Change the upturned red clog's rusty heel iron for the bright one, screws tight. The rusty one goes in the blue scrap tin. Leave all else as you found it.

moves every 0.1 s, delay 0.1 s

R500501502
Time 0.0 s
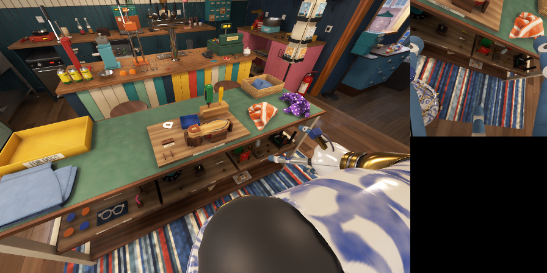C546 R575594322478565573596501528142t500418647i571541647m429541647e513537255

R500499502
R500493501e497493499
R500485501e497484499
R501478502e496479498
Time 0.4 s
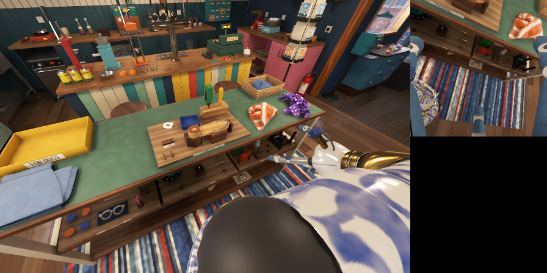C546 R575593322478565573596501528142t500418647i571541647m429541647e513538255

R500475502e496480498
R500476501e496480498
R500479501e496480499
R501481502e497480499
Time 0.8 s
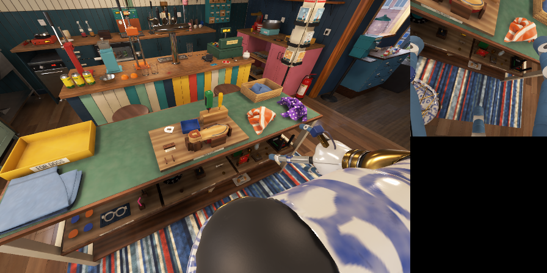C546 R575592322478565573596501528142t500418647i571541647m429541647e513538255

R501481502e497480499
R500483502e497480499
R500488502e498480499
hold
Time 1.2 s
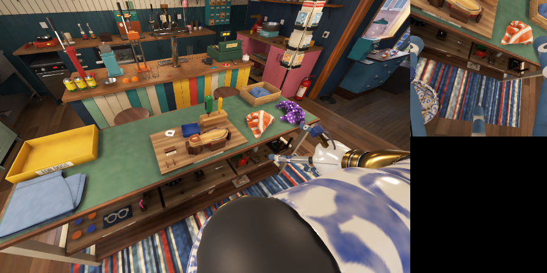C546 R575593323478565573596501528142t500418647i571541647m429541647e513538255

hold
hold
hold
hold
hold
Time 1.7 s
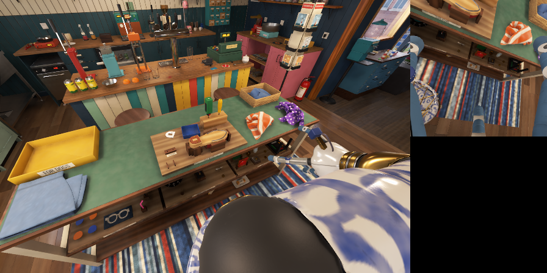C546 R575594323478565573596501528142t500418647i571541647m429541647e514537255

Re494502505
hold
hold
hold
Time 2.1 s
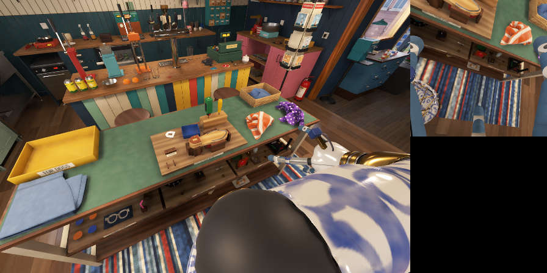C546 R575594323478565573596501528142t500418647i571541647m429541647e513537257

hold
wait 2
B505500500
B512499500
B522498500
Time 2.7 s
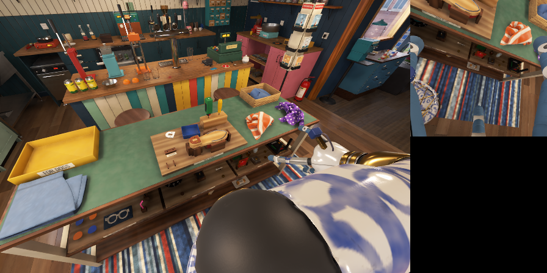C546 R575594323478565573596501528142t500418647i571541647m429541647e513537257

B530498500
B538498500
B543497500
B546497499
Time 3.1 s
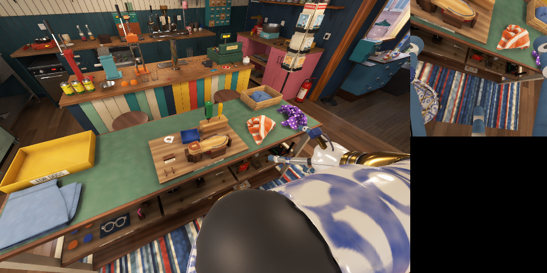C546 R575594323478565573596501528142t500418647i571541647m429541647e513537254

B550497498
B551498499
B548497501
B544497500
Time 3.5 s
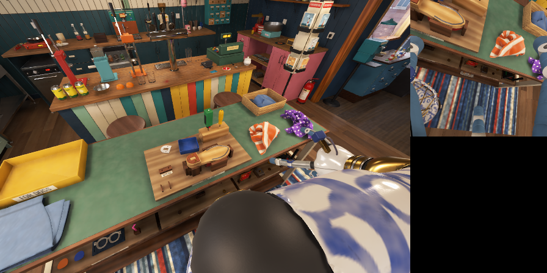C547 R575594319478565573596501528142t500418647i571541647m429541647e512537250

B540497500
B533498500
B525498500
B517499500
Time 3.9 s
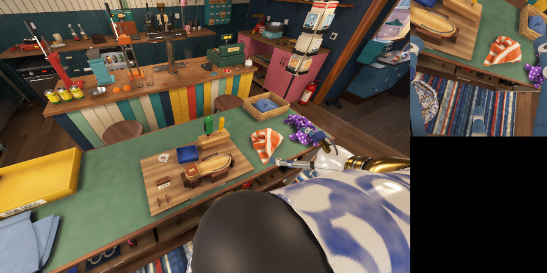C547 R575594319478565573596501528142t500418647i571541647m429541647e512537250

B508499500
hold
hold
hold
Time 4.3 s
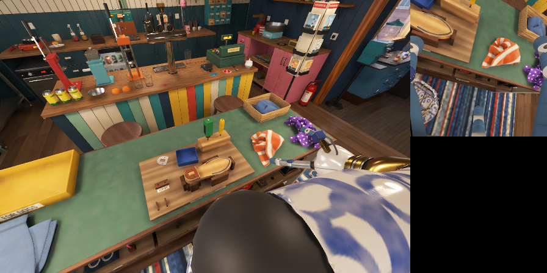C547 R575594319478565573596501528142t500418647i571541647m429541647e512537252

hold
hold
hold
R493504519496491493500t500504500i496498500m504498500
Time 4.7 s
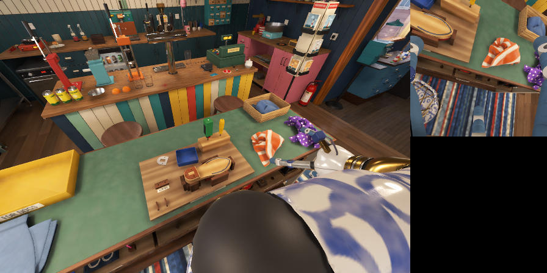C547 R575594319478565573596501528142t500418647i571541647m429541647e512537252

R485506537493482486500t500510500i492495500m508495500
R480506545492477483500t500512500i490494500m510494500
R478504542493475483500t500510500i491495500m509495500
R476502540494474483500t500507500i491495500m509495500
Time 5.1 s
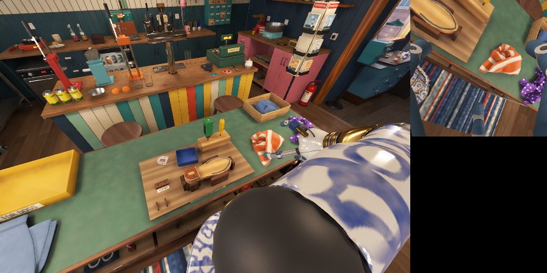C547 R569596332474576560584488552126t500429647i561535647m439535647e516536252

R473501540495473483500t500505500i491495500m509495500
R470501541495471484500t500505500i491495500m509495500
R468500542495470485500t500506500i491495500m509495500
R466501543496470485500t500507500i491495500m509495500
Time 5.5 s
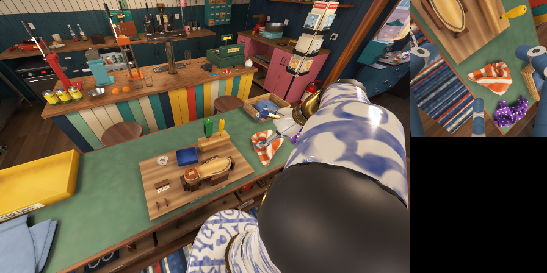C547 R558596349473587541552477582105t500437647i551529647m449529647e526533256

R465502543496471486500t500508500i497498500m503498500
R464503543496473487500t500508500i496498500m504498500
R465505544495475489500t500504500i500500499m500500499
R465508543495477490500t500504500i488493499m512493499
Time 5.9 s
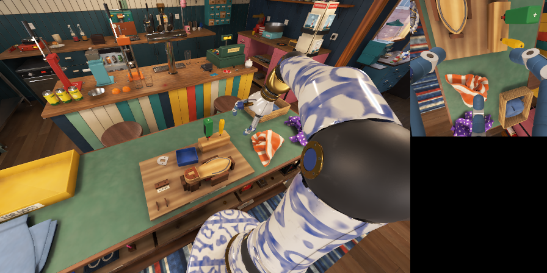C547 R543597367478594524510478597089t500446647i545526647m455526647e542533269

R466512542495479490500t500498500i499499500m501499500e530521561
R466516541495482490500t500503499e517526563
R466520540495484491500e503531565
R466524538495486492500t500503500
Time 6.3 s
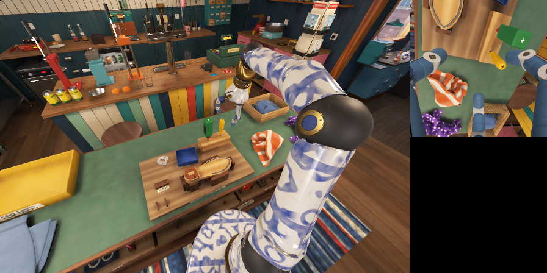C547 R529602384487599510478487597084t500448647i542524647m458524647e554541295

R466528536496488492500
R466531533496490492500
R467530529496492493500
R480520517498495496500
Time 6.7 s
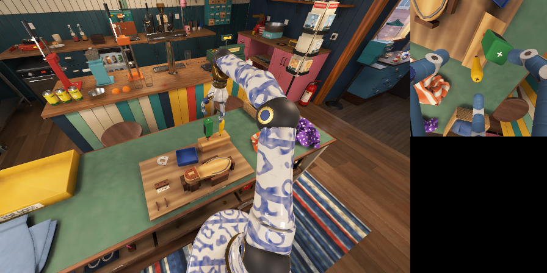C547 R514614399497600501461498592084t500450647i543525647m457525647e547557320

R492508506
R501500499501500500500
hold
hold
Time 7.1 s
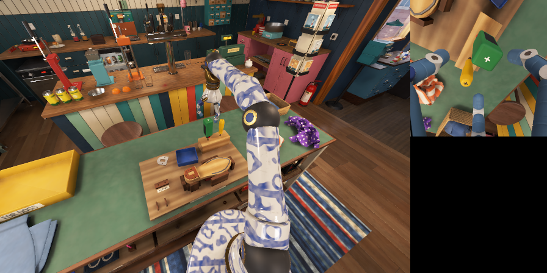C547 R511617402500600500458500591084t500450647i543525647m457525647e540564327

hold
hold
R501501500
hold
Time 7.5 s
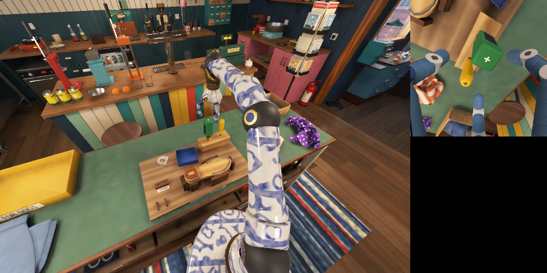C547 R511617402500600500458500591084t500450647i543525647m457525647e541564326

hold
hold
R493514501500499499500t500503500i498499500m502499500
R487527502500498498500t500508500i493496500m507496500
R489539503500498498500t500512500i490494500m510494500
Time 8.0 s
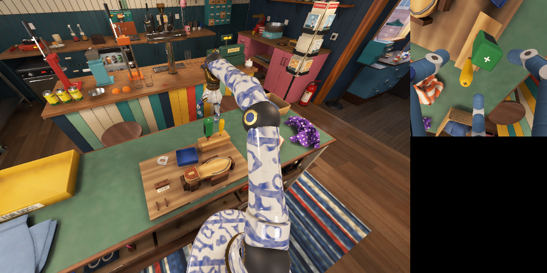C547 R510619402500600500458500591084t500450647i543525647m457525647e540564327

R496547501t500512500i489494500m511494500
R501550500t500512500i489494500m511494500
R501548500t500513500i489494500m511494500
R500536500t500513500i489494500m511494500e507509506
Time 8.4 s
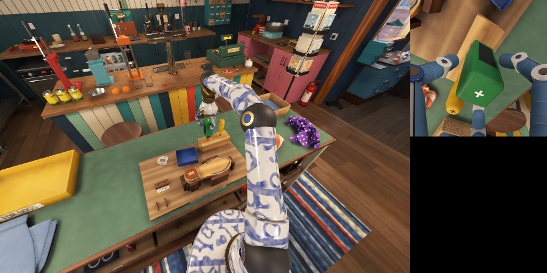C547 R507637402502600500456501590057t500464647i532518647m468518647e540567329

R501522500t500504498i494497498m505497498e506506504
R501510500t500511495i483491492m517491492
R500506500t500521489i470484482m530484483
Rt500527486i464481477m537482477
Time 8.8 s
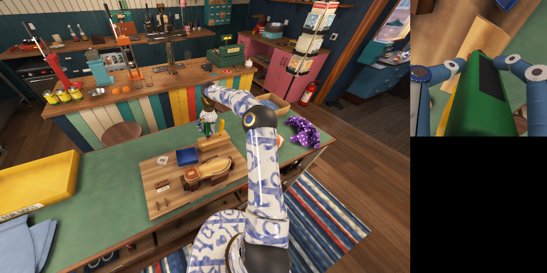C547 R507647403502600500456501590042t500473646i526514646m473513646e542570331

hold
Rt500524487
hold
Ri464482477m536483478
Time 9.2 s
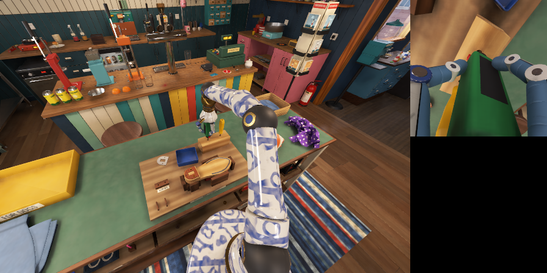C547 R507647403502600500456501590039t500476644i526513645m475513645e542570331

Rt500523488
hold
hold
hold
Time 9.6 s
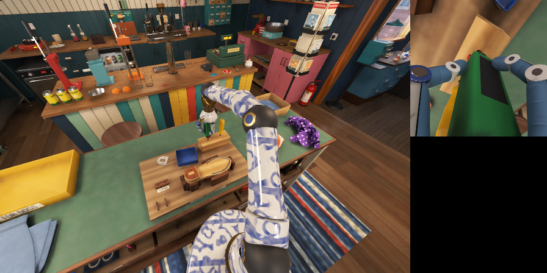C547 R508647403502600500456500590039t500476644i526513645m474513645e543570330

R500485500
R499468500
R499457499
R499456496i463483477m537484477
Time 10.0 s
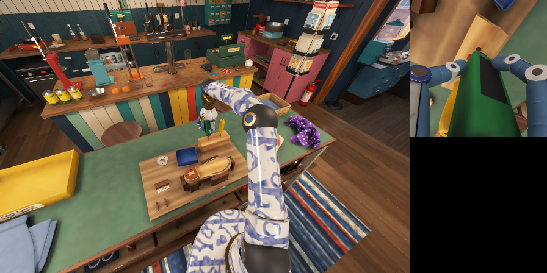C547 R507641402502600500456501590039t500476644i526513645m474513645e542568329

R493469481
R485482465
R482489455500501500500
R482490454501501501500
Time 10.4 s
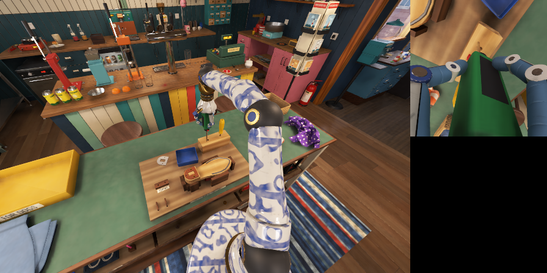C547 R504628395502600500456500590039t500476644i526514645m475513645e541560323

R482491454
R482490455e501476469
R481490455
R482490455500501501500
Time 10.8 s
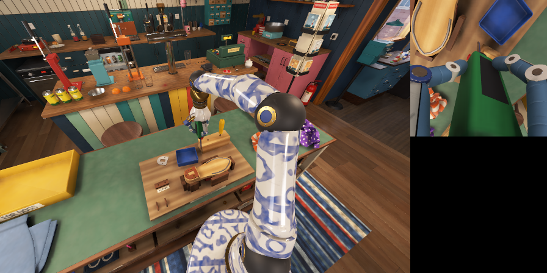C547 R497624377501600502457499590039t500476644i526514645m475513645e542548309

R482490454
R482490454
R482491455500500501500t500522489i462483476m538485477
R483492458500501501500
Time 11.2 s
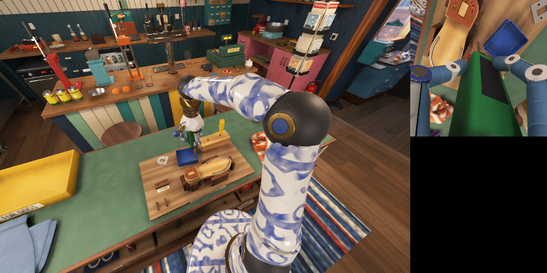C547 R489620358500600503458497591039t500476644i526514645m475513645e540539294

R489494473
R496498491
hold
hold
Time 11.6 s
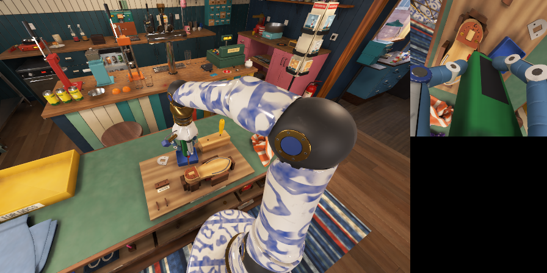C547 R485618346499600503459497591039t500476644i526514645m475514645e538536285

R503503500
R507508500
R506509501
R502508500
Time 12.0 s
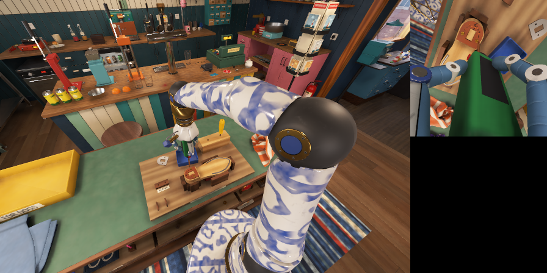C547 R486619346499600503459497591039t500476644i526514645m475514645e538536284

R500507500
R500506500
R501505500t500521490i461484475m538485476
R500506500
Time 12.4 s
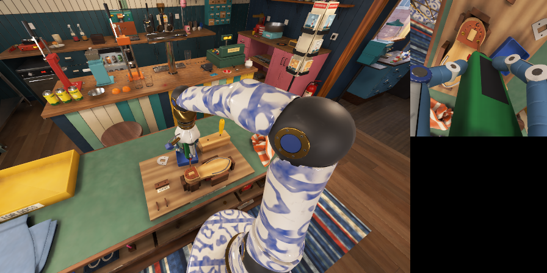C547 R487622346499600503459497591039t500476644i526514645m475514645e538536285

R500507500
R500510500
R500511500
R500511500t500523488i465480478m535481478
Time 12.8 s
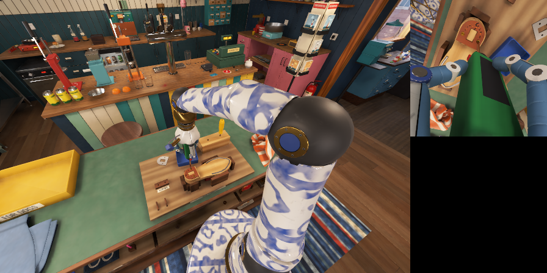C547 R486623347499600503459496591038t500477644i526514645m475514645e538536286

hold
hold
hold
R501510500
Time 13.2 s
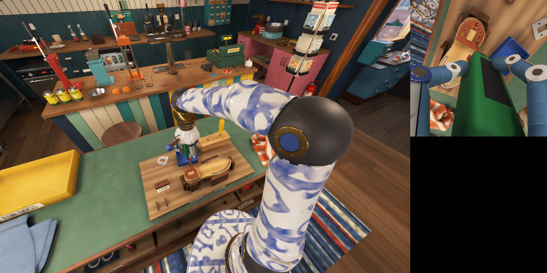C547 R486623347498600504459496591038t500477643i526514645m475513645e538536286

hold
hold
hold
R500510500
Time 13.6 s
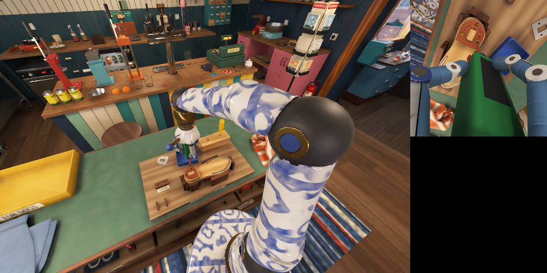C547 R486623347498600504459496591038t500477644i526514645m475513645e538536286

hold
R500510500
R501510500
R501510500
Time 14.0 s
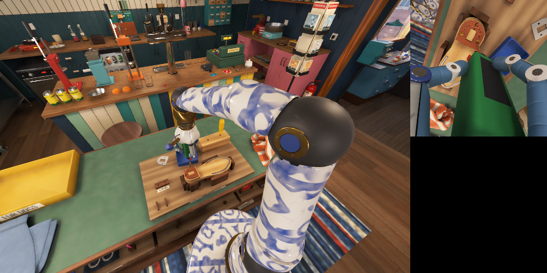C547 R486623347498600504459496591038t500477644i526514645m475513645e538536286

hold
hold
R500510500
hold
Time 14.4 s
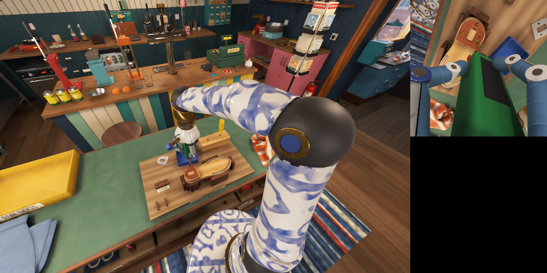C547 R486622347498600504459496591038t500477644i526514645m475513645e538536286

hold
R501510500
hold
hold
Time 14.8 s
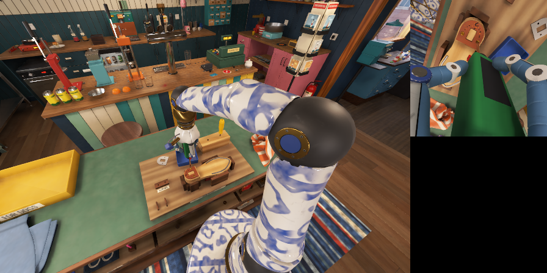C547 R486622347498600504459496591038t500477644i526514645m475513645e538536286

hold
hold
hold
hold
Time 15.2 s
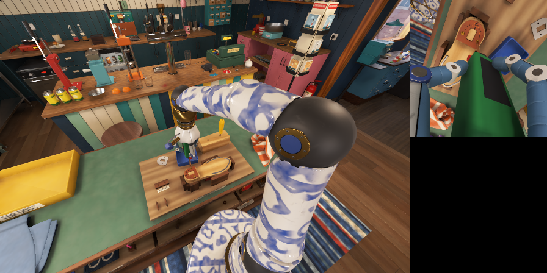C547 R486622347498600504459496591038t500477644i526514645m475513645e538536285

hold
hold
hold
hold
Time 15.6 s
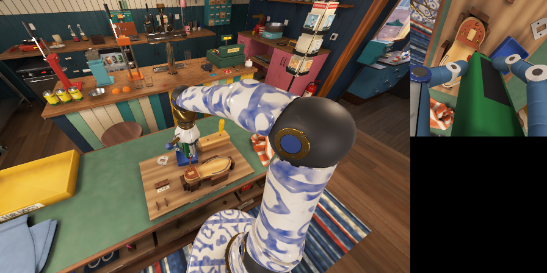C547 R486622347498600504459496591038t500477644i526514645m475513645e538536285

hold
hold
R500504500
R500496500
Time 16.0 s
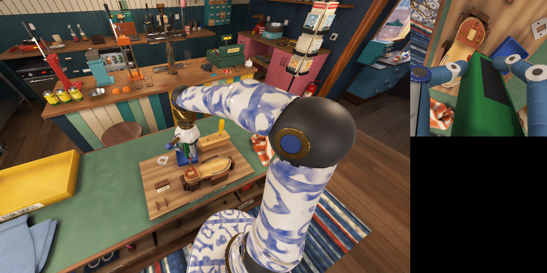C547 R486622347498600504459496591038t500477644i526514645m475513645e538536285

R500488500
R502482496
R509488480502500500500
R514499466503500500500
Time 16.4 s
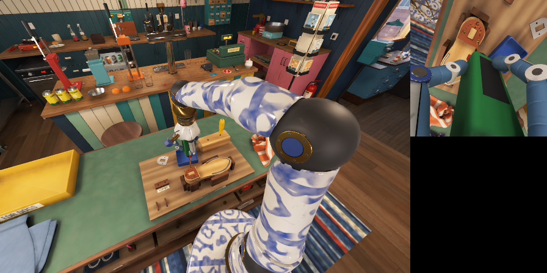C547 R487617346499600503459497591038t500476644i526513645m475513645e538535283

R512503472
R505502489
hold
hold
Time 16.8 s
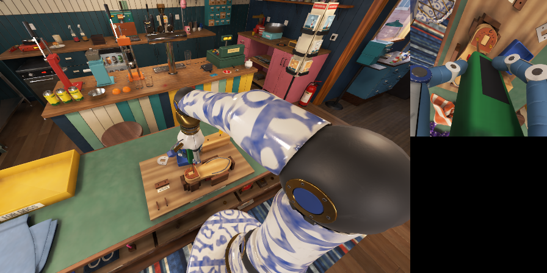C547 R491617337499600506459494591038t500476644i526513645m475513645e534533267

R500506498
R500511498
R500512499
R500510500
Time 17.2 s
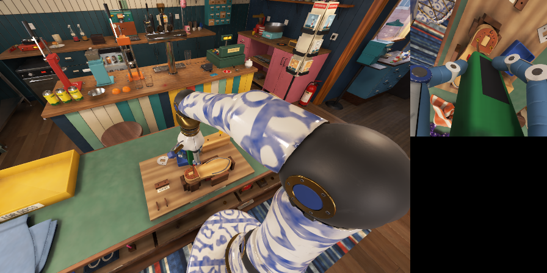C547 R491619336499600505459495591038t500476644i526513645m475513645e535533268

R500507500
R500506500
R500505500
R500506500
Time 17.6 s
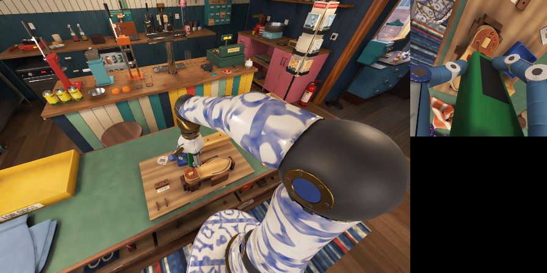C547 R491622336499600505459495591038t500476644i526513645m475513645e535533270

R501508500
R501510499
R500511500
R500511500
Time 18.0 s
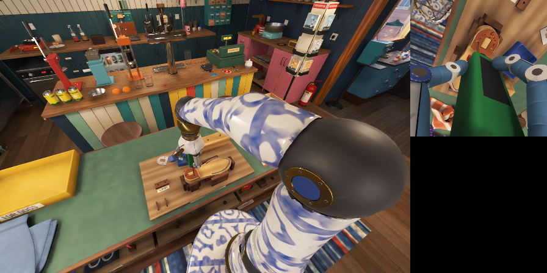C547 R491623337498600506459494591038t500477644i526514645m474513645e535533271

hold
hold
hold
hold
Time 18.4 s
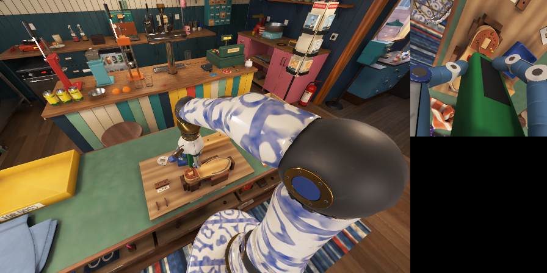C547 R491623337498600506459494591038t500477644i526514645m474513645e535533271

R501510500
hold
R500510500
R500510500
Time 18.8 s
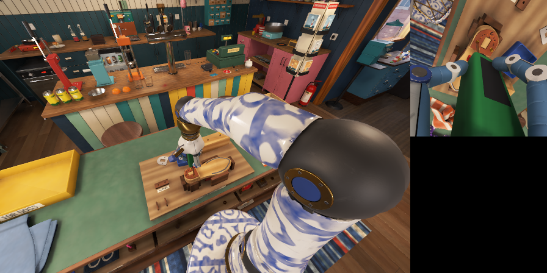C547 R491623337498600506459494591038t500477644i526514645m474513645e535533270

hold
R501510500
hold
R501510500
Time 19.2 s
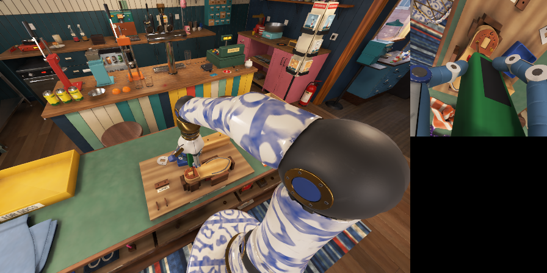C547 R491623337498600506459494591038t500477644i526514645m474513645e535533270

hold
R500510500
hold
R500510500
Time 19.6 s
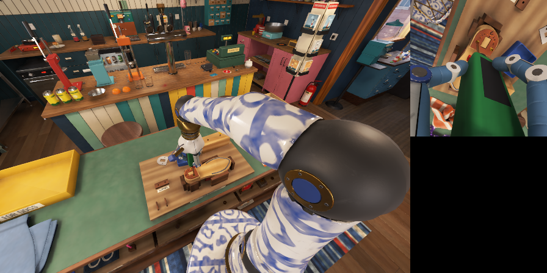C547 R491622337498600506459494591038t500477644i526514645m474513645e535533270

hold
hold
hold
hold
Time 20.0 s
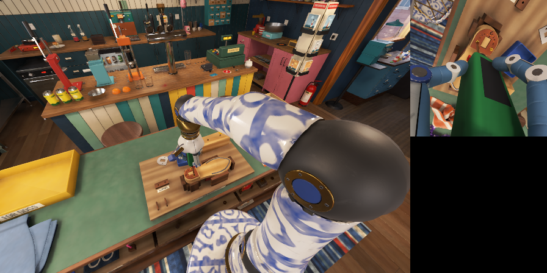C547 R491622337498600506459494591038t500477644i526514645m474513645e535533270

hold
hold
hold
hold
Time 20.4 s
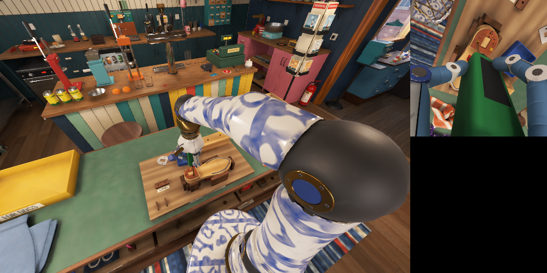C547 R491622337498600506459494591038t500477643i525514645m474513645e535533270

hold
hold
hold
hold
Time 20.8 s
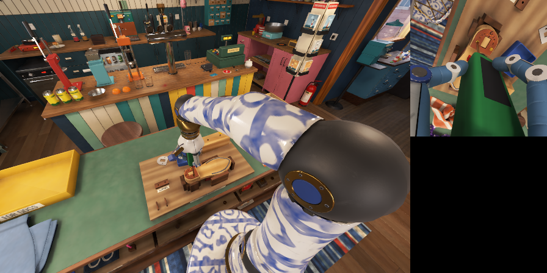C547 R491622337498600506459494591038t500477643i525514645m474513645e535533270

hold
hold
R500511500
R500504500
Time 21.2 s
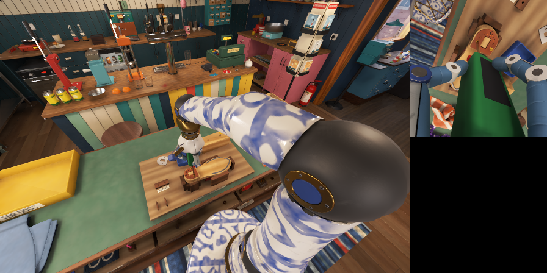C547 R491622337498600506459494591038t500477643i525514645m474513645e535533270

R500496500
R500489500
R502483503
R507489521500499500500
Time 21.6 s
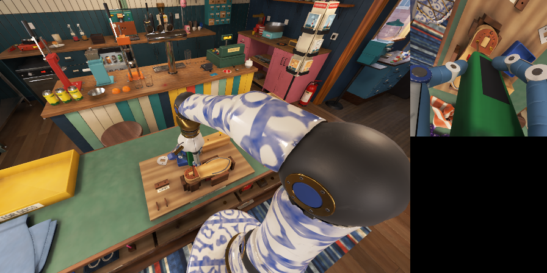C547 R491619336499600505459495591038t500476644i526513645m475513645e535533268

R511499543
R515505555e519511554
R516506556
R516505555
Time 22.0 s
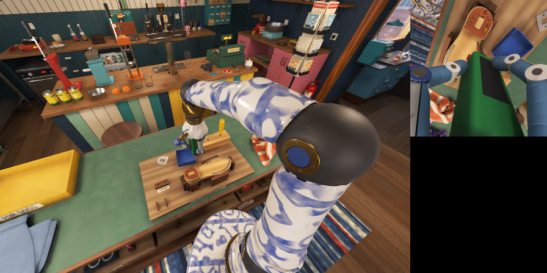C547 R495617350499600505458495591038t500476644i526513645m475513645e539535281

R514506554501499500500
R514506555
R515506554501499501500
R515506554
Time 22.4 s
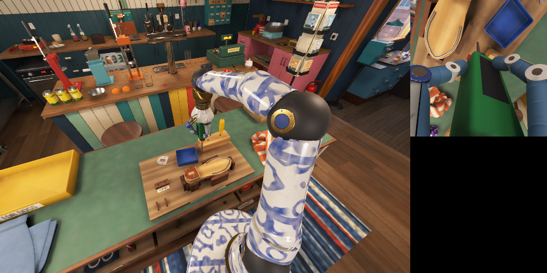C547 R501619373499600504457496590038t500476644i526513645m475513645e544544302

R515507553
R513511549
R511514541
R507511524i464482478m534481479
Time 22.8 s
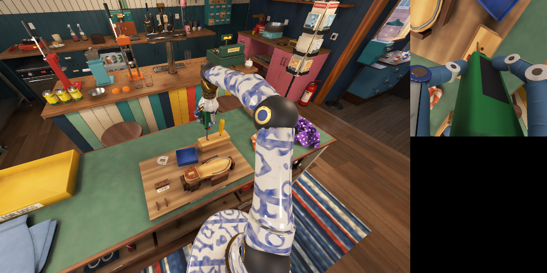C547 R507623395498600504457496590038t500476644i526513645m475513645e544557319

R502504508501499500500
hold
hold
hold
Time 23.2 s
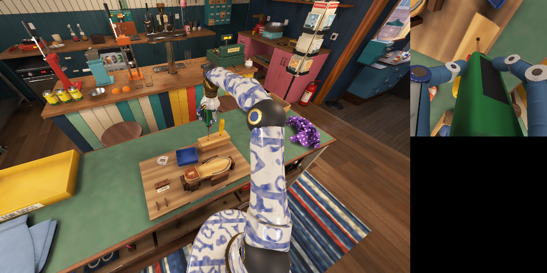C547 R508625402499600505456495590038t500476644i525514645m474512645e543562324

hold
R499507500
R499515501
R499519501
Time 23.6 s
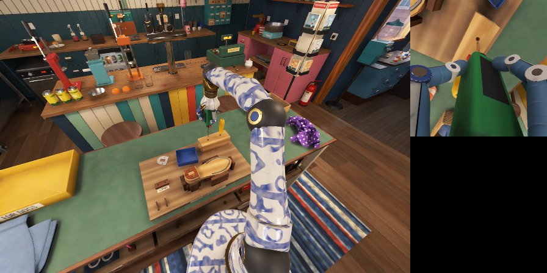C547 R508626402499600505456495590038t500476644i525514645m474512645e543562324

R500518500
R500520499
R500524499e506505504
R500526500
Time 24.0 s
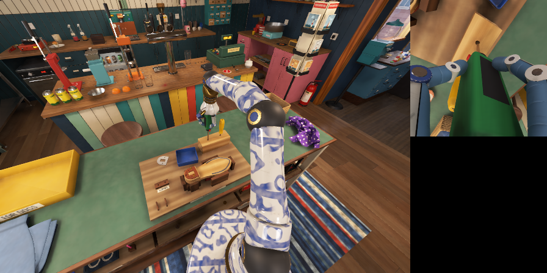C547 R508634402499600505456495590038t500476644i525514645m474512645e543563325

R500526500
R500520499
R500514499
Rt500524487i465481478m535482478
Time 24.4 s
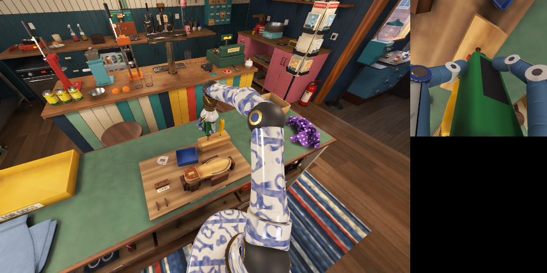C547 R508645402499600505456495590038t500476644i525514645m474512645e545566327

R500502500
hold
hold
R500501500t500518491i473485485m528486485
Rt500506498i490494497m510495497
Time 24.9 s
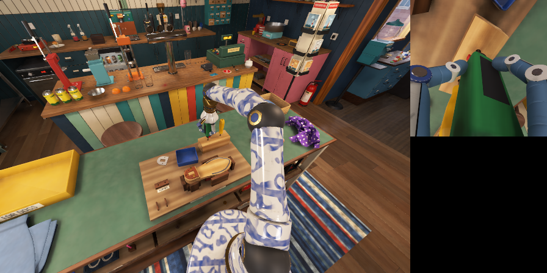C547 R508646402499600505456495590038t500476644i525514645m474513645e545566327

Rt500499500i500500501m500500501
Rt500499500i501501500m499500500
Rt500499499m499501499
Rt500499500i501501499m499501499
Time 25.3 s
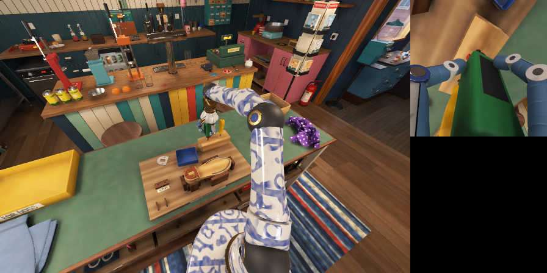C547 R508647402499600505456495590044t500474644i528515646m472514646e545566328

Rt500494500i503503499m496503499
Rt500492501i504504500m496504500
Rt500492502m497504501
hold
Rt500497501m500501501
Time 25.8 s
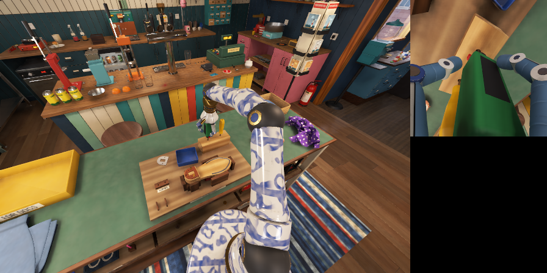C547 R508646402499600505456495590055t500466645i531518646m468517646e545566328

hold
hold
R499484500500501498500t500494500i505503500m495503500
R496470500500501496500t500488500i510506500m490506500
R490478500500501490500t500485500i513508500m487508500
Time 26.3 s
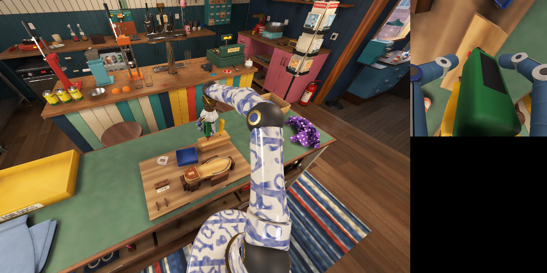C547 R508642402500600505457496590063t500461646i534520646m466519647e544566327

R485498501500501485500
R482513502501502482500i506503500
R482521502501502481500
R482528501501502481500
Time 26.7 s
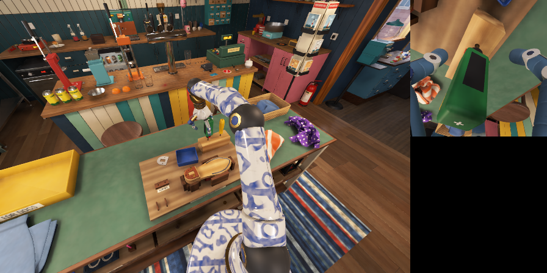C547 R502641403521598506458504591088t500448646i545526646m455526647e532568329

R482535502502501481500
R486540501502501485500
R490540500502500489500
R495527500501500494500
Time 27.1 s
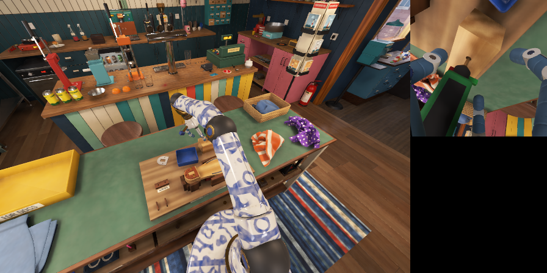C547 R496655403543590507462511592089t500447646i546526646m455526647e516581333

hold
hold
hold
R501500498
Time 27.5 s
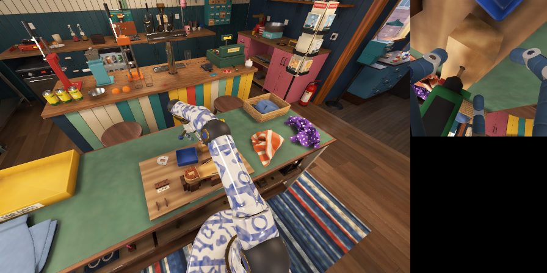C547 R495659403547588508462512592089t500447646i546526646m455526647e512586334

R501499495
R503499493
R504500491
R505500490
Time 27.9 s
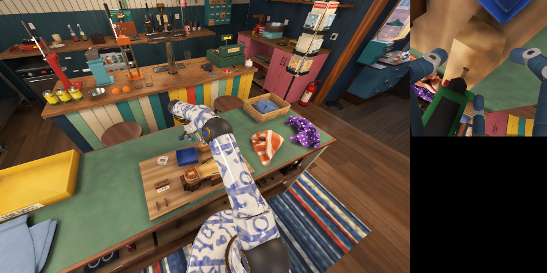C547 R496659401546588508462512592089t500447646i546526646m455526647e513583333

R504500490
hold
R501501498m500496500
R497501508
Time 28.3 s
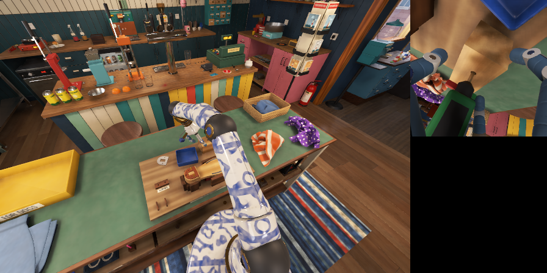C547 R498659398546588508462512592090t500447646i546526646m454527646e515578332

R493502515
R494502512
hold
hold
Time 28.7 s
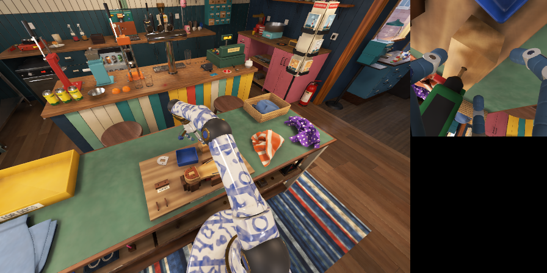C547 R496659402546588507462512592090t500447646i546526646m454526646e513584333

hold
hold
hold
R485496497t500506500i494497500m505497500
R472491493500500501500t500511500i490494500m510495500
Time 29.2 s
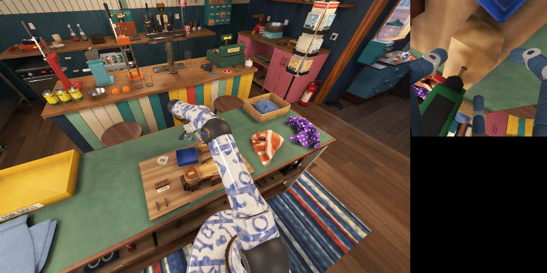C547 R496659402546588508462512592090t500447646i546526646m454526646e513584333

R470489484499500503500t500512500i489494500m511494500e493495494
R480490475499500506500t500512500i490494500m511494500
R490491468499500508500t500512500i490494500m510494500
R495493464498500509500t500512500i490494500m510494500
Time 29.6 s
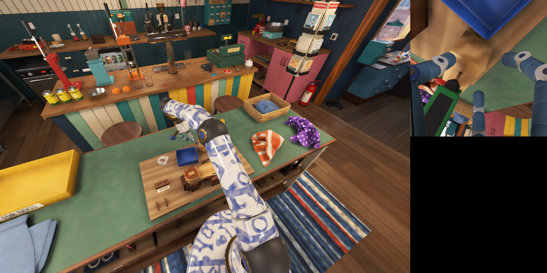C547 R485655396542590507461511592065t500460646i535520646m464521646e510581331

R499495462498500509500t500512500i490494500m510494500
R502496463498500510500t500512500i490495500m510494500
R503496464498500510500t500505500i490495500m510494500
R503497466498500509500t500505500i496498500m504498500
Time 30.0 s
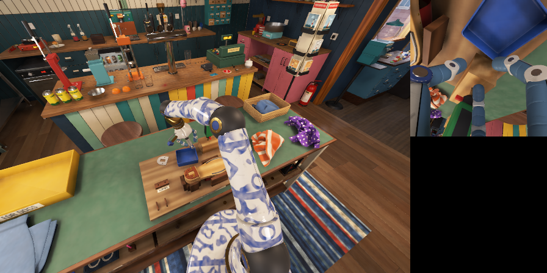C547 R484652381530595506460507591037t500475647i524513646m476514647e520565324

R504497468498500508500i496498500m504498500
R503497469498500508500t500506498i494496497m507496497e521479483
R503498471498501508500t500501500i499499500m502499500
R503498473498500507500t500505499i495497498m506497498
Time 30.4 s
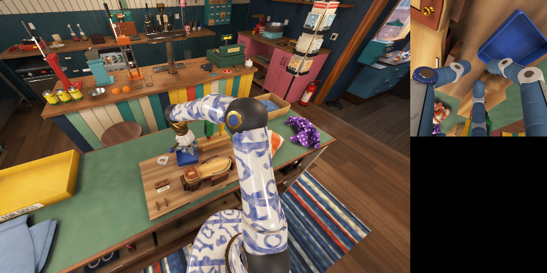C547 R485651367518598504459504591024t500481646i517510646m483510646e528554316

R503498474498500507500t500509497i490494495m510494495
R503498476498500507500t500499501i501501501m498501501
R502499478498500506500
R502499479498500505500
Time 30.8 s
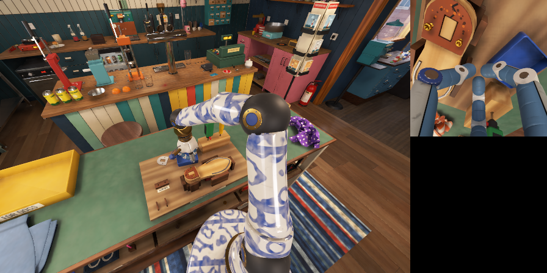C547 R486650356508600502459502591008t500487644i510506643m490506643e534547308

R502499480499500505500
R502499483499500505500t500499500
R501500490
hold
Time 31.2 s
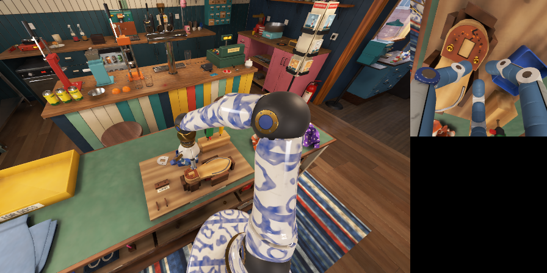C547 R486649348501600501459500591022t500481647i516510646m483510647e537543301

R500501500
hold
R500502499
R499508499
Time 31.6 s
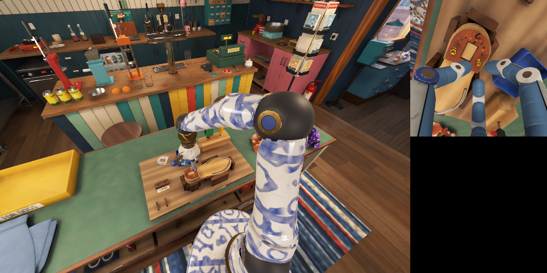C547 R486649347500600500459500591023t500481647i516510646m483510647e537543301

R499514498
R499514498
R499511499
R500506500
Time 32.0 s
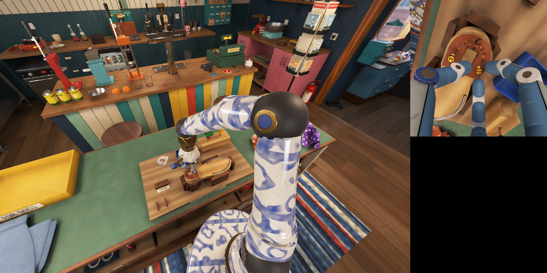C547 R486653346500600500459500591023t500481647i516510646m483510647e537544303

hold
hold
hold
Rt500505500i496498500m504498500
hold
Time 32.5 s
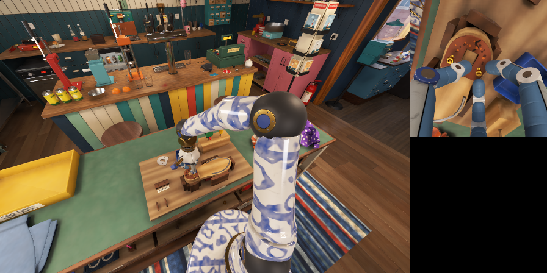C547 R486654346500600500459500591023t500481647i516510646m483510647e537544303

Rt500505500i496498500m504497500
Rt500505500i496497500m504497500
Rt500505500i496497500m504497500
Rt500505500i496497500m505498500
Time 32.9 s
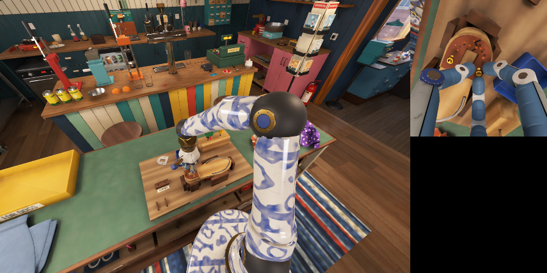C547 R486654346500600500459500591012t500487647i512507646m487507647e537544303

Rt500505500i496497500m505498500
Rt500503498i497498498m503499498
Rt500505497i493496496m506497496
Rt500505496i493496495m506496495
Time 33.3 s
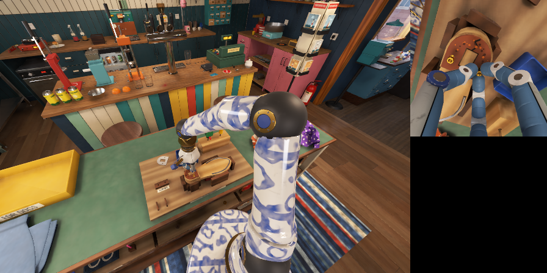C547 R486654346500600500459500591006t500490648i510506647m491506647e537544303

Rm505496497
Rm505497497
hold
hold
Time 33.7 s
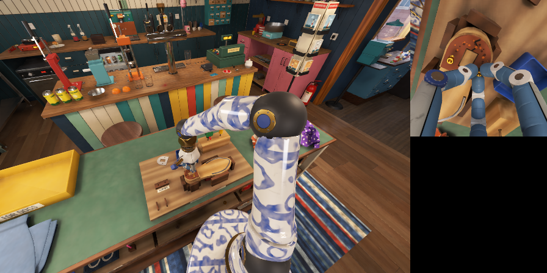C547 R486654346500600500459500591005t500490646i509505646m491505646e537544303

R500494500t500504498i495497497m505498498
R497488502m504498498
R485489512t500503499i496497498
R472496524
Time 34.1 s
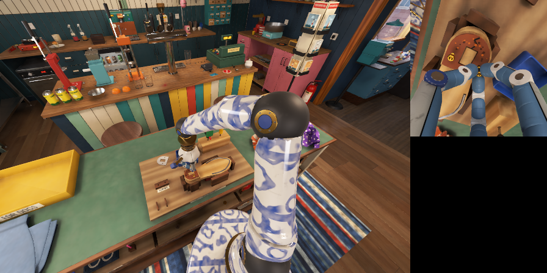C547 R486652347500600500459500591005t500490646i510505646m491505646e537543302

R465504532i496498498m503498498
R464509532
R465514530
R466519529m503499499
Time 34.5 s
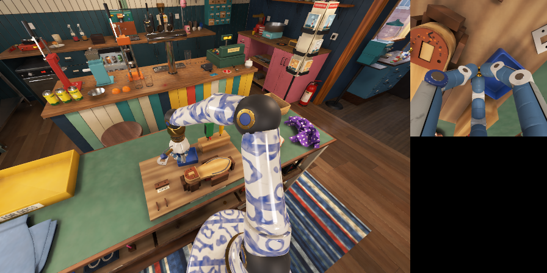C547 R473652358500600499459501591005t500490646i510506646m490505646e530552313

R467524529
R468527528e476537525
R469528527501501501500i497497498m504498498
R470528527
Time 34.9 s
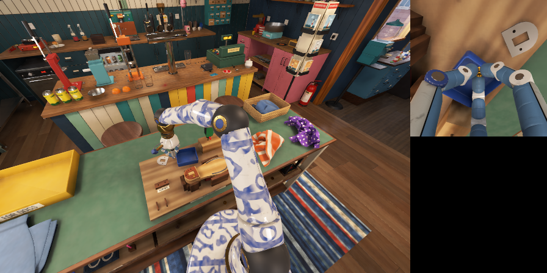C547 R459660370501600499459501591006t500490646i510506646m490506646e519567325

R469528528501500501500
R471526526
R481517516
R493507506
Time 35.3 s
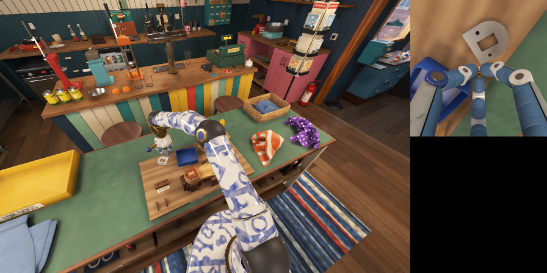C547 R446671381500600499459501591006t500490646i510505646m490506646e506586331

R500501501
hold
R499502500
R497503496i496499498m503498498
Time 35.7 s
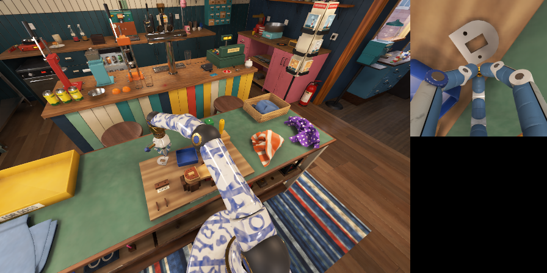C547 R444673382500600500459500591006t500490646i510505646m490506646e504588332

R495506493
R495507494
R498506498
hold
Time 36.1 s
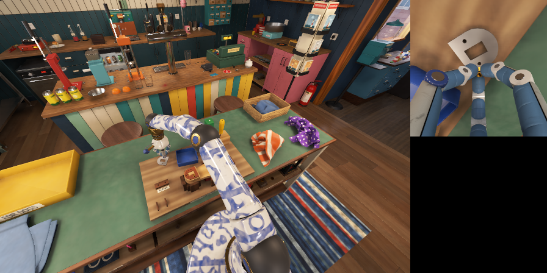C547 R443675381500600500459500591006t500490646i510506646m490505646e504588331

R500502500
hold
hold
hold
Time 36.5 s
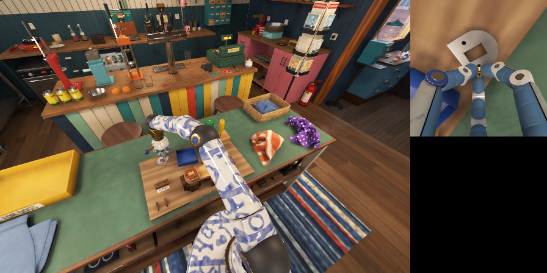C547 R442675380500600500459500591006t500490646i509506646m490505646e503589331

R501502499
R501504499
R500506500
R500507500
R500506500
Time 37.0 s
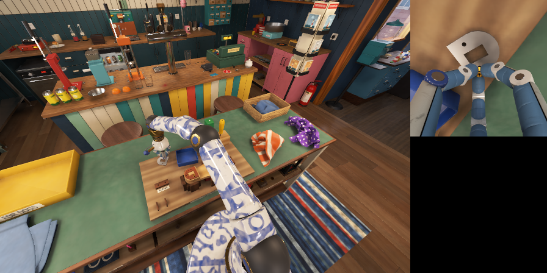C547 R442677380500600500459500591006t500490646i509506646m490505646e503589331

R500504500
R500502500i497497499
hold
hold
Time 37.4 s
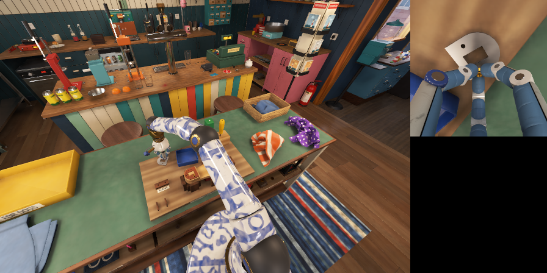C547 R442678380500600500459500591006t500490646i510506646m490505646e503590332

Rt500501500i498499499m502499500
Rt500501500i500500499m500500501
Rt500499500i501501500m499500500
Rt500498499m499501499
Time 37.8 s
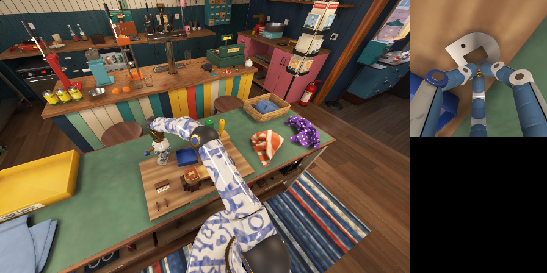C547 R442678380500600500459500591007t500490647i510506646m489506647e503590332

Rt500497500i502501500m498501499
Rt500497500i503502500m497502500
Rt500493500i505503500m494503500
Rm496503500
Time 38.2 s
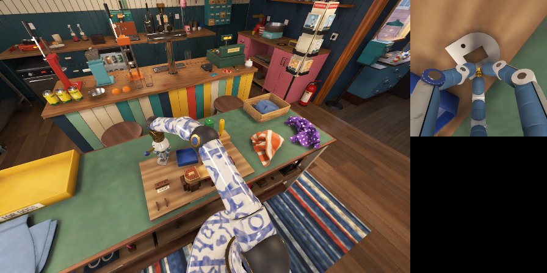C547 R442678380500600500459500591013t500487647i513507646m487507646e503590332

Rt500495500i503502500
Ri502501500
hold
hold
R500492500
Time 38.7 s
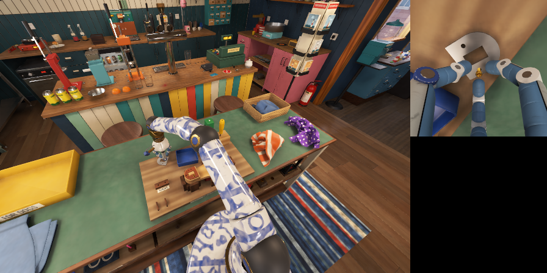C547 R442678380500600500459500591022t500481646i517510647m484509646e503590332

R503483497
R515477486
R528475474
R536474468
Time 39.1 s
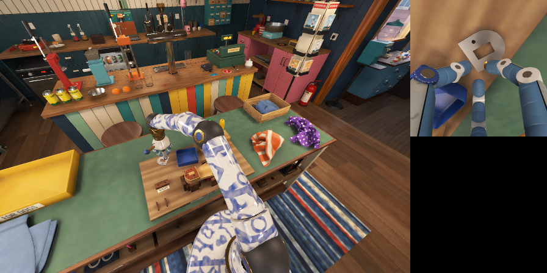C547 R447671377500600501459499591022t500481646i517510647m484510646e507583330

R537474466
R537475466e534458478
R537475466499500499500
R538477466
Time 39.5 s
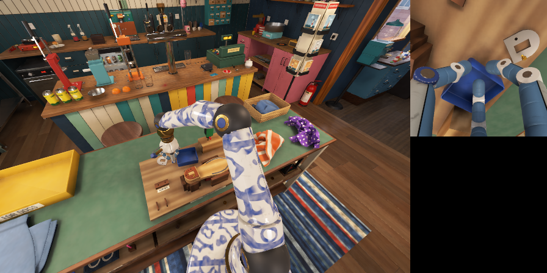C547 R462659363499600501459499591022t500481646i517510647m484510646e521562322

R538479466
R539483465
R540487464
R541492462
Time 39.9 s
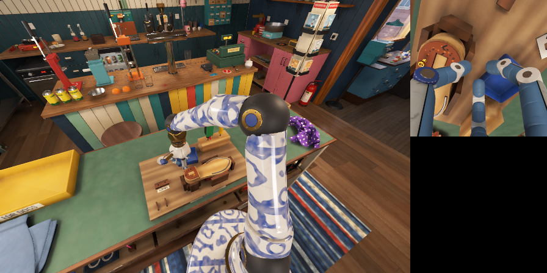C547 R478651348499600501459499591022t500481646i517510647m484510646e532547308

R538497465
R525500478
R510501491
hold
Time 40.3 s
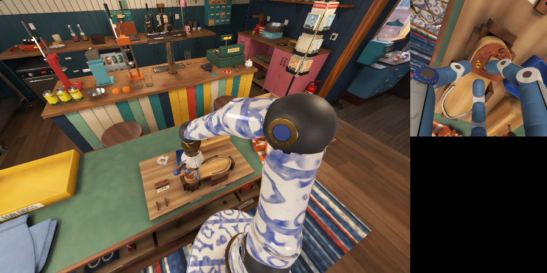C547 R491649337499600501459499591023t500481646i517510647m484510646e538538292

hold
hold
hold
R499507500
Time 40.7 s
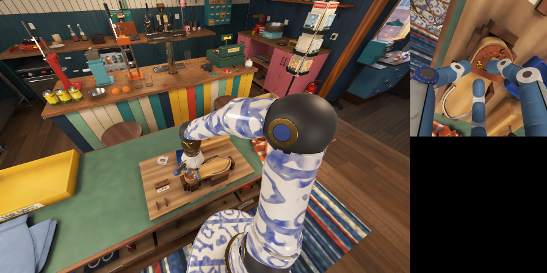C547 R491649337500600500459500591023t500481646i517510647m484510646e538538291

R499513500
R499514501
R500511501
hold
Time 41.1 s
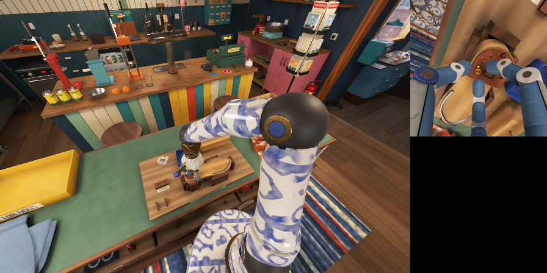C547 R490653337500600500459500591023t500481646i517510647m484510646e538540294

hold
hold
Rt500505500i496498500m503498500
hold
Rt500505500i496497500
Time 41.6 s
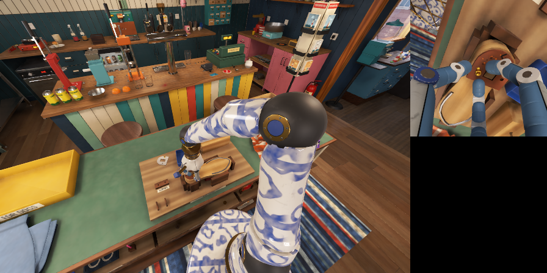C547 R490654337500600500459500591021t500482647i516510647m484509646e538540295

Rt500505500i496497500m503498500
Rt500505500i496497500m503498500
Rt500505500i495498500m503498501
Rt500500499i495498500m504498501
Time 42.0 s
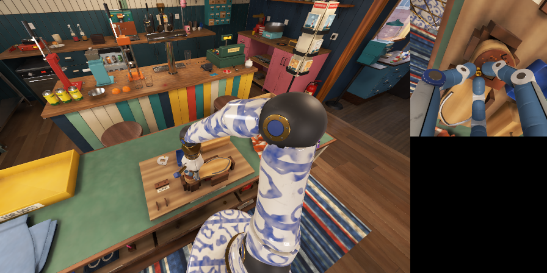C547 R490654337500600500459500591010t500488647i511506647m488507646e538540295

Rt500499500i499500500m504498500
Rm505497499
R500502500t500504499i496497498m504498498
Rt500507497i492495496m505497497
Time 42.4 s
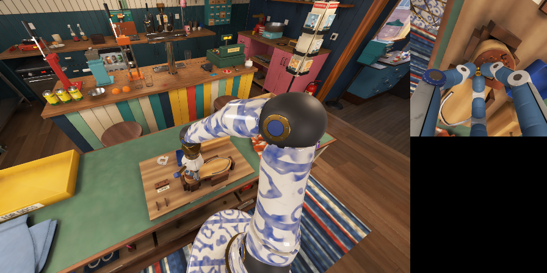C547 R490654337500600500459500591007t500487647i510506647m491505647e538540295

Rt500506497i493496496m503498497
Rt500505498i494496497
Rm504497497
Ri495496497
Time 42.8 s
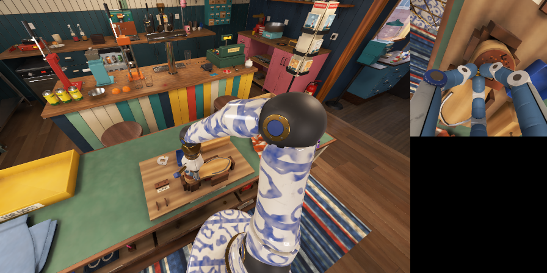C547 R490654337500600500459500591005t500489646i508505647m491505647e538540295

hold
hold
hold
Rm505497498
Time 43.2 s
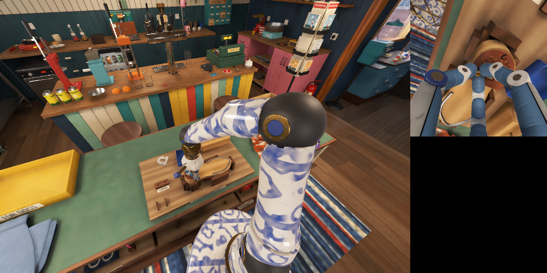C547 R490654337500600500459500591005t500489647i508505647m490505646e538540295

hold
Ri494496497
Rt500505497
Rm506497497
hold
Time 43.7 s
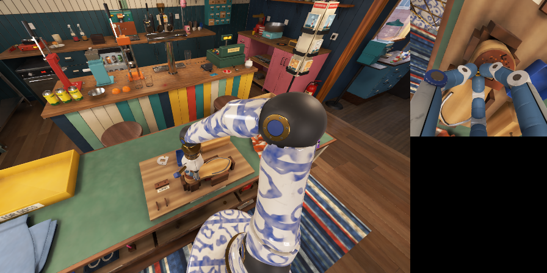C547 R490654337500600500459500591005t500489647i508505647m491505647e538540295

R500501500t500505498
R500495500i495496497m505497497
R497488502t500504499m504497498
R483489512
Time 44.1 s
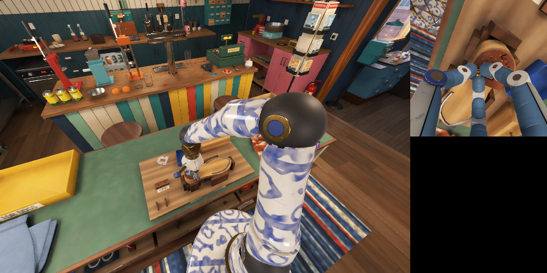C547 R490653337500600500459500591005t500489646i509505647m491505647e538540294

R468496523t500504498
R459504529i496497498e485521539
R459509529m504498498e482525539
R460514528
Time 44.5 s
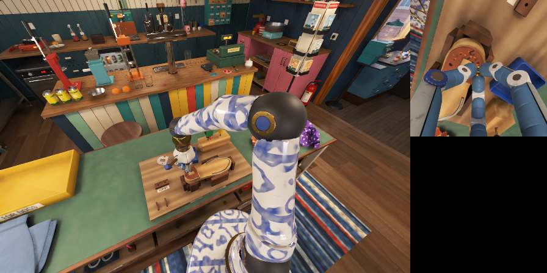C547 R479650345500600499459501591005t500489647i509505647m490505647e534544303

R461519528i495497497
R461524527
R463526525
R464527525
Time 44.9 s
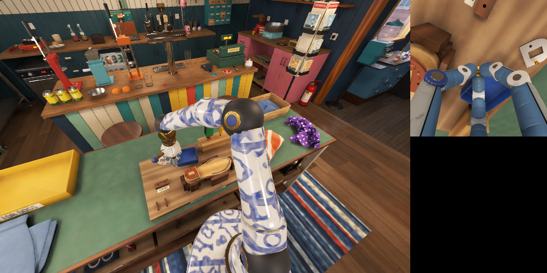C547 R463657356501600499459501591005t500489647i509505647m491505647e523557318

R464528526
R463528526
R466526524
R479517515501500501500
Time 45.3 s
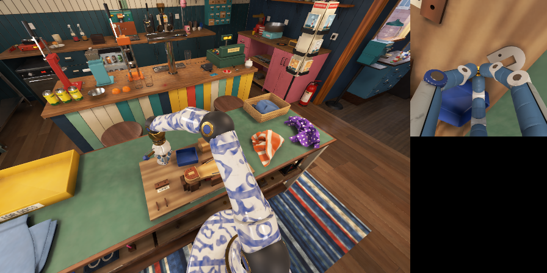C547 R447668367501600499459501591005t500489647i509505647m491505647e510574327

R492508506
hold
hold
hold
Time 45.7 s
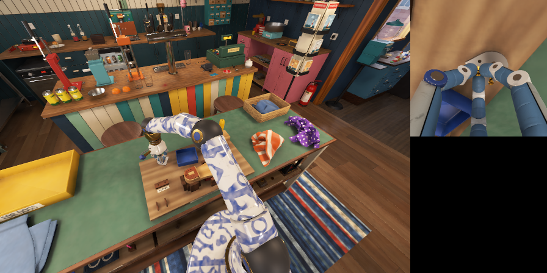C547 R442673371500600500459500591005t500489647i509505647m491505647e505581328

hold
R500500500
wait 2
R500500500
hold
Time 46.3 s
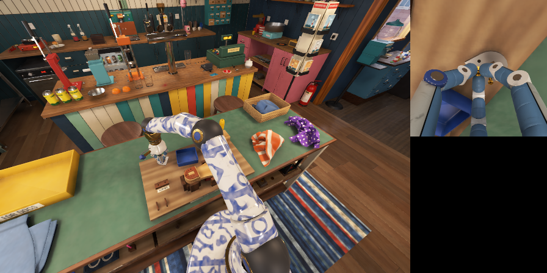C547 R442672371500600500459500591005t500489647i509505647m491505647e505580328

hold
R499504499i496497498m503497498
R498507498
R498507499
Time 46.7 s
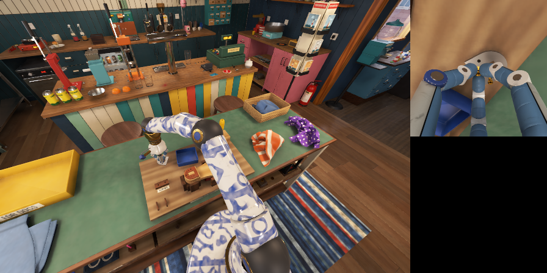C547 R442673371500600500459500591005t500489647i509505647m490505647e505581328

R499506500
R500504500
hold
hold
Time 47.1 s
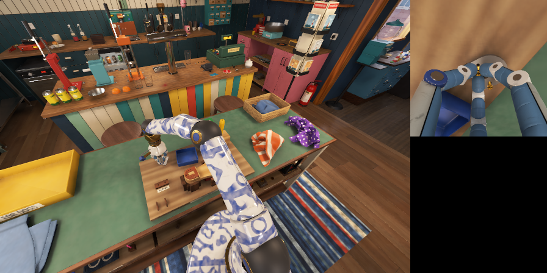C547 R441675370500600500459500591005t500489647i509505647m490505647e504582328

R500502499
R500503499
R500505500
R500506500
R500507500
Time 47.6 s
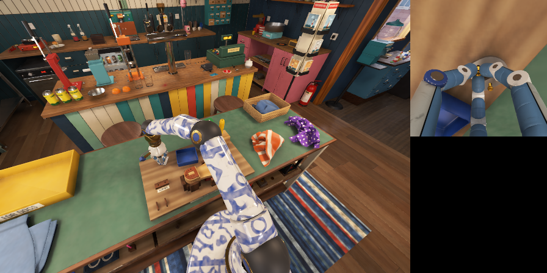C547 R441676370500600500459500591005t500489647i509505647m490505647e504582329

R500506500
hold
hold
hold
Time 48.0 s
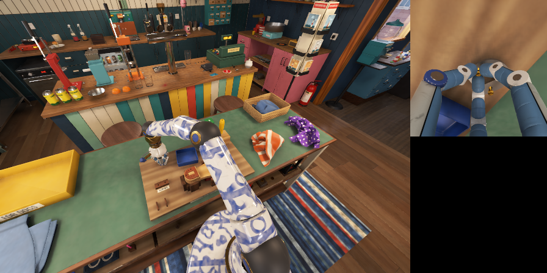C547 R441678370500600500459500591005t500489647i509505647m490505647e504583329

Rt500502499i498498499m502499499
Rt500499500i499500500m501500500
Ri501501500m499500500
Rt500499500i502501500m498501500
Rt500498500m498501500
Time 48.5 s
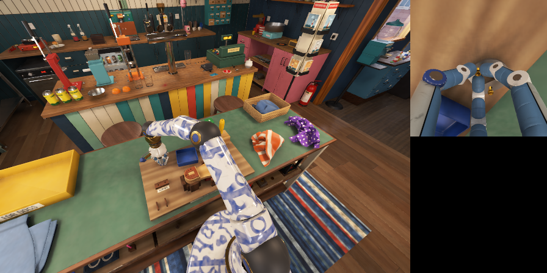C547 R441677370500600500459500591007t500488647i509506647m490505647e504583329

Rt500497500i503501500m497502500
Rt500493500i507504500m494504500
hold
hold
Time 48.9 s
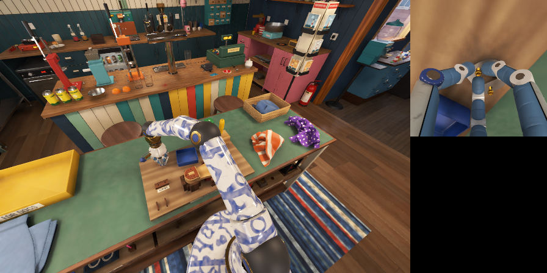C547 R441678370500600500459500591014t500484647i513507647m487507647e504583329

hold
hold
hold
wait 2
R501492500t500495500i504502500m496502500
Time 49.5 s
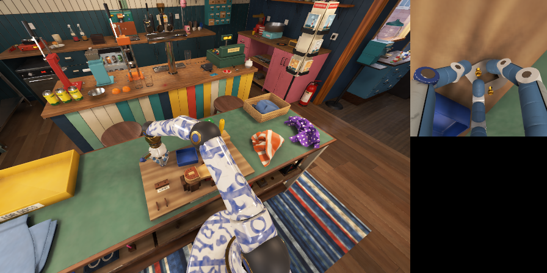C547 R441678370500600500459500591024t500480647i517510647m483510647e504583329

R503483498500501500500t500490500i509505500m491505500
R516475489500505500500t500485500i513508500m487508500e519472494
R531472479500509500500t500483500i515509500m485509500
R540470474500512500500t500485499i514508499m486508499
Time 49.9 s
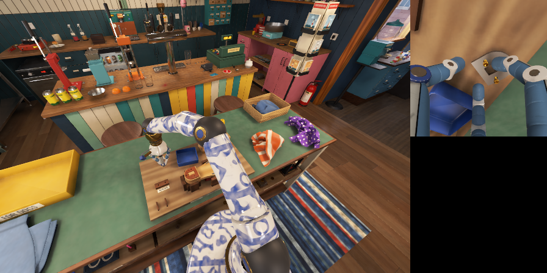C547 R445670367500600500463499593046t500468647i527515647m473515647e507577327

R541471472499513499500i509505499
R542474471499513499500t500496500m495503500
R544476470499513499500
R545479470499514499500
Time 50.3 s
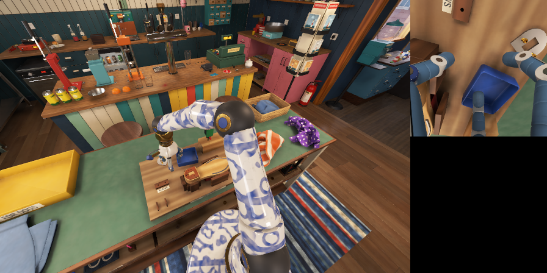C547 R462658356499600501481499598071t500456646i538522647m462522647e521558318

R546482470499514499500
R546485470499514499500
R543487471499514499500
R528493480499509499500
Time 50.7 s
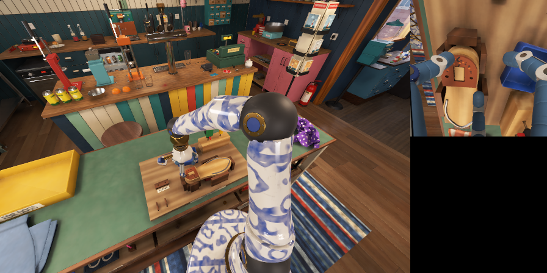C547 R481650344499600501501499600072t500456647i538522647m462522647e531543301

R511498492
hold
hold
R500510501
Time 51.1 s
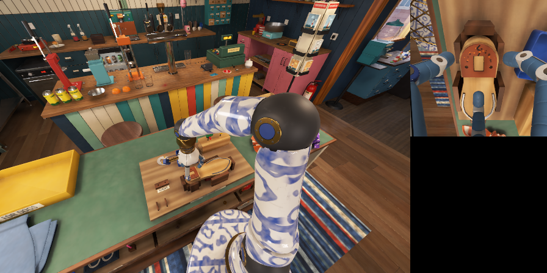C547 R486649340500600500506500600072t500456647i538522647m462522647e534539293

R500519502
R500520501
R501513500
R501506500
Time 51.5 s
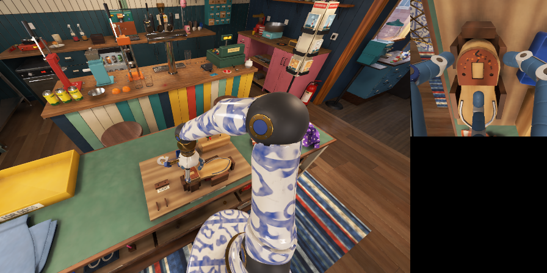C547 R486655341500600500506500600072t500456647i538522647m462522647e533541297

hold
hold
hold
Rt500503500i498499500m503499500
Rt500505500i496498500m505497500
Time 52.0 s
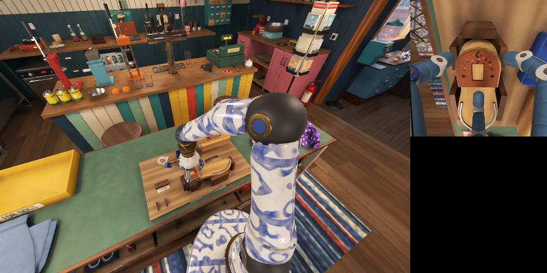C547 R486655341500600500506500600072t500457647i538522647m462522647e533542298

R500501499t500505500
Rt500505500i496497500m505497500
Rt500505500i496497500m505497500
Rt500506500i496497500m505497500
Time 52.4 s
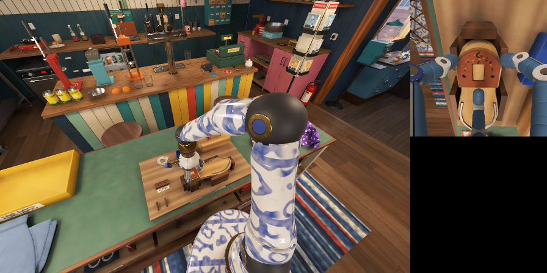C547 R486655341500600500506500600060t500463647i534519647m467519647e533542298

Rt500505500i496498500m505497500
Rt500500499i495498500m501500500
Rt500506498i492496498m508495497
hold
Rt500507499
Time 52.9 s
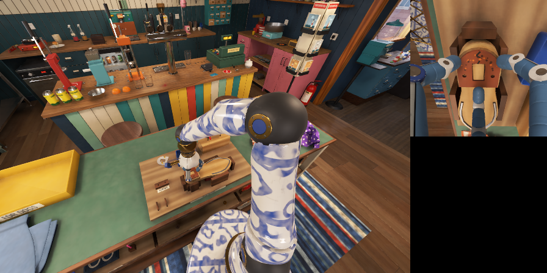C547 R486655341500600500506500600051t500467646i529517646m471517646e533542298

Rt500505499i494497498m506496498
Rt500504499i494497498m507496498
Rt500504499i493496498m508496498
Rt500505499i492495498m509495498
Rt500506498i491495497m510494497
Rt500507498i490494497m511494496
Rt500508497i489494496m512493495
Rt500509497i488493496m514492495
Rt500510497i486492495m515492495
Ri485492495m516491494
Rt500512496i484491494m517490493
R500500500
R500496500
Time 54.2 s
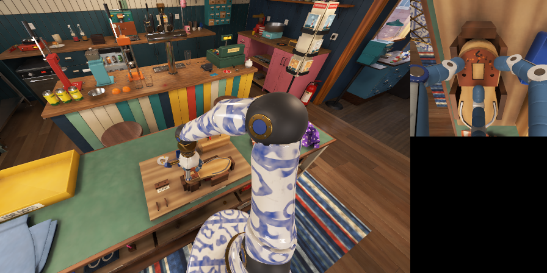C547 R486655341500600500506500600045t500471646i527515646m473515646e533541298

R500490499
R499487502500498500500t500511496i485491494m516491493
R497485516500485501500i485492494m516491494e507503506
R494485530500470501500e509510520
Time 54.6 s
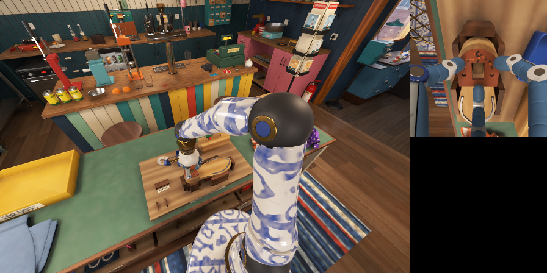C547 R486650342500600500503500600040t500473645i525514645m476514645e534540296

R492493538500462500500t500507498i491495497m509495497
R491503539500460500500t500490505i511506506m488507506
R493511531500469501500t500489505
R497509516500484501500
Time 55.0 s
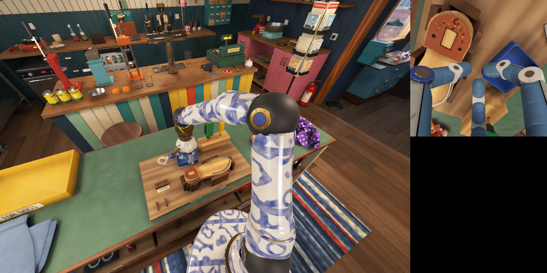C547 R483648357500600500452500588025t500477645i517510644m484509644e536547307

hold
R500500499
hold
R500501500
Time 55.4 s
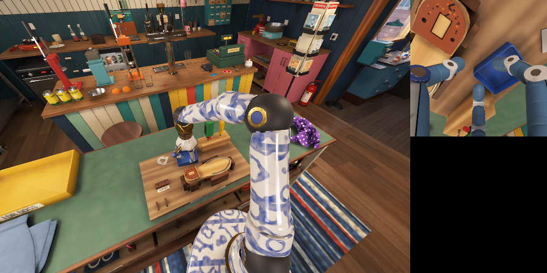C547 R482650359500600500445500584042t500471647i525514647m475514647e537550311

R503501487500513500500t500494500i505503500m494503500
R506499470500530499500t500488500i510506500m489506500
R509498459500541499500t500486500i512507500m488507500
R510498457500544499500
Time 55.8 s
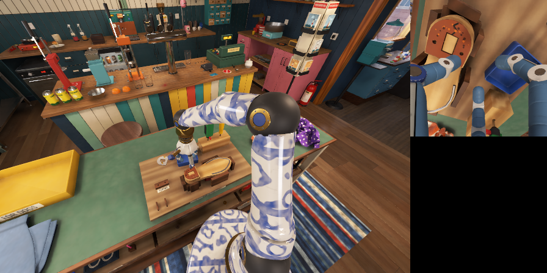C547 R484649351500600500470500595057t500463647i531518647m469518647e536546306

R508499469500533500500
R503500486
R500501498499503500500
R500502501
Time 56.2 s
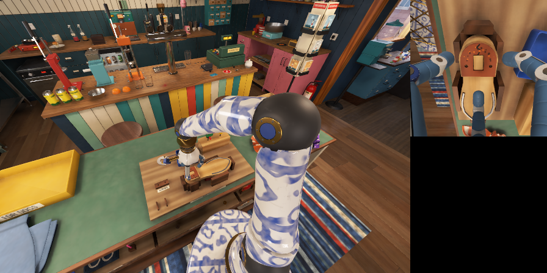C547 R486648341499600501506499600071t500456647i537521647m463521647e534539294

hold
hold
R500511500500501500500
R500519500
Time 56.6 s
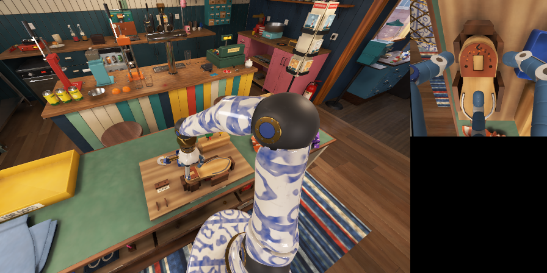C547 R486649341500600500507500600071t500456647i538522647m462522647e534540294

R500519500
R500513500
R500507500
hold
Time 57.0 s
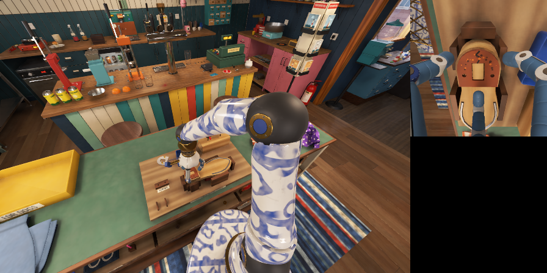C547 R486655341500600500507500600071t500456647i538522647m462522647e533542298

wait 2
Rt500505500i496498500m504498500
hold
Rt500505500i496498500m504497500
Rt500505500i495497500m505497500
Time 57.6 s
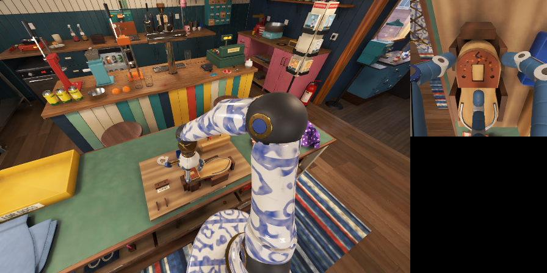C547 R486656341500600500507500600066t500459647i535520647m465520647e533542298

Rt500506500m505497500
Rt500506500i495497500m505497500
Rt500500499i495497500m501500500
Rt500504499i495497499m505497499
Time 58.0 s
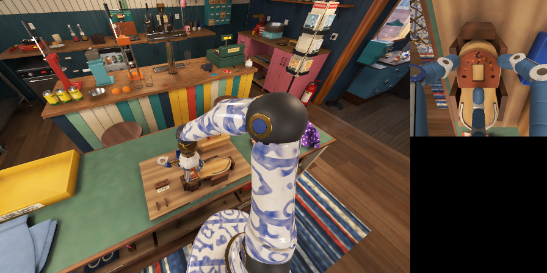C547 R486655341500600500507500600056t500464647i531518647m469518647e533542298

Rt500507498i493496497m508495497
Rm509495497
Ri494497498
Rt500505499i494497499
Rt500504499i494497499m506497499
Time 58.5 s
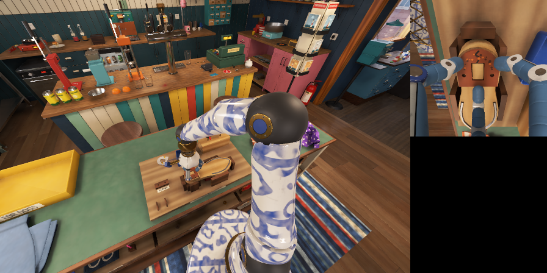C547 R486655341500600500507500600045t500470645i527515645m473515645e533542298

Rt500504499i493496498m508496498
Rt500505499i492495498m509496498
Rt500506498i491495497m510495497
Rt500507498i489494497m511494497
Rt500508498i488494496m512494496
Rt500509498i487493496m513493496
Rt500510497i486492495m514493495
Rt500511496i485492494m516492494
Ri484491494m517491494
R500502500t500512495i483490493m518491493
R500501499
R500499499t500512496i484491494m517491494
R500497500t500511496m516491494
R500493500i485491494
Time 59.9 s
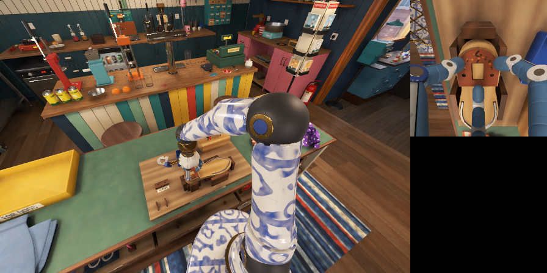C547 R486655341500600500507500600045t500471645i527516646m473515646e533541298

R500489500
R500490499
R500495499
R500499500
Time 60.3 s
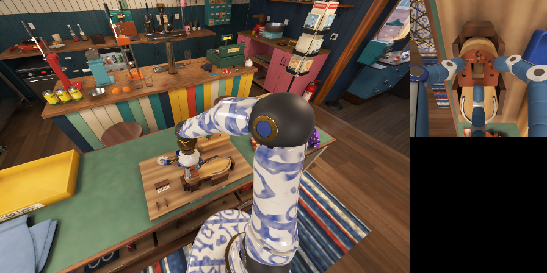C547 R486651341500600500507500600045t500471645i527515646m473515646e534540295

hold
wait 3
R500502500
Rt500510497m515492494
hold
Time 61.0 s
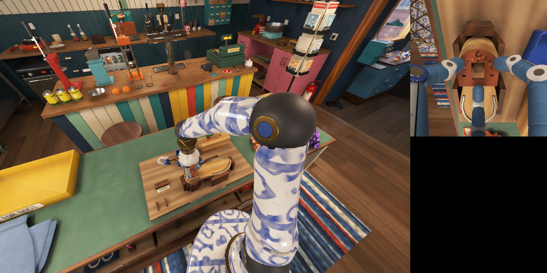C547 R486650341500600500507500600045t500471645i527515646m473515646e534540295

hold
R497493515500484500500
R494487531500469500500e507510522
R492492540500461500500
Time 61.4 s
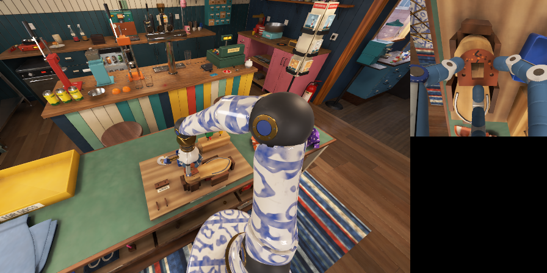C547 R485648345500600500493500600045t500470646i527515646m473515646e534541297

R492503540500461501500
R492515538500461501500
R492523537501462501500
R492529536501464501500
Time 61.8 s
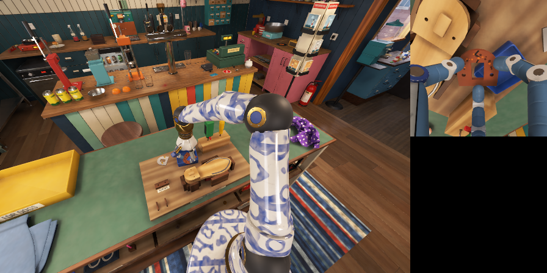C547 R482651361500600499440501580045t500470646i527515646m473515646e536550311

R492532534501465501500
R493533534501466501500
R494531532501468501500e498537528
R496520520501480500500e499524517
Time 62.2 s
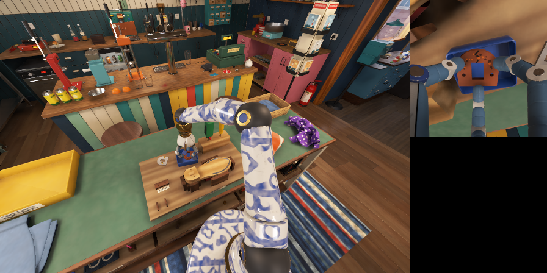C547 R479664375500600499409500541045t500470646i527515646m473515646e535564326

R498508506501492500500
R499501500
R500501499
R500503500
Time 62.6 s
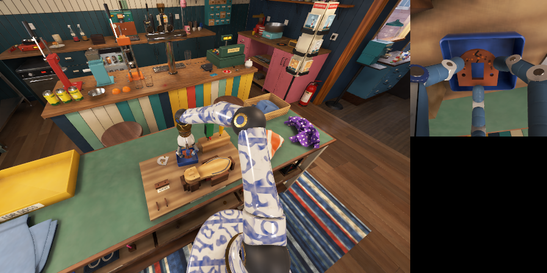C547 R478667379500600500404500529045t500470646i527515646m473515646e535571331

R498510497501499500500
R496519496501497500500
R497524497500497500500
R499523498
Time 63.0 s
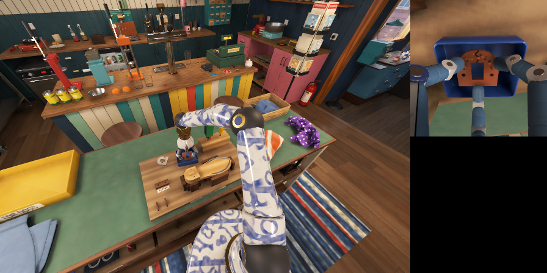C547 R477672378500600500404500526045t500470646i527515646m473515646e534572332

R500517499
R500511500
R500506500
hold
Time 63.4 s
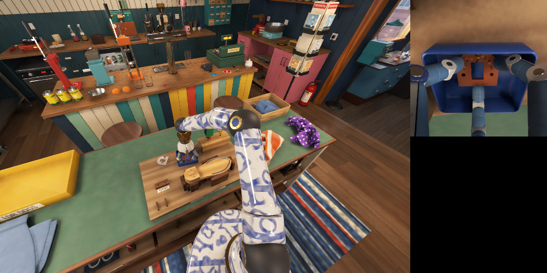C547 R477678378500600500403500526045t500470646i527515646m474515646e533576334

hold
Ri486493494
Rt500507497i490495496m510495496
Rt500500499i498500499m502499499
Rt500495501i503503501m496503501
Rt500494501i505504501m495503501
Rt500493501m494504501
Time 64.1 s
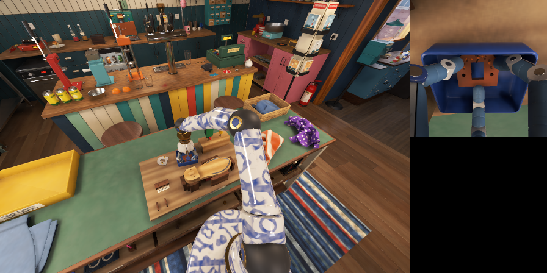C547 R477678378500600500403500526046t500469646i528516646m473515645e533575334

Rt500493501m494504501
Rm493504502
Rt500499501i500499500m493504502
Rt500502500i499500500m493504502
Rm493504502
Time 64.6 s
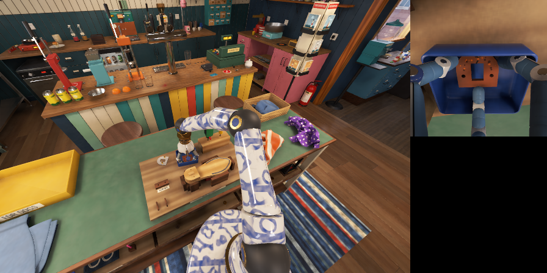C547 R477678377500600501403500526056t500462647i532518647m471517646e533575334

hold
Rm493504501
R500500501t500498500i503501500m491505500
R500489501t500493500i508504500m486508500
R498478501t500493500i509504500m485508499
R487473499500498500500i509503500m488507499
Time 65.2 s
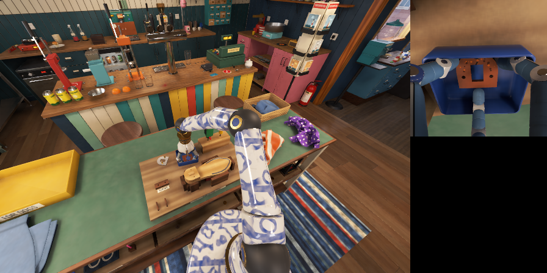C547 R477677377500600500403500526062t500461647i532520647m465520647e533574333

R474478498499496500500i503501500m500500499
R461487498499495500500m506497500
R454497498500494500500i499500500m507496500
R451505497500494500500e466522504
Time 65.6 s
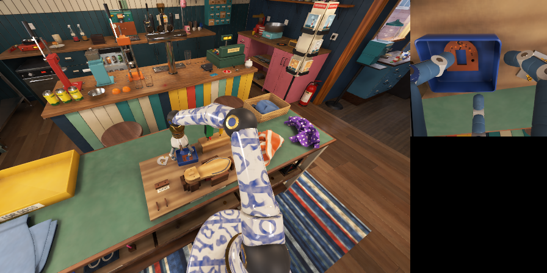C547 R467667377500600500402500522076t500457647i539522647m457525646e528574332

R451510498500494500500
R453514498500494500500
R457515498500494500500
R472510498
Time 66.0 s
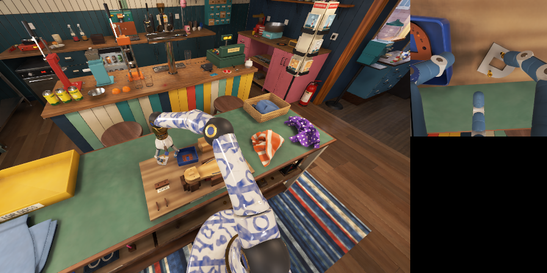C547 R447670376501600499401501513073t500456647i539522647m461522646e512584333

R490504500501499501500
hold
R501501500
R500503500
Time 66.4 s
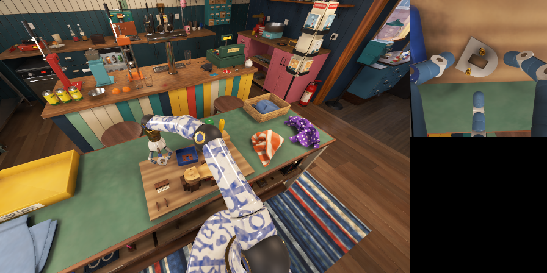C547 R440672376500600500400500510073t500456647i539522647m462522646e506589333

R500511500
R501519500
R500519500
R501513500
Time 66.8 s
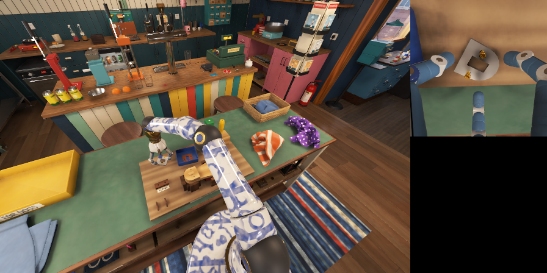C547 R440676376500600500400500510073t500456647i539522647m462522646e505591333

R500506500
R500503500
hold
hold
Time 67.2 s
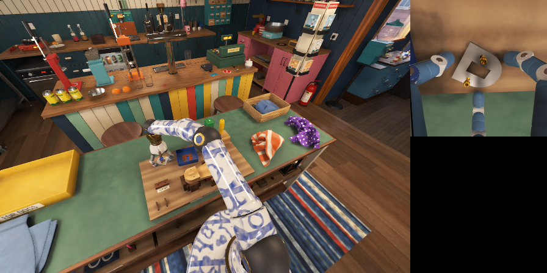C547 R440680376500600500400500510072t500456647i539522647m462522646e505592333

Rt500505500i496497500m504498500
hold
Rt500505500i496497500
R501501499t500505500i495498500m504498500
Rt500505500i495498500m504498500
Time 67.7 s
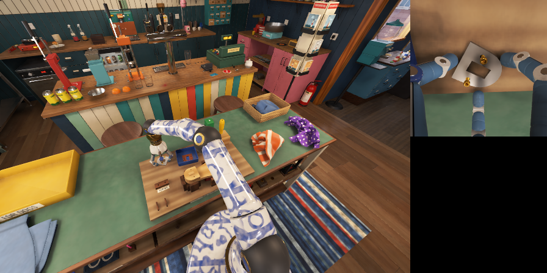C547 R440679376500600500400500510065t500462647i535520647m463521646e505592333

Rt500505500i495498500m504498500
Rt500505500i496497500m504498500
Rt500505500i500499500m504498500
Rt500500499i501500500m504498500
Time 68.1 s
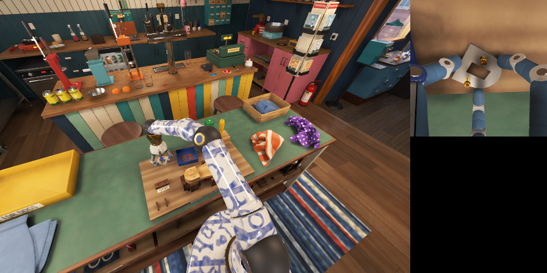C547 R440679376500600500400500510055t500467647i531518647m467519646e505592333

Rt500499500m501500500
Rt500507498i490494497m507496498
Ri491495497
Ri492495498
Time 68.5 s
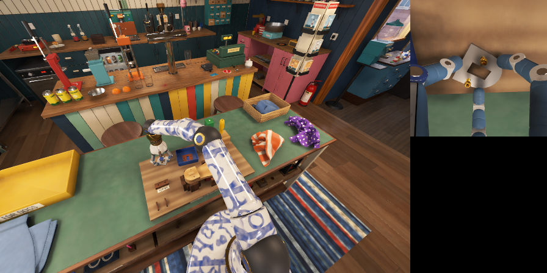C547 R440679376500600500400500510050t500469646i529517646m470518646e505592333

Rt500504499i494497499m505497499
Rt500503499i493496498m506497499
R500503500t500504499i492496498m507497499
Rt500505498i491495497m508496498
Rt500506498i489495497m509495498
Rt500507498i488494496m510495497
Rt500508498i487493496m511494497
Rt500509497i486493495m512494496
Rt500510496i485492494m514493495
Rt500511496i484491494m515492495
R500502500i483491493m516492494
R500500500
R500498500
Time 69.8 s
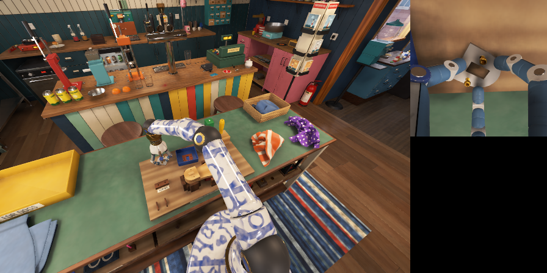C547 R440679376500600500400500510045t500473646i528515646m471516645e505592333

R501496500m515492495
R501493500i484491494
R500490500
R506483495500497500500
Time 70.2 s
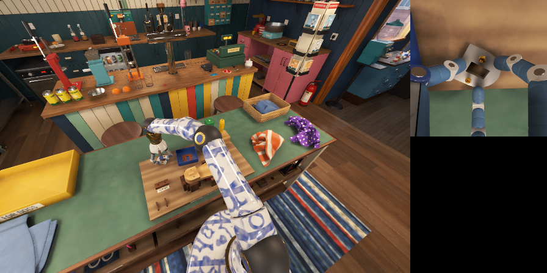C547 R440677376500600500400500510045t500473646i527515646m471516646e506591333

R518475486500493500500
R528469479500490500500e535460495
R532468477500489500500e537460492
R531468477500489500500e535462488
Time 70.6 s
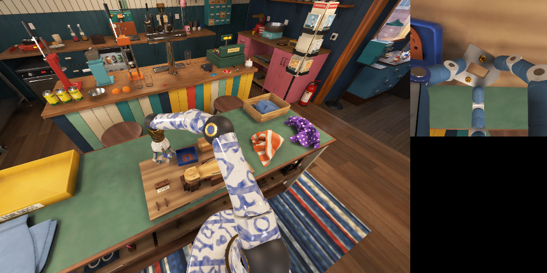C547 R448666370500600500400500499045t500473646i527515646m471516646e514580332

R530468477500490500500e533465485
R531468476499490499500
R532469476499489499500
R533472475499488499500
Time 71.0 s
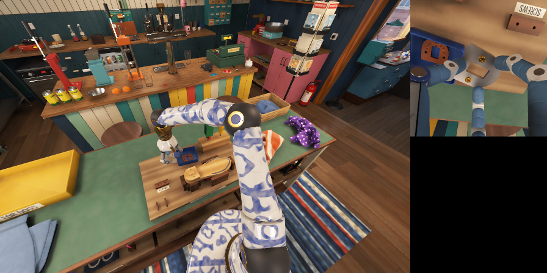C547 R461652360500600501401500485045t500473646i527515646m471516646e528564325

R534477474499488500500
R536486473499488500500
R538498471499487499500
R536511473499487499500
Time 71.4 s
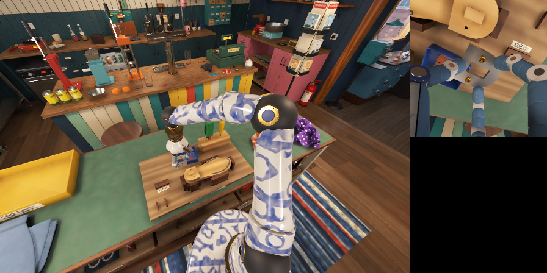C547 R475644349499600501405500468045t500473646i527515646m471516646e541552315

R531522477499489500500
R522521484499493500500
R510511492
R502503498500499499500
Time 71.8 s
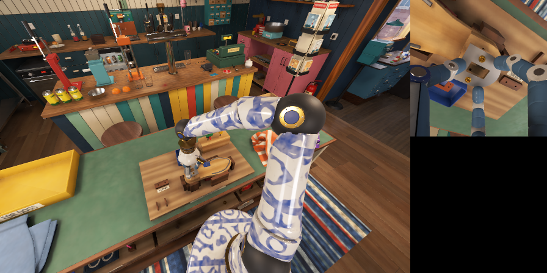C547 R487651341500600500410500456045t500473646i527515646m471516646e549548308

hold
hold
R500502500
R500503500500499500500
R500503500
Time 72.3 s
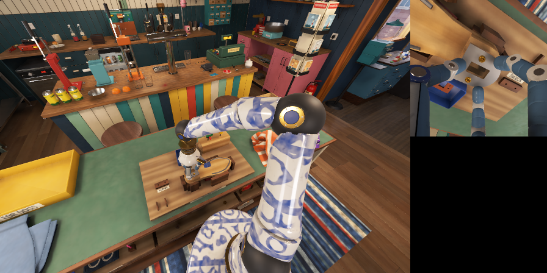C547 R487651341500600500411500455045t500473646i527515646m471516646e549548308

hold
hold
hold
R501501499
R501502499
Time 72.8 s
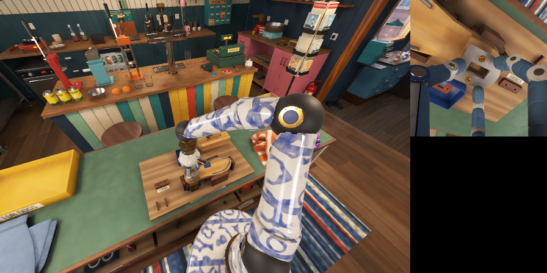C547 R487652341500600500411500455045t500473646i527515646m471516646e549548308

hold
R500502500
R500502500
R500502500
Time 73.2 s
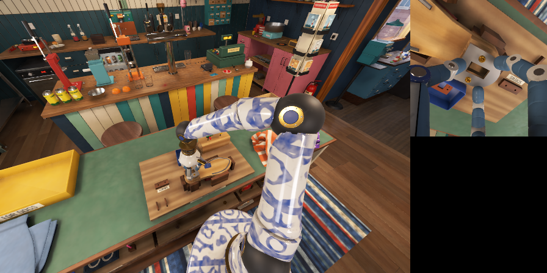C547 R487652341500600500411500454045t500473646i527515646m471516646e549548308

R500502500
R500502500
R500503500
R500504500
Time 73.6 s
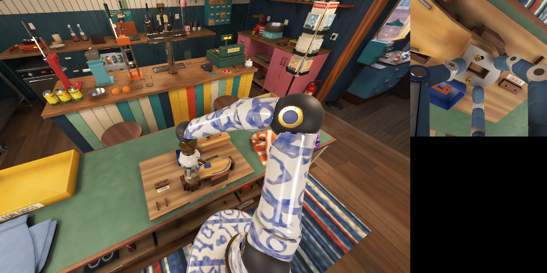C547 R487652341500600500411500454045t500473646i527515646m471516646e549548308

R499505500
R499506500
R499508500e502503505
R500510500
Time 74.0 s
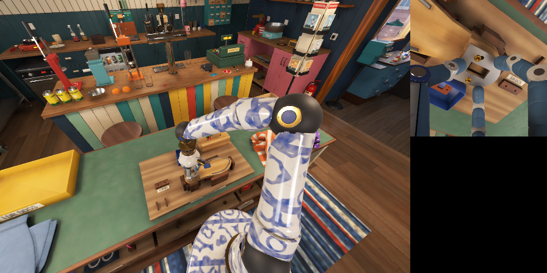C547 R487653341501600500411501454045t500473645i527515646m472516646e548548309

R500509500500501501500t500509497i486491494m510495496
Ri487491495m501500500
Rt500506498i488492495m497502501
Ri489492496
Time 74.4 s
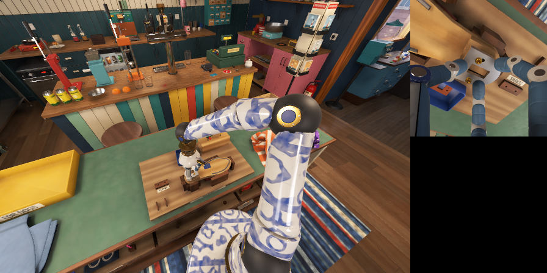C547 R487653341501600500411501455034t500475645i526517645m485509641e549549310

R500508500500500502500t500505499i490492497m497502502
R502508499502500507500t500507498i488492496m500500501
R504508499503500512500t500508497i487491495m502499499
R504507499500501510500i486491495
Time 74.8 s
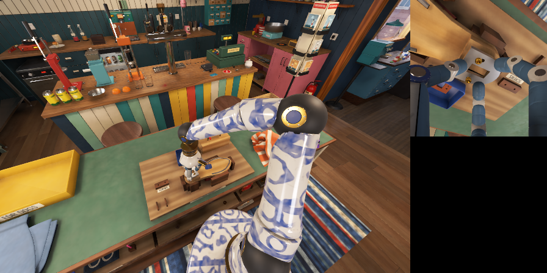C547 R487653341495600502411497454036t500475644i526517645m482511643e551548309

R501506500497501504500t500508498
R499505500496501500500
R499504500496500499500
R499504501
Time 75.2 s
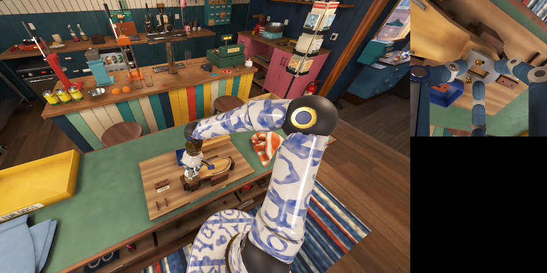C547 R488653340491600498411491455033t500475644i524518645m484509641e555549308

Rt500506498i490490496m499500501
R499504500502501501500i492491497m498501501
R499505500503501501500t500504499i493492498m497502502
R500505500503500502500t500503499i494493498m496502501
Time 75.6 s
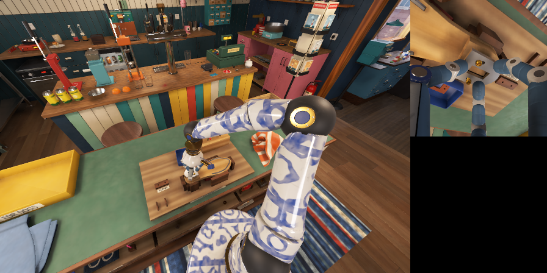C547 R487653340491600498411491455033t500476644i524517645m483510642e555549309

R500505500503500502500m497502501
R500506500503500502500t500502500i495493499m497502501
R500506500503500502500t500503499i494493498m499500500
R500507500503500502500t500504499i493492497m502499499
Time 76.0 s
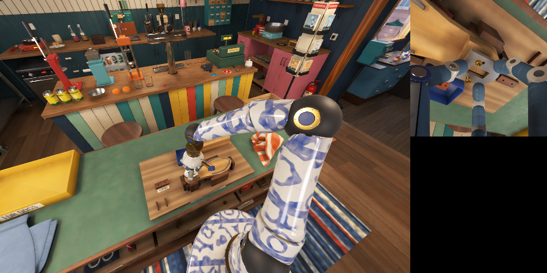C547 R487653340488599502412491454036t500475644i523517645m479512644e555548306

R500508500503500502500t500505499i492492497
R500509501503500501500t500505499i491491497m503498499
R500511501t500506498i490490496m503498499
R499512501
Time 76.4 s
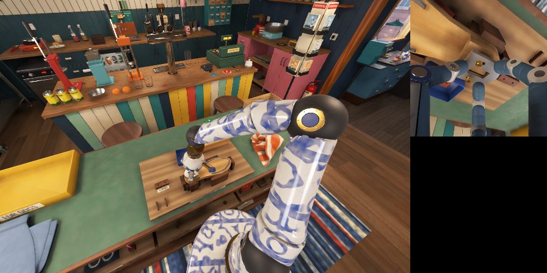C547 R488653340487599506412491453034t500476644i523518644m481511642e555546304

R499513501500501501500i491490497
R499513501
Rt500506499i490489497
R499513501m501500500
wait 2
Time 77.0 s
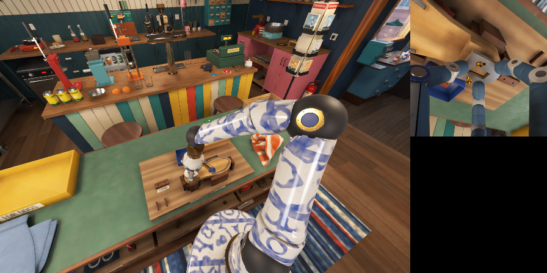C547 R487653340487599506412491454032t500477643i523519644m484510642e555546304

R499509501
R500506501
R500502500500500500500
R500499500
R500496500t500504499i492490497m498501501
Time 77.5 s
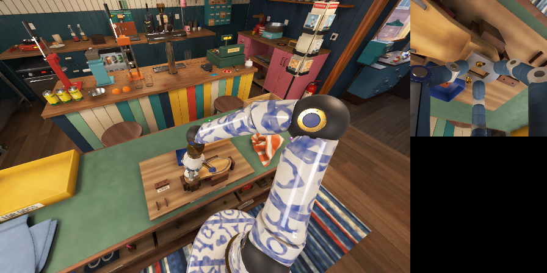C547 R488653340488599505412491454031t500477644i522517644m484510642e555546303

R500494501t500502499i495494498m495502501
R500496501t500500501i496496500m497501502
Rt500491503i508504504m492504504
Rt500492503
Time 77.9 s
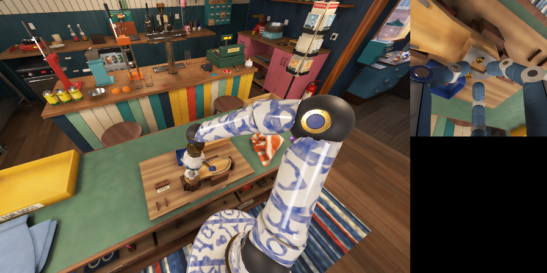C547 R488650340487599506412491454027t500479644i517510643m480511643e556545302

hold
hold
hold
hold
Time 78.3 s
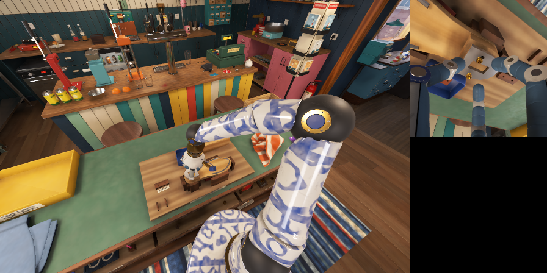C547 R488651340487599506412491454041t500471646i525514646m475514646e556545302

hold
hold
hold
hold
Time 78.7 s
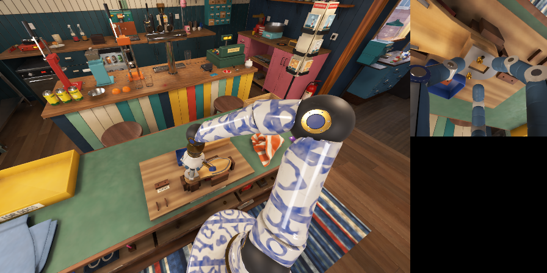C547 R488651340487599506412491454041t500471646i525514646m475514646e556545302

hold
hold
hold
hold
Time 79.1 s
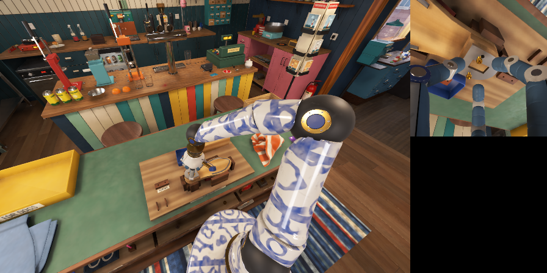C547 R488651340487599506412491454041t500471646i525514646m475514646e556545302

hold
hold
hold
hold
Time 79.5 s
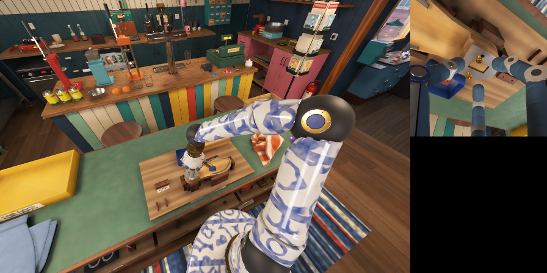C547 R488651340487599506412491454041t500471646i525514646m475514646e556545302

hold
hold
hold
hold
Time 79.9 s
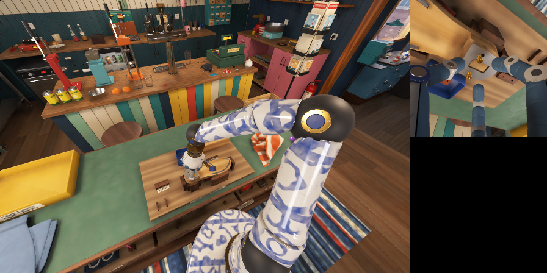C547 R488651340487599506412491454041t500471646i525514646m475514646e556545302

hold
hold
hold
hold
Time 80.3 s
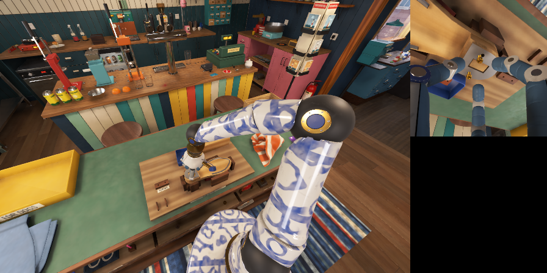C547 R488651340487599506412491454041t500471646i525514646m475514646e556545302

hold
hold
hold
hold
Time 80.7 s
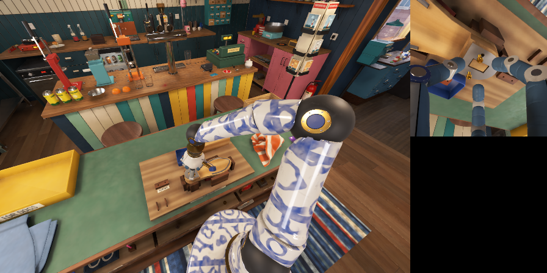C547 R488651340487599506412491454041t500471646i525514646m475514646e556545302

hold
hold
hold
hold
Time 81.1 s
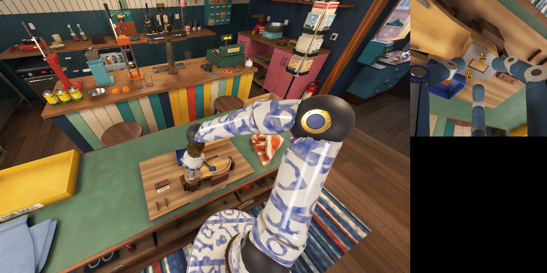C547 R488651340487599506412491454041t500471646i525514646m475514646e556545302

R504488511499509500500t500494500i505503500m496503500
R508475524497518500500t500489500i510506500m491506500
R511469534496524499500t500484500i514508500m487508500
R512470539495528499500t500484500i515508500m485509500
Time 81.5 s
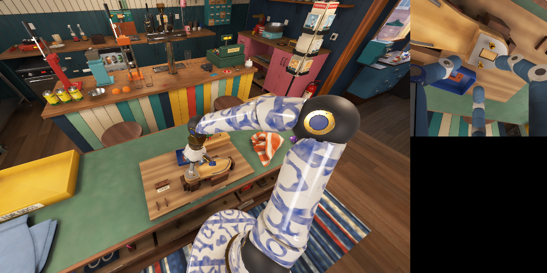C547 R490644346488599505405490469056t500464647i531518646m470518647e556544300

R512471541496530499500i510506500m489506500
R513471542496531499500
R513472541496530498500e494508514
R512473541497531498500e493510517
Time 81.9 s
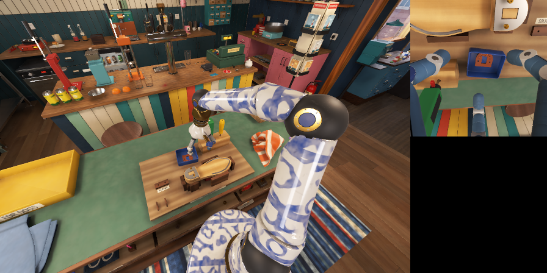C547 R496631363491600503401491513083t500451647i542524646m457525647e554545303

R513475544497532498500
R514478546497533498500
R515485548497535497500
R515491549498536497500
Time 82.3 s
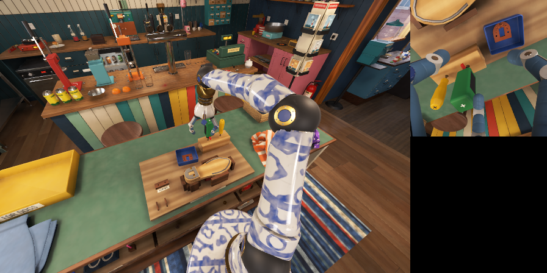C547 R501620382495600501418495556083t500450647i543525646m457525647e551551312

R516497551498537497500
R515502548499535497500
R509505530500522497500
R503504511
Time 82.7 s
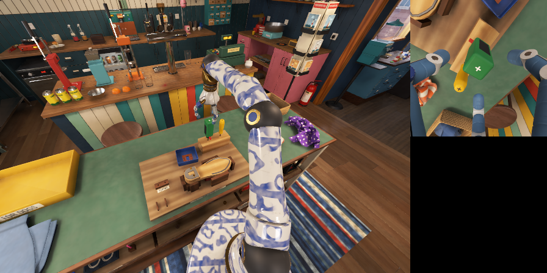C547 R508619401499600499455500589083t500450647i543525646m457525647e542564325

hold
R500501500501500500500
R500503500t500503500i498498500m502499500
R501515498501500501500t500508500i493496500m507496500
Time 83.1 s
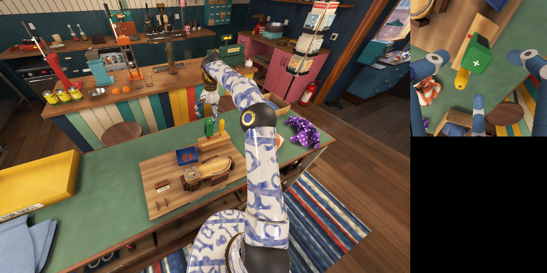C547 R508619403500600500458500591083t500450647i543525646m457525647e540566328

R502529497502501501500t500512500i490494500m510494500
R502539498502501501500t500512500i490494500m510494500
R500543500t500512500i490494500m510494500e511504503
R499544501t500512500i490494500m511494500
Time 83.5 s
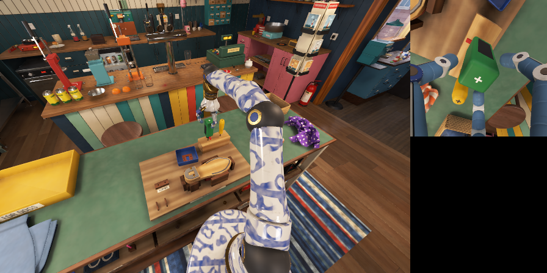C547 R509631402499600502458498591060t500463647i533519647m466519647e543564326

R500542501t500512500i490494500m511494500
R500532501t500505500i497498500m509495500
R500521500t500504498i492497497m507496497
R500511500t500514493i476489489m521489489
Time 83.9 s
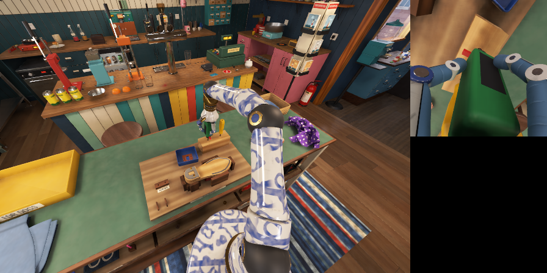C547 R508646402499600502458497591042t500474647i529514647m474514647e546568329

Rt500524487i463483478m533483479
Rt500526486i461482476m536483477
hold
Rm536484477
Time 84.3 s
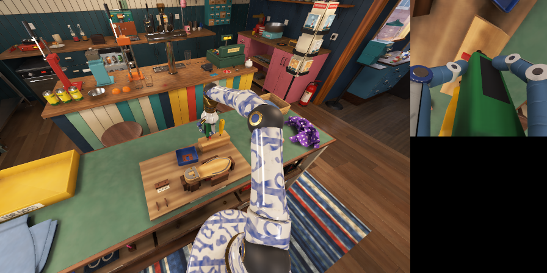C547 R508647402498600502458497591037t500477644i526513645m475512645e546569329

Rt500523488
hold
hold
hold
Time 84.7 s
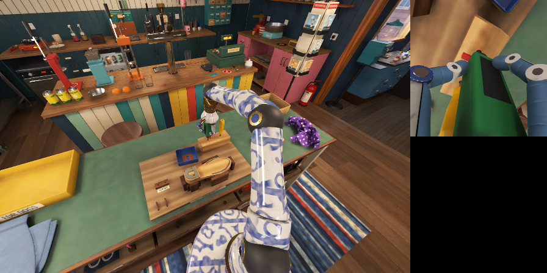C547 R508647402498600502458497591037t500478644i527513645m475513645e546569329

Ri461483476m537484477
hold
R501491500
R501474500
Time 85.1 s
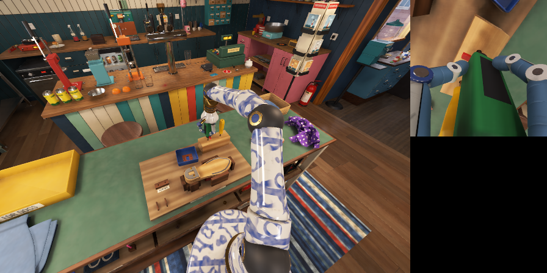C547 R508647402498600502458497591037t500478644i527513645m475513645e546569329

R501460499m537485477
R501455498
R496464487
R488476470t500522489i460483475m538485476
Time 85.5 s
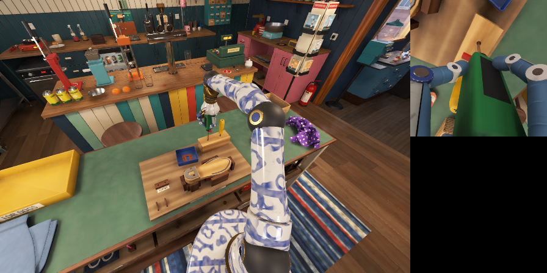C547 R508632402498600503458497591037t500478644i526514645m475513645e545565327

R483485458e504471472
R482488455e503472471
R482490456e500474470
R481489455t500521490m539486476e497475469
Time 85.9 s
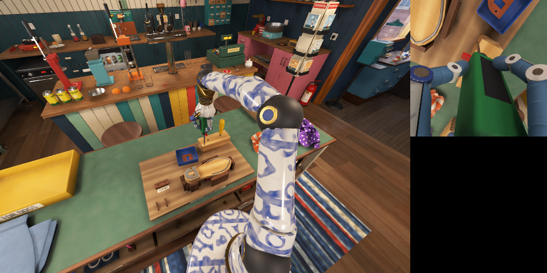C547 R502625385498600503458497591037t500478644i526514645m475513645e546554316

R481489454500500499500e496478469
R482489455e495479468
R482490455
R482489455t500520489i460484475m539486475
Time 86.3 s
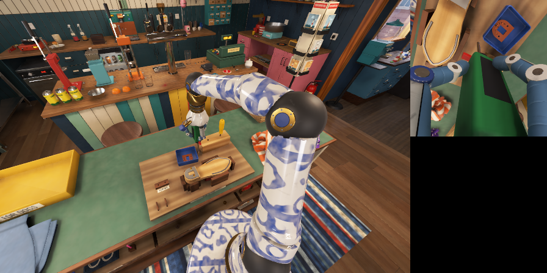C547 R494621366499600504458496591037t500478645i527514645m476513645e544544302

R481489456
R481489456
R486492467t500519490i460485476
R494496484
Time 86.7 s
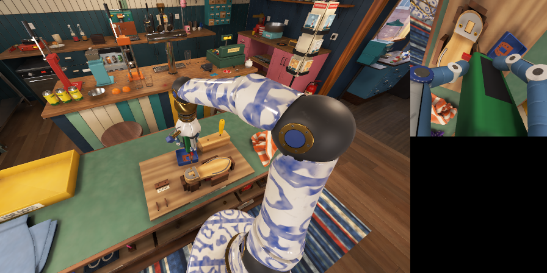C547 R487616348499600504459496591037t500478644i527514645m476514645e540537288

R499500497
hold
R500500500
R501502500t500518491i460485475m539487476
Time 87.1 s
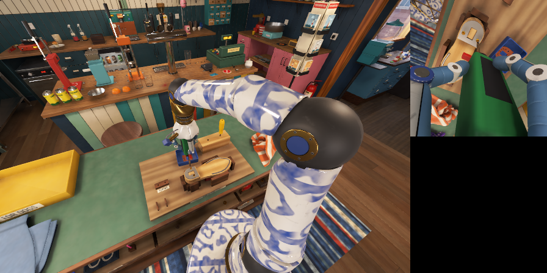C547 R486616346499600503459497591037t500478644i527514646m476514645e539536284

R502506500
R502508500
R500508500
R500507500501500501500
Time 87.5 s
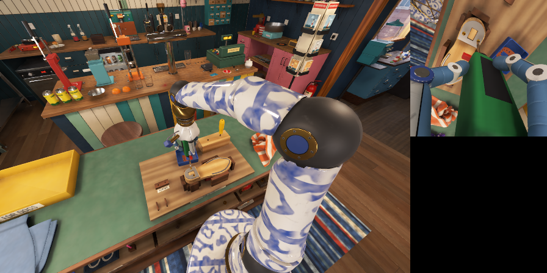C547 R486618346499600503459497591037t500478644i527514646m476514645e539536285

R500506500t500517492
R500505500
R500506500
R501507500
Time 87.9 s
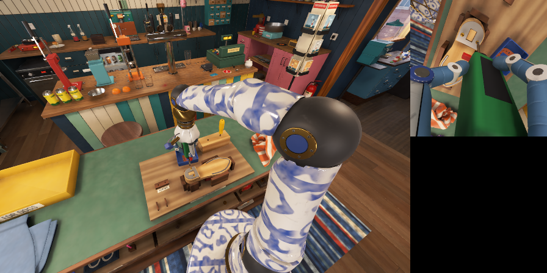C547 R486621346498600504459496591037t500478644i527514645m476514645e539536285

R501510500
R500512501t500516493i459486476m539488476
R500512501t500523487i464480478m534480478
R500512500
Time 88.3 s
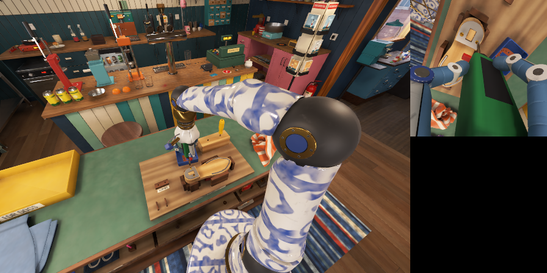C547 R486621347498600504459495591037t500479644i527514645m476514645e539536286

R501512500
hold
R500512500
hold
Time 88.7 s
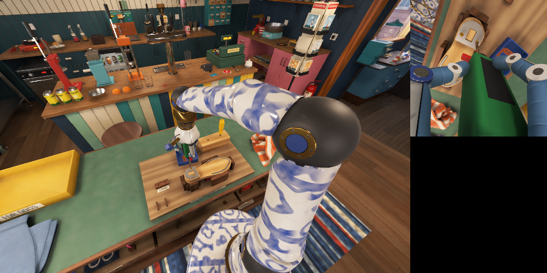C547 R486622347498600505458495591037t500479643i527513645m476513645e539536286

R501512500
hold
hold
R500512500
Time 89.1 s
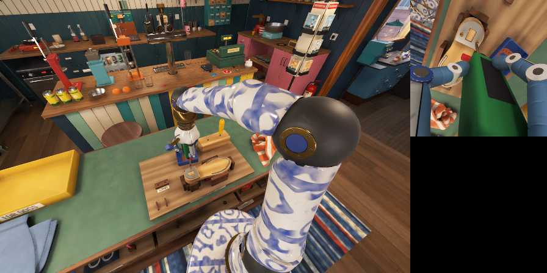C547 R486622347498600505458495591037t500479643i527513645m476513644e539536286

hold
R501512500
hold
hold
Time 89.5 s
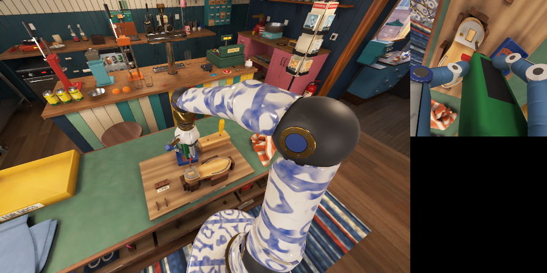C547 R486622347498600505458495591037t500479643i527513645m476513644e539536286

R501512500
hold
hold
hold
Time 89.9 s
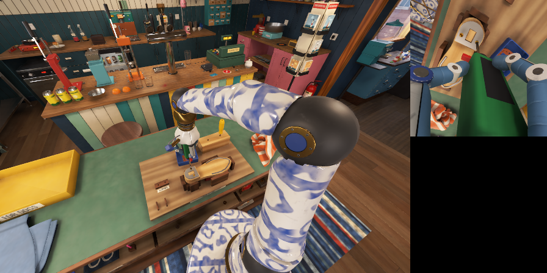C547 R486623347498600505458495591037t500479643i527513645m476513644e539536286

R500510500
R500510500
hold
hold
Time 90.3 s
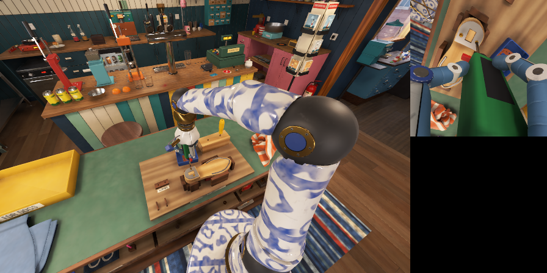C547 R486623347498600504458495591037t500479643i527513645m476513644e539536286

hold
hold
hold
hold
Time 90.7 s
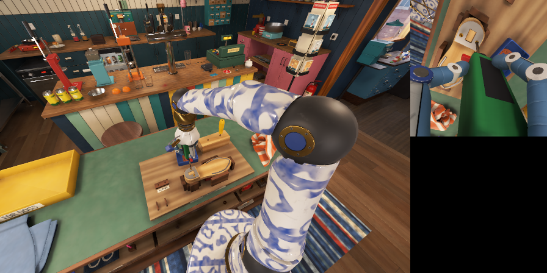C547 R486624347498600504458495591037t500479643i529510645m478515644e539536286

Ri459487477m529476479
Ri457490478m527473480
Rt500521489i457491478m526471479
Ri456492478
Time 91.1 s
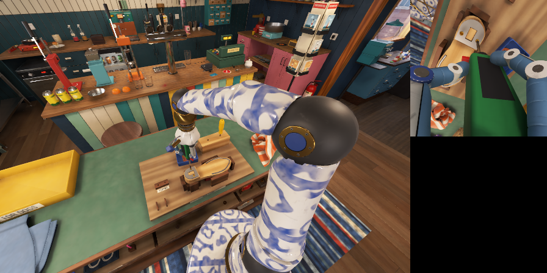C547 R486624347498600505457495590037t500480643i531507645m481518644e539536286

hold
Ri456493477m525470479
hold
Ri455494477m525470479
hold
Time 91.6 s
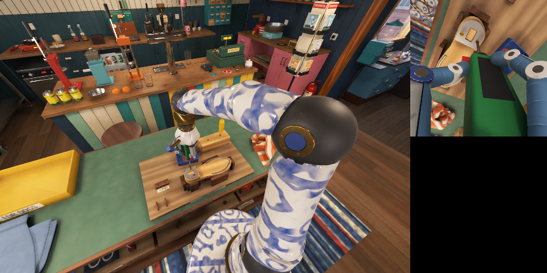C547 R486624347498600505456495590036t500480643i530508645m479515644e539536286

hold
R499504499t501521489i455495477
R499501499
R500499499499503500500t501521489i454495476m526472478
R500498499
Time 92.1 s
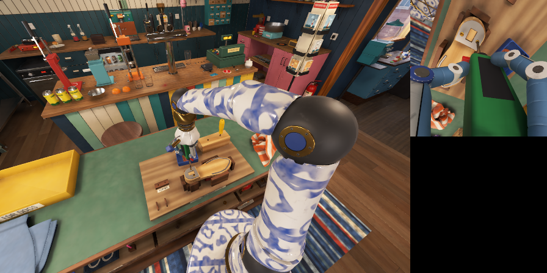C547 R486623346499600504456496590035t500480643i530509645m478514644e539536286

hold
R500497499t501520489i454496476m528475479
R500495499
R500493499
R500493500
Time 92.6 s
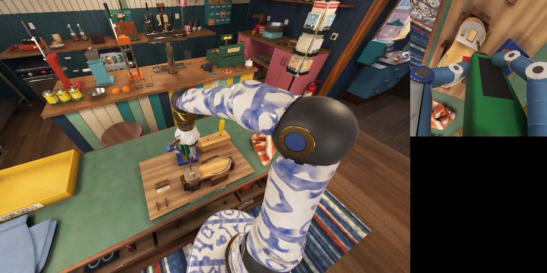C547 R486623346499600504456496590035t500480643i530510646m477512645e540536286

R500493500i460484477m533483478
hold
hold
R500486499
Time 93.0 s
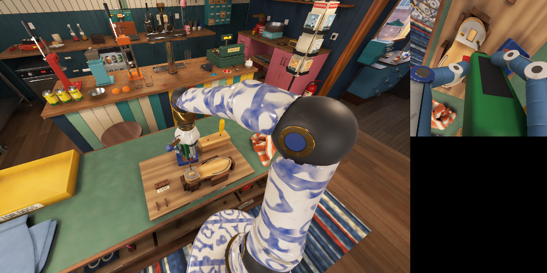C547 R486623346499600503457496590035t500480644i530509646m478512645e539536286

R502479496
R511477478502501502500
R519488464503501502500
R515494471t500520489i462483476m534484477
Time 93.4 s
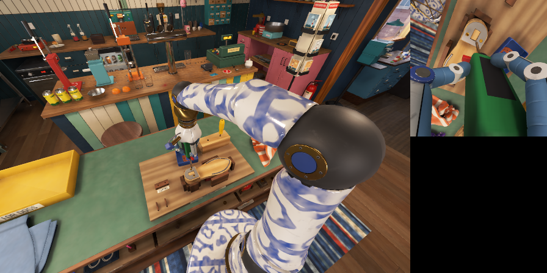C547 R489616341497600506459494591034t500481643i528510646m477511645e538534277

hold
hold
hold
R499507498500500501500
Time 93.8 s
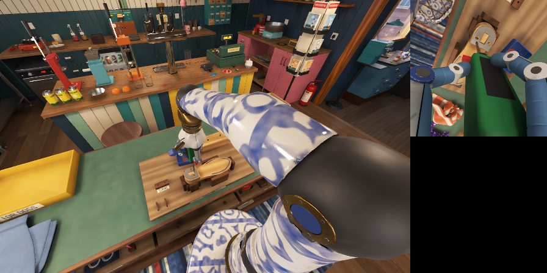C547 R492615336497600507459493591034t500481643i529509646m477511645e533533263

R499513499i462483476m535485477
R500513501
R500510500
R500507500
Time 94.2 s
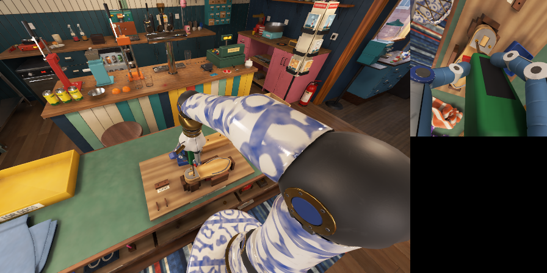C547 R492619336496600507459492591034t500481643i529509646m477511645e533533265

R500505500
R501505500
R501506500
R500508500
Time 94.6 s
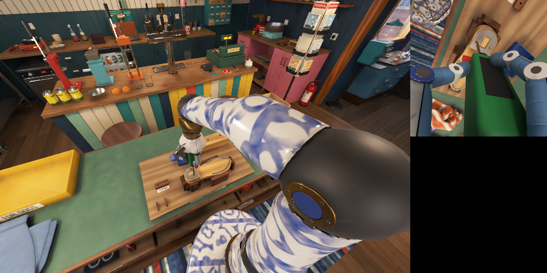C547 R492621336496600507459492591034t500481643i529509646m477511645e534533266

R500510500
R500511500500500500500
R500512500i461486477m532482479
hold
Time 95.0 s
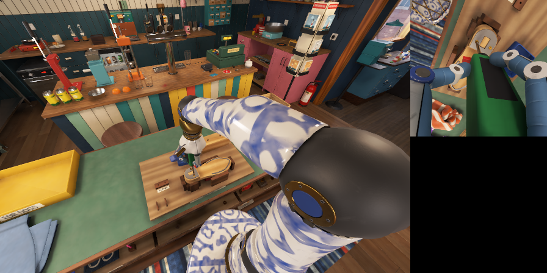C547 R491622337496600508459491591033t500482642i529507645m478513644e534533267

R500511500
R500511500
R500511500
R500511500
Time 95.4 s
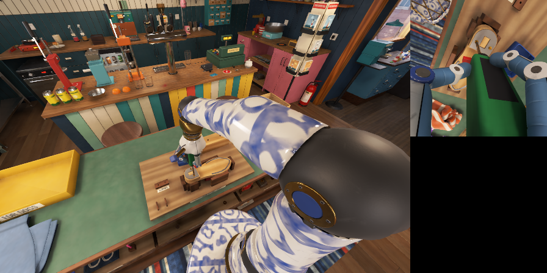C547 R491622337496600508459491591033t500482642i529508645m478512644e534533267

R500511500
R500511500
R500511500
R500511500
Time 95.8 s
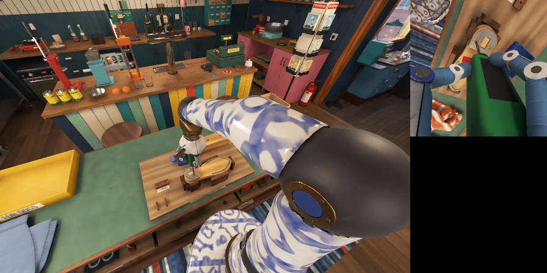C547 R491622337496600508459491591033t500482642i529508645m478512644e534533267

R500511500
R500511500
R500511500
hold
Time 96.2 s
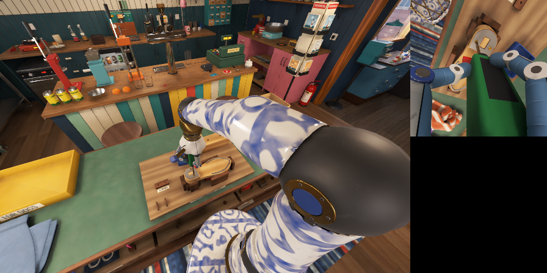C547 R491623337495600508459491591033t500482642i529508645m478512644e534533267

R500511500
hold
R500511500
hold
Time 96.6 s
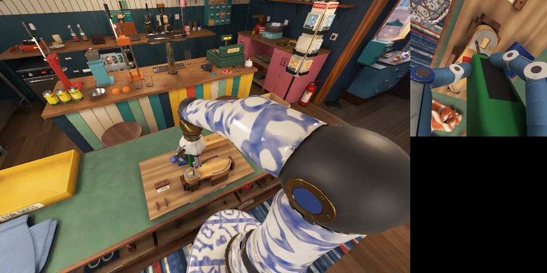C547 R491623337496600508459491591033t500482642i529508645m478512644e534533267

R501511500
hold
hold
R500510500
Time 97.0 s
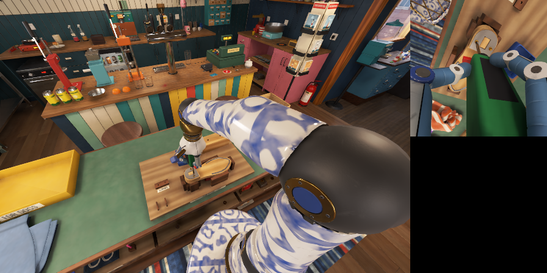C547 R491623337495600508459491591033t500482642i529508645m478512645e534533268

hold
hold
hold
hold
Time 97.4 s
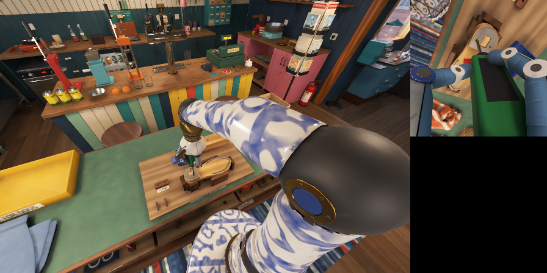C547 R492624337496600509458491590033t500484641i531504644m481518644e534533267

hold
R498505498
R498502498
R498500498
R498499498
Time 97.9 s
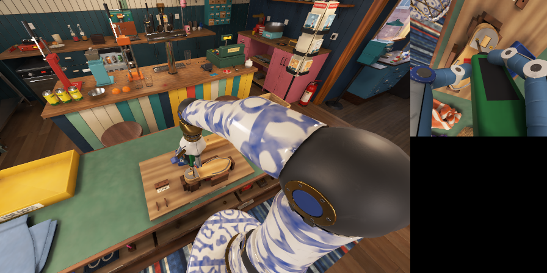C547 R492623336497600508458491590033t500484641i531504645m481518645e534533266

hold
R498498498
R498496498
R498494498
R498493498
hold
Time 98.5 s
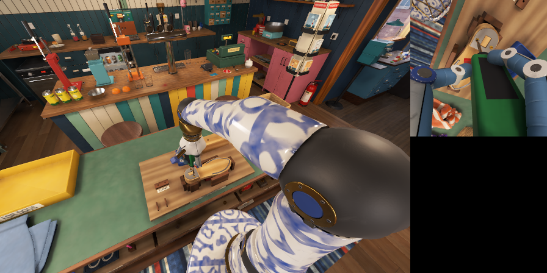C547 R492623336497600508458491590033t500484642i530504645m481518645e534533266

R499494499
hold
R499493499
R499487499
R500482502
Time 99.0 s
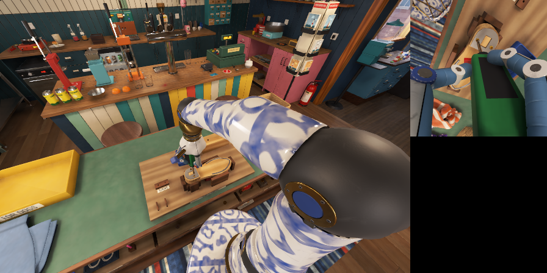C547 R492623336497600508457492590033t500484642i530503645m481518645e534533266

R505484521500504502500
R513495540500505501500t500515492i465494481m530479478
R516505554500506501500e525510554
R516505555501506501500t500514492i466494482m530481479
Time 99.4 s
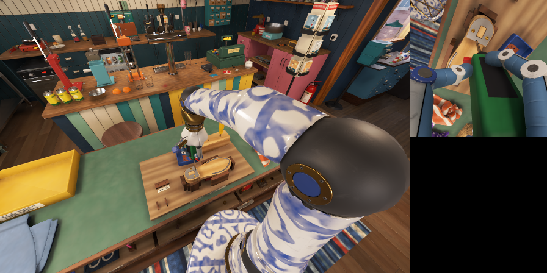C547 R494618345496600508461491592031t500484642i528502644m478516646e537533274

R516504553502506501500i467494483m530481480
R516505553502506500500t500513492
R515505553502505500500t500513493
R515505553502505500500m529482481
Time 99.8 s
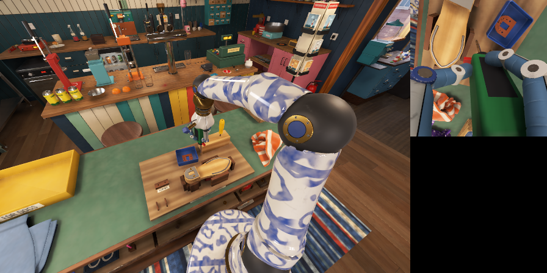C547 R501620367496600509469491595031t500484642i528502644m478516646e545540294

R515504553502505500500
R516505553503505500500
R514510548503505500500
R511514538502504500500
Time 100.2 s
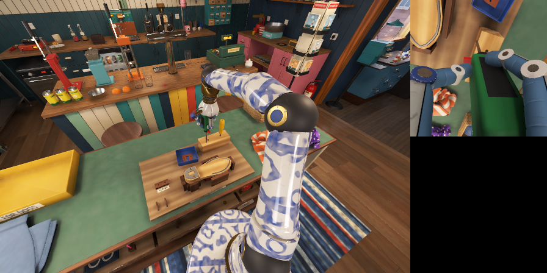C547 R507622389497599511476489597031t500484642i528502644m478516646e547550311

R506510522e501516517
R502504508i468493484m530483481e503506506
R500500500
hold
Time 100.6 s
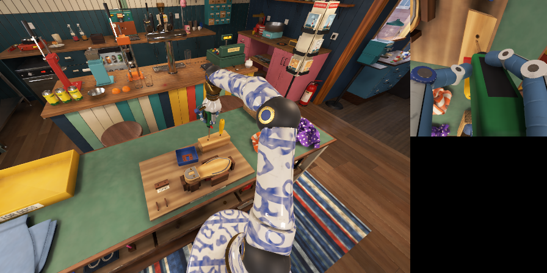C547 R510626400498599512480488597031t500484642i528502644m478516646e547557319

R499501500501500500500
R498506499502500501500
R496511498
R497515498
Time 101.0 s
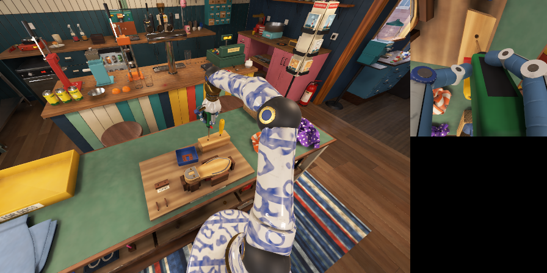C547 R510627400497599513479487597031t500484642i528501644m479517646e547556319

R499517499
R500521500
R501524500
R500526500
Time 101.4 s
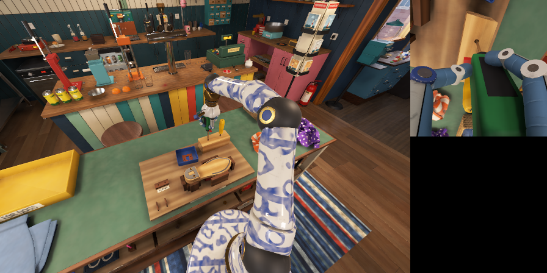C547 R509634400497599514479486597031t500484642i528501644m479517646e548557320

R500525500
R500520499
R500514499
R500507500
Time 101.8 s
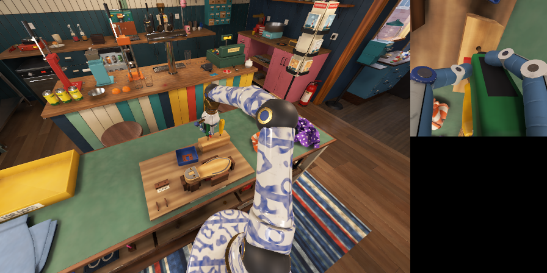C547 R509644400497599513479486597031t500484642i528501644m479517646e548560322

hold
hold
hold
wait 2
R500499499
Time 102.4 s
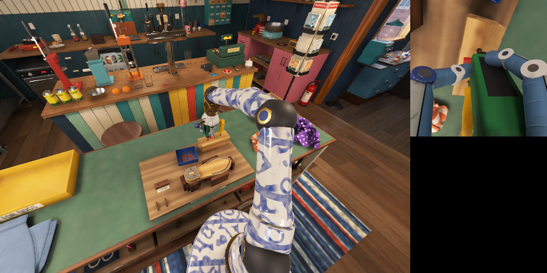C547 R509646400497599514479486597031t500484642i528501644m479517646e548560322

hold
hold
Ri468493484m530483481
hold
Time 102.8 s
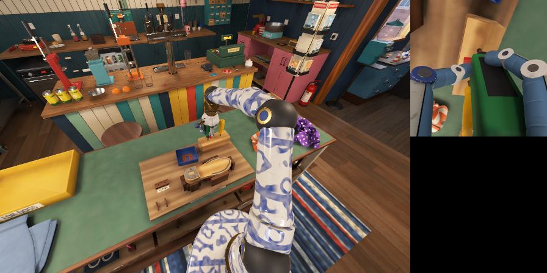C547 R509646400497599514479486597031t500484642i528501644m479517646e548560322

R500500500t500510495i475494489m523487487
Rt500503499i491498498m508495497
Rt500499500i500501500m499499500
Rt500499500i500501500m498500500
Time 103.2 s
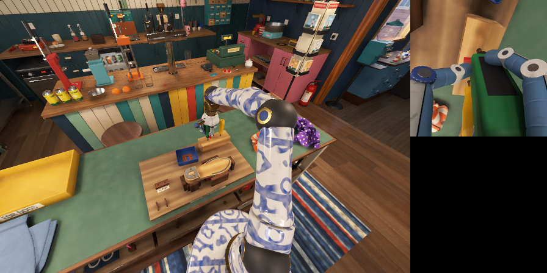C547 R509646400497599514479486597033t500483642i529501645m479518646e548560322

Rt500498500i500501500
Rt500498500i501501500m499501500
Rt500492501i503506500m496502500
Rt500486503i506512501m491503500
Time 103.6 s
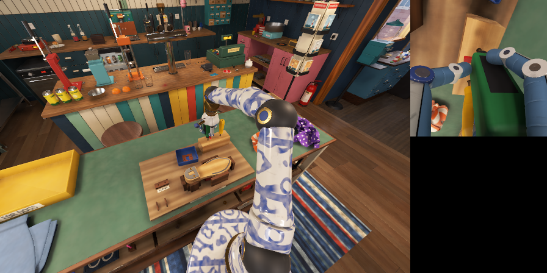C547 R509646400497599514479486597038t500481642i531502645m476518647e548560322

Rt500486503i503513501m493501500
Rt500490503i501511502m495499500
Rt500494502i499507501
Rt500497501
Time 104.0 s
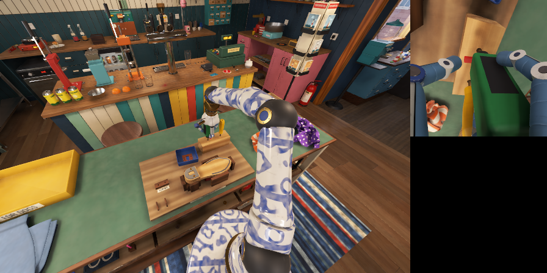C547 R509645400497599514479486597057t500466646i534515646m469519647e548560322

Rt500498500i498504500
hold
Ri499503500
hold
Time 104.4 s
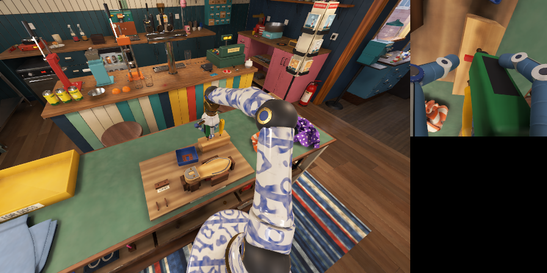C547 R509646400497599514479486597059t500463646i533519647m468519647e548560322

hold
R500496500505495504500t500494500i505505500m495503500
R500491500510490507500t500488500i511508500m490506500
R501491499513487508500t500484500i515508500m486508500
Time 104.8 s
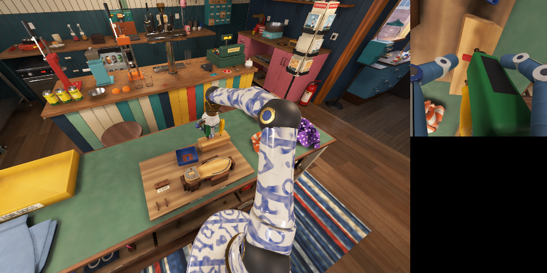C547 R509644400493598518475481595064t500460646i535522647m466520647e549559321

R500495500513487508500t500482500i516507500m484509500
R500499501514487508500t500482500i516507500m483509500
R500501500514487508500t500487500i510505500
R500503500514488507500e525499490
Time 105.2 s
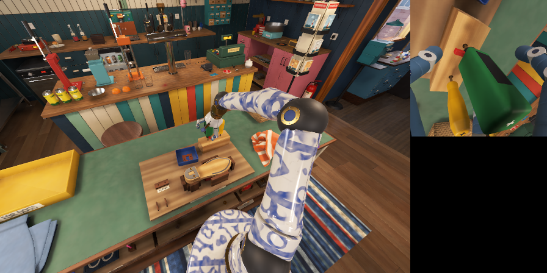C547 R508642400477591534461460583107t500438647i554531647m447530647e557554314

R500506500515488506500
R500508501516488506500
R500508500515489505500
R500505500509494503500
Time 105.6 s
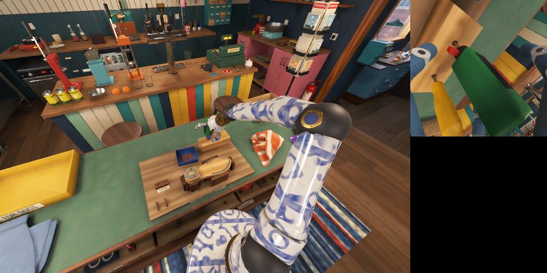C547 R507644401462580547452440564115t500434647i556533647m443532647e567554310

R500502500504498501500
hold
hold
hold
hold
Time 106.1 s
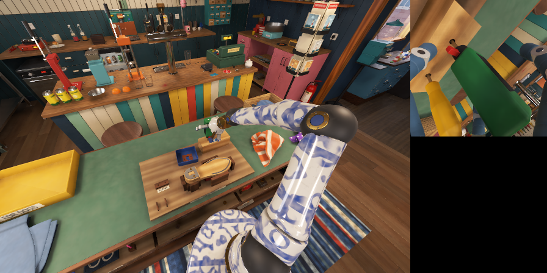C547 R507644401459577550451436559115t500434647i556533647m443532647e570555309

R500502500
R500503501
hold
hold
hold
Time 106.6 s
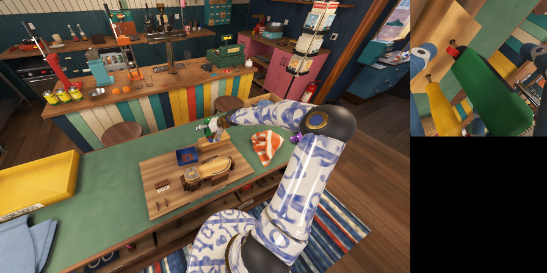C547 R507645401459577550451436559115t500434647i556533647m443532647e570556310

R494501500
R489501501
R489501505
R494501507
R496501509
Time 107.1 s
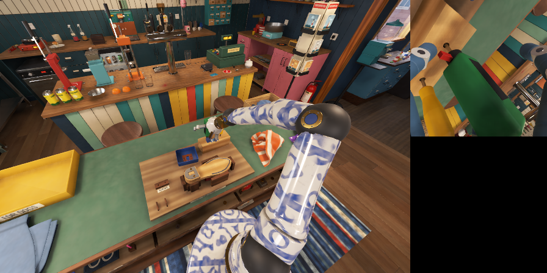C547 R504645402459577550451436559115t500434647i556533647m443532647e568556311

R497501508
R498501506
R499502501
R503501493t500501500
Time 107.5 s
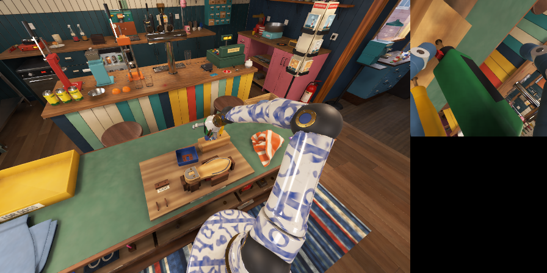C547 R503645405459577550451436559116t500433647i556533647m443532647e567557313

R506501487
R505501488
hold
hold
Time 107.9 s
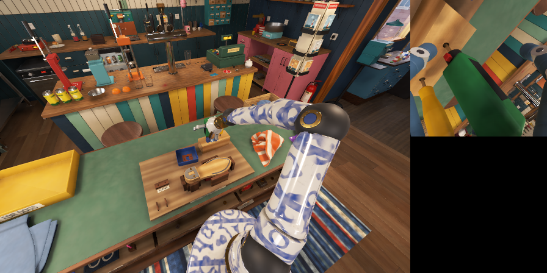C547 R504645401459576550451436559115t500434646i556533647m443532647e567555311

hold
R506492486t500497500i503501500m497502500
R512483472t500493500i507503500m494504500
R515477464501501497500
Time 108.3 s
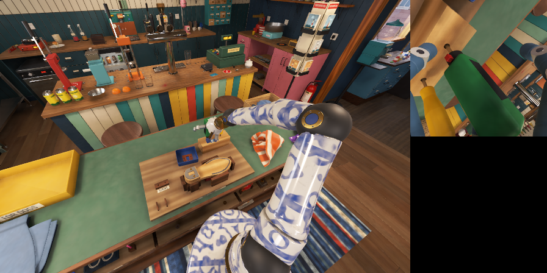C547 R505644399459577550451436559116t500434647i557533647m443533647e568554308

R513476464502502494500
R510475465504503490500
R509475466506504487500
R507481474505504489500
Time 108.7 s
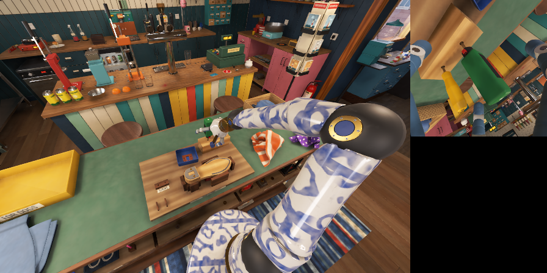C547 R511633384467577554448437558129t500427646i563536647m438536647e564542289

R504488483503503492500
R504491489502502494500
R503491489503502494500e482494477
R502492488503502494500
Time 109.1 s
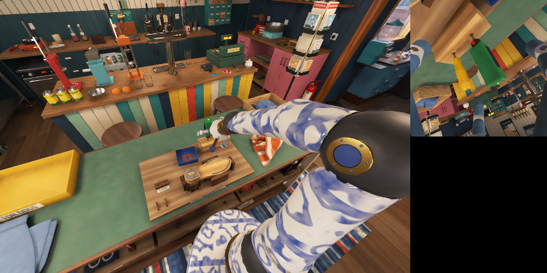C547 R514626376480577560443440557129t500427646i563536647m438536647e550534274

R502496493501502496500
R502499498500501498500
hold
R500501500
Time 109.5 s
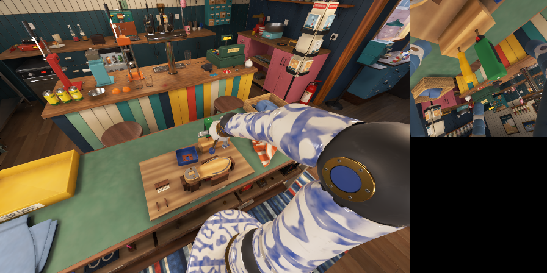C547 R514623373486577563441443557129t500427646i563536647m438536647e546533268

hold
hold
hold
hold
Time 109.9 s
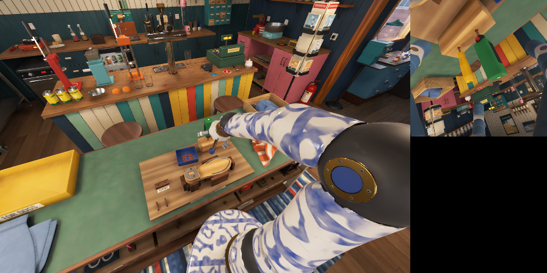C547 R514623373486577563441443557129t500427646i563536647m438536647e546533268

hold
hold
hold
hold
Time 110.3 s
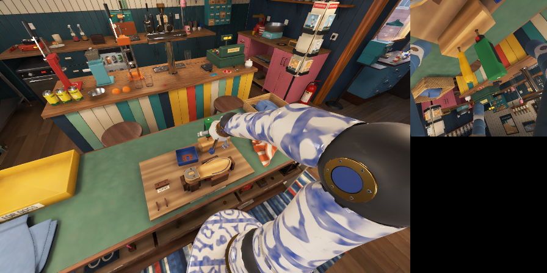C547 R514623373486577562441443557129t500427646i563536647m438536647e546533268

hold
hold
hold
hold
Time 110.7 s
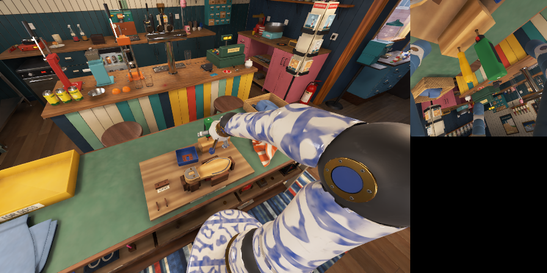C547 R514623373486577563441443557129t500427646i563536647m438536647e546533268

done
